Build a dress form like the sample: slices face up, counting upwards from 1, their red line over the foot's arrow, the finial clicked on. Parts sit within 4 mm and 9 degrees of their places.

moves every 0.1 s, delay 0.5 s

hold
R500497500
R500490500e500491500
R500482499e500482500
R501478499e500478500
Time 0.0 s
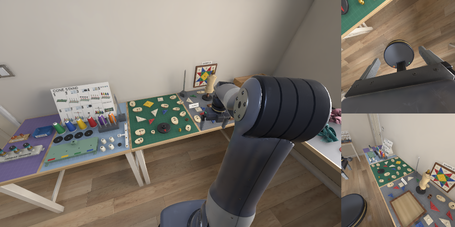C542 R552628364499600499600501509110e538532290

R501481499e500479501
R500487499e500485501
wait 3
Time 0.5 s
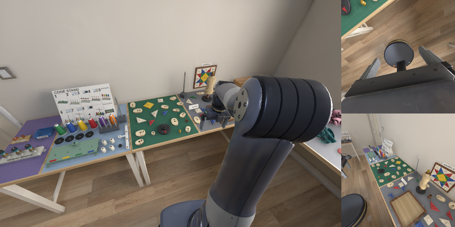C542 R552627364500600499600501509110e538532290

hold
hold
R491504505500500500460
R479510511501501500460
R468515516502502500460
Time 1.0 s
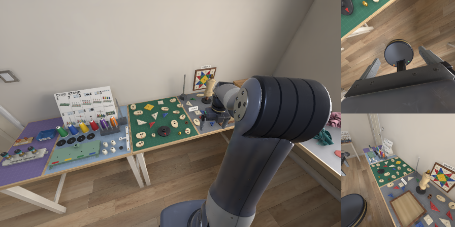C542 R552628364499600499600501509110e538532290

R461518518504504500460
R457520521507506500460
R455521522508507501460
R455521522509509501462
R456520522510509500500
R455520522511509499500
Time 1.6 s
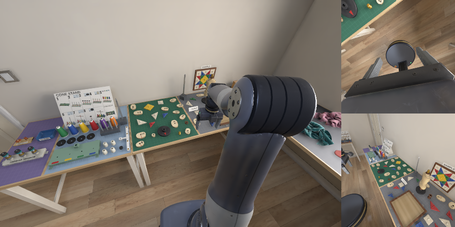C542 R542633370500600501600500507087e535534296

R455520522511510499500
R455521522510510500500
R456521522510509499500
R457520522510509498500
R456520522510510498500
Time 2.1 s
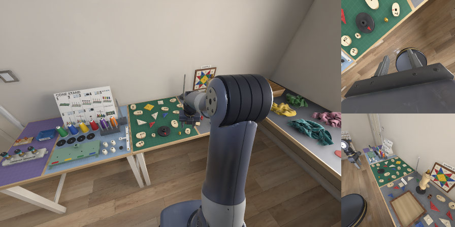C542 R517645381502599517600499492042e526538304

R457520522510510498500
R457520521510509498500
R458519520509509497500
R457519521509510497500
R457520521509509497500
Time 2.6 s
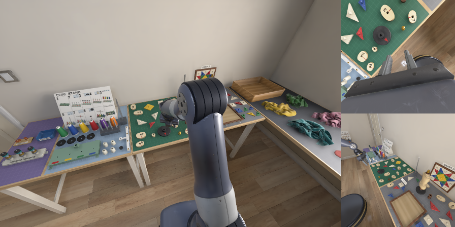C542 R493657393510594533596499473036e510548315

R459519521509509496500
R461518520509509496500
R465516517508508496500
R473512513506506497500
R482508509504504498500
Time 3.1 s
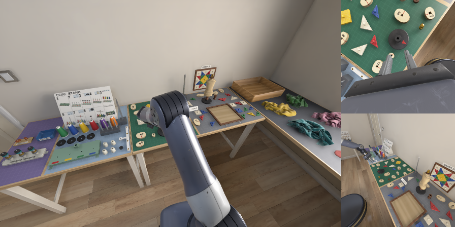C542 R469668405523586546590500456036e491567325

R492503504
hold
R501498499
hold
hold
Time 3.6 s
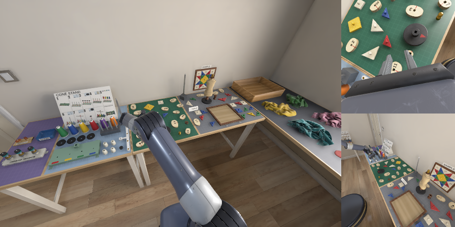C542 R450677414536577552583500444036e477590329

hold
hold
R502498500
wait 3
B501499500
B504496501
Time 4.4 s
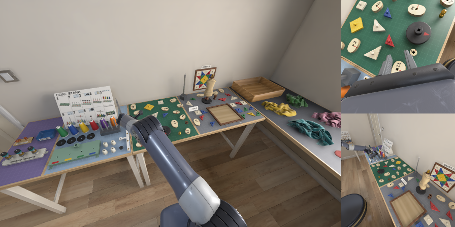C542 R448678415537577553582500443036e476591329

R501499499 B508490502
B512485503
B516480504
B520476505
B523472506
B527468507
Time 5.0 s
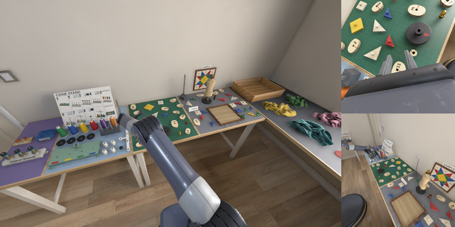C542 R449678415537577553582500443036e477591330

B530463508
B533460509
B536457509
B539454510
B541451511
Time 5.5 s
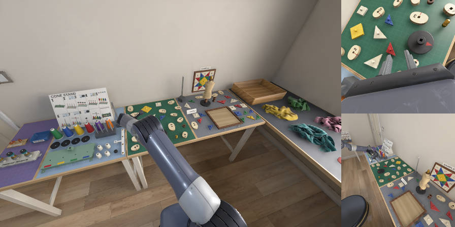C542 R449678415537577553582500443036e478591331

B543448511
B544447511
B545446511
B546445512
B547444512
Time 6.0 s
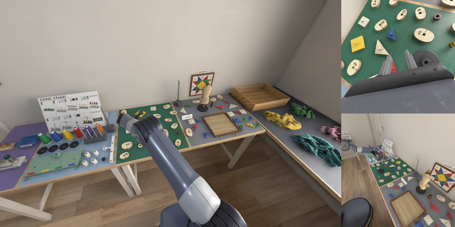C542 R449678415537577553582500443036e479591331

B546445512
B546445512
B546445512
B544447511
B543449511
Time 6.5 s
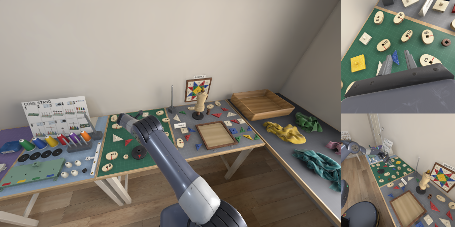C542 R449678415537577553582500443036e479591331

B541451511
B539453510
B537456509
B534459509
B531463508
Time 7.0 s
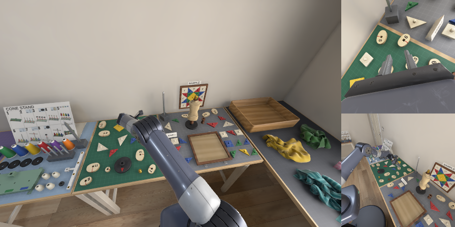C542 R449678415537577553582500443036e478591331

B527467507
B523472506
B520475506
B516480504
B512485503
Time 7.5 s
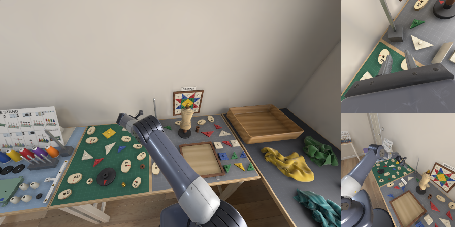C542 R449678415537577553582500443036e478591330

B508490502
B504495501
hold
hold
R502502505500503500500
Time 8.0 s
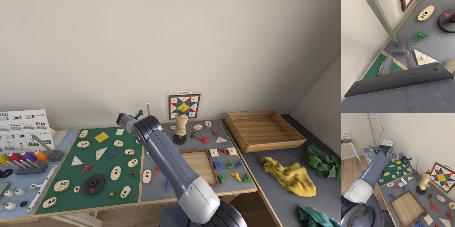C542 R448678415537577553582500443036e476591329

R503505512500507500500
R506507515500509500500
R510507513501508500500
R511507512501505500500
R511505511
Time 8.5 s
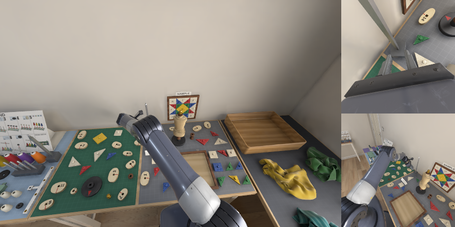C542 R449678415537577553582500443036e476593329

R509504508
R507502506
hold
hold
R501499499500500500464
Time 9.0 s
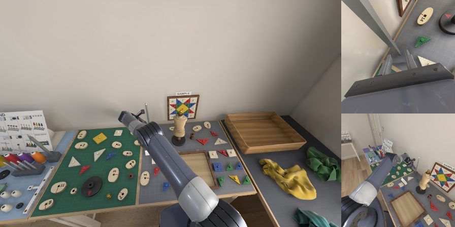C542 R452682423543576548574500433036e477606334

hold
hold
hold
hold
hold
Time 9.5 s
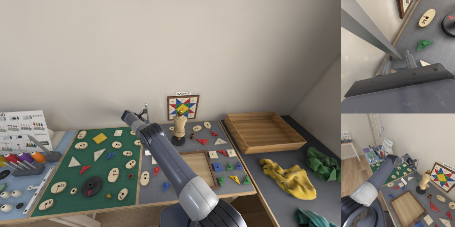C542 R454683425543576548574500433036e478608335

hold
hold
R501488499
R501476498
R499465495500499500500
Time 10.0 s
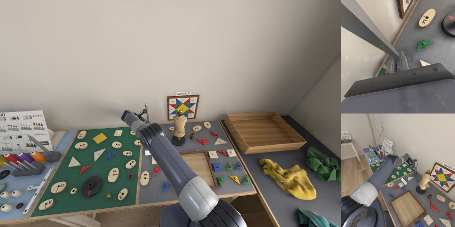C542 R454683425543576548574500433009e478608335

R495463490500497500500
R484473476500494500500
R475489462500491500500
R471498456500490500500
R471500456500490500500
R472502457500490500500
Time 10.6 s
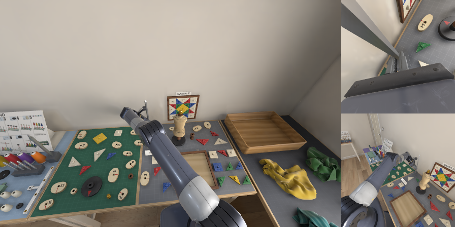C542 R454673424543576548575500434009e478597332

R472502456499490501500
R471501456499490501500
R471501456500491500500
R471502456500491500500
R471500456500490500500
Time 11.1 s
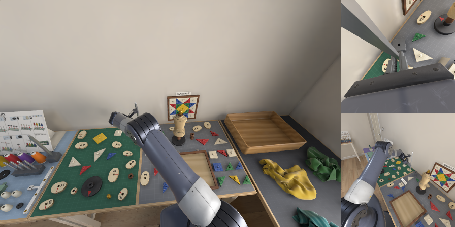C542 R440669404534576556585500448009e473580319

R471500455500490500500
R471500456500490500500
R471499456499490500500
R471498456499490500500
R471498455500490500500
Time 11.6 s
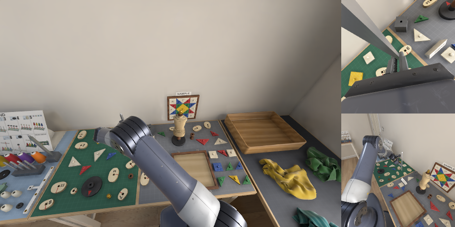C542 R423670380523576561593500464009e466574306

R471498456500490501500
R471497456500489501500
R471497456500489500500
R470497455500490500500
R471498457499490500500
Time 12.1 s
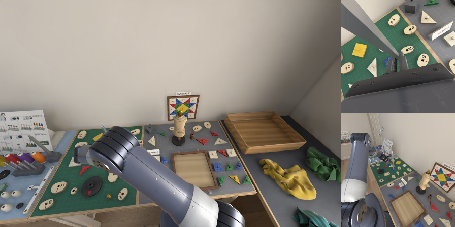C542 R407670356511576564599500483009e461571292

R472500459499490500500
R476504464500490500500
R485510476500492500500
R493514488500495501500
R498510496
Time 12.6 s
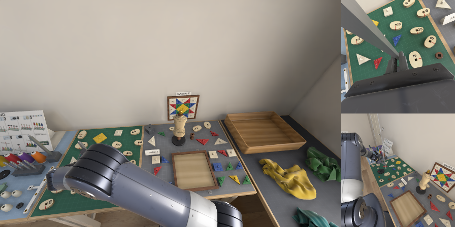C542 R391669331498576565600500503009e457572279

hold
hold
hold
hold
hold
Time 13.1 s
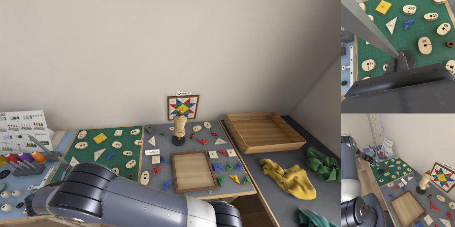C542 R381674318489576564599500516009e454576273

R501499501
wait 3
R502500500
R504501501
R504502502500501500500
R503502501500502500500
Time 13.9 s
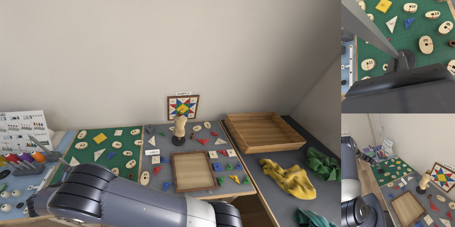C542 R381674318489576564599500516009e454576273

R502503500500502500500
R502503500500502500500
R502504500
R501505500
R501505500
R501504500
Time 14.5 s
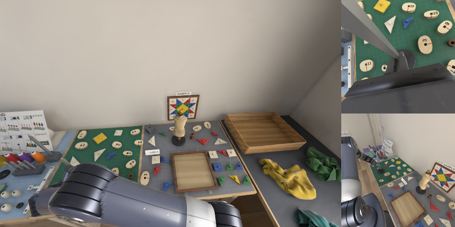C542 R383676319491576564599500514009e453576274

R501505500
R501505500
R501504500
R501504500
R501505500
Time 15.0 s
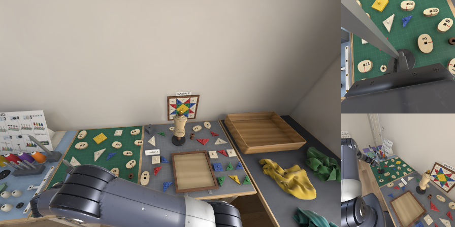C542 R383678319491577564599500513009e452578274

R501505500
R501505500
R501505500
R501503500
hold
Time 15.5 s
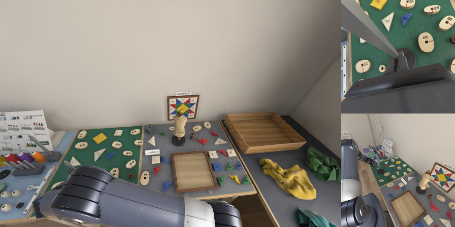C542 R383682319491577564599500513009e451580274

R501499500
hold
hold
hold
hold
hold
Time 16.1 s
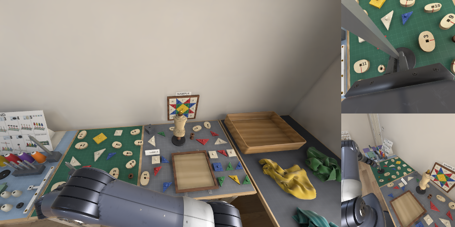C542 R383683318492576564599500513009e451582274

R501499501500500500522
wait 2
R502500500
hold
R501499500
R500498499
R502495492
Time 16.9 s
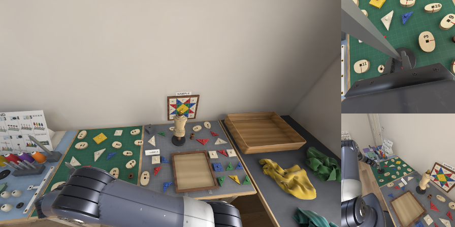C542 R383683319491577564599500513028e451581274

R505491483500499500500
R513481483500496500500
R523471490500492500516
R529464501500490500500
R533462511500488500500
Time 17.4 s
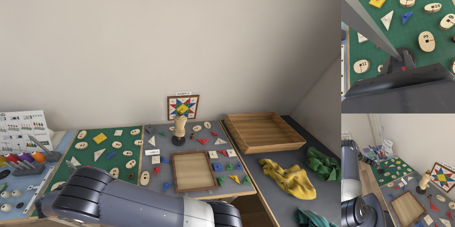C542 R383683317492577564599500513031e451581273

R534464517500488500500
R535465519500488500500
R535467520500489499500
R537467521500490499500
R537469521500490500500
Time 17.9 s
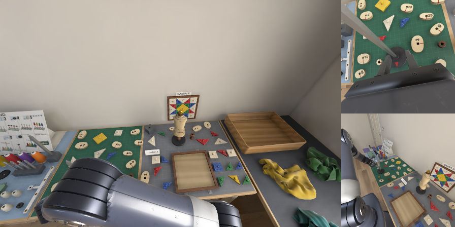C542 R395667315481576562596500529047e464560272

R538470521500491500500
R540472521500492500500
R541473521500493500500
R542476521500494500500
R543478521500495499500
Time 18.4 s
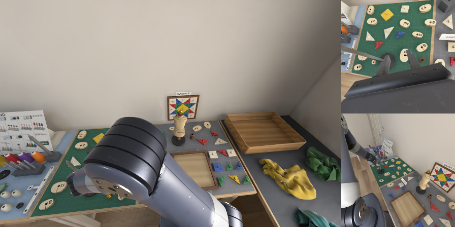C542 R414649326469576556588500548047e487541277

R542482520501496499500
R540485518
R539488516500499500500
R537490515
R536492515
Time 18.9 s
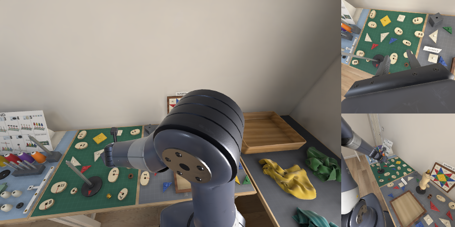C542 R436635338461577551580500560047e511531276

R536494515
R536496514500501499500
R535497514
R535499514501502499500
R535501514
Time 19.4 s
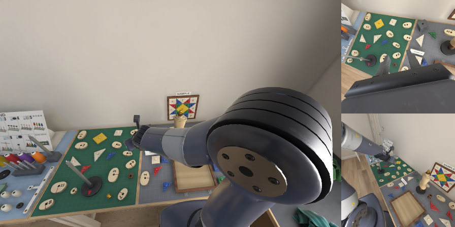C542 R456629347460576551579501562047e525529271

R536502515500502500500
R538504516
R538507517500501499500
R539509519500502499500
R541512521
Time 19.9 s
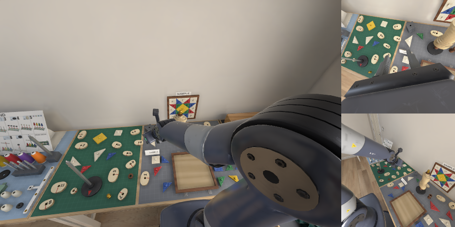C542 R475628354461576552580500560047e530528268

R542515523
R541519525500499499500
R539522527500498499500
R537525528500497499500
R534527529501495500500
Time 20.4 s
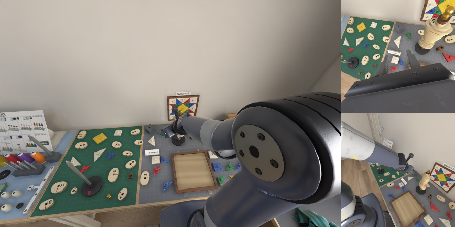C542 R496632365463577552582501557047e531529274

R531530530501494500500
R529531530500494499500
R526532530500493499500
R524534530500493500500
R523536531500492500500
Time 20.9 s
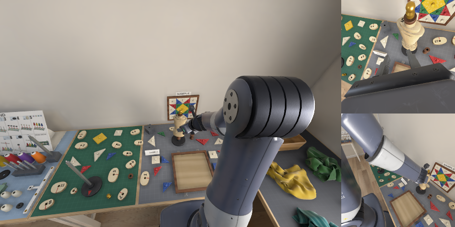C542 R516645380460576551579500562047e536534297

R521536530500492500500
R519535527500492500500
R516534523501493500500
R511529516501495499500
R505523508500497499500
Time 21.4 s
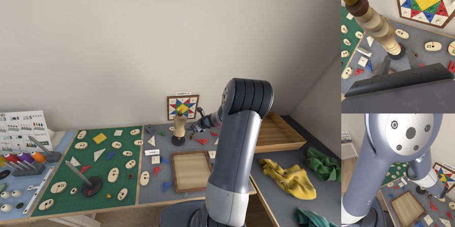C542 R530663397454577544570500572047e547550321

R501513502
hold
R500499499
hold
hold
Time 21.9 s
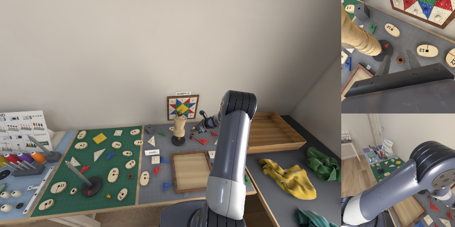C542 R537681408449577539561500580047e554568336

hold
hold
R499499498
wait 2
R499508497
R498517496
R498521497
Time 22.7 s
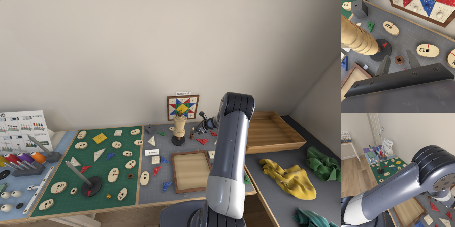C542 R537682408449577539561500579047e554569336

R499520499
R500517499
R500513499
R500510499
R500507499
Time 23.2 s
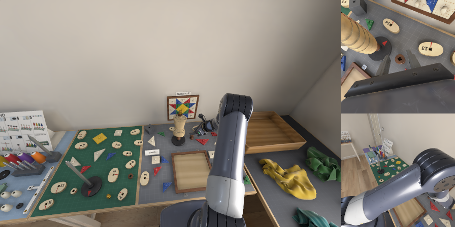C542 R537688407449577539561500580047e554573338

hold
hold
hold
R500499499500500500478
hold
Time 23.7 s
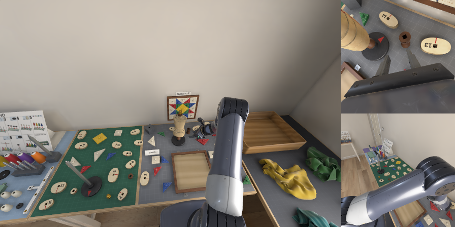C542 R536696407449577539561500579047e555578341

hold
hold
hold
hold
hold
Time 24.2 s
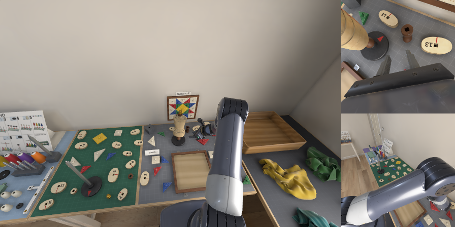C542 R536696407449577539561500579034e555578341

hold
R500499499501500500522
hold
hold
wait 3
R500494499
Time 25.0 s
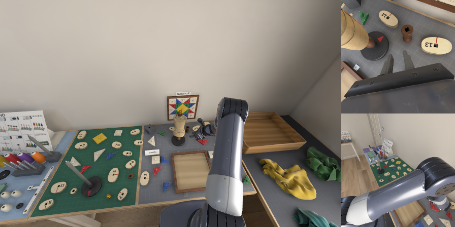C542 R536696407449577539561499580037e555578341

R500484499500499500500
R499475502499497500500
R497469507500493500500
R494473516500488500500
R490483528500484500500
R488491533500483500500
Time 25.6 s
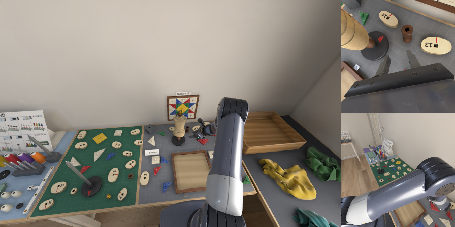C542 R536694407449577539561499580047e555576340

R488489531500484500500
R491492521500487501500
R496503510501491501500
R499508503501495500500
hold
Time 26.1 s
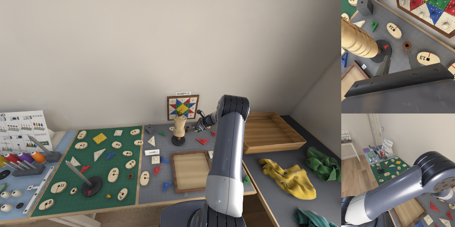C542 R533682416442577528543500590047e552579342

hold
hold
R499509499
R498518499
R498521499
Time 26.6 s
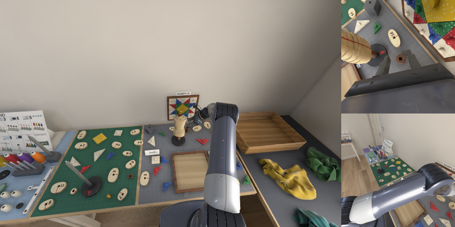C542 R530682424438577517526500597047e552588346

R499519499
R500517499
R500513499
R500509499
R500507499
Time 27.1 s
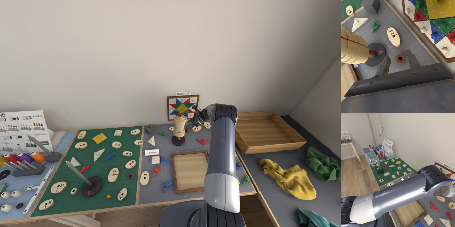C542 R529687424438577517526500597047e552592348

hold
hold
R500498499500500500478
R500499499
hold
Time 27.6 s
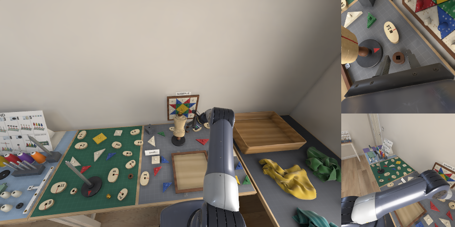C542 R529695424438577517526500597047e552597349

hold
hold
hold
hold
hold
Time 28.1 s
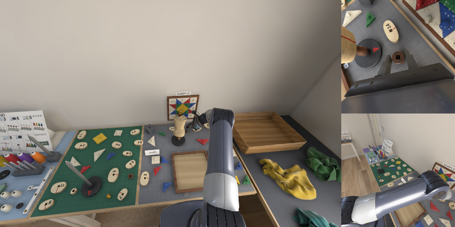C542 R529696424438577517526500597031e552597349

R500489499
R499476499500499500500
R494464499500498500500
R489457500500497500500
R484452500500496500500
R480451499500495500500
R477451499500495501500
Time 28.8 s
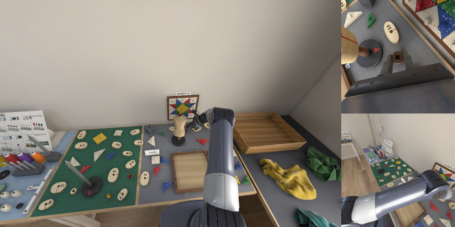C542 R529691424438577517526500597030e552594348

R477452500500495501500
R477453499500495500500
R475453498500495500500
R473453496500494500500
R472454495500494500500
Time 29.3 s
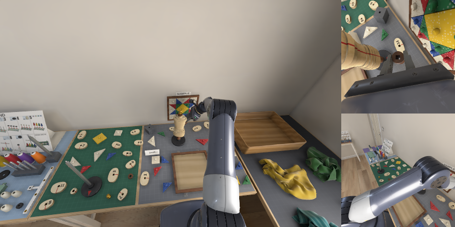C542 R520666424437577512518500598030e546579344

R472456493500494501500
R470456491500494501500
R467459488500494500500
R465462485500494500500
R464467480500494501500
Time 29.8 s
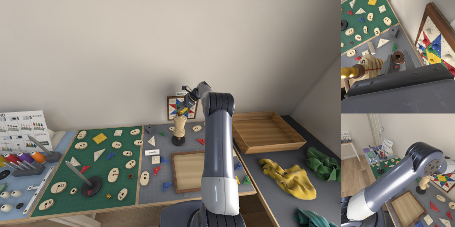C542 R506641423436577505508500600030e538569339

R462472476500494501500
R461480470500494500500
R461487467500494500500
R462494464500495500500
R463499462500495500500
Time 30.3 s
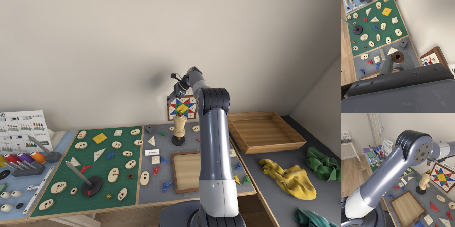C542 R487619416436577498497500600030e530561333

R464503461500495500500
R465507461500496500500
R467509461500496500500
R467510460500496501500
R467511459500497501500
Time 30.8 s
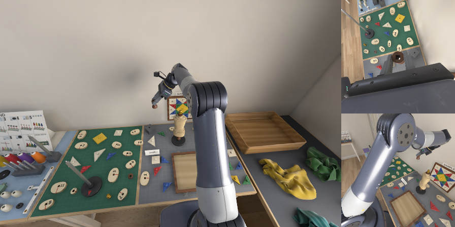C542 R466614398436577492486500599030e521550322

R467511460500497500500
R467510461500496500500
R467509461500496500500
R466507461500497500500
R465506461500497500500
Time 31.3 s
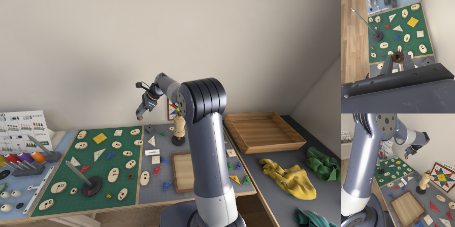C542 R447619376437576487480500598030e514544311

R464503462500496501500
R463500463500496501500
R462497464500497500500
R462494465500496500500
R462491466500496501500
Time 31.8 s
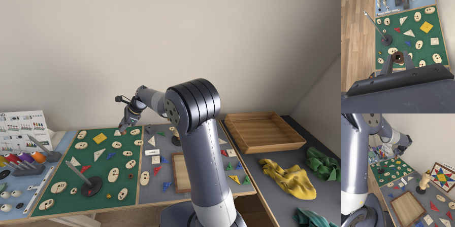C542 R428625355438577483473500596030e507541302

R461489466499496501500
R461487468500496500500
R461486469500496500500
R463486471500496501500
R467486475500497501500
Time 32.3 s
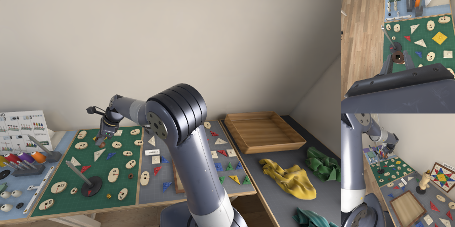C542 R406623336440577479466499594030e498541296

R475491481500497500500
R483497487
R492500493499499501500
hold
hold
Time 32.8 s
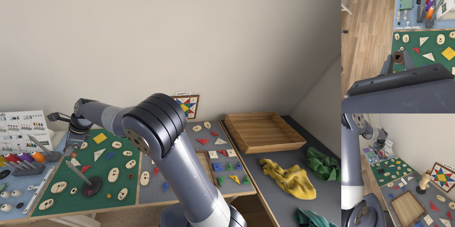C542 R386616319441577474460500591030e489545292

hold
hold
R502499500
hold
R502499500
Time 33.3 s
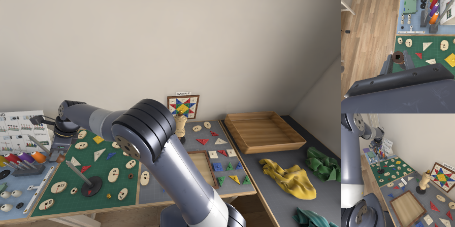C542 R381616316442576473458500591030e486546291

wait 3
R501501501
R500503502
R500504503
R501504503
R501504502500501500500
R501504502
R500504501
R501505501
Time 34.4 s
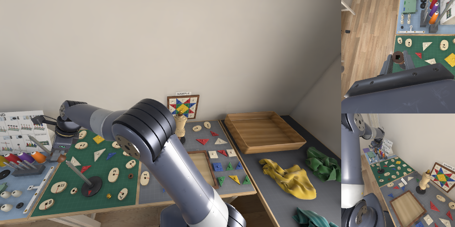C542 R381617317442576473458500591030e485547292

R501505500
R501504500
R501504500
R501505500
R501505500
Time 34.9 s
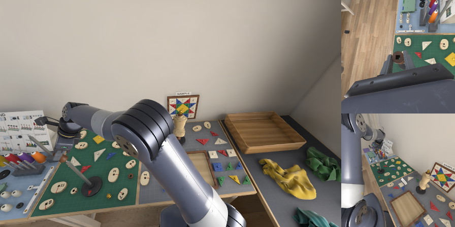C542 R380620318441576473458500591030e484548293

R501505499
R502505499
R502504500
R501504500
R501505499
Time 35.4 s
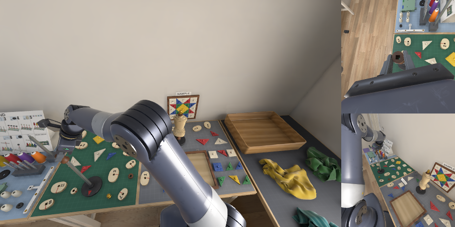C542 R380623318441576473458500591030e484549293

R501505499
R501504500
R501502500
hold
hold
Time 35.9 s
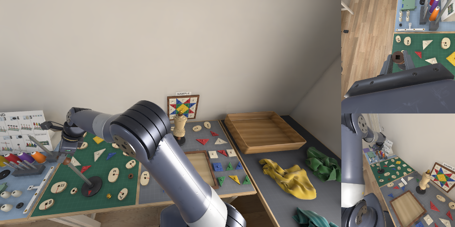C542 R380626318441576473458500591030e483549294

R502511499
R502524499
R501536498
R501544498
R501549497501500500500
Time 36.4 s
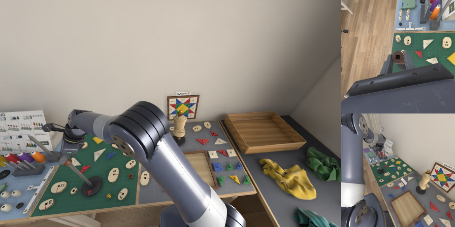C542 R380628318441576473459500591030e482550294

R502548497
R502549497
R502548498
R502544499
R501541499
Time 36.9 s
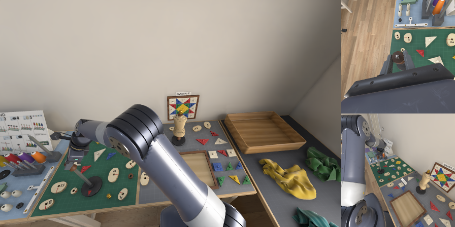C542 R381645317441576473459500591030e476556297

R501536500
R501531499
R501524500
R501519500
R501513500
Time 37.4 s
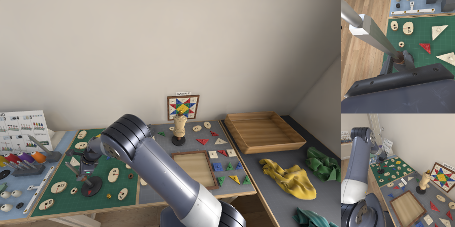C542 R381671317441577474459500591030e468569302

R501509500500500500515
R501504500
hold
hold
hold
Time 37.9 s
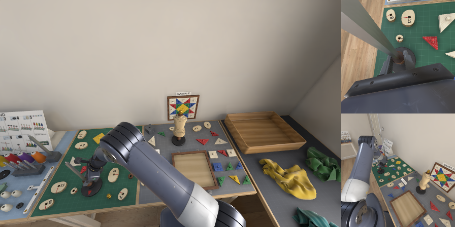C542 R381686316441577474459500591030e463577305

R501499499
hold
hold
R509492503
R518485506500498500500
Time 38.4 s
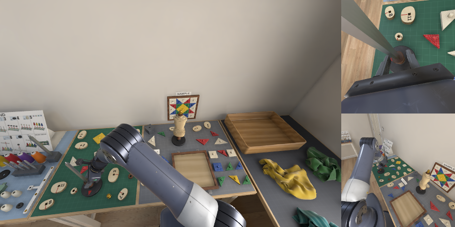C542 R381688317441577474459500591045e463578305

R528483508500492500500
R535486508500487500522
R539491507500484500500
R540495505500482500500
R540498503500481499500
R540500503500481499500
R543501503500481500500
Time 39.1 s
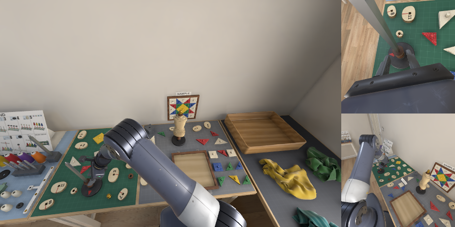C542 R390683319444577469452500587045e469572308

R547501503500481500500
R549500503500481499500
R550500504500481499500
R550501504500481500500
R549501504500481500500
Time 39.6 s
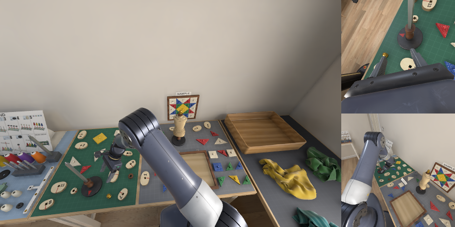C542 R411681322457577452425499566067e477570316

R547501503500481499500
R544502503500481499500
R537505503500482499500
R530509502500484500500
R519514501500488500500
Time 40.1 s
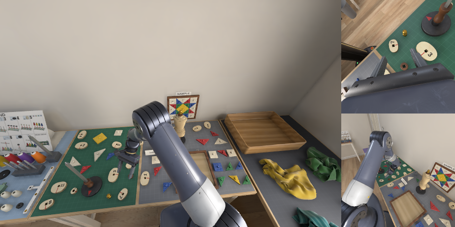C542 R438682324477577440407499536067e485568322

R509516500500492500500
R502511499
R501503499501499500500
hold
hold
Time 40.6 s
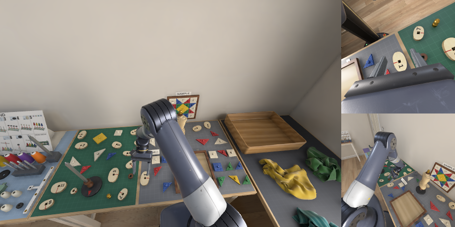C542 R458685326497576436400499504067e488571326

R499508500500501500500
R498517500500502500500
R498521500500502500500
R499520499
R501517499500501500500
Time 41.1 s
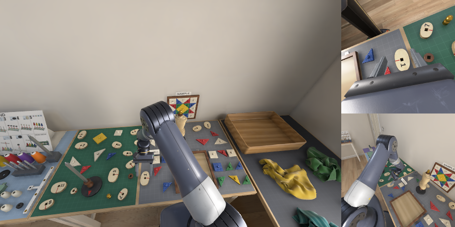C542 R459689326501577436400500499067e487573327

R501514500
R501510500
R501506499
R501503499
hold
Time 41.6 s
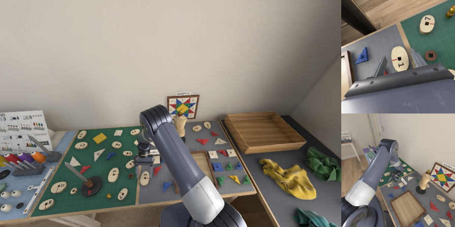C542 R458698326499577436400500501067e484581330

hold
R501499499500500500479
hold
hold
hold
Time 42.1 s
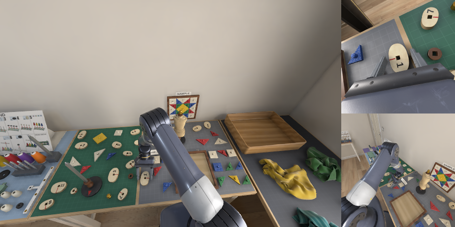C542 R458703327499577436400500502067e483584331

R501499500
hold
hold
hold
R501488499
R501476499500502500500
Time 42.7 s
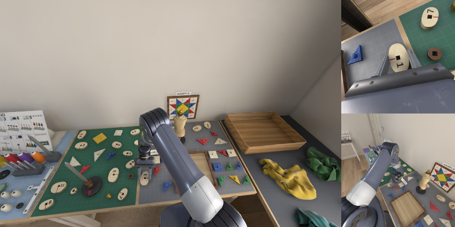C542 R458703327499577436400500502051e483584331

R503466500500507500500
R503460501500513500500
R504459502500516500500
R505462503500518500500
R505465503500519501500
R505466503500519501500
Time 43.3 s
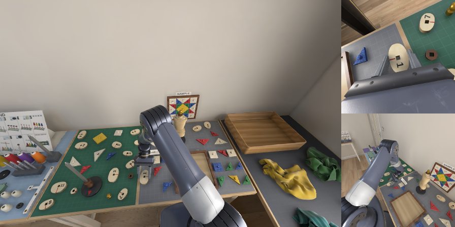C542 R458694327496577436400500506051e487576329

R506467503500518500500
R506467503500518500500
R505467503499519500500
R505467503499519500500
R505467503500518500500
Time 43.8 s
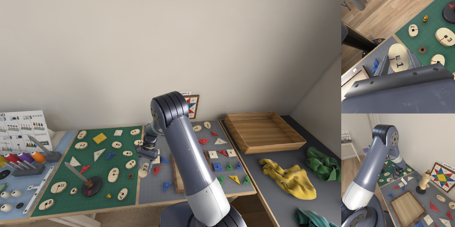C542 R460673329474577441408500540051e499558322

R505467504500519501500
R505467503500519501500
R506467503500518500500
R505467503500518500500
R505468503500519500500
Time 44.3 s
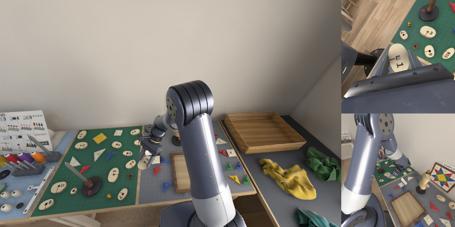C542 R462656331456577454428500569051e511544310

R505467504500519500500
R505467504500518500500
R505470503500517500500
R505472503500516501500
R504478502500512501500
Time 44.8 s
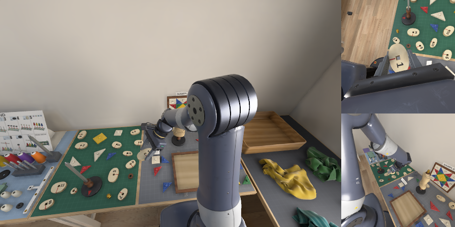C542 R465638333442577472457500590051e521534293

R502485501500508500500
R501492501500505500500
hold
hold
hold
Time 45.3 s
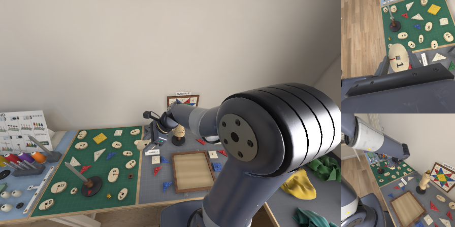C542 R467622335436576491486500599051e528529275

hold
hold
R500500500
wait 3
B500502500
B499510500
B498520500
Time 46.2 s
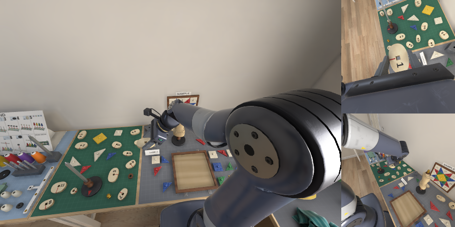C542 R467621335436576494490500600051e529528273

B496531500
B495541500
B495549500
B494555500
B493560500
B493565500
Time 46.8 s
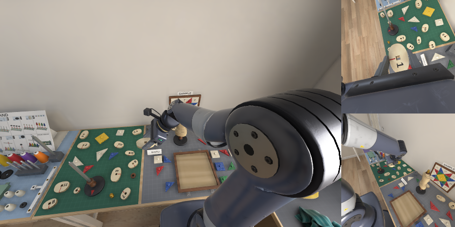C542 R466621335436576494490500600051e528529273

B493566500
B493566500
B493564500
B493560500
B494554500
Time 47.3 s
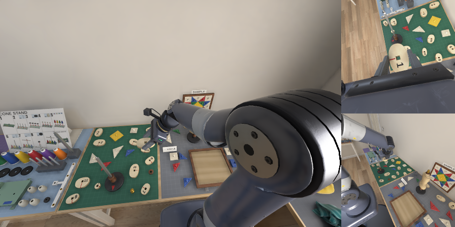C542 R467621335436576494490500600051e529529273

B495547500
B496540500
B497531500
B498521500
B499510500
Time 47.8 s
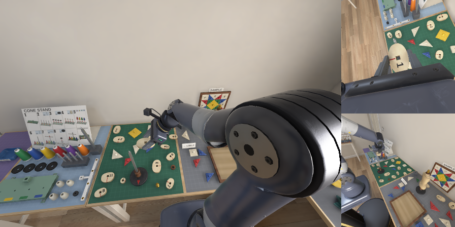C542 R467621335436577494490500600051e530528273

hold
hold
hold
hold
R500509501
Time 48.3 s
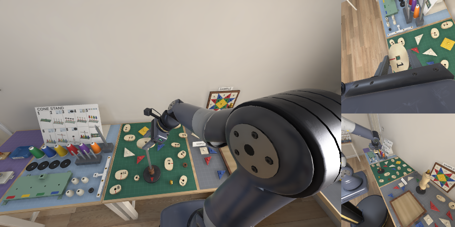C542 R467621335436577494491500600051e530528273

R499518502500501500500
R499520502
R500517500
R501513500
R501509500
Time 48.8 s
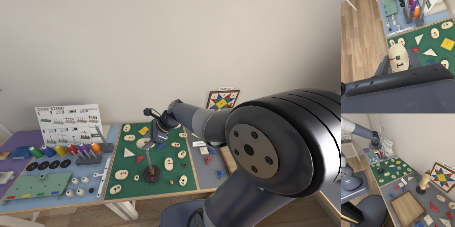C542 R467622336436577494490500600051e529529274

R501508499
R501509499
R501511500
R501515500
R501520500
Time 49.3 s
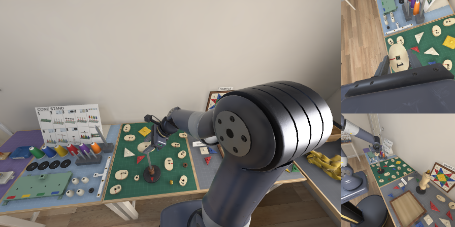C542 R466631336436577494491500600051e526530280

R501525500
R501531500
R500536499
R501541499
R501544500
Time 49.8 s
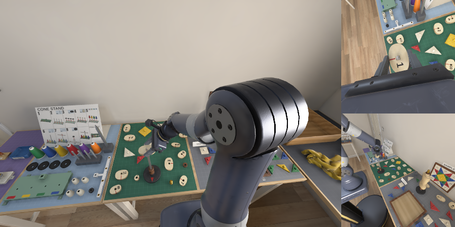C542 R466639336436577494491500600051e524531286

R501543500
R501540499
R501535499
R501531500
R501525500
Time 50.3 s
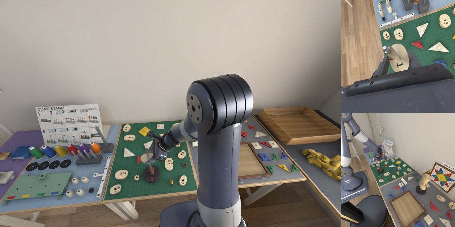C542 R466659336436576494491500600051e518539304

R501519500
R501513500
R501509499500500500515
hold
hold
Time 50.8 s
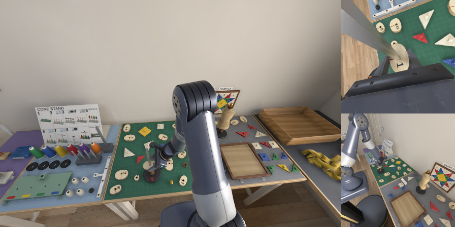C542 R466678336436577495492500600051e512551320

hold
hold
hold
R508493500
R516487503
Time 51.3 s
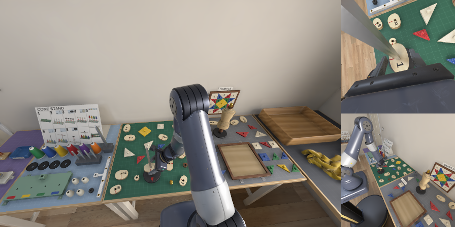C542 R466683336436577495492500600066e510555324

R520485514
R519487527500501500505
R508494539
R494501546500502500500
R482504546
R475504542500501500500
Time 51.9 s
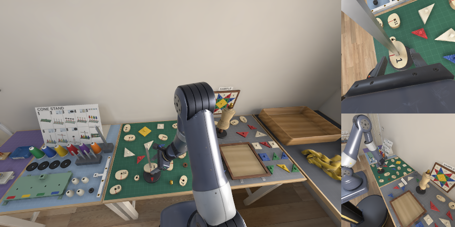C542 R472678339436577495492500600066e516551322

R469503539500502500500
R466503537501502500500
R464502535501502500500
R462502534
R461502533
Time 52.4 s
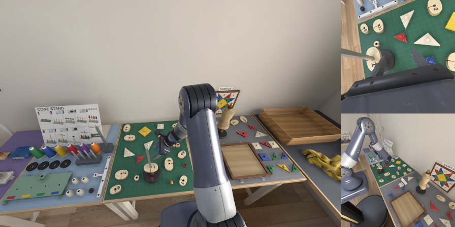C542 R467678362436577496494501600071e515557328

R461502531501502501500
R461502531
R460502530500502500500
R460502529500502500500
R460503529
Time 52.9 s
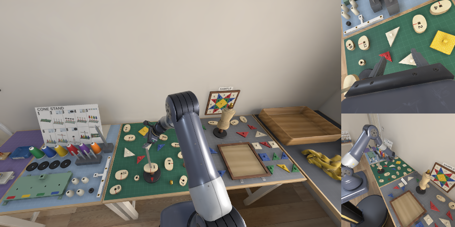C542 R447680381436577497496501600071e505569334

R463506527501502501500
R468509523
R480513515
R491515506
R498509501
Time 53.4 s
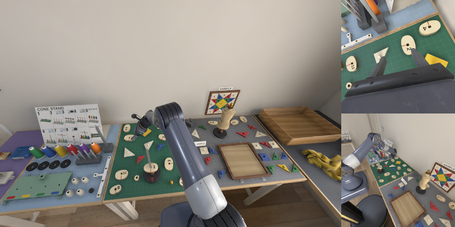C542 R424682398436577499499501600071e494586339

hold
R502499500500501500500
hold
R501499499
hold
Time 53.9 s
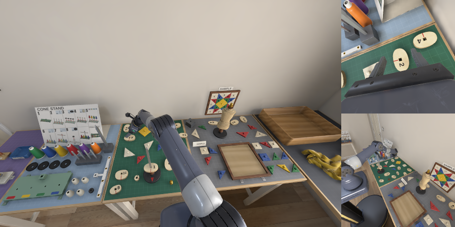C542 R414689405436577500500500600071e489601341

hold
R501498499
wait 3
R501508498500499500500
R500517497
R500521498500499500500
R500519499
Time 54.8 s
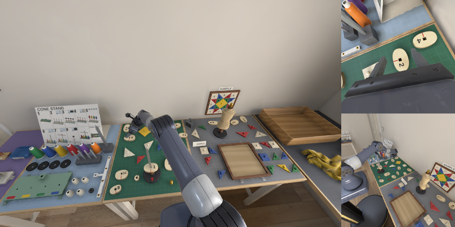C542 R414689405436577501501500600071e489601341

R501517499
R501513499
R501509499
R501506499
R501502500
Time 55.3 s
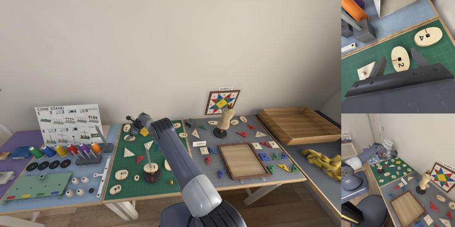C542 R414697404436577499500500600071e488608342

hold
hold
R501499499500500501480
hold
hold
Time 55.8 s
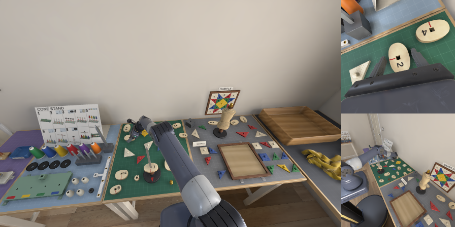C542 R414703404436577500500500600071e488612342

hold
hold
hold
R501499499501500500495
hold
hold
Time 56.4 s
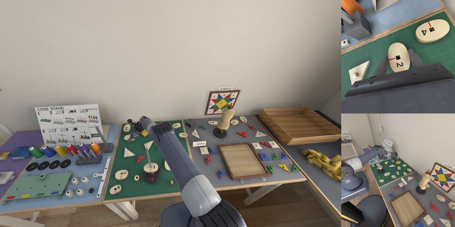C542 R414703404435576500500500600055e488612342

R501488499
R502477498
R506465492
R512462484499499500500
R519462476
R524465470
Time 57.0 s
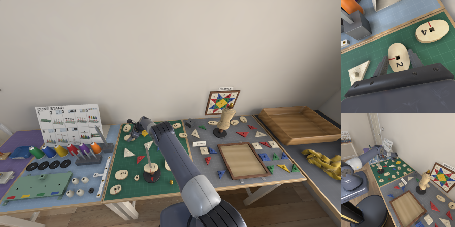C542 R414703404436576500500500600055e488611342

R527466466500499500500
R528468466
R528468467
R529467468500498500500
R529466469
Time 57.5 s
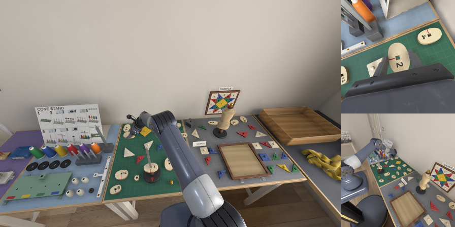C542 R420684396435576500499500600055e493584337

R528465470
R527463471499499499500
R527463471
R526463470500499500500
R524463469
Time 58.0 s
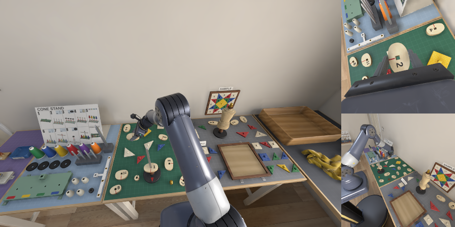C542 R435667379435576499498499600055e502560325

R523463468499498500500
R522463468
R522464468
R521465467500499500500
R519467468
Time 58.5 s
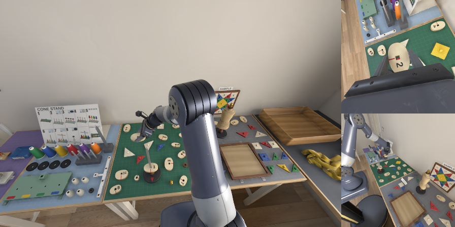C542 R449647363436576498497499600055e514541307

R517471471
R514479478
R510488485
R505495492500499500500
hold
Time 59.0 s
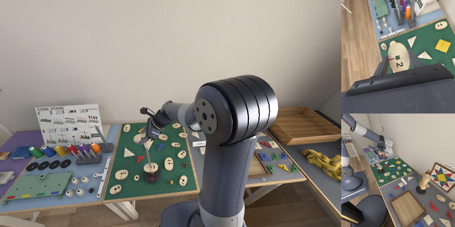C542 R461628346436576497495500600055e525530283

hold
hold
hold
hold
R501500501
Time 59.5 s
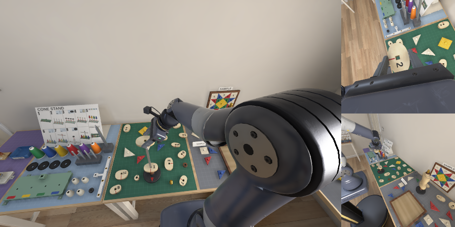C542 R466620337436576496494500600055e529528273

hold
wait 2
R501509499500501500500
R501519498500502500500
R501520498500502500500
R501516499
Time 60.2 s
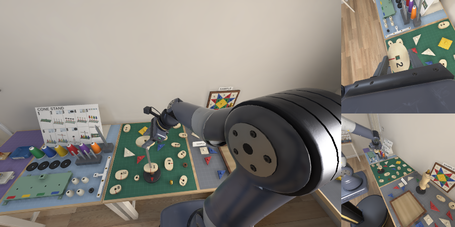C542 R466620337436577496494500600055e529529273

R501513500
R501510500
R501508499
R501508499
R501511500
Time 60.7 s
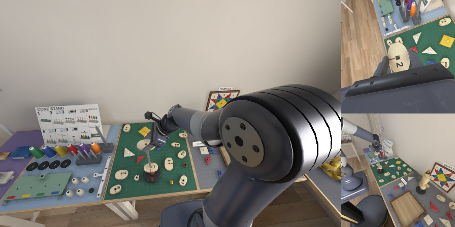C542 R466628337436577498496500600055e528529277

R501514500
R500518499
R501523499
R501528499
R501533499
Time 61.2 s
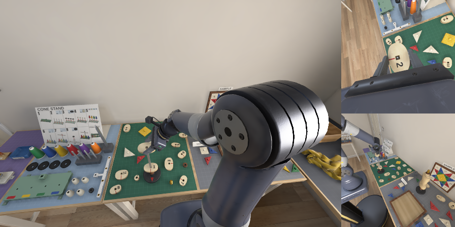C542 R466634337436577498496500600055e526530281

R501538499
R501541499
R501541499
R501539499
R501535499
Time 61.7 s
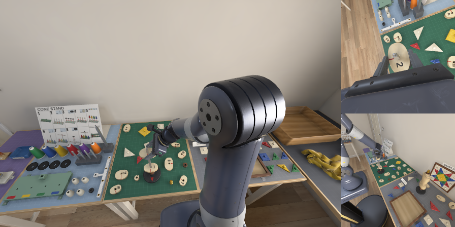C542 R466648337436577498496500600055e522533293

R501529499
R501523499
R501518500
R501514500
R501509500500500500515
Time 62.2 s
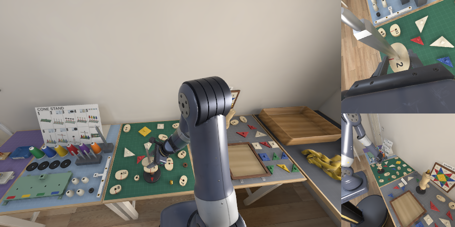C542 R467670336436577498496500600055e514544312

R501504499
hold
hold
hold
hold
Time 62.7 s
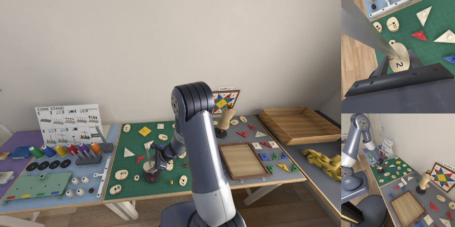C542 R467679336436577498496500600055e511552321

R509493500
R518487501
R527489506
R533498512499500500531
R536510520
R535519525
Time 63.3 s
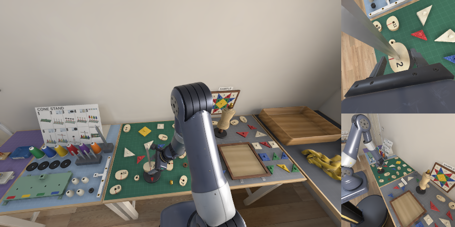C542 R468679336436577498496500600070e513551320

R533519526
R530515524
R519516515
R507517505
R501511501
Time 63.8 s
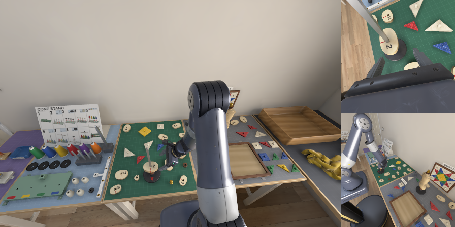C542 R485680345436576497496501600090e526553326

hold
R501500499
hold
R500501499
R499508499
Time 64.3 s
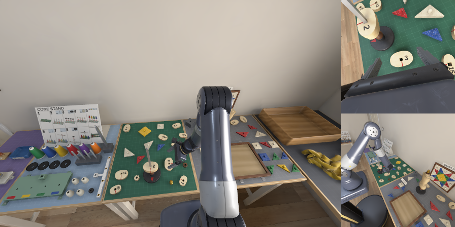C542 R493689352436576497496501600101e532561334

R498517499
R498521499
R499520499
R500517499
R501514499
R501510499
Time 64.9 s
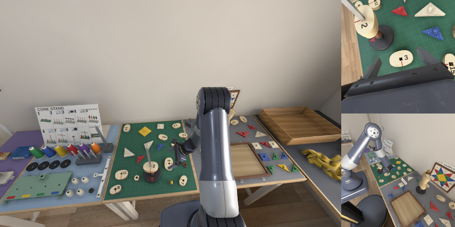C542 R493691352436577497497501600101e531565336

R501506500
hold
R500501499
R500500499501499500480
hold
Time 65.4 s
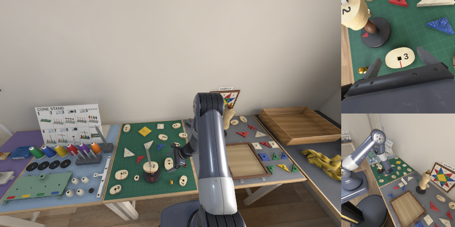C542 R493701351436577497496501600101e531573342

R501499499500500500500
hold
hold
R500499500
hold
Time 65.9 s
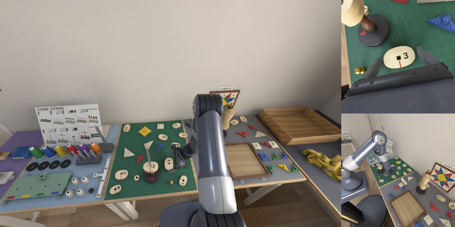C542 R493703351436577497496500600092e531574342

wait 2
R500489499
R500476499500502500500
R498464501500506500500
R495456504500510500500
R492450506500514500500
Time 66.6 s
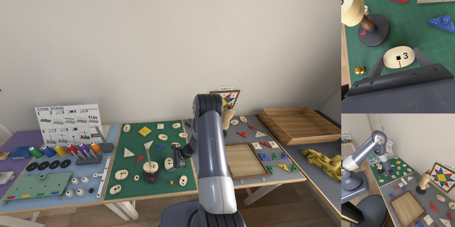C542 R493703351436577497496500600085e531574342

R489448507500516500500
R488448508500517501500
R487449507500518501500
R488450506501519500500
R489451505501519500500
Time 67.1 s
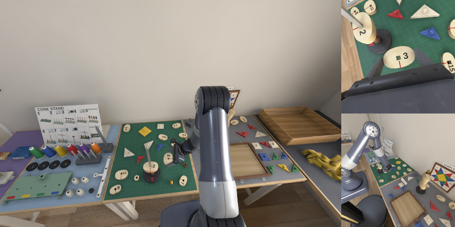C542 R490683353437577507511500599085e529555328

R491455502500518501500
R491458501500517501500
R493464499500516500500
R494471497500514500500
R495476496500512501500
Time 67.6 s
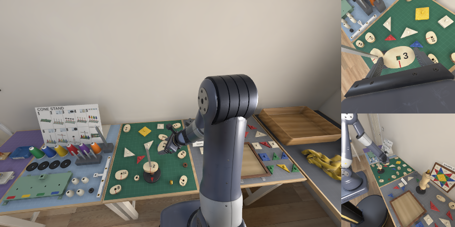C542 R484655357443577528544499590085e526536300

R495480496500511501500
R496483497500510501500
R497486496500508500500
R497488496499507500500
R497489496500508500500
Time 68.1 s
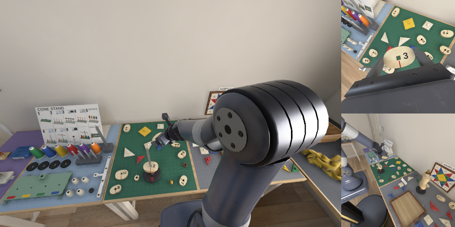C542 R480637356453577543567500574085e528529278

R497491495500507500500
R497491495500507501500
R497492495500507501500
R497493495500507500500
R497494494499507500500
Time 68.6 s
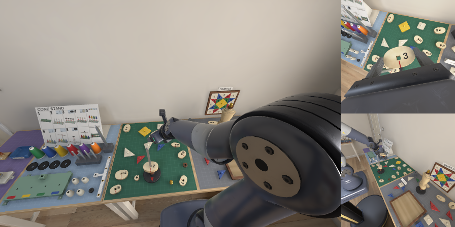C542 R478630354460577550578500563085e530528269

R497493494499507501500
R496493493500508501500
R496494492500508500500
R495494491500510500500
R494495490500511500500
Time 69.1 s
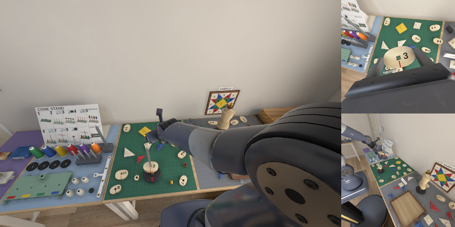C542 R476626351467577555585500552085e532528264

R493495487500513500500
R492496485500515501500
R491497484500516501500
R491499484499515501500
R493503488499512500500
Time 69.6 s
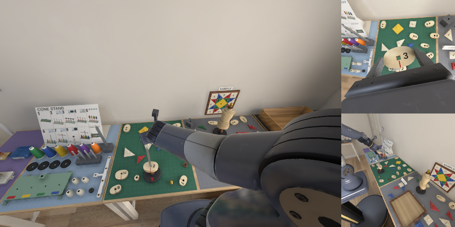C542 R473622347477577560593500537085e534528262

R496505492500509500500
hold
hold
hold
R503508500
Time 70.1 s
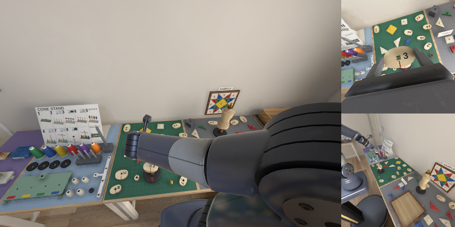C542 R468622339493577564599500511085e531528265

R505516501
R504517501
R502514501
R501511500
R501509500
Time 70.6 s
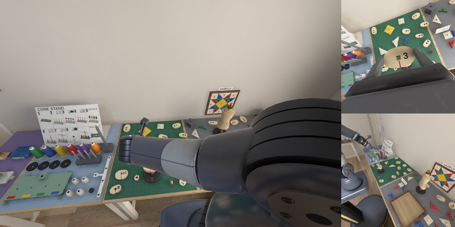C542 R468624338496577564600500507085e529528266

R501508500
R501508500
R501511500
R501514500
R500518500
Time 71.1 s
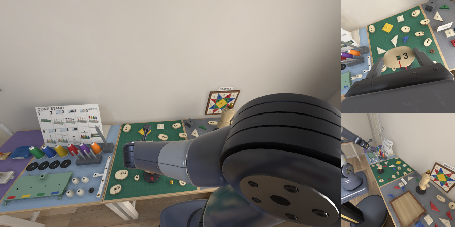C542 R469631338496577564600500507085e524528269

R500523499
R500528499
R500532499
R500536499
R501538498
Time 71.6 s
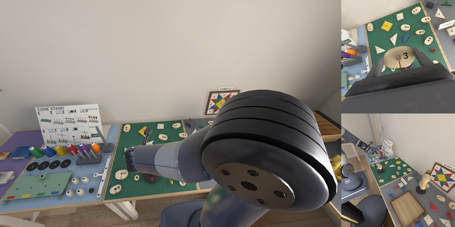C542 R469639338496577564600500507085e519529272

R500536499
R500534499
R501530499
R502526499
R501522500
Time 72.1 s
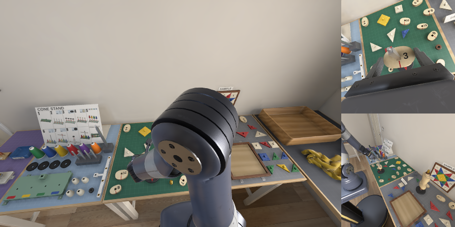C542 R468657338496576564600500507085e502535282

R501517500
R501512500
R501508500500500500515
hold
hold
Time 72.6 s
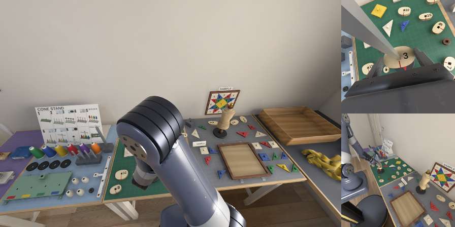C542 R468673337496576564600500507085e487545291

hold
hold
hold
R502492493
R502483487500500501500
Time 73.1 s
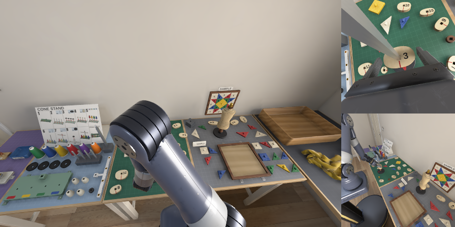C542 R468677338496576564600500507100e483548293

R500471490
R498463498500500500469
R496458507
R495458516
R494458523500501500500
R492459528
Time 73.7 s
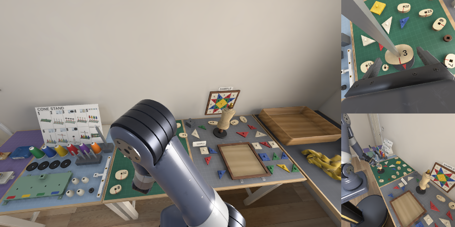C542 R469670334495576564600500507100e489543287

R489465534
R487473539
R485488543
R483504545501501500500
R483518543
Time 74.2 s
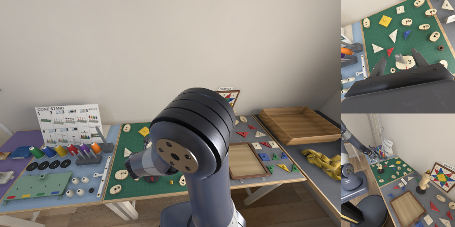C542 R465647343496577564600500506069e508533280

R484527539
R485532537500500500500
R485534535
R485535534
R486536533
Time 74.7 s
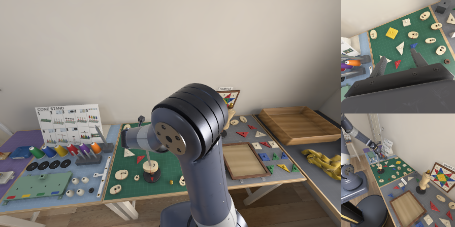C542 R456644366497577564600500505069e502538290

R485535533500500500500
R485534535
R485532537
R484529537501501500500
R484527538
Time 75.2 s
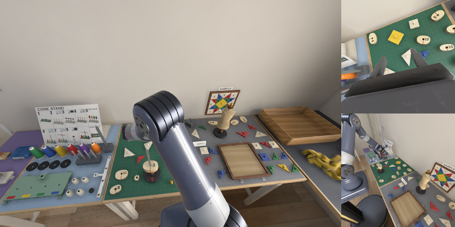C542 R447663386497577564600500504069e488554309

R484525540
R485521539
R486517535
R489512527
R492508519
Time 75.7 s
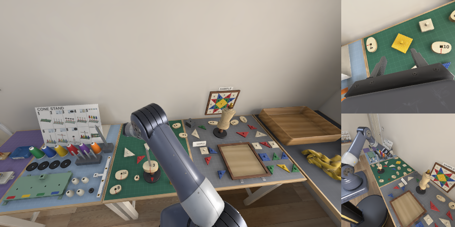C542 R438680406499577564600499503069e480576323

R496503509
hold
hold
hold
hold
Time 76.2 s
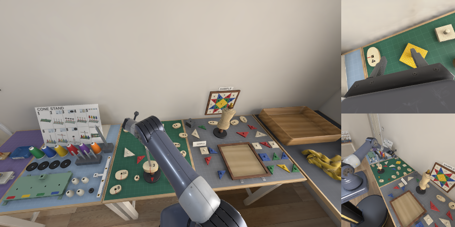C542 R431689423498577564600500503069e477596332

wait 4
B502504500
B506515500
B512530500
B517541500
B519545500
R500499500 B517541500
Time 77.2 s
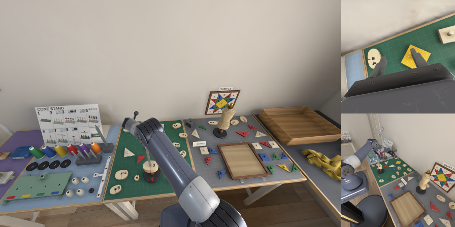C542 R430689424498577564600500503069e477597332

B513530500
B507515500
hold
hold
hold
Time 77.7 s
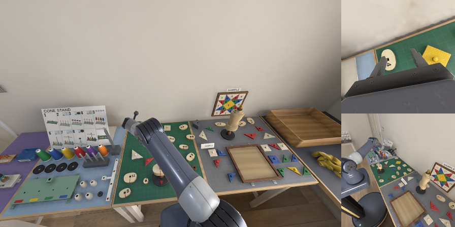C542 R431689424498577564600500503069e475598332

hold
hold
hold
hold
R499508498
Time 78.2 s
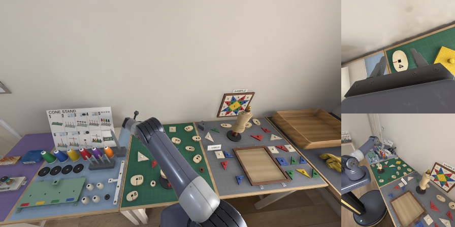C542 R431689424498577564600500503069e477597332

R498517498500499500500
R498521498
R499520499
R500518499
R500514499
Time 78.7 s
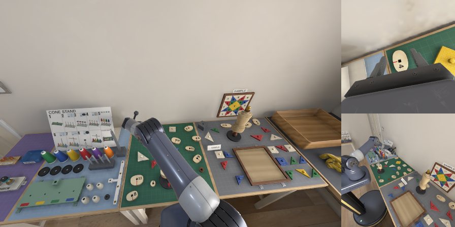C542 R430690424498577564600500503069e477599332

R501509499
R501506499
hold
hold
R501499499501500501480
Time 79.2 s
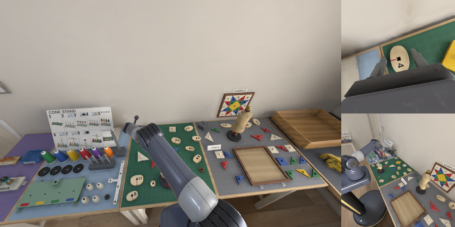C542 R429701424498577564600499504069e476607333

R501499499
R501499499500500500500
hold
R501499499
hold
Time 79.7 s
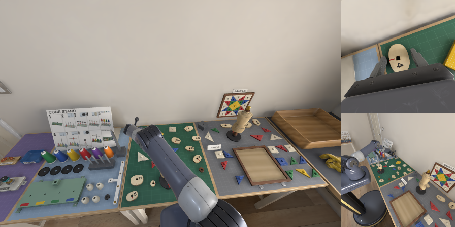C542 R429703424497576564600500504066e476609333

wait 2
R501489499
R501477498500499500500
R503465494500495500500
R505458490500492500500
R507453485500489500500
R508453480500487500500
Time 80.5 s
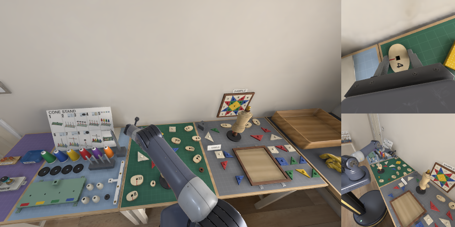C542 R429703424497576564600500504053e476607333

R510453477500486500500
R510454476499485500500
R509456475499485500500
R509458474500486500500
R509461474500487500500
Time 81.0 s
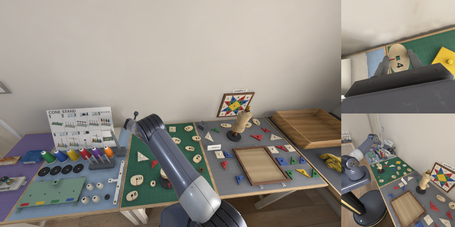C542 R431682419488576564598500518053e481582328

R509464475500488500500
R508467474500488500500
R509467471500488499500
R510467468500487499500
R511467464500487500500
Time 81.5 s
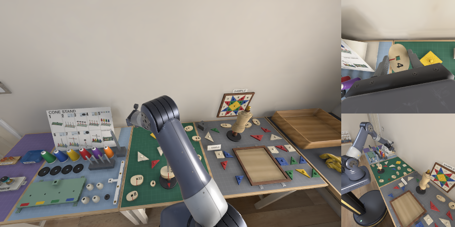C542 R436658406472576558590500544053e493558318

R514470461499486500500
R517473458499485500500
R521477458500485500500
R525481459500484500500
R529484459500483499500
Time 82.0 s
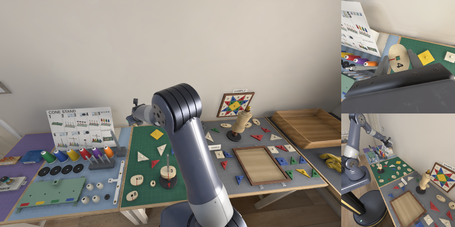C542 R440640390459576550577500563053e505542304

R532487459500483499500
R535490461499482499500
R537491462499481500500
R539492463499482500500
R539494464499482499500
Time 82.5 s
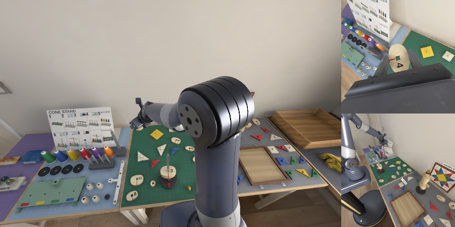C542 R451627368447576537557500582053e520532286

R540495464500481499500
R540496465500481499500
R538497468499483499500
R534499472499485499500
R525502479499487499500
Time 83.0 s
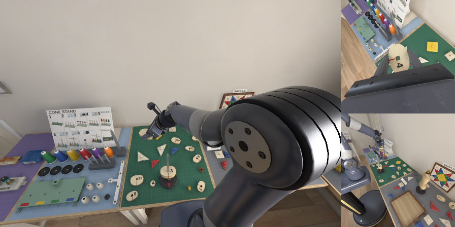C542 R470622347437576518527500596053e531528270

R517504487499491499500
R509504494499495499500
hold
hold
R501500500
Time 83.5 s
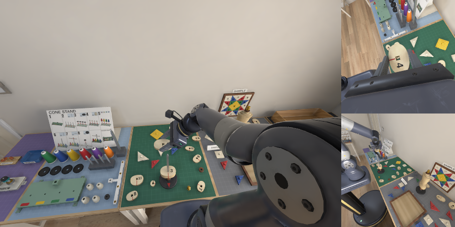C542 R489620330435576498496499600053e533528262

hold
hold
hold
R501501500
hold
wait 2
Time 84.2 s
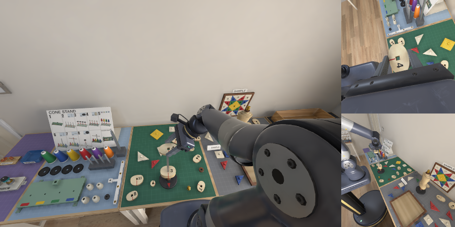C542 R493621328436576493489500599053e533528262

R499508501
R497517501
R497518501
R500515500500499500500
R501512499
R501509500
R500508500
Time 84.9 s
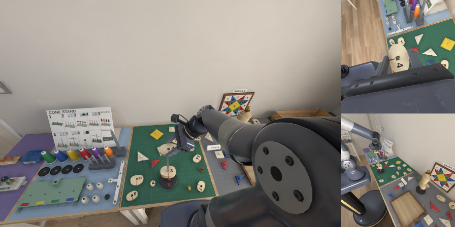C542 R492624328436576493489500599053e532528266

R500509500
R501513500
R501517500
R500522500
R500526500
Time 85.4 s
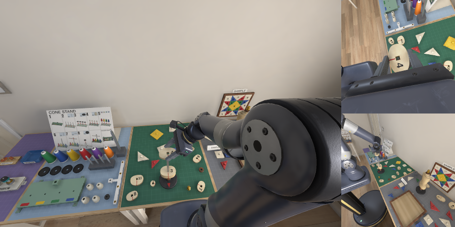C542 R492631328436576493489500599053e532528271

R500532500
R500537500
R500539500
R501539500
R501535500
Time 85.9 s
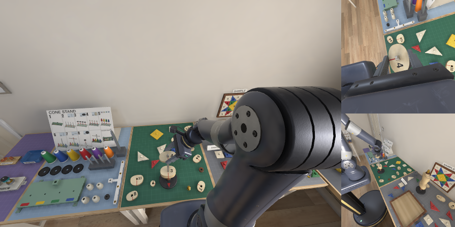C542 R491641328436576493489500599053e532530282

R501530500
R501524499
R501519500
R500514500
R500509500500500500515
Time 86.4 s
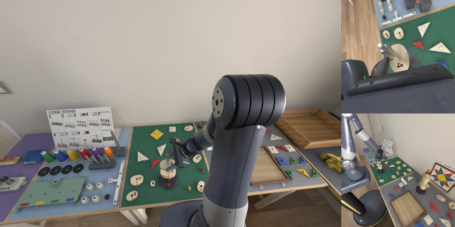C542 R491661328436576493489500599053e531538305

R501504499
hold
hold
hold
hold
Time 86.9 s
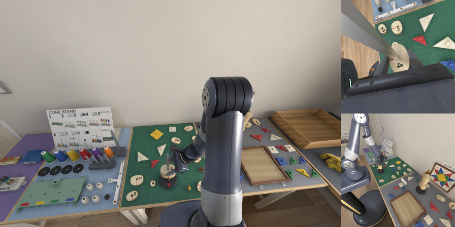C542 R491673328436576493489500599053e530545316

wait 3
R500499499
hold
hold
R500500500
R501499500
R508492501500501500500
R516484505500503500500
R520477514500508500500
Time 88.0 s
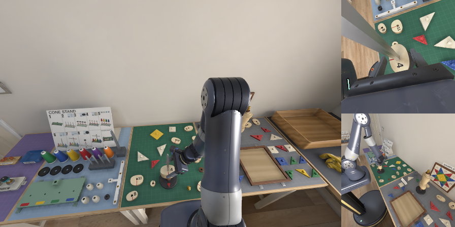C542 R491673328436576493489500599068e530545316

R521473525500513500496
R518472533501516500500
R515473537500518500500
R513474539500519500500
R512475541500519500500
R511476540501519500500
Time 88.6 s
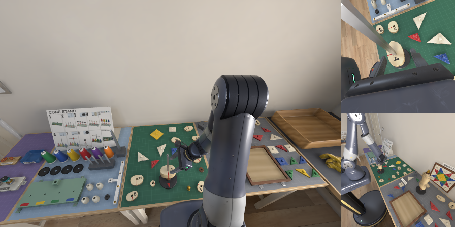C542 R499664335436576500501500600064e536539307

R511477540501519500500
R511478539500519500500
R511479539500519500500
R511480539501519501500
R511481539501519501500
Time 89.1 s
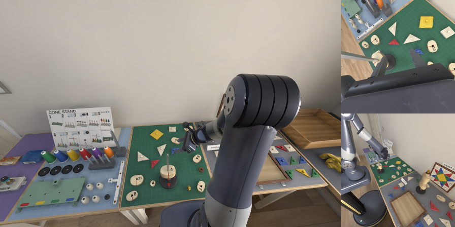C542 R506650356440577523535500594064e537534297

R511483537500519500500
R511484537500519500500
R511486536501519500500
R512488535501519500500
R511490533500519500500
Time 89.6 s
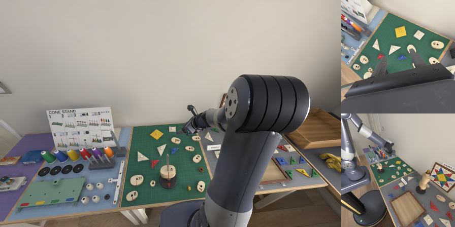C542 R512639378451576542566500576064e536533294

R511492531500519500500
R510494529500518500500
R509497526500517500500
R509499522501516500500
R508501520501515501500
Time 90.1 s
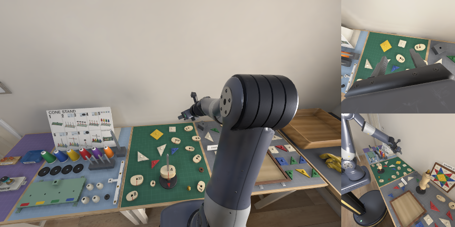C542 R518632398469577556588500548064e534535298

R507502518501514501500
R507504516500514500500
R507505515500514500500
R507507514500514500500
R507510513500514500500
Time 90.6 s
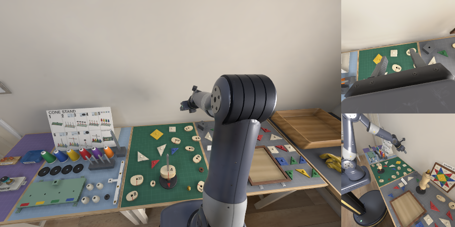C542 R522631411487576563598500521064e532537303

R507512512500514501500
R507515511500516501500
R508518511500517500500
R507521510501518500500
R508524509501519500500
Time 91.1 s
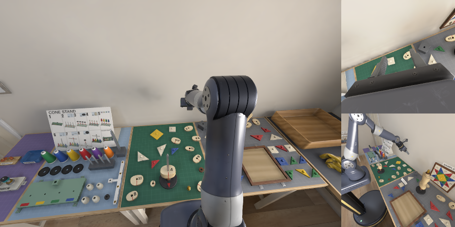C542 R526635420505577564600500493064e529543313

R508526508501519500500
R507528507500519500500
R506530505500519500500
R507532503500519500500
R506533502501519500500
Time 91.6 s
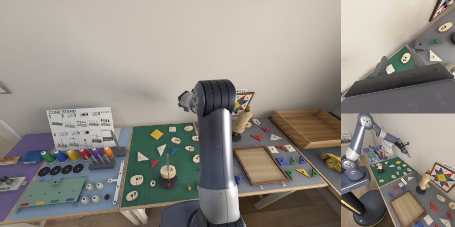C542 R530646427525577559592500461064e525551324

R506534502501519501500
R506536502500519501500
R506536501500519500500
R505534500500517500500
R504532500500516500500
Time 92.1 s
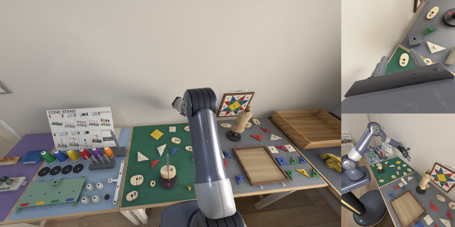C542 R533663430545576547573500431064e520566336

R503528500500512500500
R502522500501508500500
R501511499
R500503499500501500500
hold
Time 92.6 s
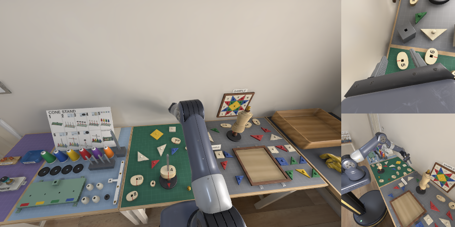C542 R536683431557577529545500411064e516587347

hold
R501508499
R501517499500499500500
R501522499
R501521499
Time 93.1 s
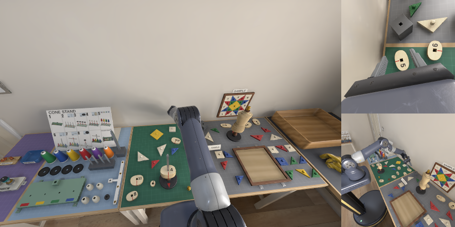C542 R536689431560576525538500408064e516594349

R500517499
R500514499
R500510499
R501507499
hold
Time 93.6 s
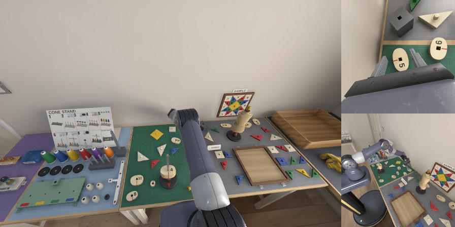C542 R536698431559576525539500408064e515600350

hold
R500499499500500500480
hold
hold
hold
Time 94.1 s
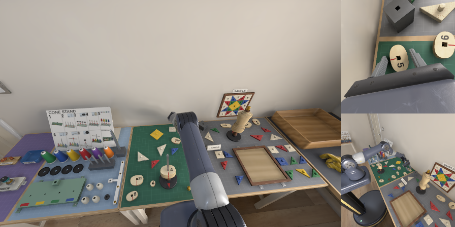C542 R536703430559576525539500408064e515604351

hold
hold
R501500499500500501495
hold
hold
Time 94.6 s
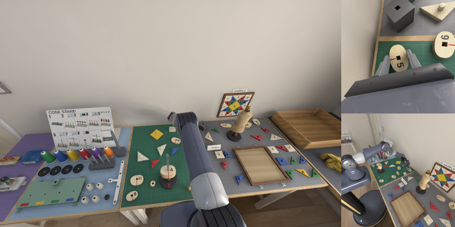C542 R536703430560576525539500408048e515604351

R501500499500500500500
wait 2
R500489499500499500500
R500476498500498500500
R499463494500494500500
R498457488500489500500
R496452483500485500500
R495452478500483500500
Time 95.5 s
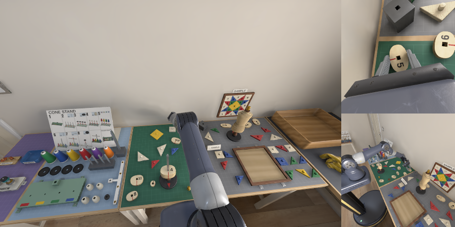C542 R536703430559577525539500408048e515603351

R495453476500482500500
R495454475499481500500
R494454474499481500500
R493456474500482500500
R491458474500482500500
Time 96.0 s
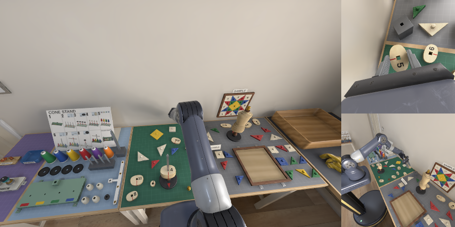C542 R535681425553576536556500417048e517575341

R490458473500482500500
R489459472500482500500
R488460471499481500500
R485462470499481500500
R482464470500482500500
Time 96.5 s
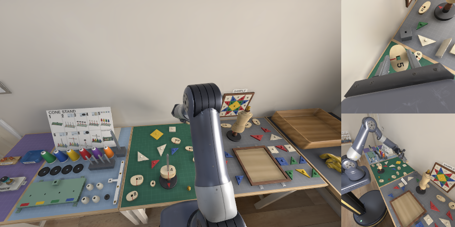C542 R531656411537576553582500442048e522549320

R479468469500482500500
R477471468500482500500
R476475468500482500500
R475478468499482500500
R475482468499481500500
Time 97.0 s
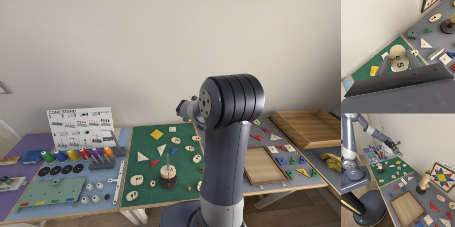C542 R523635396517577562597500475048e527533294

R476487469499481501500
R479491471499482501500
R481493473500482500500
R484495475500481500500
R486497477499481500500
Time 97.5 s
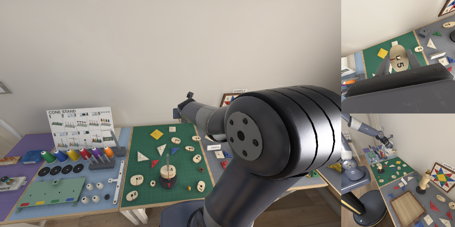C542 R511620378495576564600499509048e531528270

R488498478499481500500
R491499478500481500500
R492500479500481500500
R493501480500481500500
R495501480500481500500
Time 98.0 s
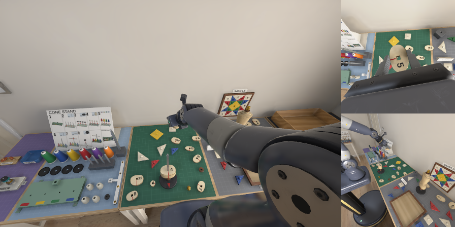C542 R500616363473576558591500543048e534528258

R496502481500481499500
R496502481500481499500
R497503482499481500500
R498503482499481500500
R498503482500481500500
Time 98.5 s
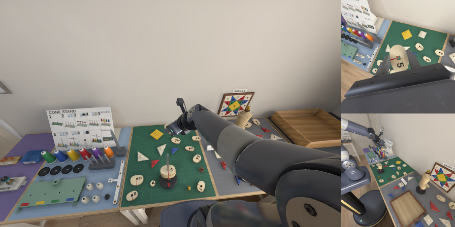C542 R495616352454576545570500571048e534529253

R499503483500481500500
R499504483500481500500
R499504483500481500500
R499504483500482500500
R500504485499482500500
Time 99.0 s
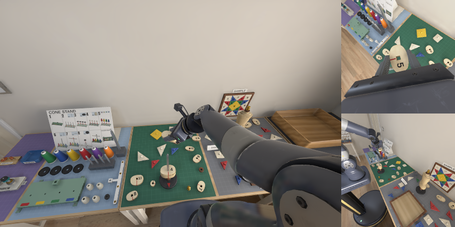C542 R493617341441577526540500591048e533528254

R500505487499484500500
R500506490500487500500
R500506492500491500500
hold
R500501499500499500500
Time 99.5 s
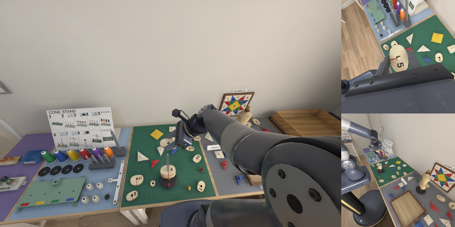C542 R492619332436576504506500600048e533528260

hold
hold
R499508500500499500500
R498516500500498500500
R499517500500498500500
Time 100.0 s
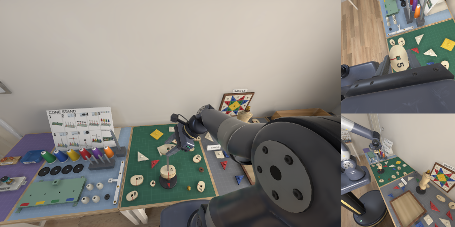C542 R492621328436576493489500599048e533528263

R500514499
R501511500
R501509500
R501509500
R501509500
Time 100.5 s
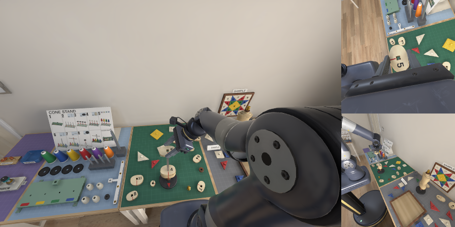C542 R491627328436576491486500599048e532528268

R501511500
R500515500
R500520499
R500525499
R501530500
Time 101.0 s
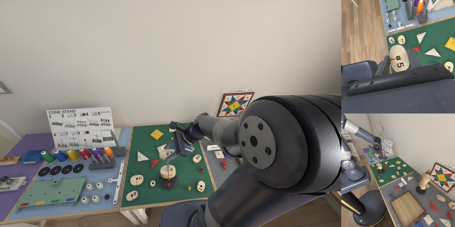C542 R492632328436576491486500599048e532528272

R501534500
R501536500
R500536499
R500534499
R501529500
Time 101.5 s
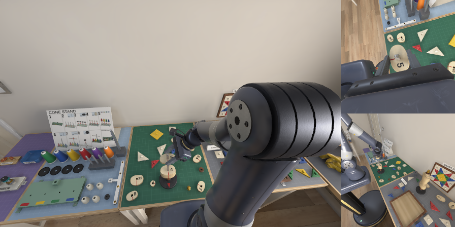C542 R491645328436576491486500599048e532531285

R501523500
R501518500
R500512499
R500508500500500500515
hold
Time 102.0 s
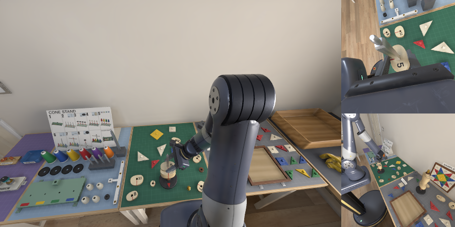C542 R491664328436576491486500599048e531539306

R501501500
hold
hold
hold
R509492501
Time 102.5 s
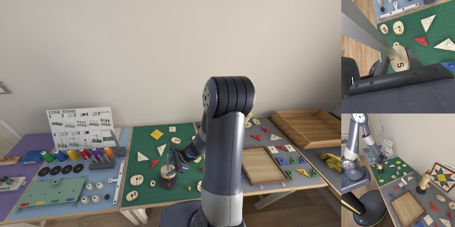C542 R491670328436576491486500599062e530543313

R518486504
R527488515500501500500
R531495526500502500496
R532503536500503500500
R531510541500503500500
R529514544500503500500
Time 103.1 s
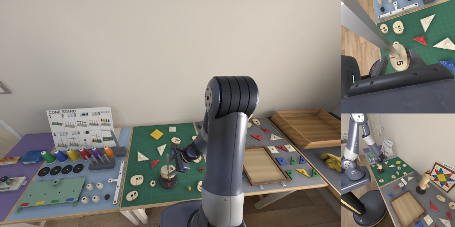C542 R495667329436576491486500599063e533541311

R528514544500503499500
R528513544500503499500
R528512544501503500500
R528512545501504500500
R528511545500504500500
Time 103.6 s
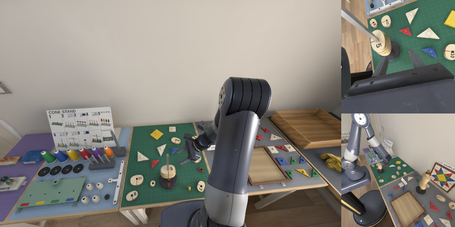C542 R512670348435576494491500600059e544547318

R528509544500503500500
R528508544501503499500
R528508545501504499500
R527508544500503500500
R526509542500503500500
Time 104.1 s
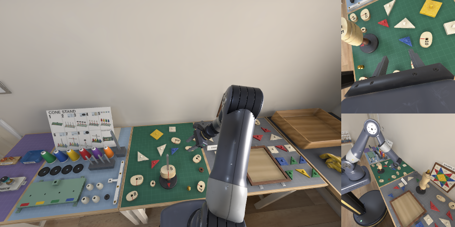C542 R527677373435576498497500600059e552561330

R523512536501503500500
R514516522501503500500
R505518509
R501511502
R500503500
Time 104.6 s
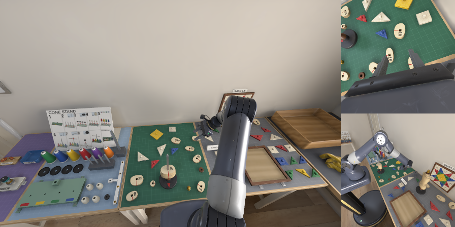C542 R542682397436577501502501600059e560578339

hold
hold
hold
hold
hold
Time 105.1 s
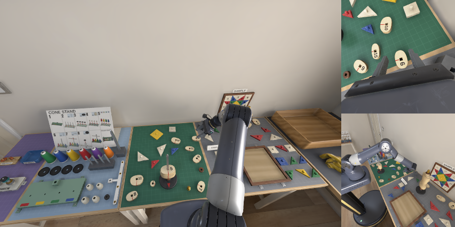C542 R546689404436577503505500600059e562587343

hold
R498508499500499500500
R497517499500498500500
R498521499500498500500
R499520499
R499518499
R499515499
R500510499
R500506499
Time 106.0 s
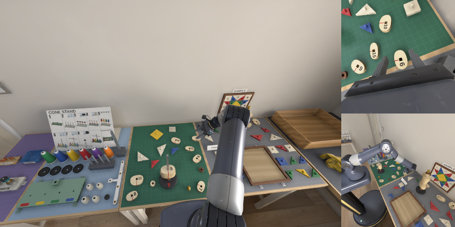C542 R545694404436577502503500600059e562592345

R500503499
hold
hold
R500499499500500500480
hold
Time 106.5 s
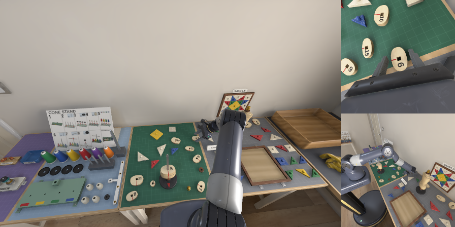C542 R545702404436577501502500600059e563597346

hold
hold
hold
hold
hold
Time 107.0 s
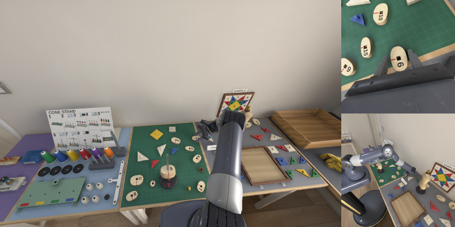C542 R545703404436577501503500600045e563597346

hold
R500489499
R499477498
R497466495501499500500
R493460491500498500500
R489457485500498500500
R485456479500498500500
R482456476500498500500
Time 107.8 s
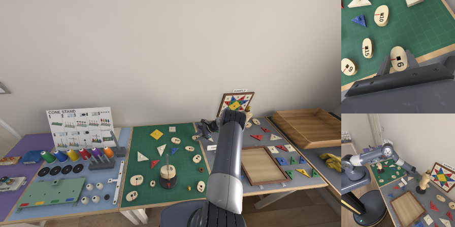C542 R544698404436577502503500600043e562593345

R481458475499497500500
R481459475499497501500
R481459474500497501500
R481459474500497500500
R481458474500497500500
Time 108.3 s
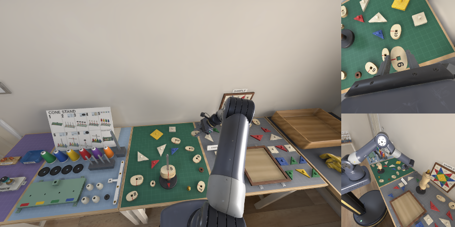C542 R538675395436577500500499600043e557571337

R481459474
R482459475500498500500
R481458475500497500500
R481459475499497501500
R483462476499497501500
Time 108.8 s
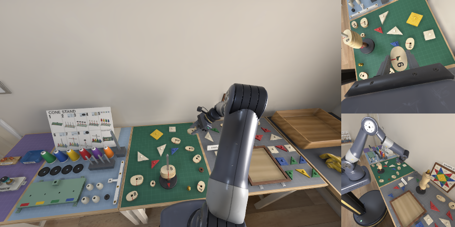C542 R528653381436577497494500600043e549551322

R485466478
R488474483500498500500
R491481488
R496490494
R499496498
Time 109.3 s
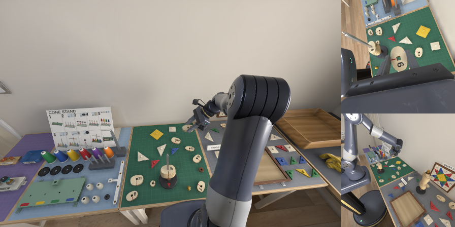C542 R518631368436577494490500599043e541538303

hold
hold
hold
hold
R501501500
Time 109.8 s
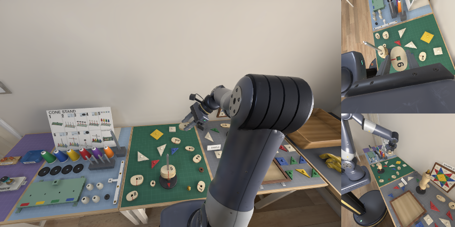C542 R514622363436577492488500599043e538534295

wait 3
B497502500
B488509500
B477518500
B466527501
B459532501
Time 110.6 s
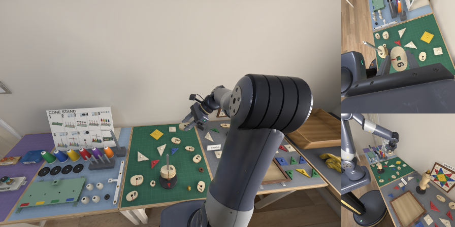C542 R514623363436577492488500599043e539534296

B455535501
B456534501
B461530501
B470524501
B480516500
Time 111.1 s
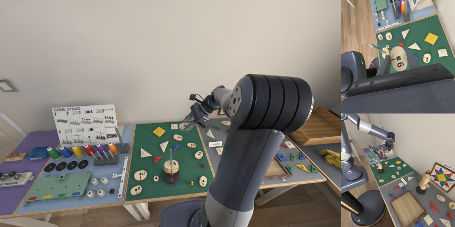C542 R514623363436577492488500599043e537534292

hold
hold
hold
hold
hold
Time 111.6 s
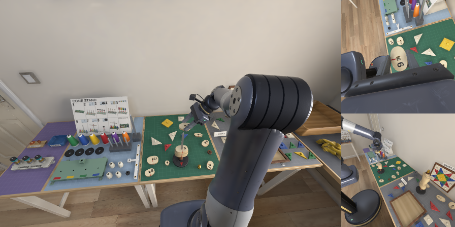C542 R514622363436577493488500599043e538534296

hold
hold
R500508499
R500516499
R500517500
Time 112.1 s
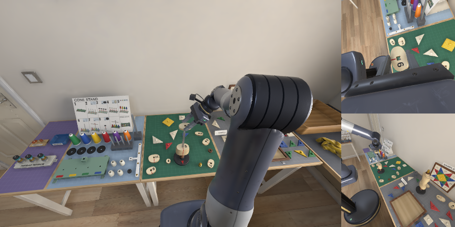C542 R514623363436577492488500599043e539534296

R501513500
R501510499
R500509499
R500509499
R500511500
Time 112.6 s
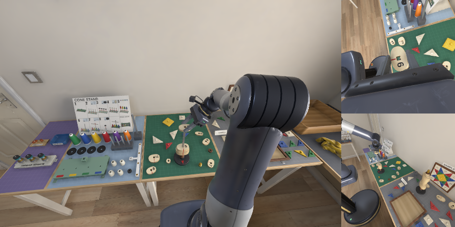C542 R514627363436577492488500599043e539535298

R501515499
R501520499
R500525500
R500530500
R500534499
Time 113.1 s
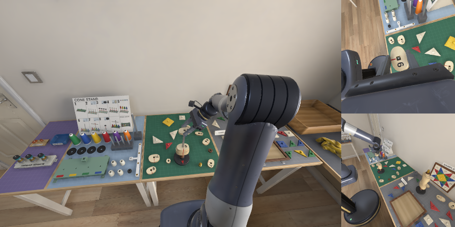C542 R514633363436577493488500599043e540537301

R501537499
R501535499
R501531499
R500525499
R500520499
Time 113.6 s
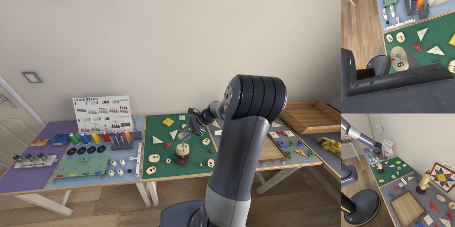C542 R514647363436577492488500599043e541542311

R500514499
R500508499500500500515
R500504499
hold
hold
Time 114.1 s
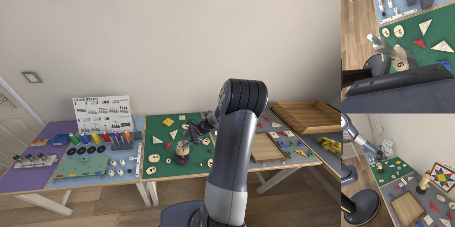C542 R514664363436577492488500599043e543549321

hold
hold
R508493500
R518488501500502500500
R528492499500506500500
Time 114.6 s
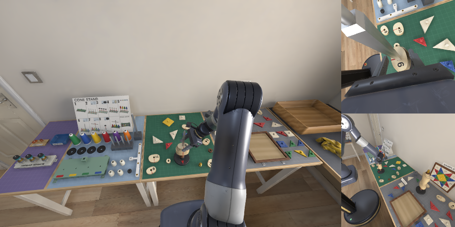C542 R514667363436577492488500599058e544551322

R536501496500510500517
R539514493500513500500
R540524490500514500500
R542524487500515500500
R544519486500516500500
R544517487500516500500
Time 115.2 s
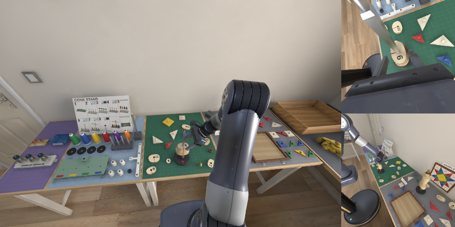C542 R523665363436577496494500600058e550549319

R545517488500515499500
R541519490500514499500
R533522492500513500500
R520522495500510500500
R508519498500506499500
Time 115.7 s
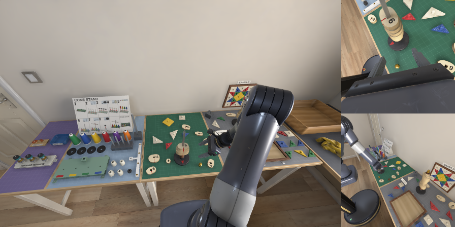C542 R546676357437576515523500597075e567554317

R501511499
hold
hold
hold
hold
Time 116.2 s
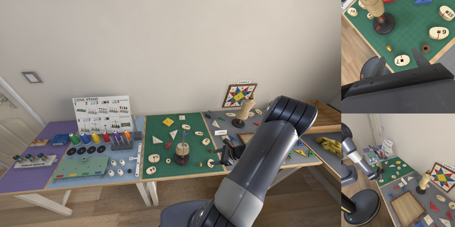C542 R563687353442576529544500590075e580562316

hold
R499500500
hold
R499499500
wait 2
R499509500500501500500
R498518500
R499522500
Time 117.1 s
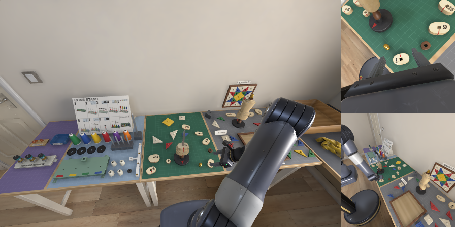C542 R563689353443577529545500589075e580563317

R500521500
R500518500
R499514500
R499510500
R500507500
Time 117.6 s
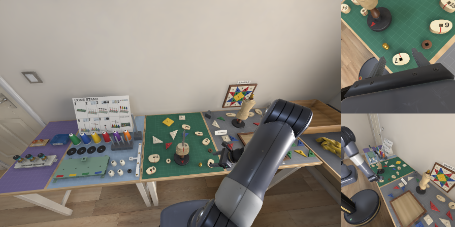C542 R562694354443577530546500589075e582568320

hold
hold
R500500499500500500480
hold
hold
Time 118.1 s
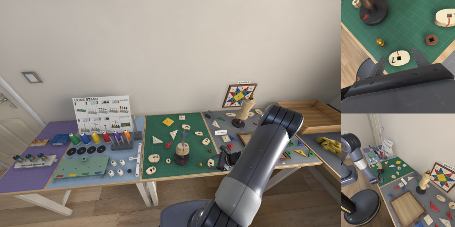C542 R562702354443577530546500589075e585574323

hold
hold
hold
R499488499500500500496
R497477499500498500500
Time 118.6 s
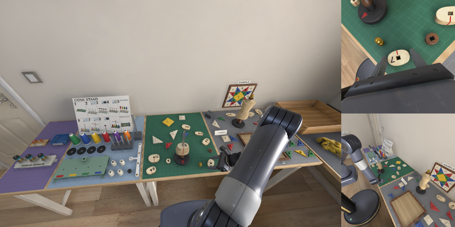C542 R562703354443577530546500589059e585575323

R490469497500493500500
R482465495500487500500
R475466493500484500500
R470471492500482500500
R468475491500481501500
R468477490500481501500
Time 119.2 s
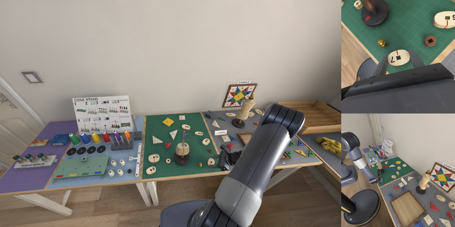C542 R561696354442577528544500590058e581567321

R467478488500481500500
R467478487500482500500
R468479486499482501500
R469479485499481501500
R469479484500481500500
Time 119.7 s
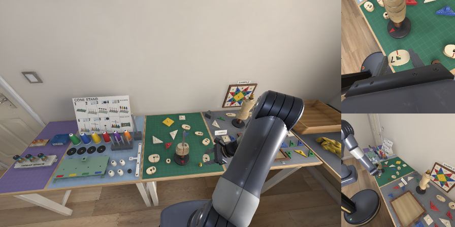C542 R546680349436577509513500599058e566555318

R469480482500482500500
R470481480500482501500
R471481480500481501500
R471481481500482500500
R471480481500482500500
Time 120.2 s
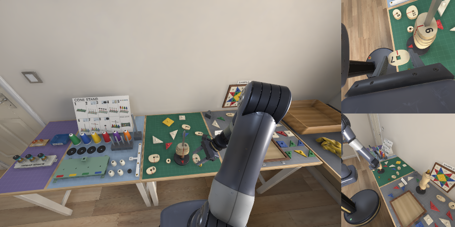C542 R529668342438577485478500597058e551546315

R472481482500482501500
R473481483500481501500
R473480485500481500500
R473480487499482500500
R473480490499482501500
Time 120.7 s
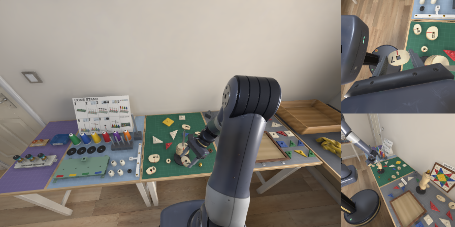C542 R512658331447577465446500584058e537540308

R474480494500482501500
R474479498500482500500
R474479502500482500500
R474478506500481501500
R474478509499481501500
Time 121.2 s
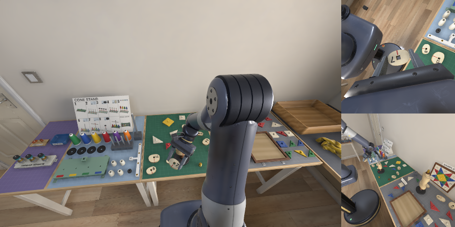C542 R497647323462577448420501559058e527536301

R474478513499482500500
R475478517500483500500
R477478518500483500500
R480480517500484500500
R484485514500488501500
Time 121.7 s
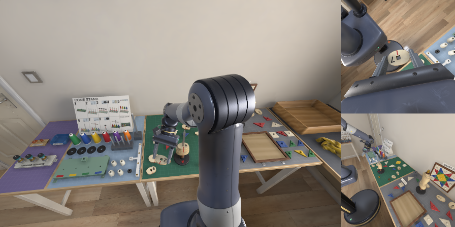C542 R483636324483577438404500527058e517537300

R489489510500492501500
R495494505500496500500
R499498501
hold
hold
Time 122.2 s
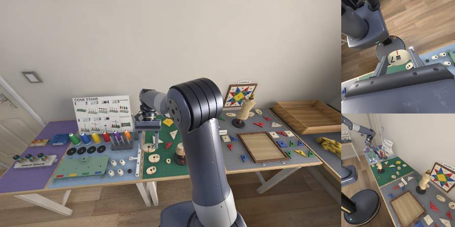C542 R470625333503577436400500496058e507543306

hold
R502499499
R503499499
hold
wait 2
B502497500
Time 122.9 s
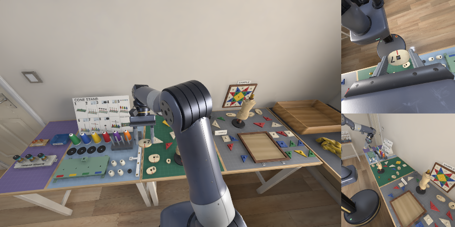C542 R467623335506577436400500490058e506544307

B505488500
B511475499
B516463499
B520455499
R501500500 B523448499
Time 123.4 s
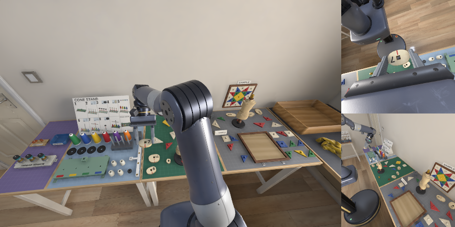C542 R468622335506577436400500490058e506544307

B524445498
B524445498
B523448499
B520455499
B516464499
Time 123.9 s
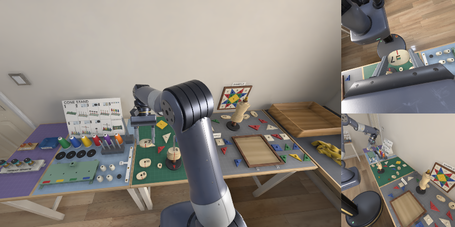C542 R468622335506577436400500490058e506544307

B511476499
B505488500
hold
hold
hold
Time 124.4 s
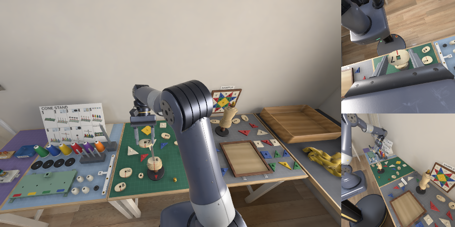C542 R468623335506577436400500490058e505544306

hold
hold
hold
hold
R501501499
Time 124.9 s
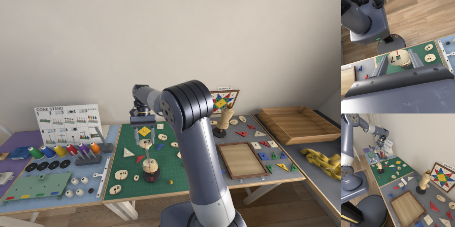C542 R468623335506577436400500490058e506544307

R501503498
R500504497500499500500
R500504498
R501504498500499500500
R501504498500498500500
R501504498
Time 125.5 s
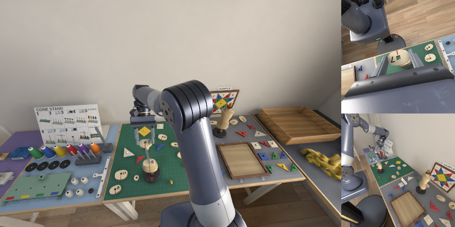C542 R468623335506577436400500490058e506544307

R501505499500499500500
R501505499
R501504499500499500500
R501504499
R501505499
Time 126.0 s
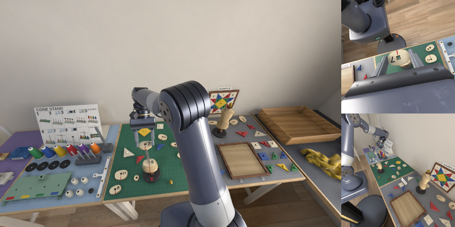C542 R468626334508577436401501488058e505544307

R501505499
R501504499
R501504500
R501504500
R501504499
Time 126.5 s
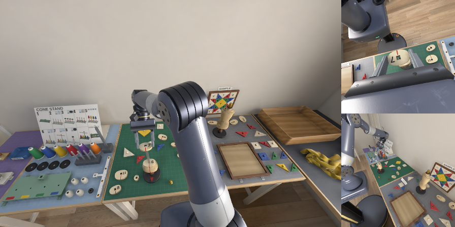C542 R468629334509576436401501487058e504545308

R502504499
R501505499
R501505500
R501503499
hold
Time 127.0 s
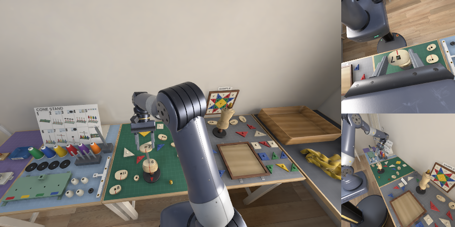C542 R468632334509576436401501487058e503546309

hold
R502509499
R502520499
R501530499
R501534500501500501500
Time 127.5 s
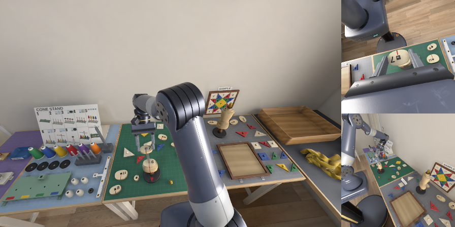C542 R468634334509576436401501487058e503547310

R501535499
R501532499
R501528499
R502524499
R502520499
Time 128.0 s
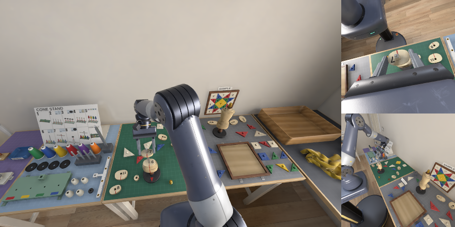C542 R468646334509576436401500487058e500551314

R501515500
R501510500
R501507499500500500515
R501504499
hold
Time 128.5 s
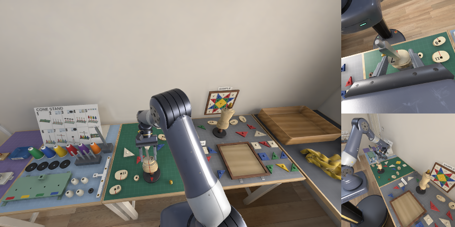C542 R468661333509577436401500487058e497557320

hold
hold
hold
hold
R500492506
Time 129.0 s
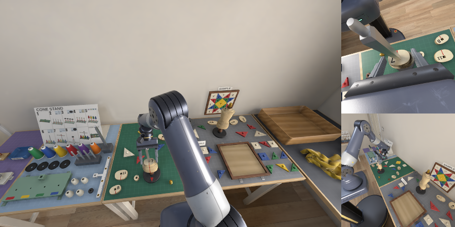C542 R468665334509577436401500487073e496559321

R500483512
R504473509500499500500
R508464500500498500503
R510459486500498500500
R509460475500497500500
R500465467500496500500
R488473464500495500500
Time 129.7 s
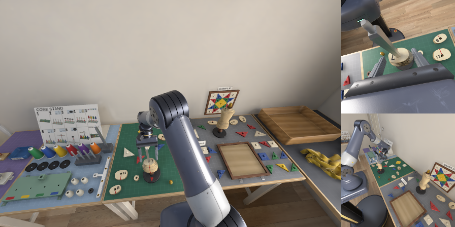C542 R468660337509577436401500487073e497557320

R474485467499495500500
R464497472499495500500
R459509478500496500500
R458516482500496501500
R460523487499496501500
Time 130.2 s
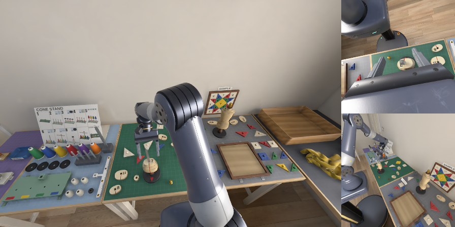C542 R469640326512577438402500481076e502544305

R462528491500497500500
R465532494500497500500
R468536495500496501500
R471539498500497501500
R472540499500497501500
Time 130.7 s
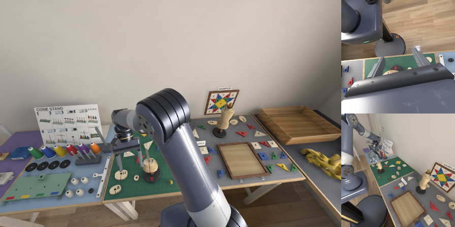C542 R449643313518577439404500472076e488550303

R475541501500497501500
R477542501500497500500
R480541502501497500500
R484537501501498501500
R492529501500499501500
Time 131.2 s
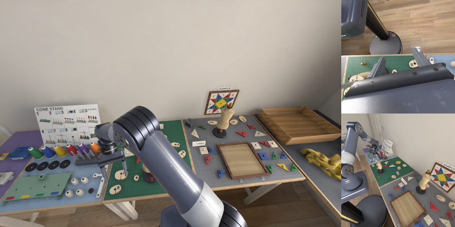C542 R430662311522576440406500465076e471568307

R497521501500499501500
R500511500
hold
hold
hold
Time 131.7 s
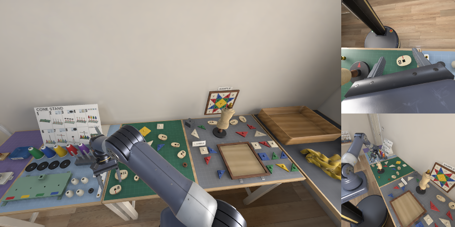C542 R419684311526576441408500460076e461589310

hold
hold
R500499500
hold
hold
R501499499
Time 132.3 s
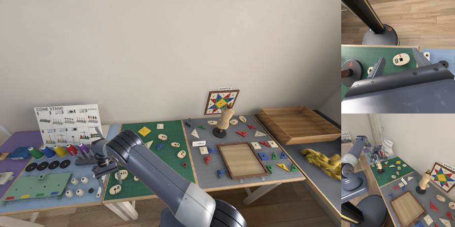C542 R419689311526577441408500460076e460591310

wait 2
R501508499
R502518499
R502522499
R501520499
R501517499
R501514499
R501510500
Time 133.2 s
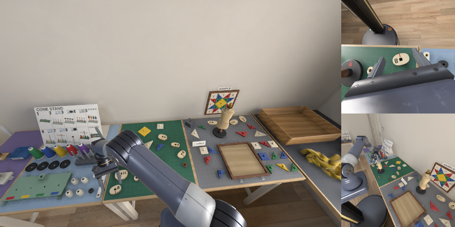C542 R419691311526577441409500460076e459594311

R501507500
R500503500
hold
R501499499
R501499499500500500480
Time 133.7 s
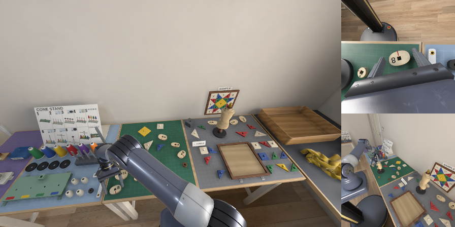C542 R419701311526577441409500460076e458601312

hold
hold
hold
hold
hold
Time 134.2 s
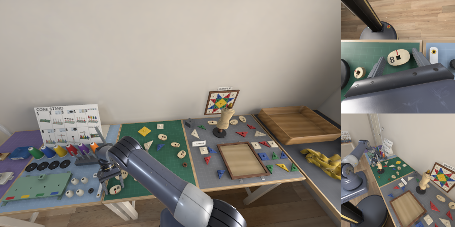C542 R419703311526577441408500460076e458601312

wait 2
R501488500
R503476500
R507464502500501500500
R513456505500503499500
R520452508500504500500
R525453510500504500500
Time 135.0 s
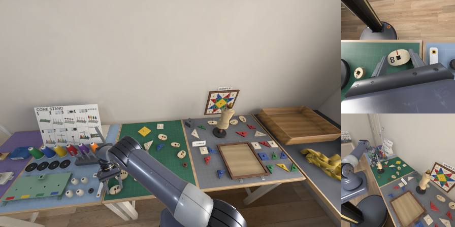C542 R419702311526577441408500460060e458600312

R526452510500504500500
R524451508500504499500
R522450504500505499500
R520450501499505500500
R522450503499505500500
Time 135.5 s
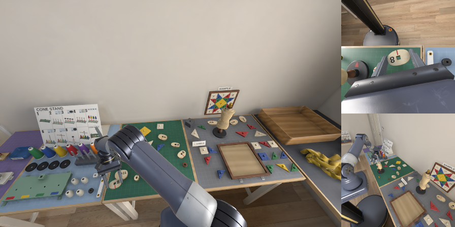C542 R425681314523577440407499464060e467579312

R525452506500505499500
R530456510500505500500
R534460514500504500500
R537464518500504500500
R538468520500505500500
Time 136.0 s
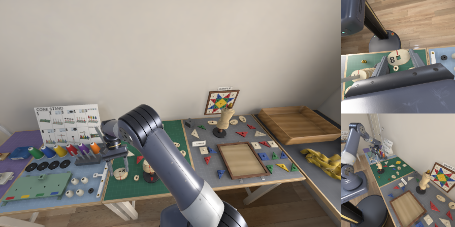C542 R437654317517577438404500473060e482558308

R538472520499505499500
R535475519499504499500
R527484515500503500500
R519492510
R510497504
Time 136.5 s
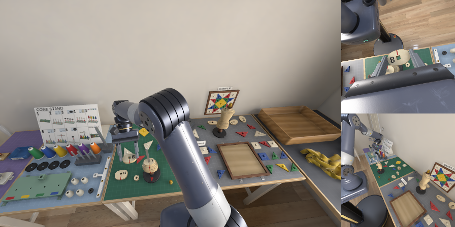C542 R454632325511577437402499482060e499546305

R504499501
hold
hold
R501500499500501500500
R500501499
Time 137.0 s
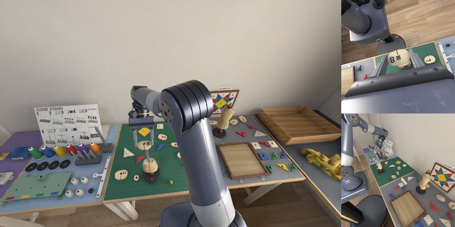C542 R468623334507577436401500488060e506543306

R499503499
R499505499
R500505499
R500504499
R500504499
R501505499
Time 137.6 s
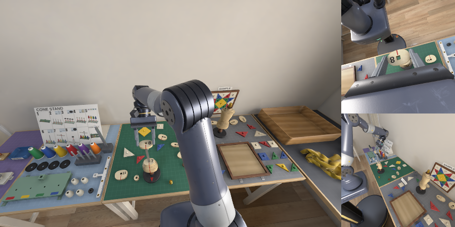C542 R468623334507577436401500489060e506543306

R501505499
R501504500
R501504500
R501505499
R501505499
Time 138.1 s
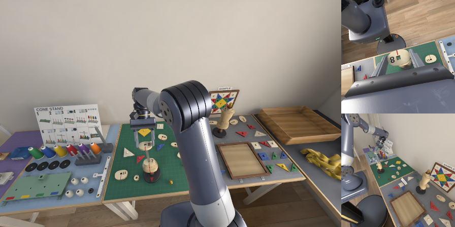C542 R468626334507577436401500489060e505544307

R501505499
R501505499
R501505500
R501504500
R502504499
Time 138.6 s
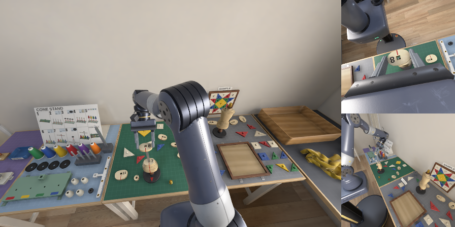C542 R468629334507577436401500489060e504545308

R502504499
R501505499
R501504499
R501502499
hold
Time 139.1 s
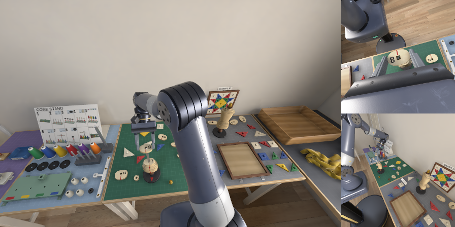C542 R468632334507577436401500489060e504546309

hold
hold
R501511500
R501523500
R501532500
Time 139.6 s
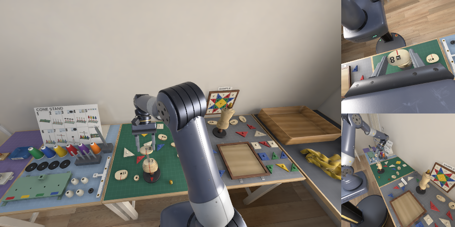C542 R468634333507577436401500489060e503546309

R501536500
R500535499
R500530499
R501524499
R502519500
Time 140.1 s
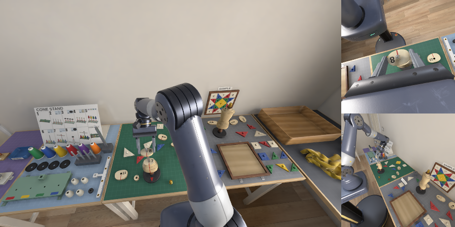C542 R468643334507576436401500489060e501549313

R501514500
R501509499500500500515
hold
R501500499
hold
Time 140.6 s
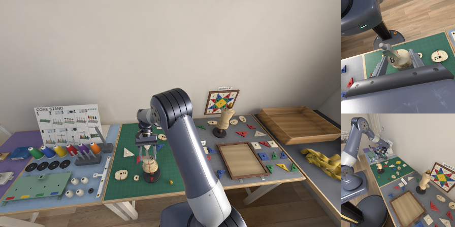C542 R468659334507576436401500489060e497556319

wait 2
R501492507500501500500
R502487515500502500500
R508490522500506500500
R516497525500512500500
R525508524500516501500
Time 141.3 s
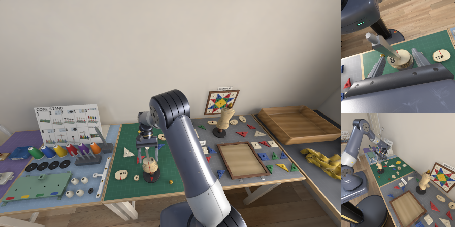C542 R467662334507576436401500489075e497558320

R532517520500517501484
R535522518500517500500
R535522518501517500500
R536522518501518500500
R537521517500518500500
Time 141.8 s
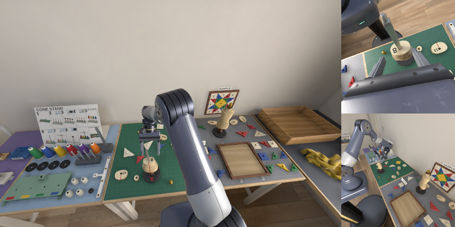C542 R472658344499576436400500502075e504559325

R538519517500517500500
R537517518501517499500
R538517519501518499500
R536517518500518500500
R531517515500516500500
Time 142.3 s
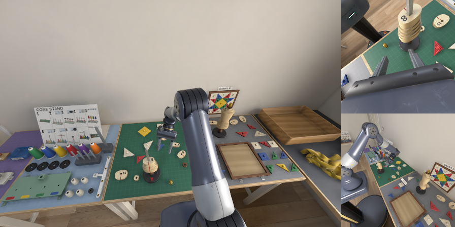C542 R490670355477576440406500535059e519564335

R525518512501514500500
R515519506501511500500
R506518502500507500500
R501511500
R500503499
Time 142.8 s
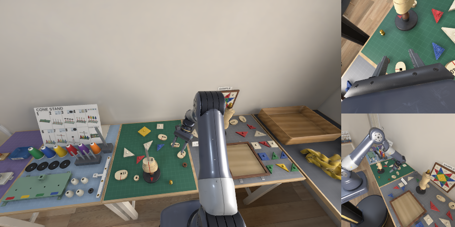C542 R510680365459576450423500564059e535571340

hold
hold
hold
hold
hold
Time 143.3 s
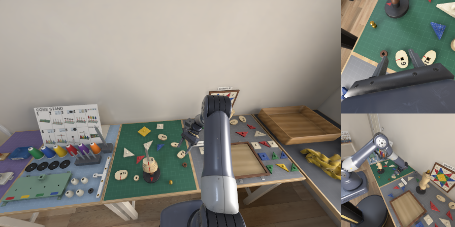C542 R515689368452576457433500574059e540576343

R499499499
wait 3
R500509499
R499518499500501500500
R499521499
R499520499
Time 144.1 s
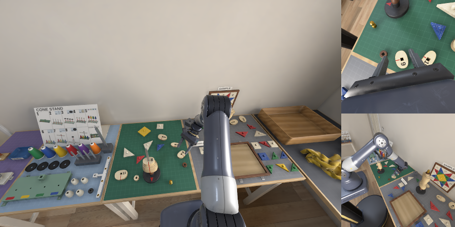C542 R515689368452576457433500574059e539576343

R500518499
R500514499
R501510499
R501507500
hold
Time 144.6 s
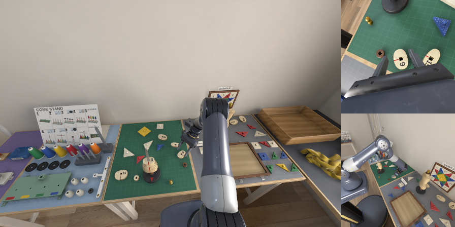C542 R514697368452576457433500575059e540582346

R500500499
R500499499501500500480
hold
hold
hold
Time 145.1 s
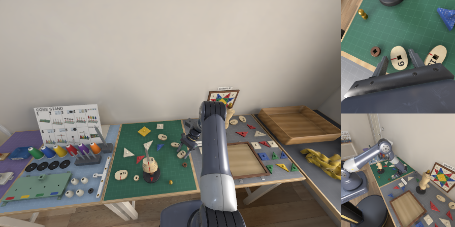C542 R515703368452576457433500575059e540586348

hold
hold
R500489499
R499478498500501500500
R495469495500502500500
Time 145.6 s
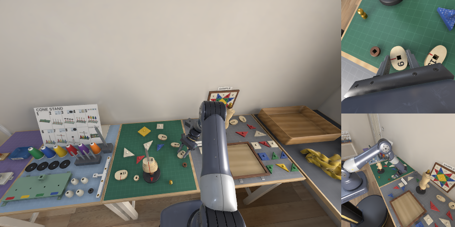C542 R514703368452577457433500575044e540586348

R489463492499504500500
R481460487499507500500
R475462482500508500500
R472462481500508500500
R472461483500509501500
R474460484500509501500
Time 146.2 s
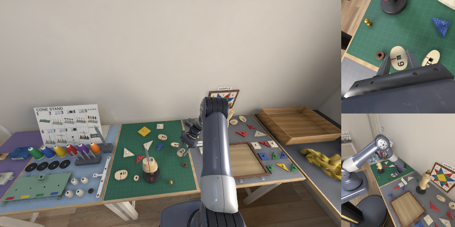C542 R512690366451577459436500577044e538575343

R475459485500509500500
R476458486500509500500
R477457487500509501500
R478457488500509501500
R478457488499509501500
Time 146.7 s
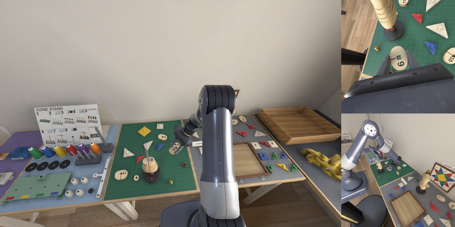C542 R498669357445577468450500586044e532555327

R478457487499508500500
R478457486500509500500
R477459483500509501500
R476462481500509501500
R476469479500508501500
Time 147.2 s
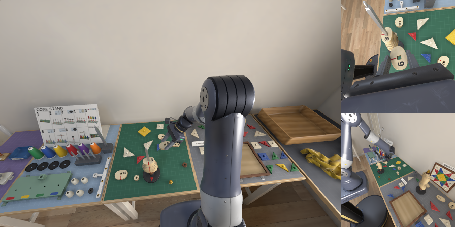C542 R485646350440577478466500594044e528539306

R477477478500508501500
R482489482500506500500
R489498487500504500500
R495501493
hold
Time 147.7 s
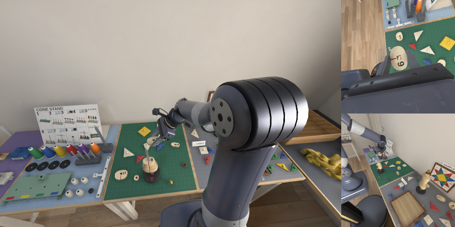C542 R472625341437577488482500598044e527530282

hold
hold
hold
hold
R501500501
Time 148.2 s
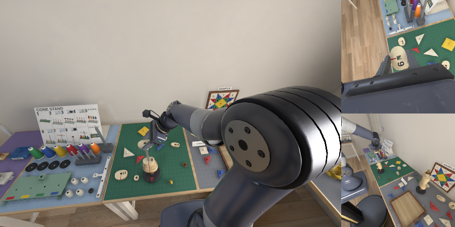C542 R466623335436577493488500599044e528529275

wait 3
R501508500500502500500
R501516500
R501516500500501500500
R501513500
R501510500
R501510499
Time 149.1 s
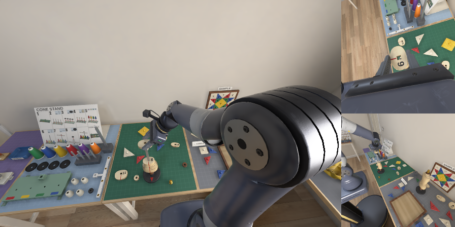C542 R466623335436577493489500599044e528529276

R501510499
R500510500
R501517500
R501526499
R500527499
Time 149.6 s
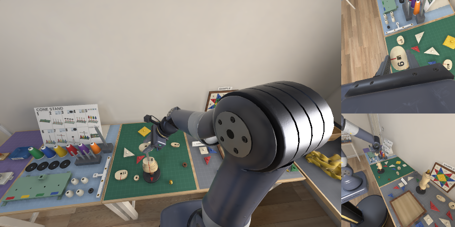C542 R466631335436577494490500600044e526530280

R501528499
R501529500
R501530500
R501525500
R500520500
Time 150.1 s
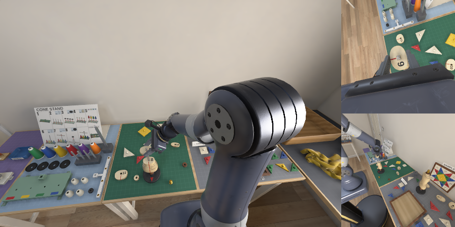C542 R466640335436577494490500600044e523532288

R501514499
R501509499500500500515
R501504500
hold
hold
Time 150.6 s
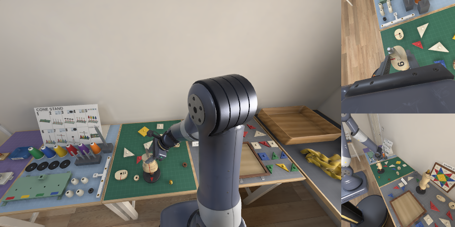C542 R466655335436577494490500600044e519537300

R501499499
hold
hold
hold
R508492501500501500500
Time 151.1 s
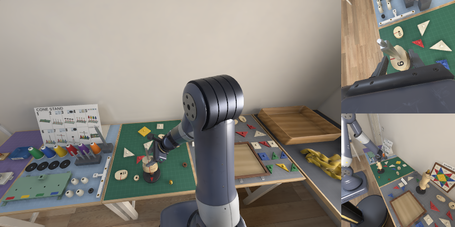C542 R466659335436577494490500600059e518538303

R516482503500502500500
R518471507500506500500
R516461512500511500528
R512454516500515500500
R509451520500517500500
R506453523500519500500
R503457524500519500500
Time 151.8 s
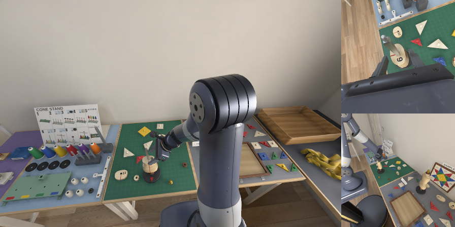C542 R471651337436577497495500600059e522535296

R502463525500519501500
R502469527500519501500
R501476528500519500500
R499482529500519500500
R499491531501519501500
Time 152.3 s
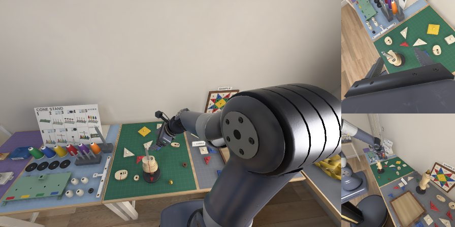C542 R475626348439577517527500596087e530529274

R498499532501519501500
R498506533500519500500
R498512533500519500500
R498518533500518501500
R497522532500518501500
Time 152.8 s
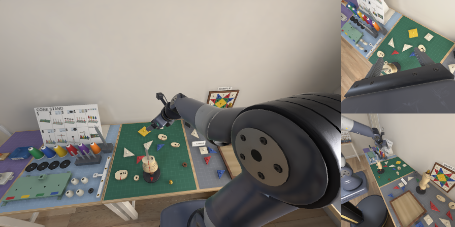C542 R475615364448577538559500581087e530528272

R498524529500517500500
R498524526501515500500
R499523523501513500500
R500523520500512500500
R500523519500512501500
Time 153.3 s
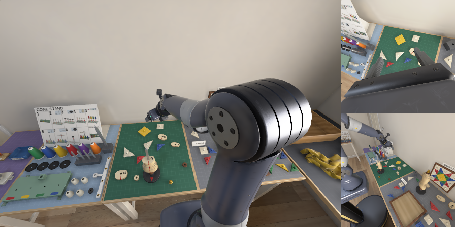C542 R473623382464577553583500555087e523531286

R500523518500511501500
R501524517500511500500
R502526517501512500500
R503529517501513500500
R504532516500514501500
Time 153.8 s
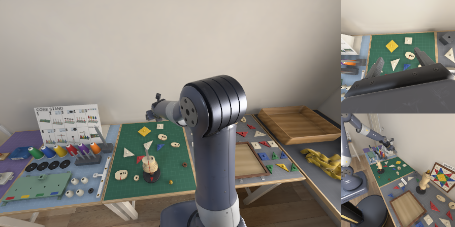C542 R472635394478577560594500535087e516536298

R506537515500516501500
R509541513500517500500
R512546510500518500500
R514548505501518500500
R515547501501518501500
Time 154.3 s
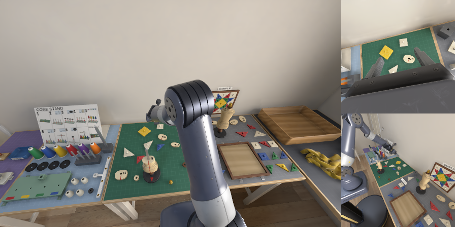C542 R473652405493577564599500511087e506548314

R513543499500516501500
R509534498500511500500
R505524498500507500500
R502512498
hold
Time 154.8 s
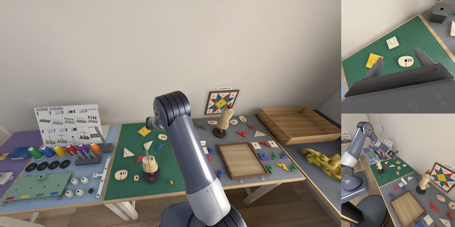C542 R479677409515577563597500478087e497565327

hold
hold
hold
hold
hold
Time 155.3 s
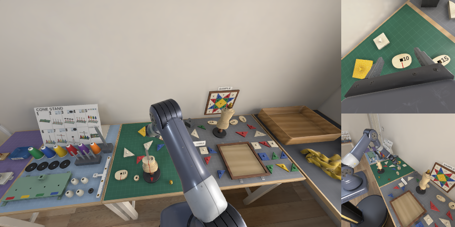C542 R481689409522577560594500466087e493574332

R502498499
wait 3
R500508499
R500518499
R501522499
R501520499
R501518499
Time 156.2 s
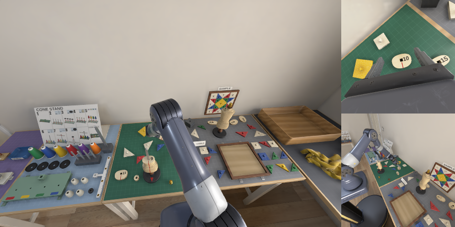C542 R482689409522577560594500466087e494574332

R501514499
R501509499
R501507499
hold
hold
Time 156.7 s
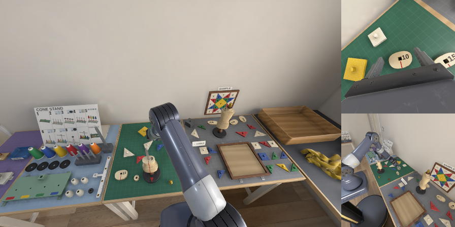C542 R481699409522577560594500466087e491582335

R501499499500500500480
hold
hold
hold
hold
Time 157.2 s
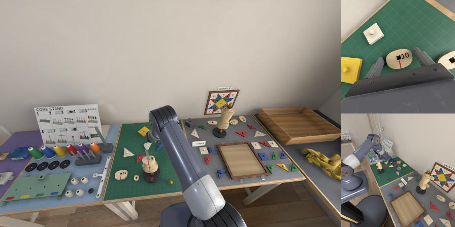C542 R481703409522577560594500466087e491585336

hold
R501499499500500500496
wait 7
R501488499
R501477498
R500466495500498501500
R499458491500497500500
R499453487500496500500
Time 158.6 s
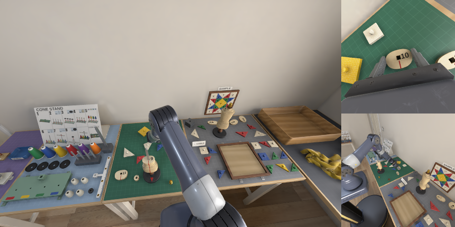C542 R481703408522577560594500466071e491585336

R497452483500495500500
R497452480500494500500
R497453478500494500500
R497453477500494500500
R497454477500495500500
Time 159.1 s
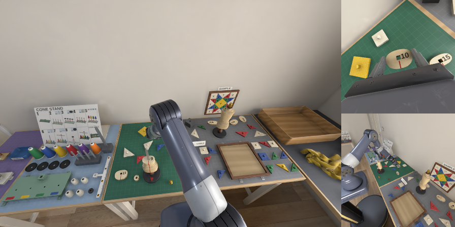C542 R481687406520577561595500469071e494569329

R496454475500494500500
R496456473500494500500
R496458470500494500500
R495460468500494500500
R494465464500494500500
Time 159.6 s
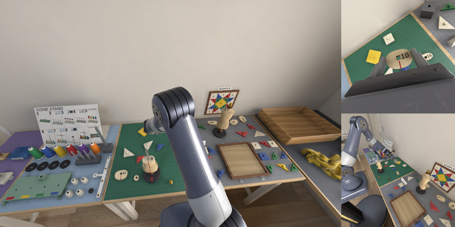C542 R479664396513577563598500479071e500552315

R492469460500494500500
R492475456500494500500
R492480454500494500500
R492483453500494500500
R491484453500494500500
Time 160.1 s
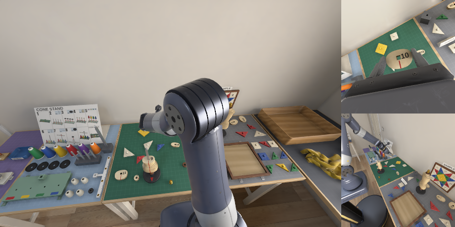C542 R476638379505577564600500492071e512534290

R491486455499494500500
R493489459499495500500
R495496470500496500500
R496501480500497501500
R498502490
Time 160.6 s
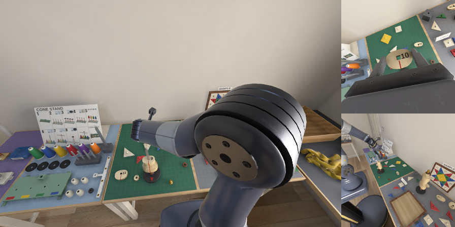C542 R471626354498576565600500504071e524529271

hold
hold
hold
hold
hold
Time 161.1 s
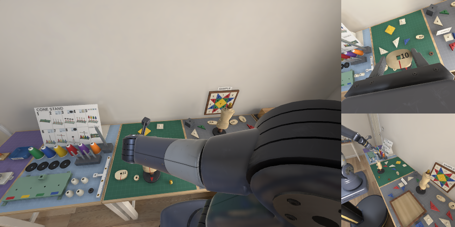C542 R468623337492576564599500512071e531528264

R500500501
hold
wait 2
R501508501
R501517501
R501517501
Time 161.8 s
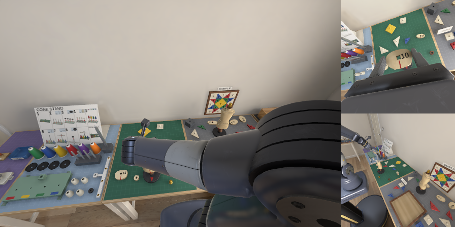C542 R467623337492576564599500511071e531528265

R501513500
R501510500
R501509500
R501509500
R501511500
R501515500
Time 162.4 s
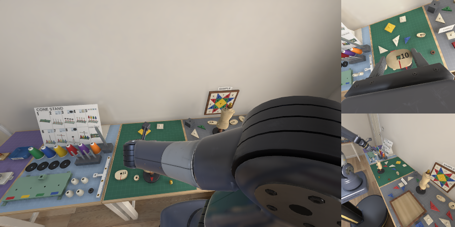C542 R468629338492576564599500511071e526528267

R501520499
R501525499
R500527499
R500527499
R501525499499499500500
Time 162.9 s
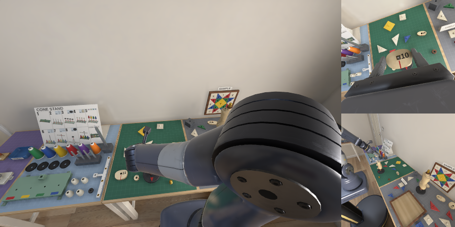C542 R468635338492576564599500511071e521529270

R501520500
R501515500500500500500
R501510500
R501507500500500500515
hold
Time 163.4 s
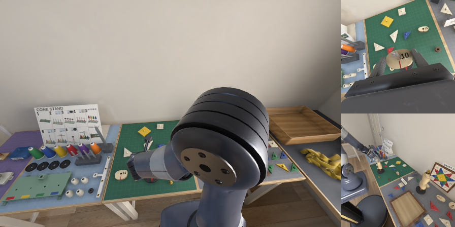C542 R467649337492576564599500512071e509532278

hold
hold
hold
hold
R502493491
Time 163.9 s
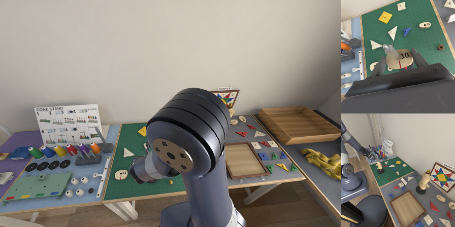C542 R467656337492577564599500512078e504535281

R502488482
R495496473
R486510470
R475523472500499500500
R467531478500499500505
R461532484500499500500
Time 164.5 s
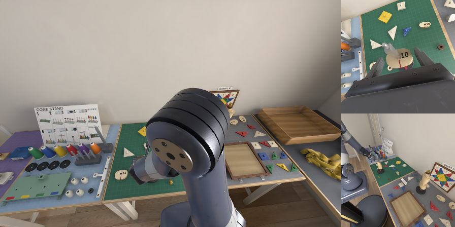C542 R468654335492577564599500512086e507533278

R457529491499498500500
R456525504
R456523516500498501500
R459521524500498501500
R461520529
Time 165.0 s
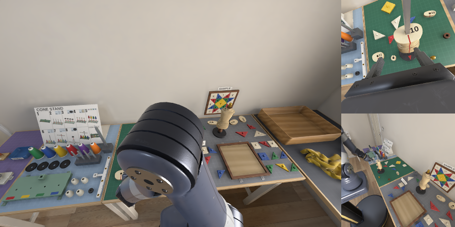C542 R456664321492576564599500513091e487541275

R465520530500498500500
R470521527
R481521518
R493519508500499501500
R499511502
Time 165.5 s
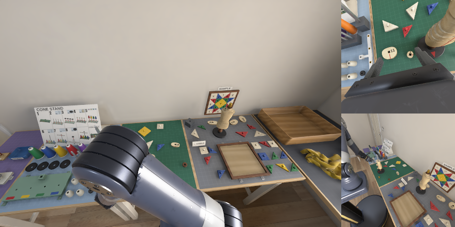C542 R432677327490577564599500515091e469556282

hold
R501499500
hold
hold
hold
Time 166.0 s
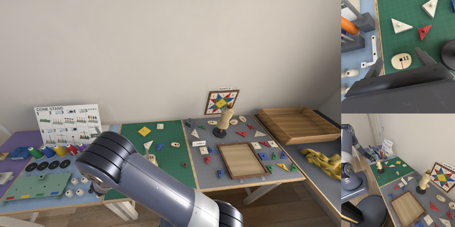C542 R421689336489577563599500517091e462567288

R500508500
R500517500
R500521500
R501520500
R501517500
R501514500
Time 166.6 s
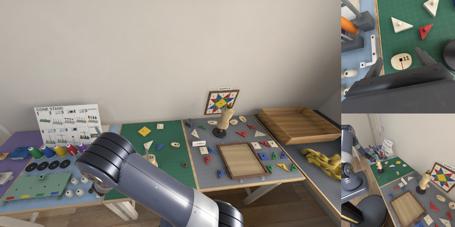C542 R420690337489577563598500517091e461569288

R501510499
R500506499
R500503500
hold
R501499500
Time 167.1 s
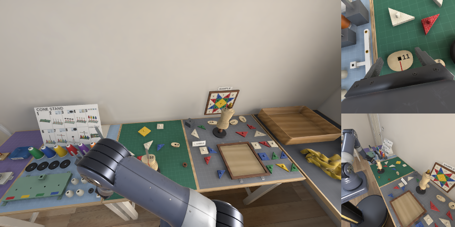C542 R420701337489577563598500517091e457577290

R501499499500500500480
hold
R501499500
hold
hold
hold
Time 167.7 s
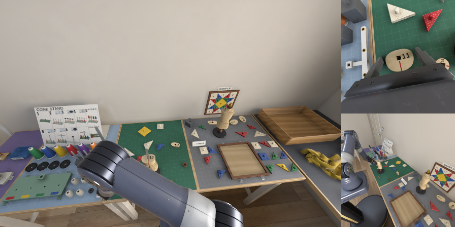C542 R420703337489577563598500517091e456579290

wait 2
R501489500
R502476500
R505464500
R509457500500501500500
R513452500
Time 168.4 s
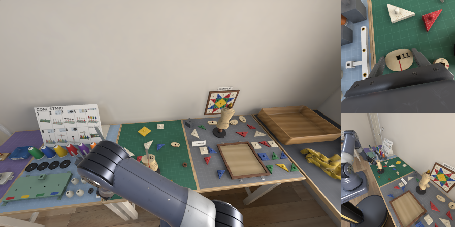C542 R420703337489577563598500517075e456578290

R517450500500501500500
R520449500
R521450500500501500500
R522450500
R522452500500501500500
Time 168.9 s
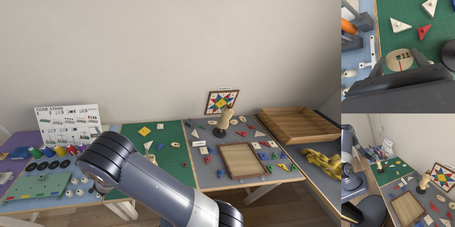C542 R423683337489577563599500517075e466562287

R524452500500502500500
R526453500
R528454501
R530456501501501499500
R535458500
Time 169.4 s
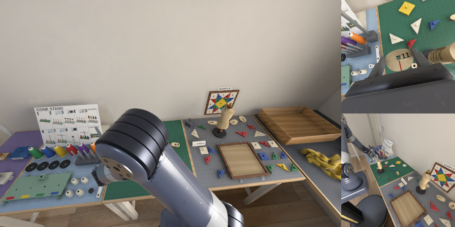C542 R434656337489577563599501516075e487542282

R538463500500502500500
R540470501
R539478501
R532489501
R522498500
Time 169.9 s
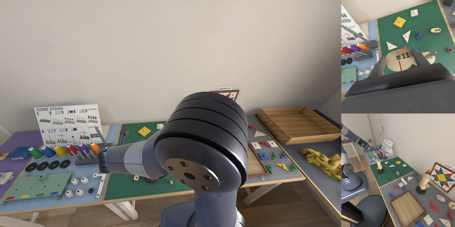C542 R450632337491577564599500514075e513531273

R511501500
hold
R500500501500501500500
hold
R501499500
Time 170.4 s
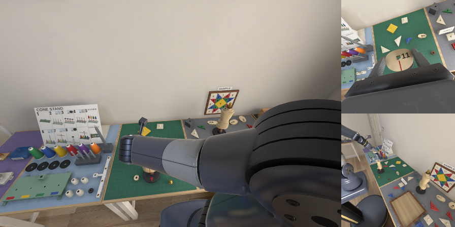C542 R467622337491577564599500513075e531528264

R501500500
R500508500
R499516501
R499517501
R500514500
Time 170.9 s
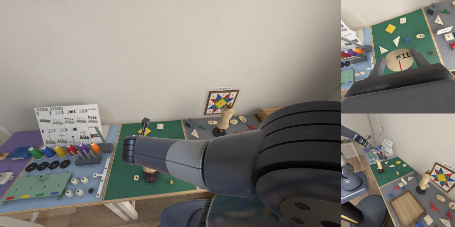C542 R468622337492577564599500512075e532528264

R501511500
R501509500
R501508500
R501509500
R501512500
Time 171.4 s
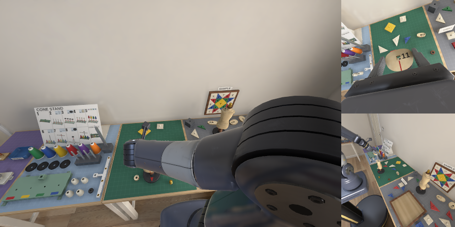C542 R467629338492577564599500512075e527528267

R501516500
R500521499
R501524499
R501524499
R501523499
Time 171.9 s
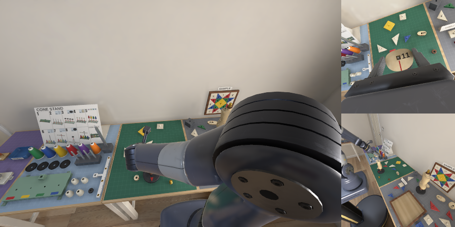C542 R467635338492577564599500512075e522529270

R501519499
R501515500
R501510500
R501507500500500500515
hold
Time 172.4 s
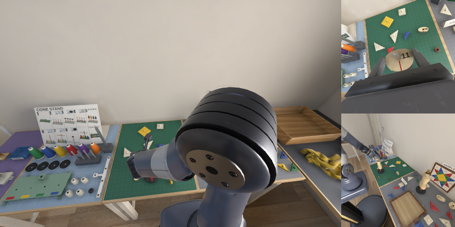C542 R467647337492577564599500512075e512531276

hold
hold
hold
R501500500
hold
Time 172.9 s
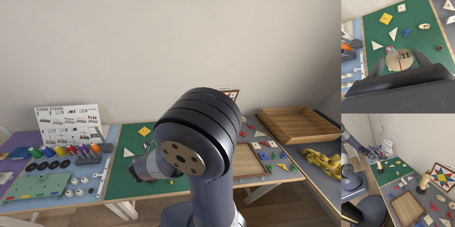C542 R467653337492576564599500512089e507533279

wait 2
R503491492
R505482486
R510469487
R515459495500500500481
R520453503500501500500
R523453509
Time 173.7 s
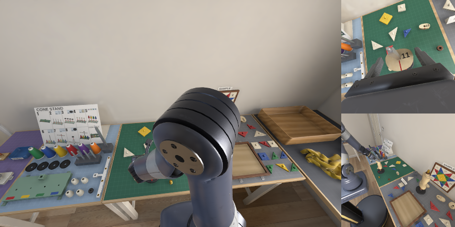C542 R468651336492577564599500512090e508532278

R527454513
R531457516
R535462519501501500500
R540468520
R544477521500501499500
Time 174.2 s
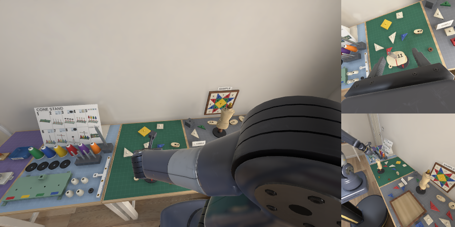C542 R476630335493577564599500511071e533528263

R548486522
R549497522500502499500
R549505521
R548511519
R546515518500501499500
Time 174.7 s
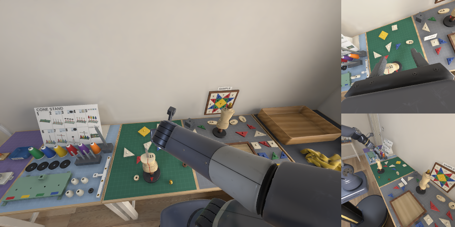C542 R495611345493577564599501510071e545531246

R544518516500502499500
R542520515
R539521514500501499500
R537522513500501499500
R535522512500501499500
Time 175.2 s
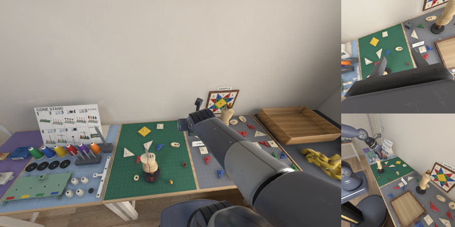C542 R519613355494577564600501508071e538531242

R534522512500501499500
R534523511500501499500
R533524511500501500500
R533526511500501500500
R533528511500501499500
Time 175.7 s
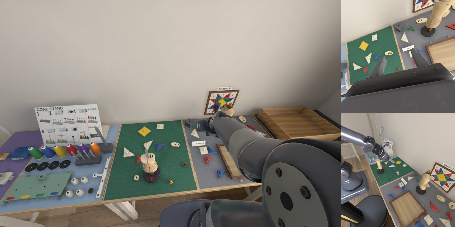C542 R541624363496576564600501506071e532528260

R533530510500502499500
R532533509
R532537509500501500500
R530540509500501500500
R526543507500502499500
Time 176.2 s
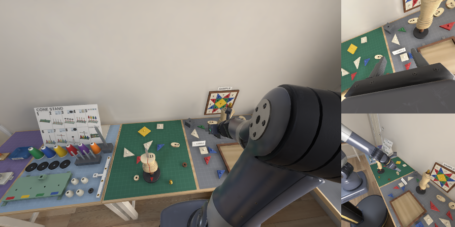C542 R560638370497576564600500504071e540530280

R522547505500502499500
R516546503
R512544501500501500500
R507535500500502500500
R505524499
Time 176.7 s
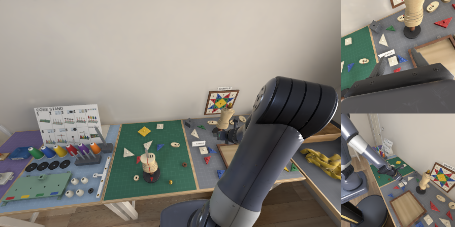C542 R576659375499577564600500501071e556540302

R502512499
hold
hold
hold
hold
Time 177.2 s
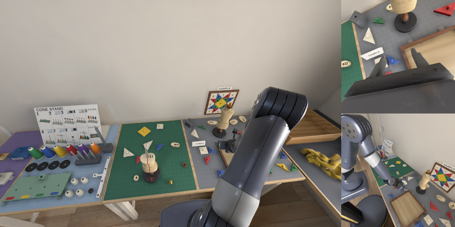C542 R582681376501577564600500498071e568555317

hold
hold
R499499499
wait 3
B501498500
B505490500
B511479500
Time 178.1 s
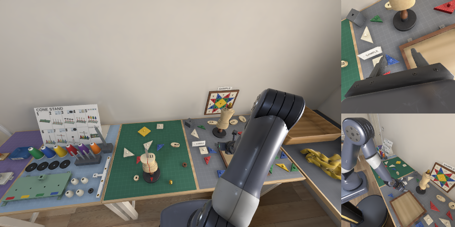C542 R582681376501577564600500498071e568555317

B516467500
B520459501
B524452501
B527447500
B528443500
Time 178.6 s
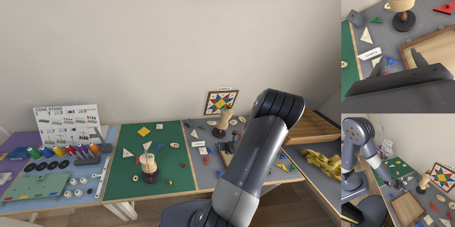C542 R583681376501577564600500498071e569555318

B529442501
B528445501
B526449500
B523455500
B519462500
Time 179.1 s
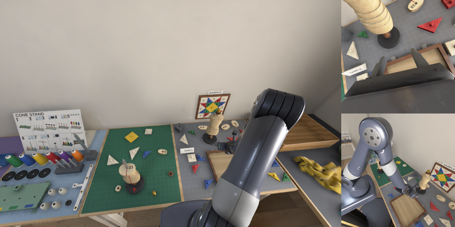C542 R582681376501577564600500498071e569555317

B514472500
B508483500
hold
hold
hold
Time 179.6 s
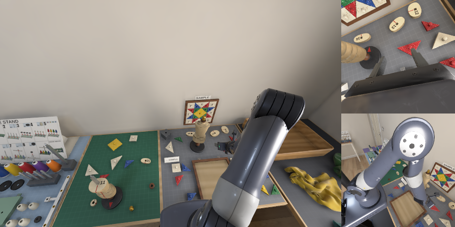C542 R582682375501577564600500498071e568555317

hold
R501500501
R504499509
R509499518
R515500527
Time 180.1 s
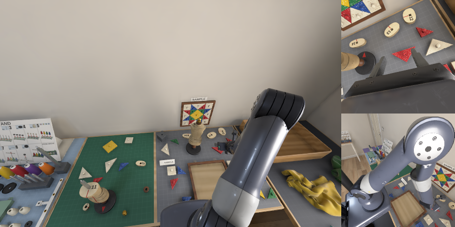C542 R582681376501577564600500498071e569555317

R520500533
R525500537
R525500537
R522500539
R517499541
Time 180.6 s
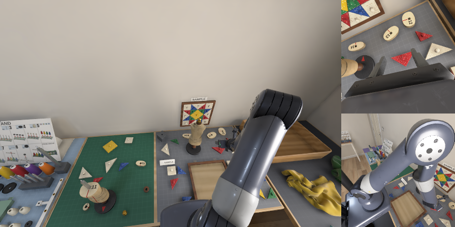C542 R586682383501577564600500498071e569557319

R514499542
R513501541
R512505539
R510509534
R505513521
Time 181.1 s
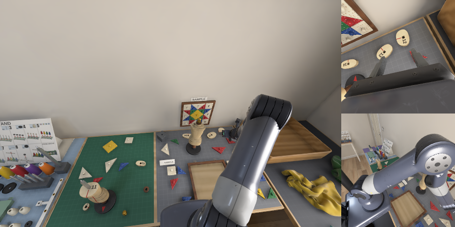C542 R598682405501577564600500499071e572567326

R502515508501500499500
R500509500
R500502499
hold
hold
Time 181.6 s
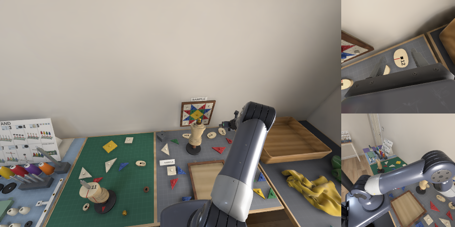C542 R603687423500577564600501499071e574580334

R498508499
R497517499500501500500
R497521500
R499519500
R500517499
R500514499
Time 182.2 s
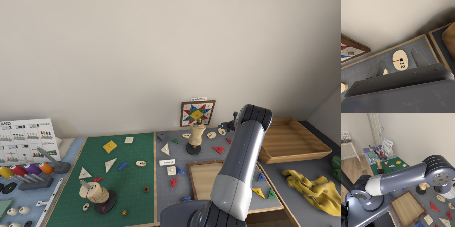C542 R603689424501577564600500499071e574583336

R500509499
R499507499
hold
R500500499
hold
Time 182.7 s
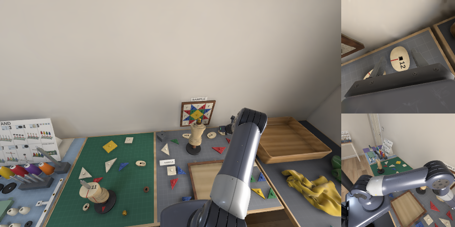C542 R602700424502577564600500498071e575591338

R500499499500500500480
hold
hold
hold
hold
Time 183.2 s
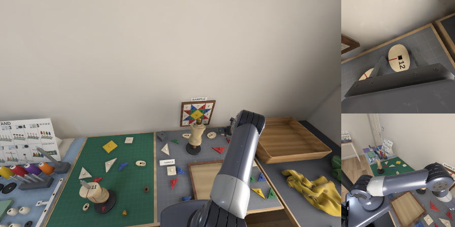C542 R602703424502577564600500498071e575592339

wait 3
R499488498
R497476497500499500500
R492466494500497500500
R485460490500495500500
R479456486500493500500
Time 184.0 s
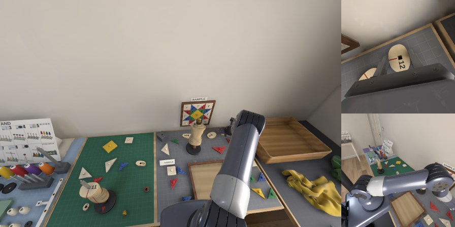C542 R602703424502577564600500498055e575592339

R474455483500491500500
R472456482500490501500
R471458481500490501500
R470459481500490500500
R470458480500490500500
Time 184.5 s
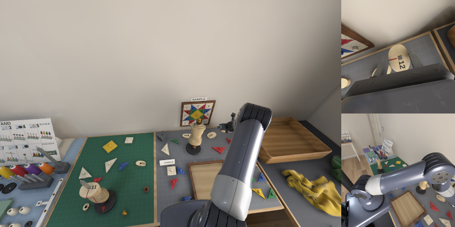C542 R597685420497577564600500505055e572576333

R470460480499491500500
R469460480500491500500
R468460479500490500500
R467460479500489501500
R468462479500490501500
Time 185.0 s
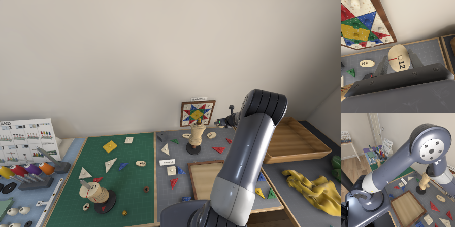C542 R581662410486576563597500523055e563555321

R467463479500490500500
R465463478500490500500
R465465478500490500500
R465466477500490500500
R464467476499489500500
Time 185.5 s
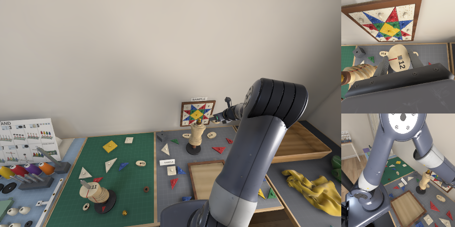C542 R564640399474576559592500540055e552541305

R463469476499489501500
R462470476500490501500
R460473475500490500500
R459475474500489500500
R458478473500489501500
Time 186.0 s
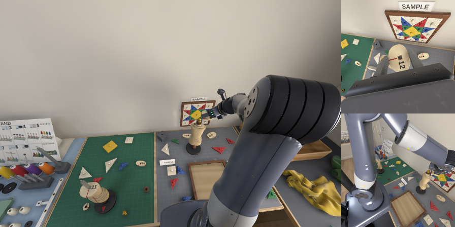C542 R545621386464577553582499557055e541532287

R458481472500489501500
R457484472500489500500
R456487472500490500500
R455490472500490501500
R454492471500489501500
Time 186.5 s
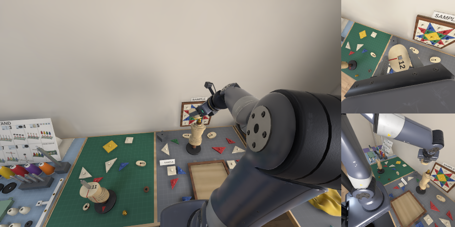C542 R523607373454577545570500571055e534528270

R455495471500490501500
R455498471500490500500
R455501471500490500500
R455503471500490501500
R455504472500490501500
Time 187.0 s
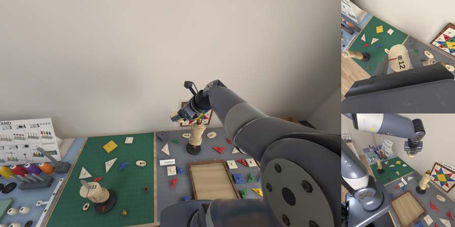C542 R498600357446577535555499584055e533528256

R455505472499490501500
R454507472499490501500
R455508473500490501500
R455509472500490500500
R455510472500490500500
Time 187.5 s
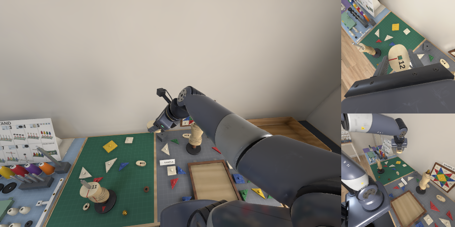C542 R473601341441577525538499592055e537529251

R455511473500490501500
R456512473500490501500
R456513473500491501500
R456514473500491501500
R456515473499490501500
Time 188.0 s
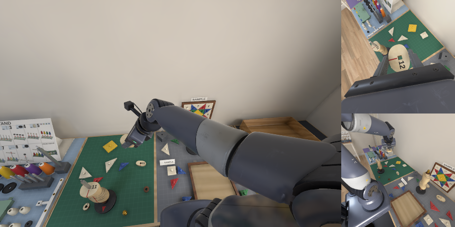C542 R449606325438577514520499598055e537528258

R457515473499490500500
R460514476500491500500
R463514478500492501500
R472513483500493501500
R482511489500495501500
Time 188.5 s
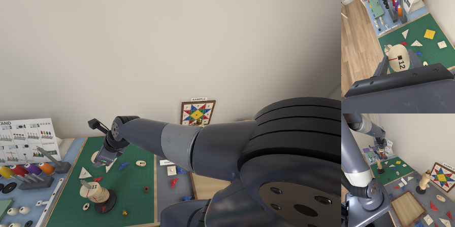C542 R425613309436577502502500600055e526528268

R492506495
hold
hold
hold
hold
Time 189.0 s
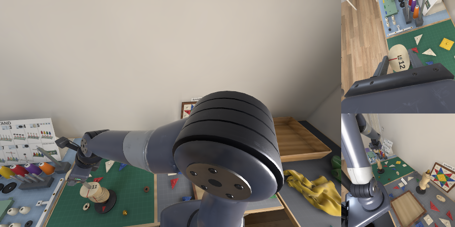C542 R408621298436577493489500599055e511531273

hold
R502500501
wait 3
R503508500
R503516499
R502517499
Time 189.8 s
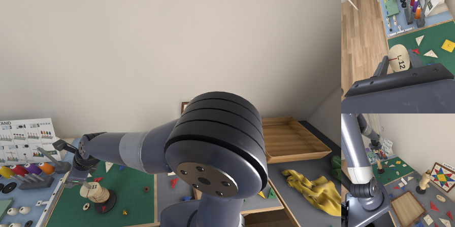C542 R407622298436576493488500599055e511531273

R502514500
R502511500
R502509500
R501507500
R501508500
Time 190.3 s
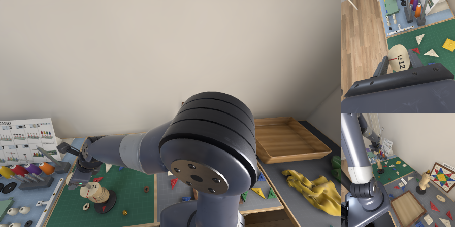C542 R408627298436576493488500599055e508532275

R501510500
R501512500
R501517500
R501520500
R501522500
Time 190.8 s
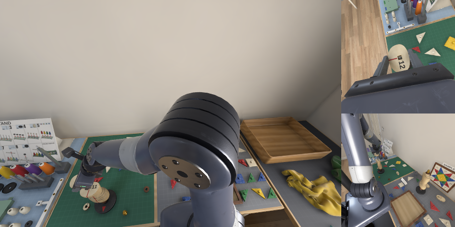C542 R408633298436576493488500599055e505533276

R501521500
R501517500
R502513500
R502509500
R501506500500500500515
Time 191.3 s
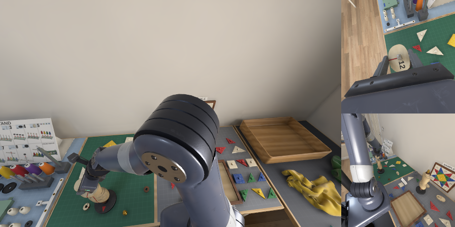C542 R408642298436576493488500599055e499536279

hold
hold
hold
hold
R501500500
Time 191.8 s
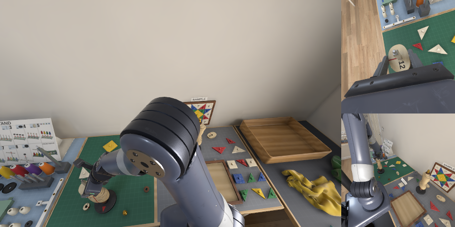C542 R408650298436576493489500599060e494538281

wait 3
R509493501
R519487504500501500500
R531488510500503500500
R540494517500506500527
R544501524500507500500
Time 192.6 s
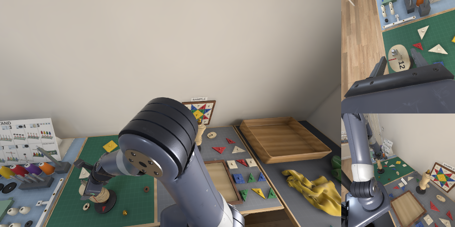C542 R408650298436576493488500599070e494539281

R545507527500508500500
R546510528500508500500
R546511528500508500500
R546512527500509499500
R546512526500509499500
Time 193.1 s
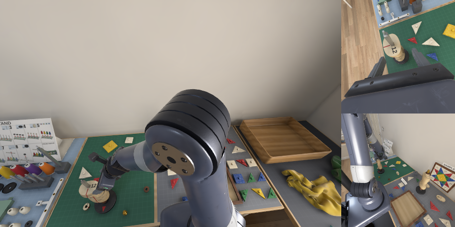C542 R425646305435576498496500600084e506534280

R547512526500508500500
R548513525500509500500
R548512523500509499500
R548512522500509499500
R549512521500508500500
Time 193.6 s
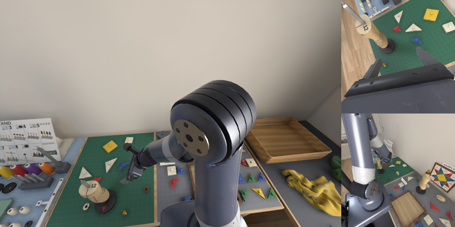C542 R449652321436576508512500599097e514533286

R550511520500508500500
R550511518500509499500
R550511517500509499500
R550510517500509499500
R551510518500509499500
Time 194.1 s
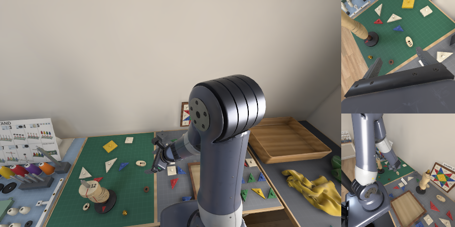C542 R475659334438576518528500596097e522534296

R551510518500508500500
R551510518500509500500
R550509519500509499500
R550509520500509499500
R549509522500509500500
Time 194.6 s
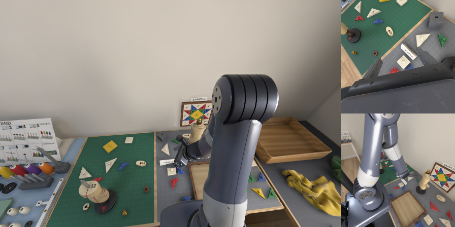C542 R502664343442576528543500590097e536538305

R548509525500509500500
R546509528500510499500
R544509530500510499500
R541509534500509499500
R539509537500509499500
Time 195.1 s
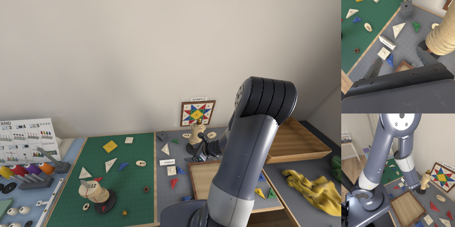C542 R530669354447576537557500582097e552544310

R536508539500510500500
R535507541501510500500
R532508543501509500500
R530508544500509499500
R528508545500509499500
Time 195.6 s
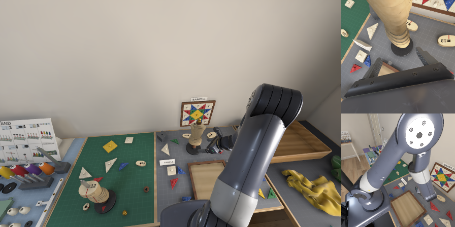C542 R553675372454577545570500571097e564552316

R526509545501509500500
R524511543501509500500
R520513538500508499500
R512516525500506499500
R506517511501504500500
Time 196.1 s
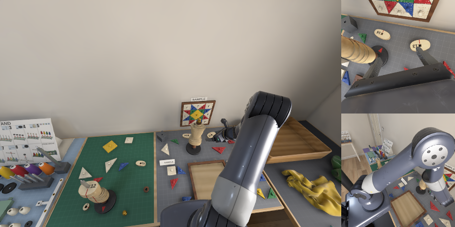C542 R570680396463577552582500558097e569564325

R502510503
hold
hold
hold
hold
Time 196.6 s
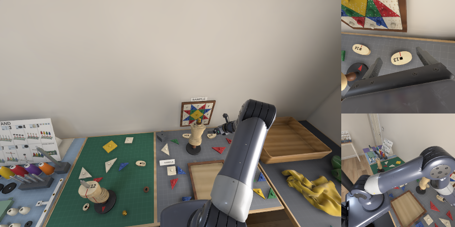C542 R579688413469577557588500547097e572577333

hold
R499499499
R499499498
R499499498
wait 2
R498508501
R496517503
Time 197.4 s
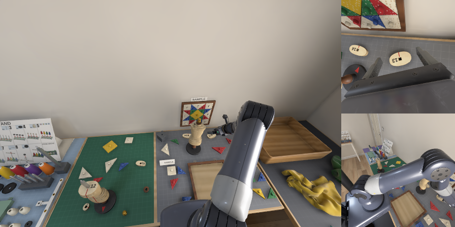C542 R579689413470576557588500547097e572577333

R497521502
R498520501
R499518500
R499514499
R500510499
R500507499
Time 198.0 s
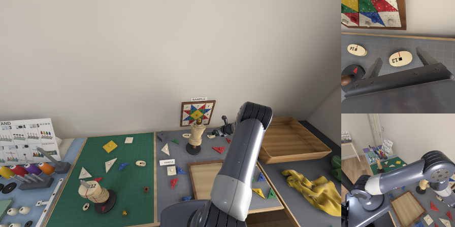C542 R578694414470576557588500547097e573582336

hold
R500500499
hold
R500499499500500500480
hold
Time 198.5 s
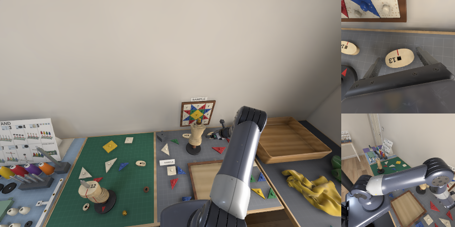C542 R578702414470576557588500547097e574588338

hold
hold
hold
hold
R500499499500500500496
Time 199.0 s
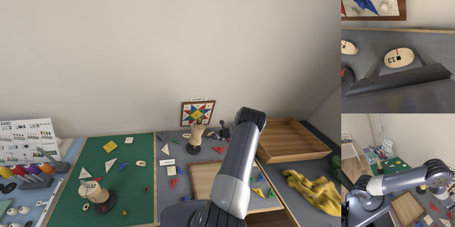C542 R578703414470576557588500547083e574588338

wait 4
R499489499
R497478496500498500500
R492471485500494500500
R486470473500489500500
R481473463500485500500
R478479456500483500500
R475483453500483500500
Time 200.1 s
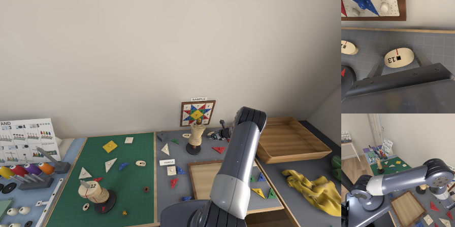C542 R578700414469576557588500547081e573584337

R473484453500482500500
R472485453499482500500
R471485454499482500500
R469485455500481501500
R467486457500481501500
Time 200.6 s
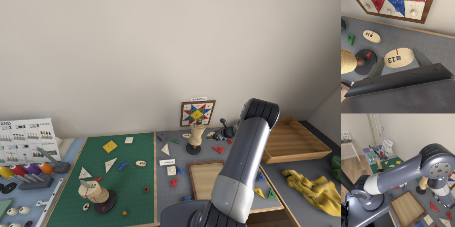C542 R569686396457576549575499567081e571568328

R465486459499481500500
R464485461499481500500
R463486464500481500500
R462486468500481500500
R459485471500481500500
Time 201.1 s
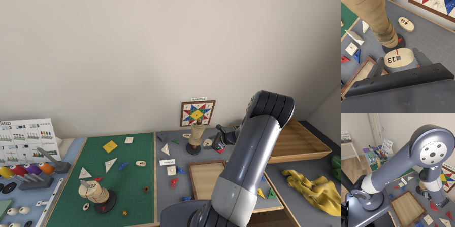C542 R553678372444576532548499588081e567556320

R457484474499481500500
R457485477499482500500
R456485480500482501500
R454484482500482501500
R454484483500481500500
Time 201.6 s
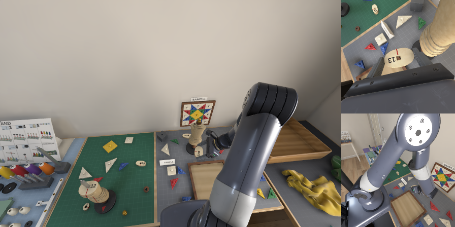C542 R533670352437577510515499599081e555547314

R453484484500482501500
R453483486500482501500
R453483487500482501500
R453483487500482501500
R453483486500482500500
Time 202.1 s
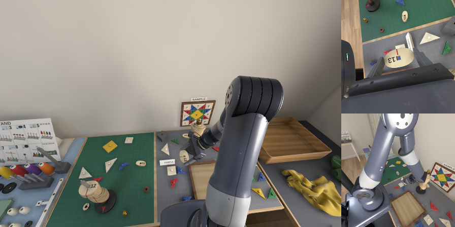C542 R509662341438577487480500598081e538541309

R454483487500483500500
R455482486500483501500
R455482485500482501500
R455482484500482501500
R457482483499482501500
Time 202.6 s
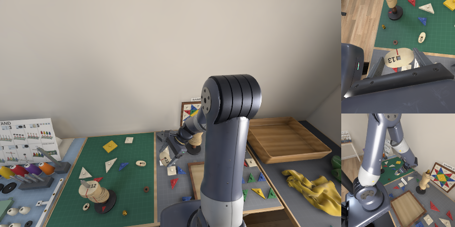C542 R483653333446577466447500585081e523538304

R458481482499482500500
R458481481500482500500
R459481480500482501500
R460481480500483501500
R460481479500483501500
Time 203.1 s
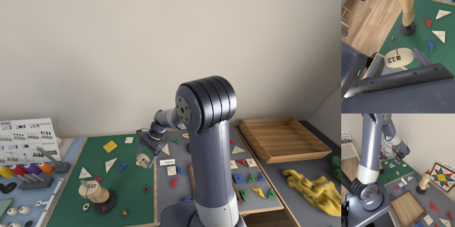C542 R458644324460577450422500562081e510539301

R461481478499482500500
R461481478499482500500
R462482478500482501500
R465483478500483501500
R469486481500485500500
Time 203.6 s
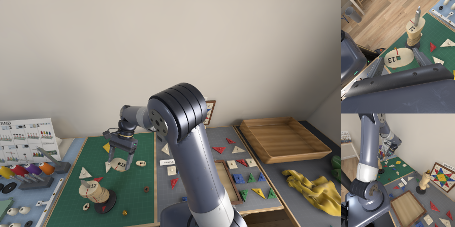C542 R435633314480577440405500532081e496543298

R478492486499489500500
R486497490499493501500
R494499495500496501500
hold
hold
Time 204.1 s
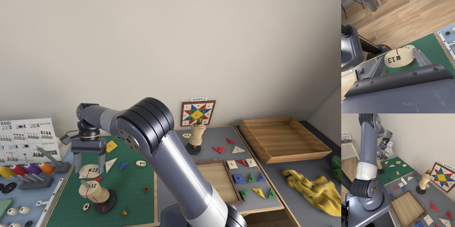C542 R416625303499577436400500501081e483550297

hold
hold
hold
R502499500
hold
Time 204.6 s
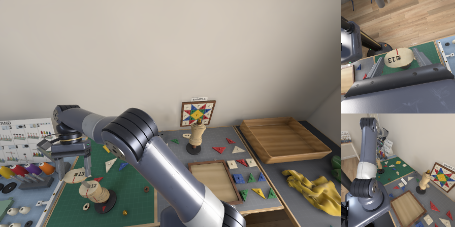C542 R409623298508577436401500488081e476556296

R502499500
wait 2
R503507497499499500500
R505514495499498500500
R504515496500498500500
R502512499
R501510500
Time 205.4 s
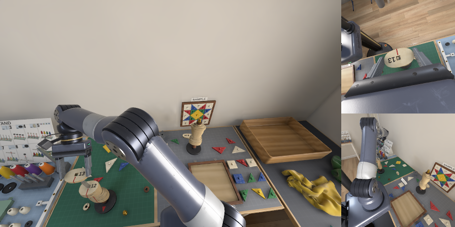C542 R409623298507577436401500488081e476555296

R501509500
R501508499
R501508499
R501510499
R501513500
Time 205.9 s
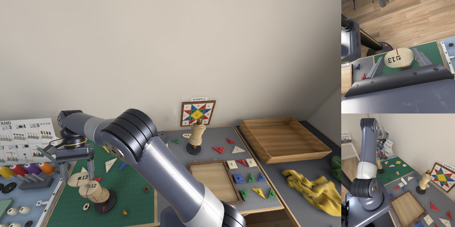C542 R410630297509576436401500486081e475557296

R501517499
R501520499
R501519499
R501516500
R501512500
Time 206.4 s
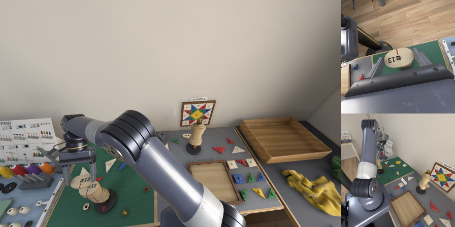C542 R410635297509576436401500486081e474559297

R501508499500500500515
hold
hold
hold
hold
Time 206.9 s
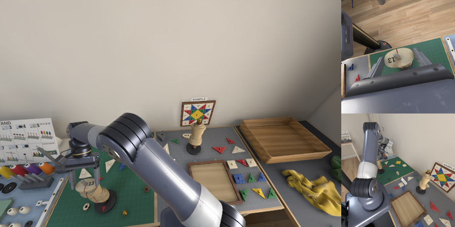C542 R410645297509576436401500486081e471562298

hold
R504493509500501500500
R508488518500504500500
R520490525500508500500
R532494527500512500461
R542500525500515500500
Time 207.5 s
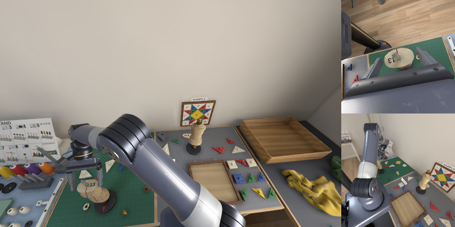C542 R410647297509576436401500486096e471562298

R546505521500516500500
R548509519501516500500
R549510518501516500500
R549510517500516500500
R550510516500516500500
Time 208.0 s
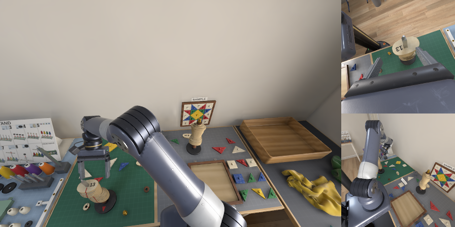C542 R420643308500576435400500501089e482555303

R551510514500516500500
R551510513500516499500
R550511512501516499500
R550511510501516500500
R552511508500517500500
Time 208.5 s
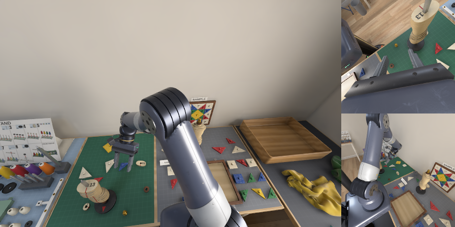C542 R446648319479576438405500532057e500546307

R552510507500517499500
R551510505500516499500
R552510504500516500500
R552511504500517500500
R552511503500517499500
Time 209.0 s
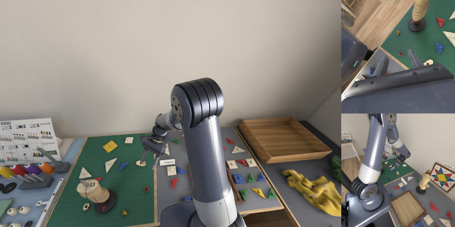C542 R473655326461576448420500560057e517542309

R552510504500516499500
R553510506501516499500
R552511509500515499500
R552511512500514499500
R550510519500513499500
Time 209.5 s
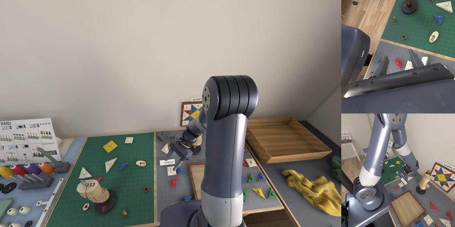C542 R501660329446576463444500583057e535541310

R547510526500511500500
R543510533500509500500
R539509538500508499500
R534508542500506499500
R529508545500505500500
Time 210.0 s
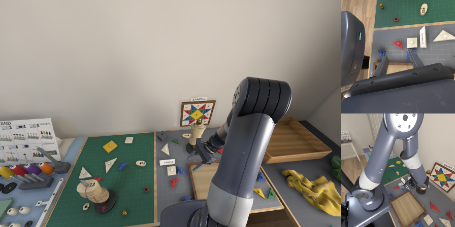C542 R529666334438576481470500595057e554545312

R525508549500504500500
R521507550501504499500
R516507551501504499500
R511507552501505500500
R505508554500506500500
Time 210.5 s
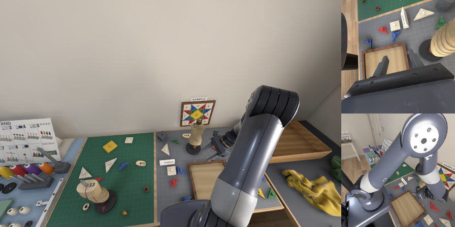C542 R551671354436576490485500599057e566557321

R498508554500507500500
R490508553501508500500
R482509550501508500500
R470512538501506500500
R458515524
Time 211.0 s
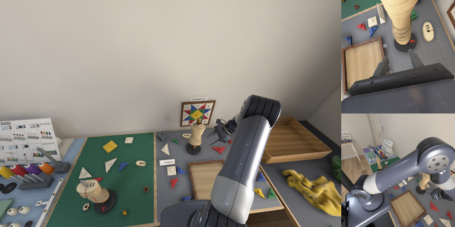C542 R560676382436577495493500600057e569573333

R454516512501502500500
R456515505
R465512501
R475508500
R487503500
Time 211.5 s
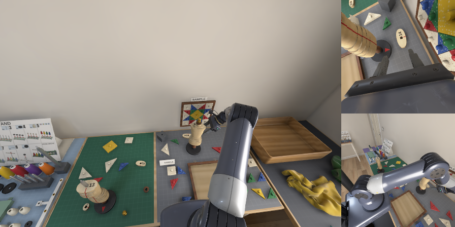C542 R550682407436577502504500600057e562586343

hold
hold
hold
hold
hold
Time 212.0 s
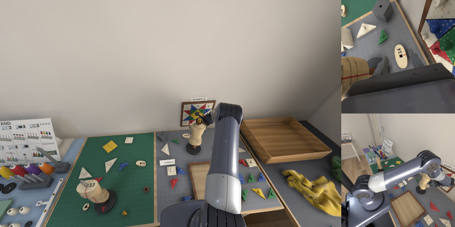C542 R531689409436577504506500600057e554587346

R499499498
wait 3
R498509500
R496518502500499500500
R496521501
R498520500
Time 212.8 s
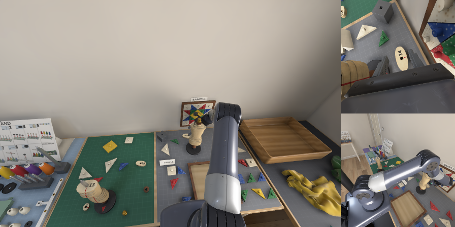C542 R531689409436577504506500600057e554587346

R500518499
R500515500
R500510500
R500507499
hold
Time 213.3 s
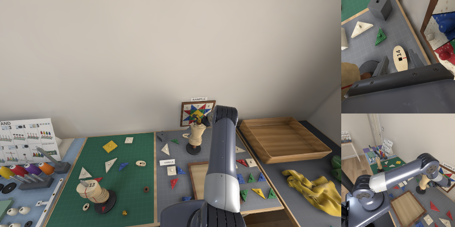C542 R529697410436577503505500600057e553594348

hold
R500499499500500500480
hold
hold
hold
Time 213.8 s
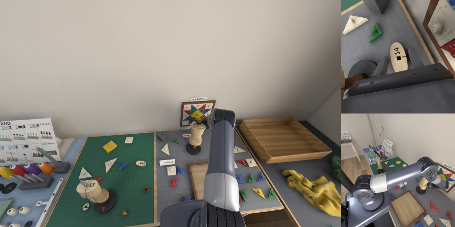C542 R529703410436577503505500600057e554598349

hold
hold
R500499499500500500495
hold
hold
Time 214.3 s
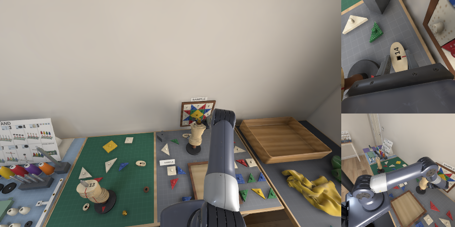C542 R529703410436577503505500600041e554598349

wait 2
R510492499
R521485498
R531477498
R536473497
R539470494
R539468491500501500500
R527463490500508500500
R513459490500514500500
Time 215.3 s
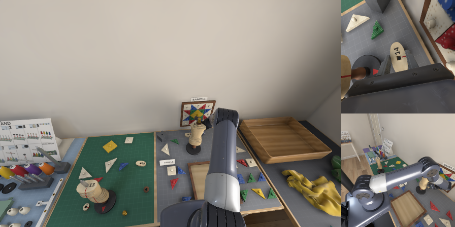C542 R538697410436577503505500600041e558595347

R501458494500517500500
R495459499500518500500
R492459502500519500500
R491458503500519500500
R491460502500518500500
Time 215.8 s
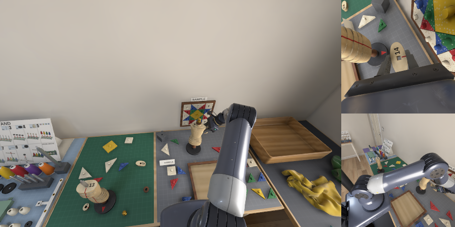C542 R554678406437577511516500599041e565580338

R491461502500519500500
R490462502500519500500
R489463502501519500500
R488465500501518500500
R487466499500519501500
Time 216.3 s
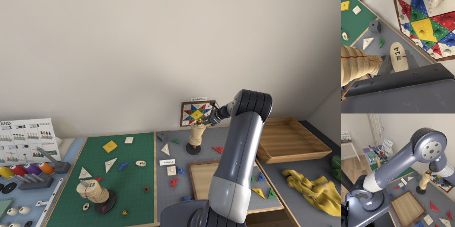C542 R550656407444577532550500587041e558559326

R487467499500519501500
R487469498500518500500
R486471497500518500500
R486473496500519500500
R486477495500518500500
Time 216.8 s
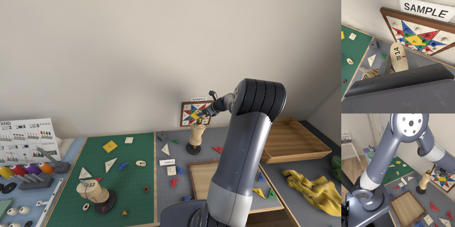C542 R544637408459577550578500563041e548543312

R486481494500517500500
R486484493500515500500
R487486493500514500500
R487489492500513501500
R487490492501513501500
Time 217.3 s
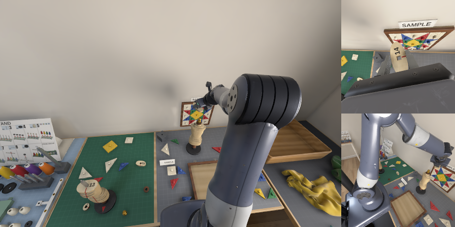C542 R536622406479577561594500533041e538535298

R488491491500512500500
R487492491500512500500
R486494490500513501500
R485495489500514501500
R484495487500514500500
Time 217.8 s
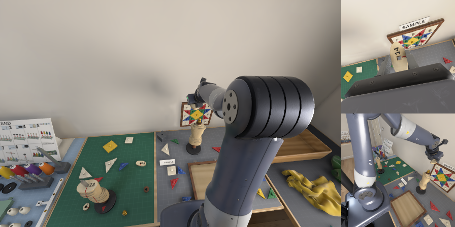C542 R529615403496577564600500507041e532532289

R482496486500515500500
R480497484500517501500
R477498481500518501500
R475499479500519500500
R473501478500519500500
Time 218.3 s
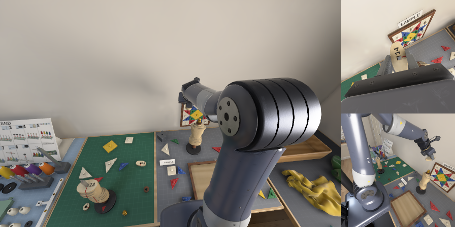C542 R521612397512577563598499483041e529531284

R472503476500519501500
R472504475500519501500
R470504474500519501500
R468506474500519501500
R467506473500519500500
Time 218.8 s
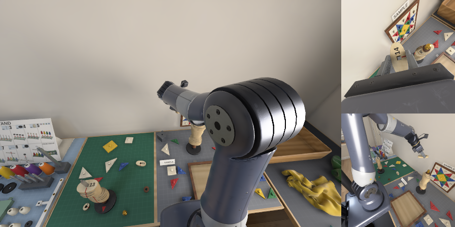C542 R508611386532576556587499451041e523531284

R466506472500520500500
R465506471500519501500
R463506470500519501500
R462506470499519500500
R461506469499519500500
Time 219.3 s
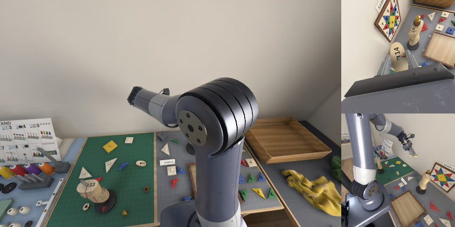C542 R490614372550576541564500423041e511534289

R462506470500518501500
R464506472500517501500
R473504478500513501500
R482503485500509500500
R491501492
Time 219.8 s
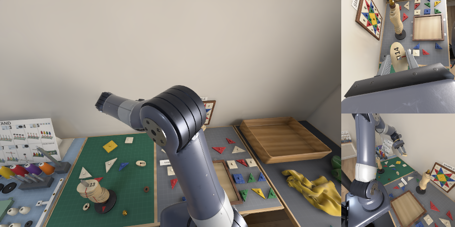C542 R470617356561576521533500405041e496542294

hold
R501499499
hold
hold
hold
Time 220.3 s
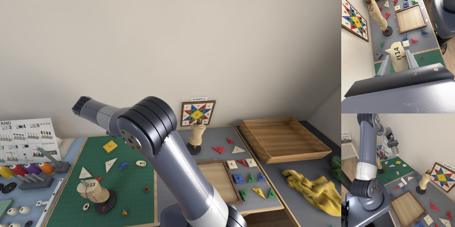C542 R456619345564576508512500401041e486548296

R502500500
hold
R502499500
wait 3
B498503500
B492509500
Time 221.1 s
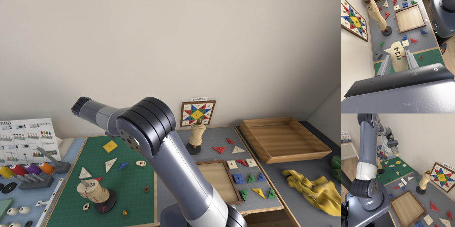C542 R456619345564576508512500401041e486548296

B484519500
B476528500
B470536500
B465542501
B462546501
B460549500
B461548500
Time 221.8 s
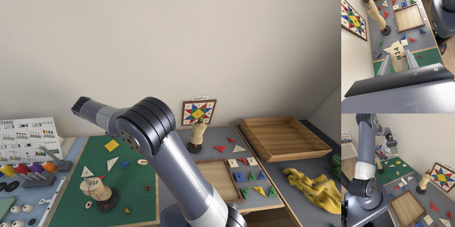C542 R456619345564576508512500401041e483548293

B463544500
B466540500
B472534501
B479526501
B487516500
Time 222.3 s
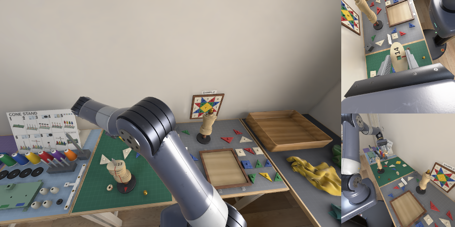C542 R456619345564576508512500401041e483548294

R502500501500501501500 B494506500
hold
hold
hold
hold
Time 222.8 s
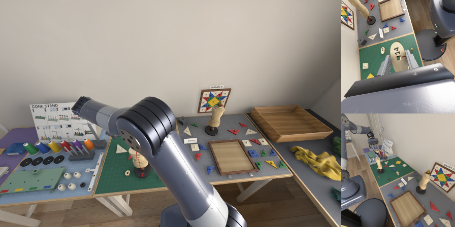C542 R457619346564576508512500401041e486548296

hold
hold
R501509499
R501518499500501500500
R501520500
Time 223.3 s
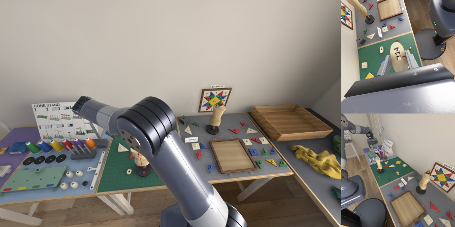C542 R456619345564577507511500401041e486548296

R502518500
R501514499
R501511499
R501509499
R501508500
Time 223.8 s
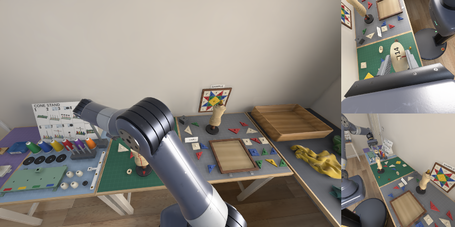C542 R456624345564576507510500401041e484550297

R501508500
R501509499
R501513499
R501517499
R501518499
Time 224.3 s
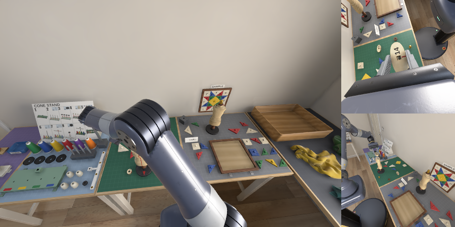C542 R456632345564576507510500401041e483552298

R501515499
R501511499
R501508499500500500515
R501504499
hold
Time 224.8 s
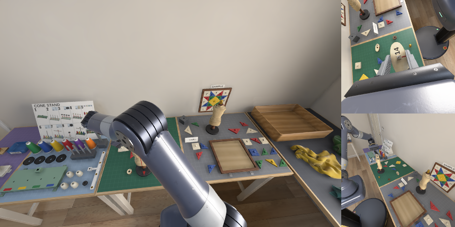C542 R456639345564576507510500401041e480554300

hold
hold
hold
R494492499
R490486499
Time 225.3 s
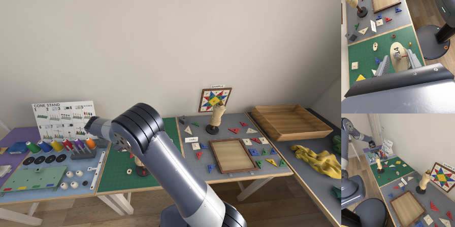C542 R456644345564576507510500401056e479556300

R503484502500501500500
R522486507500503500500
R537492511500503500500
R545500513500503500493
R545507517500503500500
R541512522500503500500
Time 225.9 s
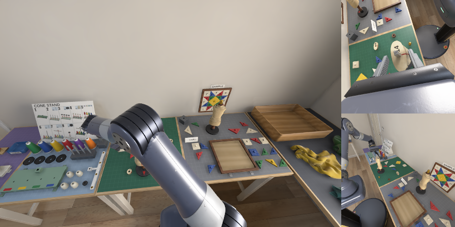C542 R454640345564576507510500401056e480555300

R532520528500503500500
R524526533500504500500
R516530535500504500500
R513531535500503500500
R513533534501502500500
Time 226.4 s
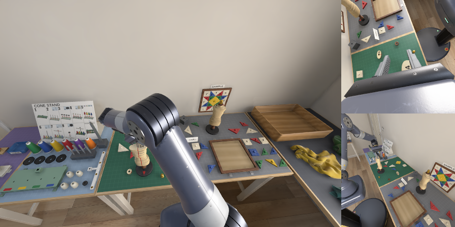C542 R474640353564576503504500400049e490550304

R514533533501503500500
R514533533500503501500
R513533533500502501500
R513534532501502500500
R513534531501503500500
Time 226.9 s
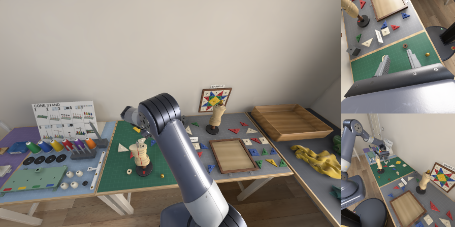C542 R484655371565576498497499400049e490562320

R512533527501503500500
R510531522501502500500
R507526513
R503519506500501501500
R501510501
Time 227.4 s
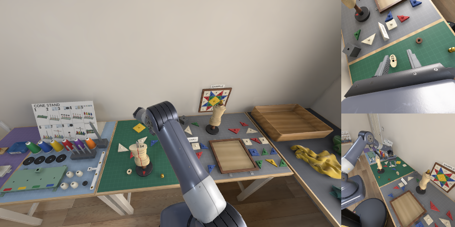C542 R491674389564576494492500400049e490583335

hold
hold
hold
R500508499500499500500
R500518499
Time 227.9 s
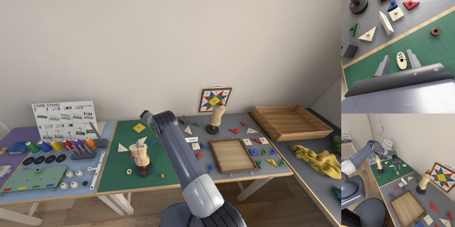C542 R494689398564577492488499401049e491596341

R500521499
R501520499
R501517499501499500500
R501514499
R500509499
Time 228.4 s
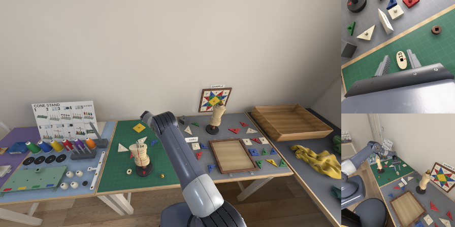C542 R494692398564577492489499401049e491599341

R501507499
hold
hold
R501499500500500500480
hold
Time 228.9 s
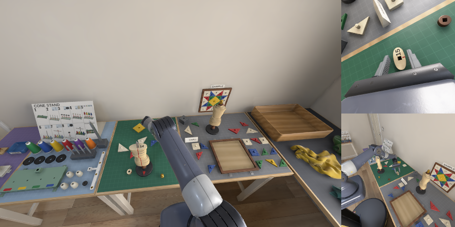C542 R494701398564577494490500401049e490606342

hold
hold
hold
R500499499500500500495
hold
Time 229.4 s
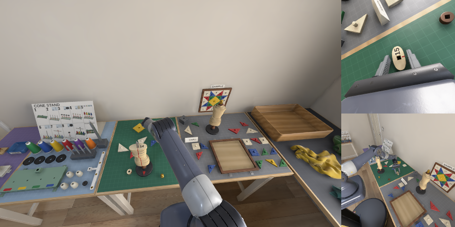C542 R494703398564577493490500401038e490607342

R501499499
hold
hold
hold
R501489499
R500477498
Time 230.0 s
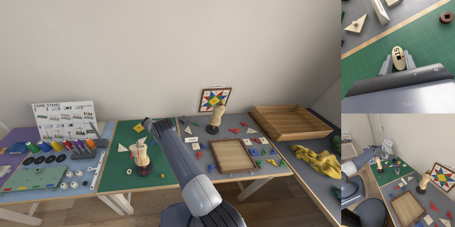C542 R494703398564576493490500401033e490607342

R496466495500499500500
R492461490500498500500
R486458483500498500500
R482458478500498500500
R480460475500497500500
R479460474500497500500
R479460473500497500500
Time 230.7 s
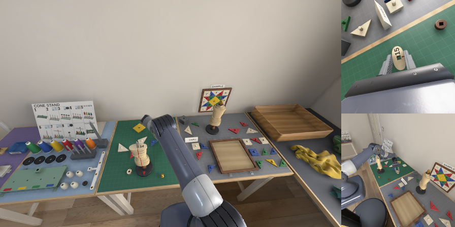C542 R493692396564576494491500400033e489595339

R480461473499497500500
R481461473499497500500
R482461473500497500500
R483460472500497500500
R483460472500497500500
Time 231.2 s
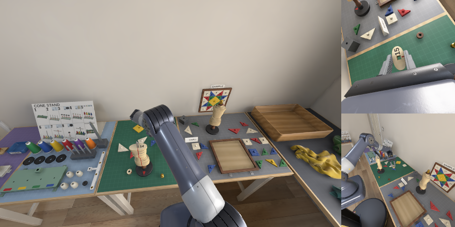C542 R482670384564577498497501400033e486575327

R482461472500497500500
R482462471500498500500
R482461470500498500500
R483462470499497500500
R483467471499497500500
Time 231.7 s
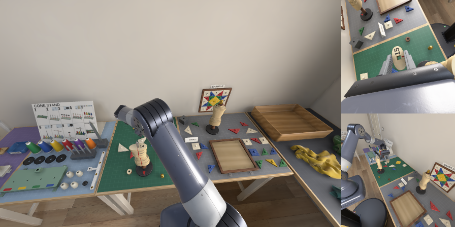C542 R471649369564577502503500400033e485560313

R483473472500497500500
R487485478500498500500
R492495485500499500500
R497500492
R500500497
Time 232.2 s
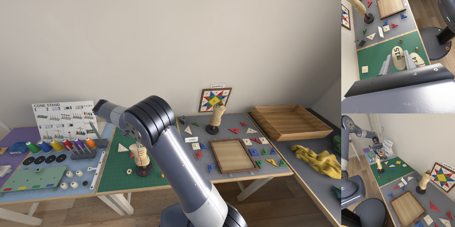C542 R461628354564577506509500400033e486551300

hold
hold
R501500500
R501502500
R501504501
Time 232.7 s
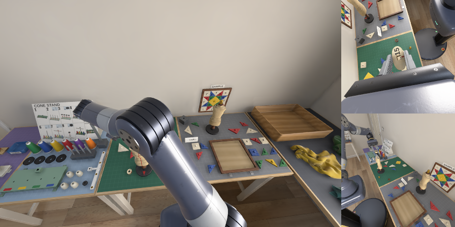C542 R456623345564577508512500401033e485549296

R501505501500499500500
R501505500
R501505499
R501504500
R501504500
R501505500
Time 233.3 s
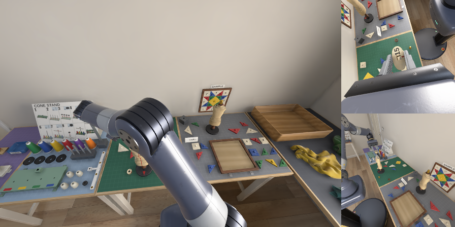C542 R456624345564577508512500401033e484549297

R501505499
R501504499
R501504500
R501505500
R501505499
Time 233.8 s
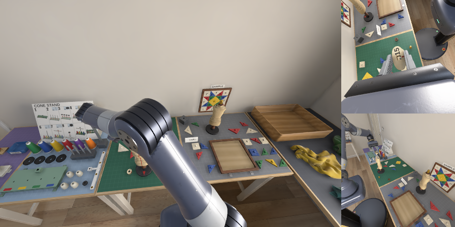C542 R456627346564577508512500401033e484550297

R501504499
R501504500
R501504500
R501504499
R501505499
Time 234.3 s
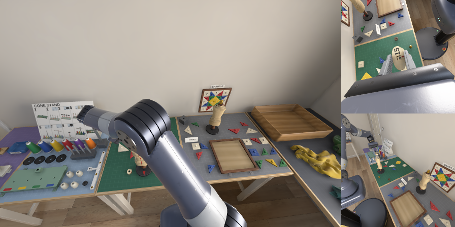C542 R456630346564577508512500401033e483551298

R501499500
R501499500
hold
hold
hold
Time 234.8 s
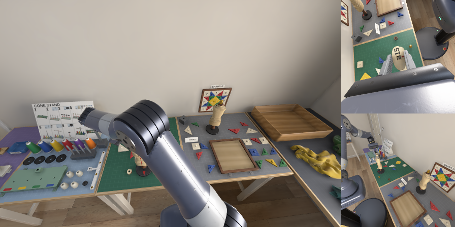C542 R456632345564576508512500401033e482552298

hold
R501496500
R501491500
R501486499
R502483499
R502482499
R501484499
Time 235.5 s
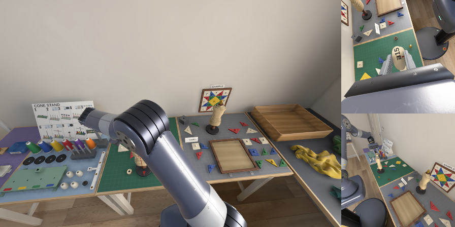C542 R456632346564577508512500401033e483551298

R501491499
R501497500
hold
hold
hold
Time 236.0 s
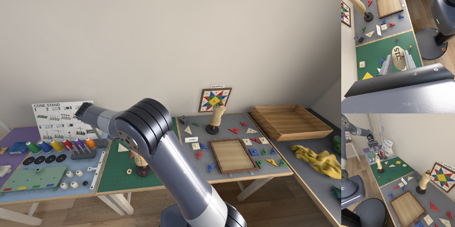C542 R456624345564577508512500401033e485549296

R501501499
R501504499
R501505499
R502505499
R501504499
R501504499
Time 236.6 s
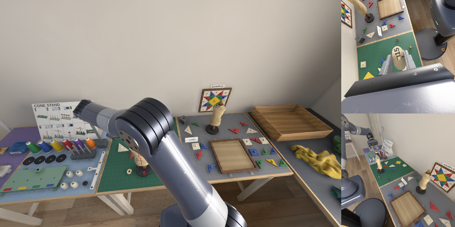C542 R456623346564577508512500401033e485549296

R501504499
R501504500500501500500
R501505500
R502505500
R502505499
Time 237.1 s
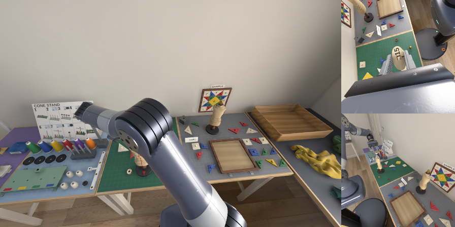C542 R456626345564577508512500401033e484550297

R501504499
R501504499
R501505500
R501505500
R501504499
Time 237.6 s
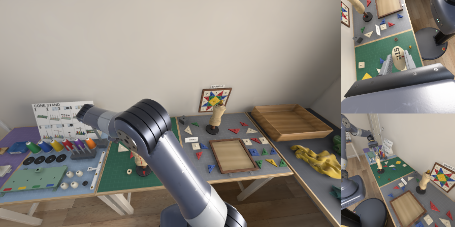C542 R456629345564576507511500401033e483551297

R501504499
R501504500
R501504500
R501504499
R501503499
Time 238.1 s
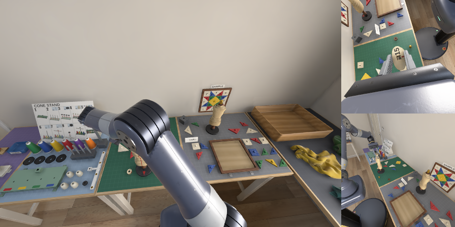C542 R456632345564576507511500401033e483551298

hold
hold
hold
R501505499
R501512499
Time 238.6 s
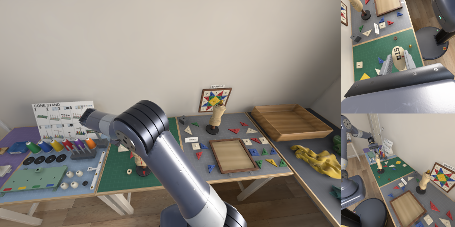C542 R456634345564576507511500401033e482552298

R501513499
R501510500
R501508500
R501506499500500501515
hold
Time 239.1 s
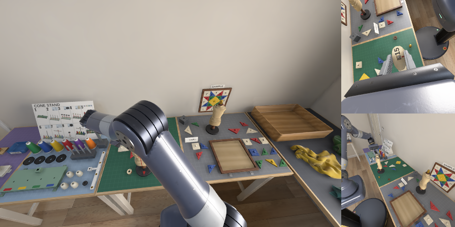C542 R456637345564576507511500401033e481553299

hold
hold
hold
hold
R493492499
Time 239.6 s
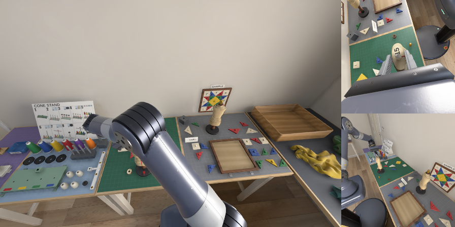C542 R456641345564577507511500401045e480554300

R485487498500498501500
R477491495500493502500
R474500493499489503500
R477518493499486505500
R483534494499484506496
R487542495498483505500
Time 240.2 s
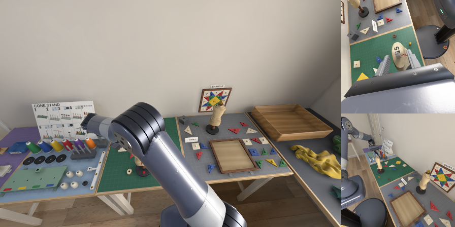C542 R452638345563577508512500401048e479555299

R489544496498482505500
R490543496498483506500
R490543496497483506500
R490543497496482505500
R490543498496482505500
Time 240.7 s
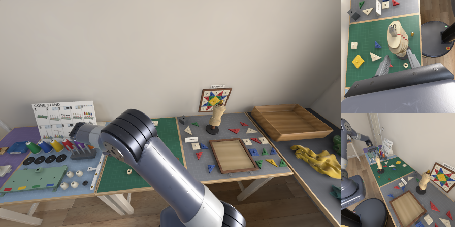C542 R441650342553582522538500408044e474557295

R492540498497484504500
R495537498497486504500
R497530499497489503500
R499522499498493502500
R500512499
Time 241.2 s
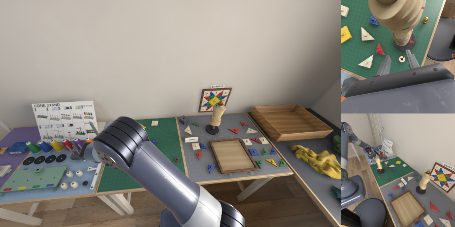C542 R435675340536588531566500425044e469563295

hold
hold
hold
R501508500
R501517501
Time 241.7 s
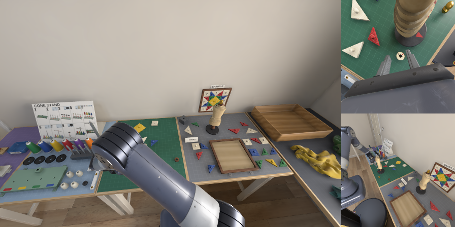C542 R433690339527591533578500438044e465569297

R501521501
R501520500
R501517499
R501513499
R501509500
R501507500
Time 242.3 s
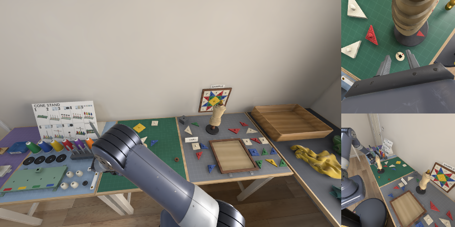C542 R433694340527591533578500438044e462574299

hold
hold
R501499499500500500480
hold
hold
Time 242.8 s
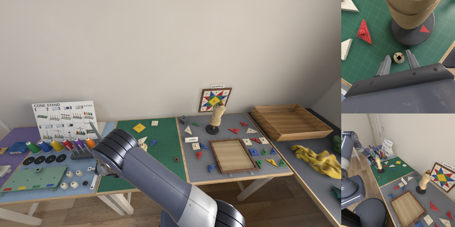C542 R433703340527591533578500438044e460579300

hold
hold
hold
hold
hold
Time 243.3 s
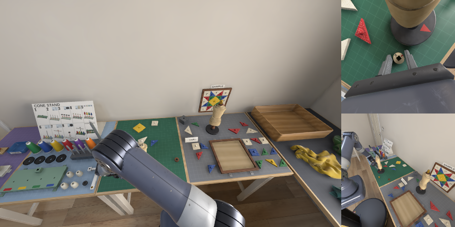C542 R433703340527591533578500438029e460579300

R501489500
R501478500500501501500
R501466501500505501500
R502460502500510500500
R502457504500514499500
R502458505500517499500
R501458505500518500500
R501458503500518500500
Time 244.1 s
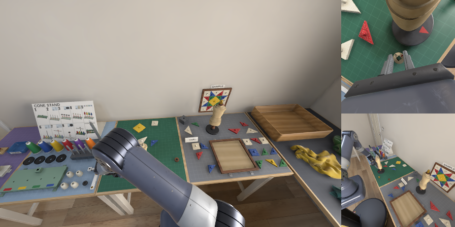C542 R433697340526591533577500437028e463573299

R499457499500518500500
R497456496500518500500
R498455493500517500500
R501455493500517500500
R507457494500518500500
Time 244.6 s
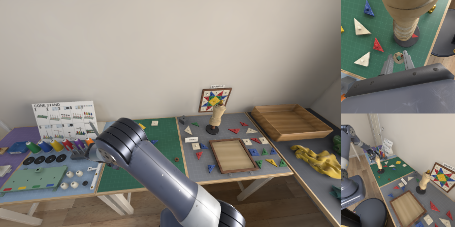C542 R433674342535591524556500417028e470563298

R514460497500518500500
R521462501500518500500
R526466504499518500500
R530468506499518499500
R532471507500517499500
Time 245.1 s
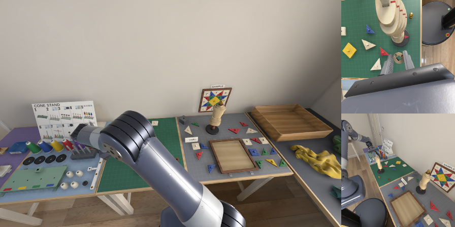C542 R433650340540591511526500403028e476556296

R531474508500516500500
R528479507500514500500
R521487505500511500500
R514494503500508500500
hold
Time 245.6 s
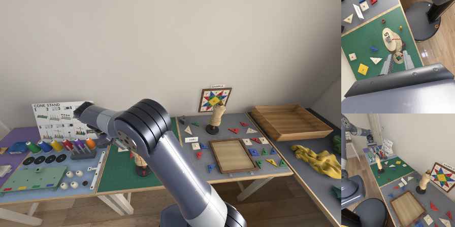C542 R445631341542591496492500400028e487548297

R503500500500501499500
hold
hold
hold
R500501499
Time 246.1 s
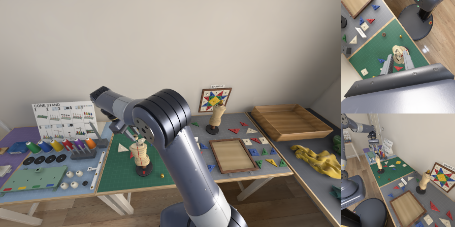C542 R456623344540591487470500404028e494545298

R500504499
R500505500500499500500
R501505500
R501505499500499500500
R501505499500499500500
R500505499500499500500
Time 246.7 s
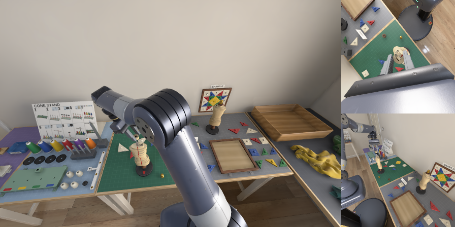C542 R456624344541590487470500405028e493545299

R500505500
R501504500
R502504499
R502505499
R501505499
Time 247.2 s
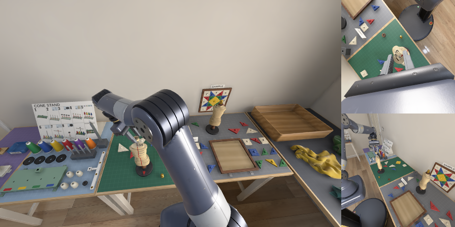C542 R456627345541590488472500404028e492546299

R501505500
R501505500
R501505499
R501505499
R501505499
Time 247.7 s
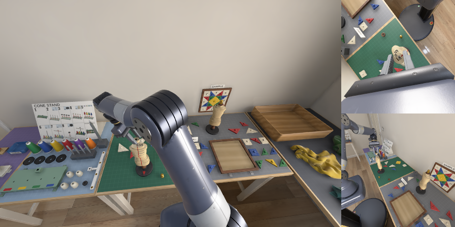C542 R456630345541590488472500404028e492546300

R501505500
hold
R501500499
hold
hold
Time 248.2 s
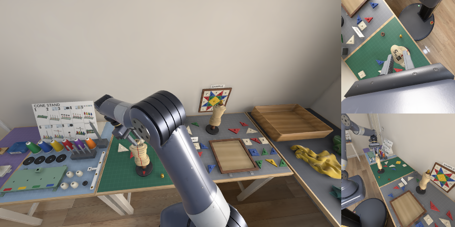C542 R456633344541590488472500404028e491547300

R502504499
R502509499
R502509499
R501506499500500500515
R501503499
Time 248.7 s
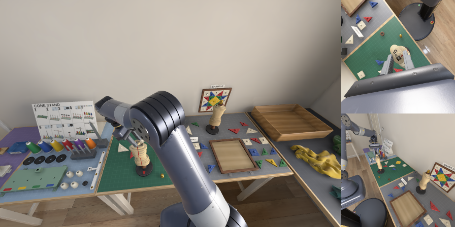C542 R456634344541590488472500404028e491547301

hold
hold
hold
hold
R495491501
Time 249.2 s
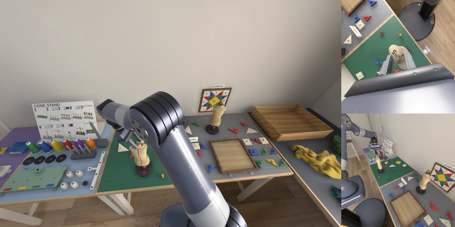C542 R456638344542590488472500404042e490548301

R491482503
R500479506
R515481507
R532495507
R542512507500500500504
R542526509
R536534510
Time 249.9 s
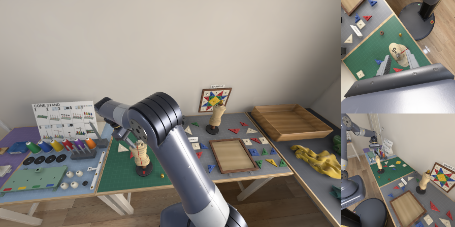C542 R454633345542590488472500404043e490548301

R532539510
R532541509
R532540508501499501500
R533538507
R534538507
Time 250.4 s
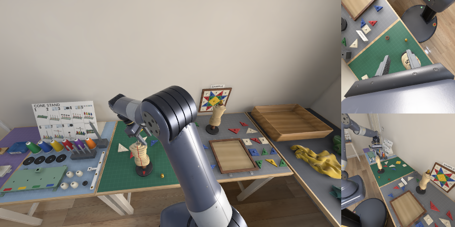C542 R471638350541590487472500404047e498545303

R535538507
R535538506
R534538505
R530537504
R525535504
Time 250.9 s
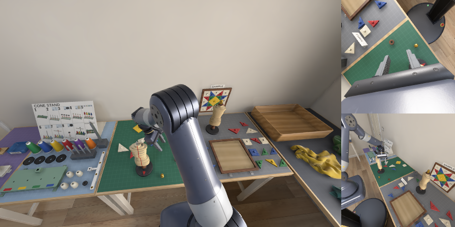C542 R489661355541591488473500404047e500550313

R516529502
R508522501
R502511500
hold
hold
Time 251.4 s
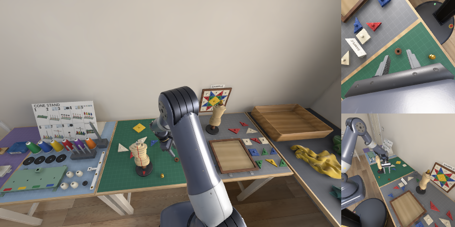C542 R506682358541591488472500404047e503559325

hold
R501508498
R501518498
R500521499
R500519499
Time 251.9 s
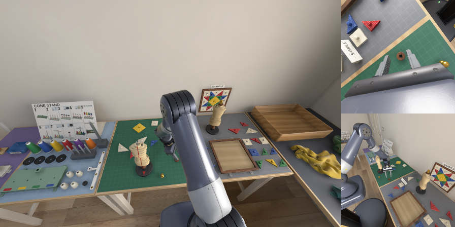C542 R509690359541591488473500404047e503562328

R501517499
R501514499
R501510500
R500506500
R500503499
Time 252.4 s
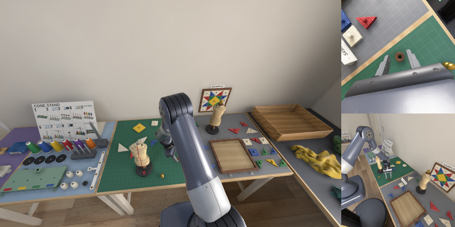C542 R509698358541591488472500404047e501568332

hold
hold
R501499499500500501479
hold
R501499500500500500500
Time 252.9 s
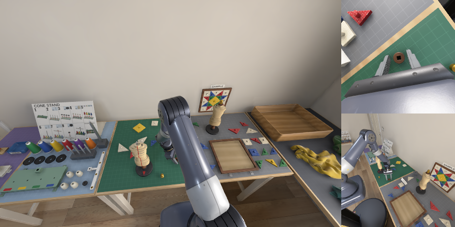C542 R509703359541591489473500404047e500572334

hold
hold
hold
hold
hold
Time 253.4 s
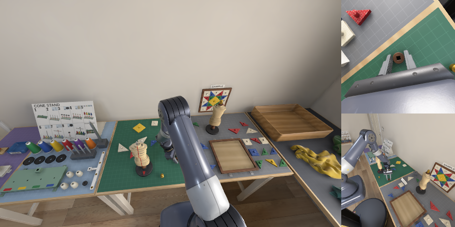C542 R509703359540591488473500404031e500572334

R501489499
R499477498500499500500
R493465497500498500500
R486459495500496500500
R477458493500494500500
R470459492500494500500
R468458491500493500500
R470457492500493500500
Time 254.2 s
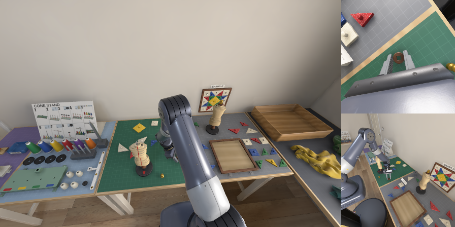C542 R508697358541591489474500404030e501566330

R473456492500493500500
R474454493500493500500
R476454493499493500500
R476453493499493500500
R476453493500493500500
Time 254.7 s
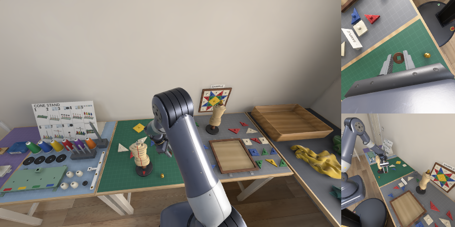C542 R494674355542591494485500401030e498552314

R475454493500493500500
R473456492500493500500
R470459491500493500500
R469464491500493500500
R469470492500494500500
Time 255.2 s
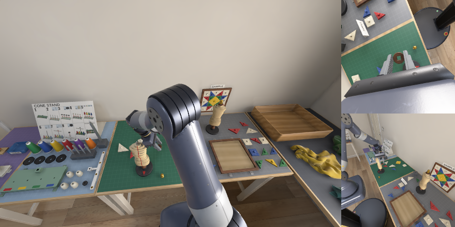C542 R479649351542591499499500400030e500543300

R475481494500495500500
R483492495500496500500
R492498497
hold
hold
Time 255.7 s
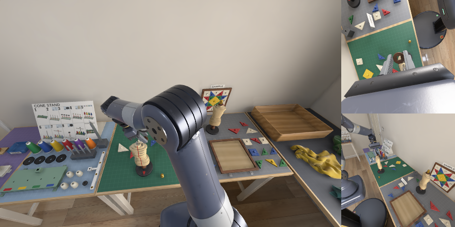C542 R463627346542591505512500401030e498540293

R501499500500500500500
hold
R501501500
R501503500
R501504500
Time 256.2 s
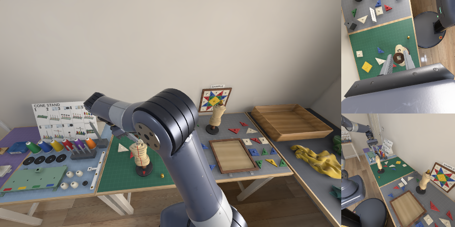C542 R456623345541591507517500401030e496541292

R501505500500500501500
R501505500
R501505500500501501500
R501505500
R501505500500500501500
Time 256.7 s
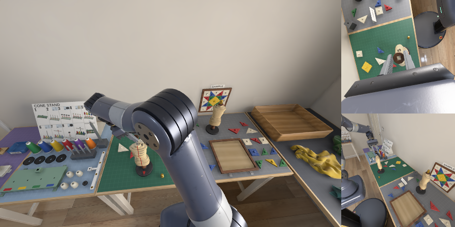C542 R456624345541591507517500401030e495541293

R501504499
R501504499
R501505500
R501505500
R501504499
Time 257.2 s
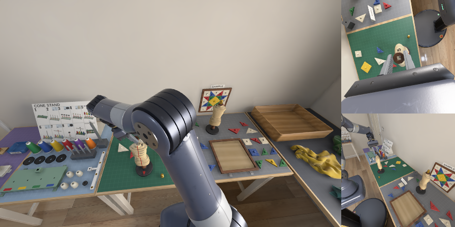C542 R456627345540591507516500401030e495542293

R501504499
R501505500
R501505500
R501504500
R501504499
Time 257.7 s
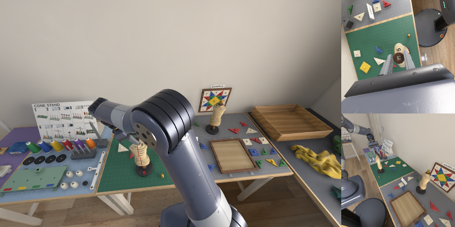C542 R456630345540591507516500401030e494542294

R501504499
R501504499
R502504499
hold
hold
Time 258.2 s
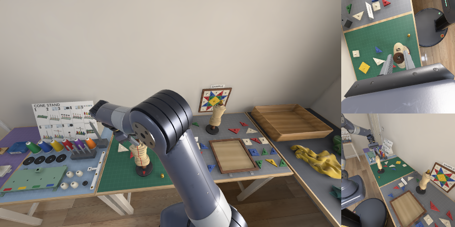C542 R456633345540591507516500401030e493543294

hold
R501501500
R501502499499500500515
hold
hold
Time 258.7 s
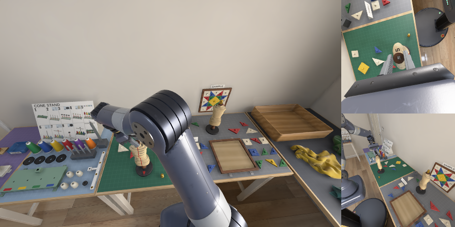C542 R456635345540591507516500401030e493543295

hold
hold
hold
R495492499
R489483497501500501500
R492477493500498503500
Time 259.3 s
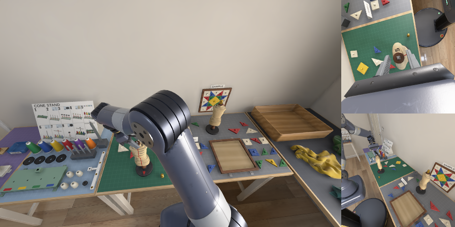C542 R456635345540591506516499401045e493544295

R501477490499496504500
R519492488499494505500
R535511488499494507500
R541523489498494507500
R539529490498493507489
R534534491498493507500
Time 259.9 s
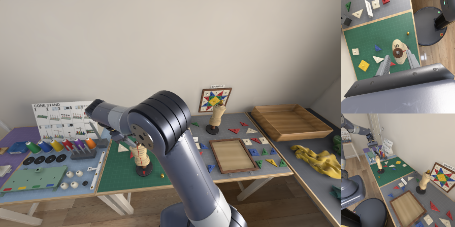C542 R453628343537593507518500402045e495541291

R530537492498493507500
R525542492497493506500
R520544493497493506500
R515546494497494507500
R512547494498494507500
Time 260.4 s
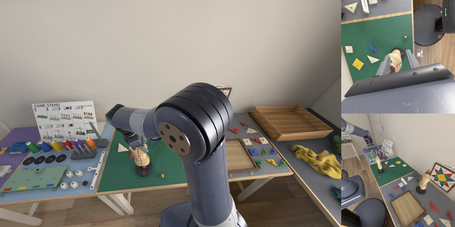C542 R470638337525597508530500405036e509534285

R509548495497493506500
R506548495497493506500
R504545496497494506500
R504541497498495505500
R503532498499497504500
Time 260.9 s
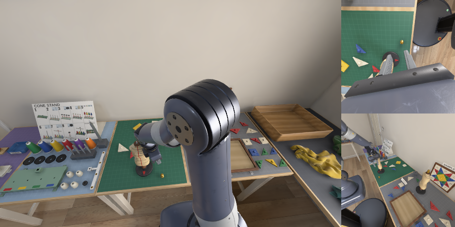C542 R481659334513599505541500409034e509535291

R501522499499498502500
R501511499
hold
hold
hold
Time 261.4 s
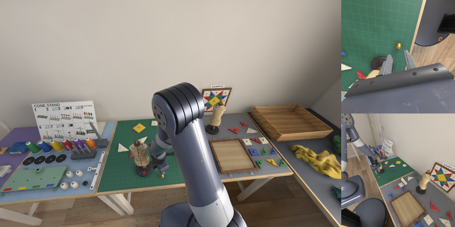C542 R484686332501600501552500414034e499548310

R501508501
R501517501500500501500
R501520501
R501519500
R501517499
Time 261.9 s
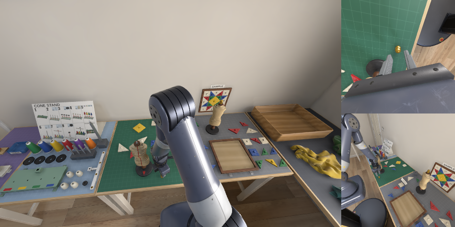C542 R484691331500600500553500415034e498551312

R501514499
R501510500
R501506500
R501503500
hold
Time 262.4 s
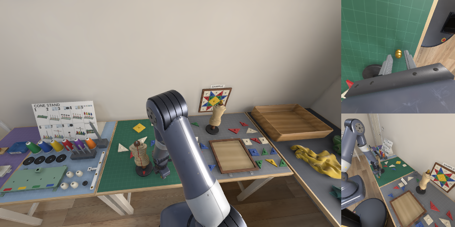C542 R484701332500600500553500415034e494559319

hold
R500499499500500500465
hold
hold
hold
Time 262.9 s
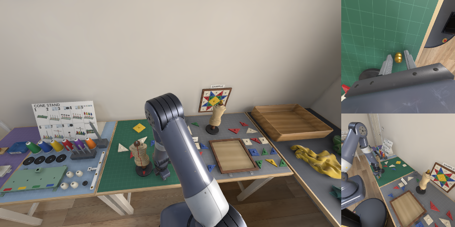C542 R485704332500600500553500415034e493562322

hold
hold
R501488500
R501475500
R500463502
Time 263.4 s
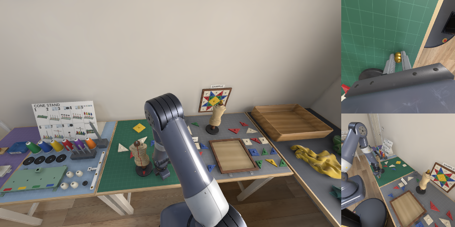C542 R484704332500600500553500415018e492562321

R498454504
R497449507
R495448510
R495447512500499500500
R496446511
R496446510
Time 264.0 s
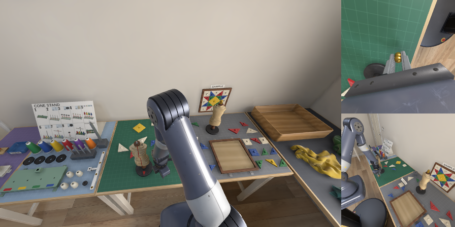C542 R484692333499600500553500415018e499550312

R494447509
R487450507
R479452507500499500500
R471456506
R466460506
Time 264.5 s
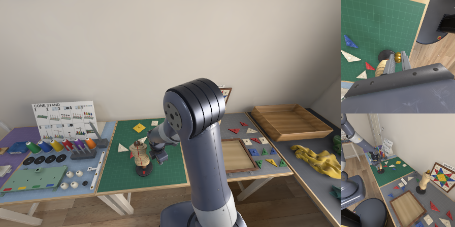C542 R481663338499600500553501415018e512536294

R465464506
R466469505
R473480503500499500500
R481489502
R491495501
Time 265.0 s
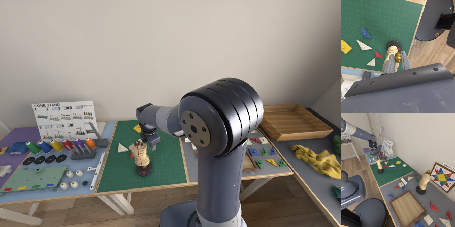C542 R470637342500600500554500416018e514533286

hold
hold
hold
hold
R501500500
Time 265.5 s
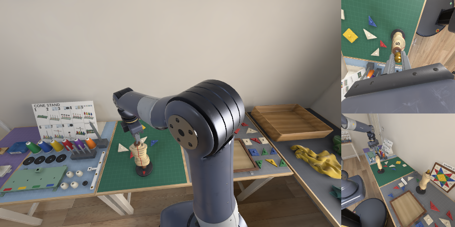C542 R455625344500600500555500417018e510534288

R500502500
R500504500
R500505500
R500504501
R500504500
R501505500
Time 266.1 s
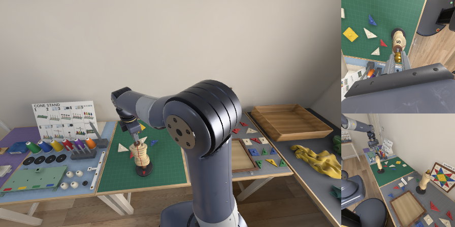C542 R454625345500600500555500417018e509535288

R501505500
R501505500
R501505499
R501505499
R501505499
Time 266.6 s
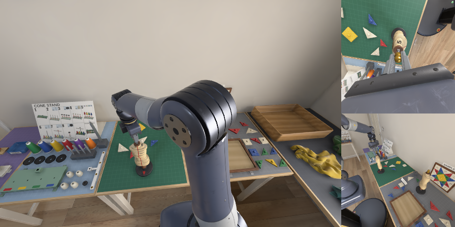C542 R454628345500600500555500417018e508535289

R501505500
R501499500
hold
hold
hold
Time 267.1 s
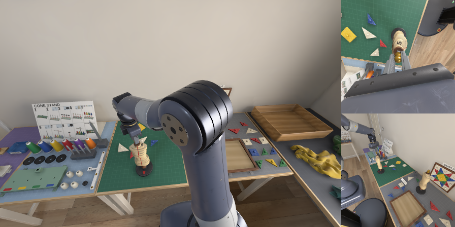C542 R454631345500600500555500417018e507536290

hold
hold
R502498499
R502497499
R502497499
R502498498
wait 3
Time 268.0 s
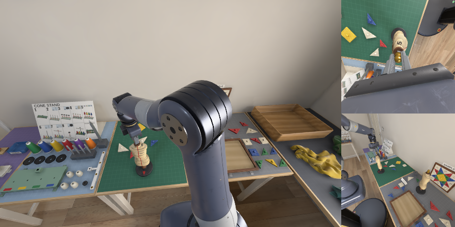C542 R454631345500600500555500417018e508536290

R501500500
R501502500
R501504500
R501504500
R501499499
hold
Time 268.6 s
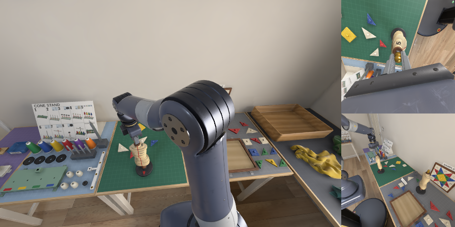C542 R454630344500600500555500417018e508535289

hold
hold
hold
hold
R502498500
R502497500
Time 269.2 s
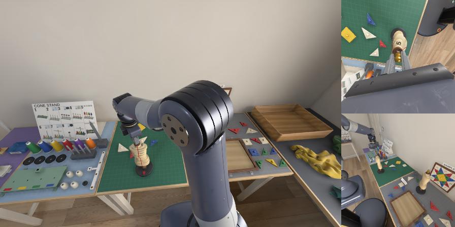C542 R454631344500600500555500417018e508536290

R501497501
R501498502
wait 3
R502500499
R502502499
R501504500
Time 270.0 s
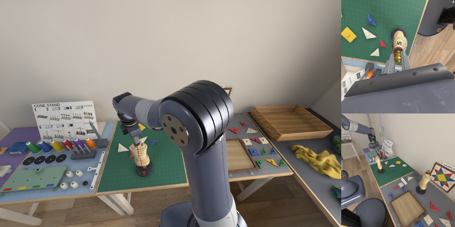C542 R454630345500600500555500417018e508536290

R501504500
R501504500
R501503500
R501503499
R501504499
R501499500
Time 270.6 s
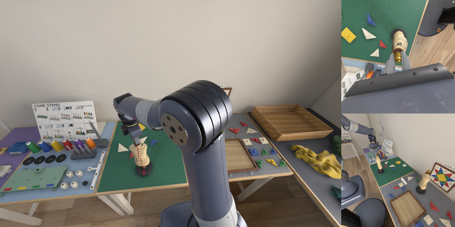C542 R454632345500600500555500417018e507536290

hold
hold
hold
hold
hold
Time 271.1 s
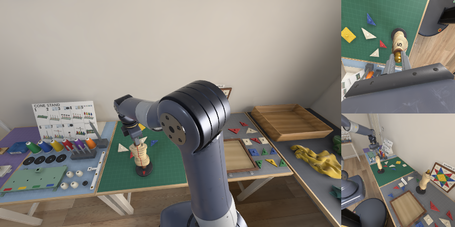C542 R454633345500600500555500417018e507536291

R501501499
R501503499
R501505499
R502507499
R502508499
R501508500
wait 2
R501506500
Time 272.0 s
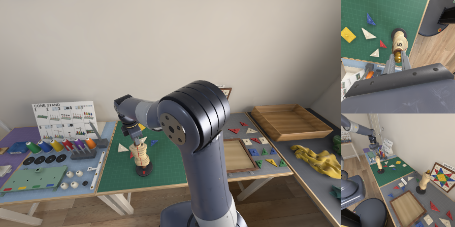C542 R454633345500600500555501417018e507536291

R502504500
R502502500
R501501500500500500515
R501500500
hold
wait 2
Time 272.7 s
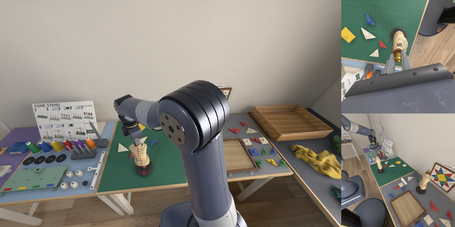C542 R454633345500600500555500417018e507536291

R501496499
R501491499
R502486500
R502483500
R502485500
R501489500
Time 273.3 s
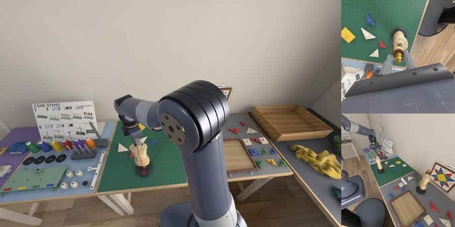C542 R454633345500600500555500417033e507536291

R501494500
hold
hold
R503490498
R505479495
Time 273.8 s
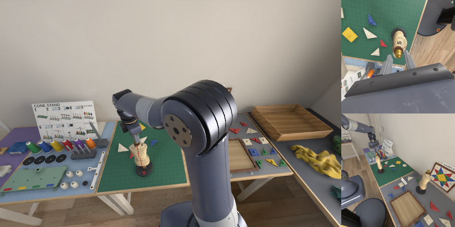C542 R454626345500600500555500417033e509535289

R512470487
R520468479500500500536
R526472473
R528480471
R525488475
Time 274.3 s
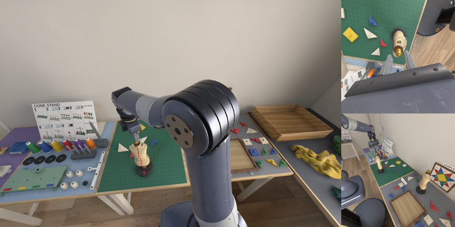C542 R455623345500600500555500417033e511534287

R518494481
R510498490
hold
hold
hold
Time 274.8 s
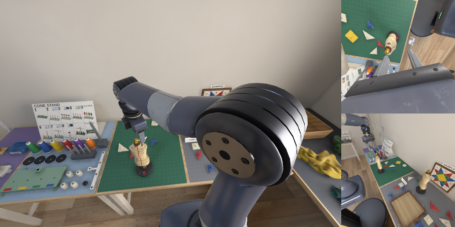C542 R466609333499600500555501417062e525529272

hold
hold
hold
hold
hold
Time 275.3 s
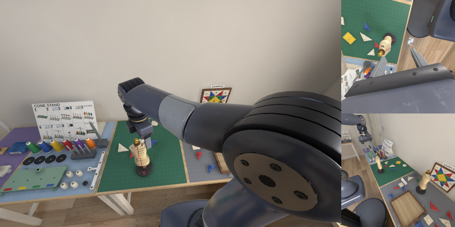C542 R470608329500600500555500417069e527528270

hold
hold
hold
hold
hold
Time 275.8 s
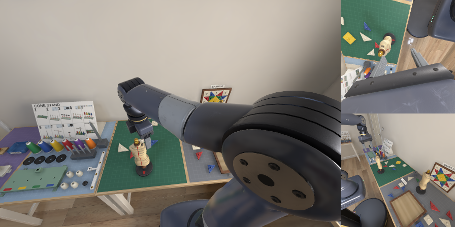C542 R470608329500600500555500417069e527528270

hold
hold
hold
hold
hold
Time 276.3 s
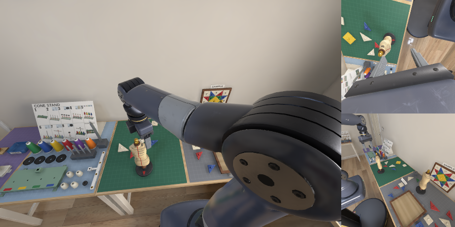C542 R470608329500600500555500417069e527528270

done
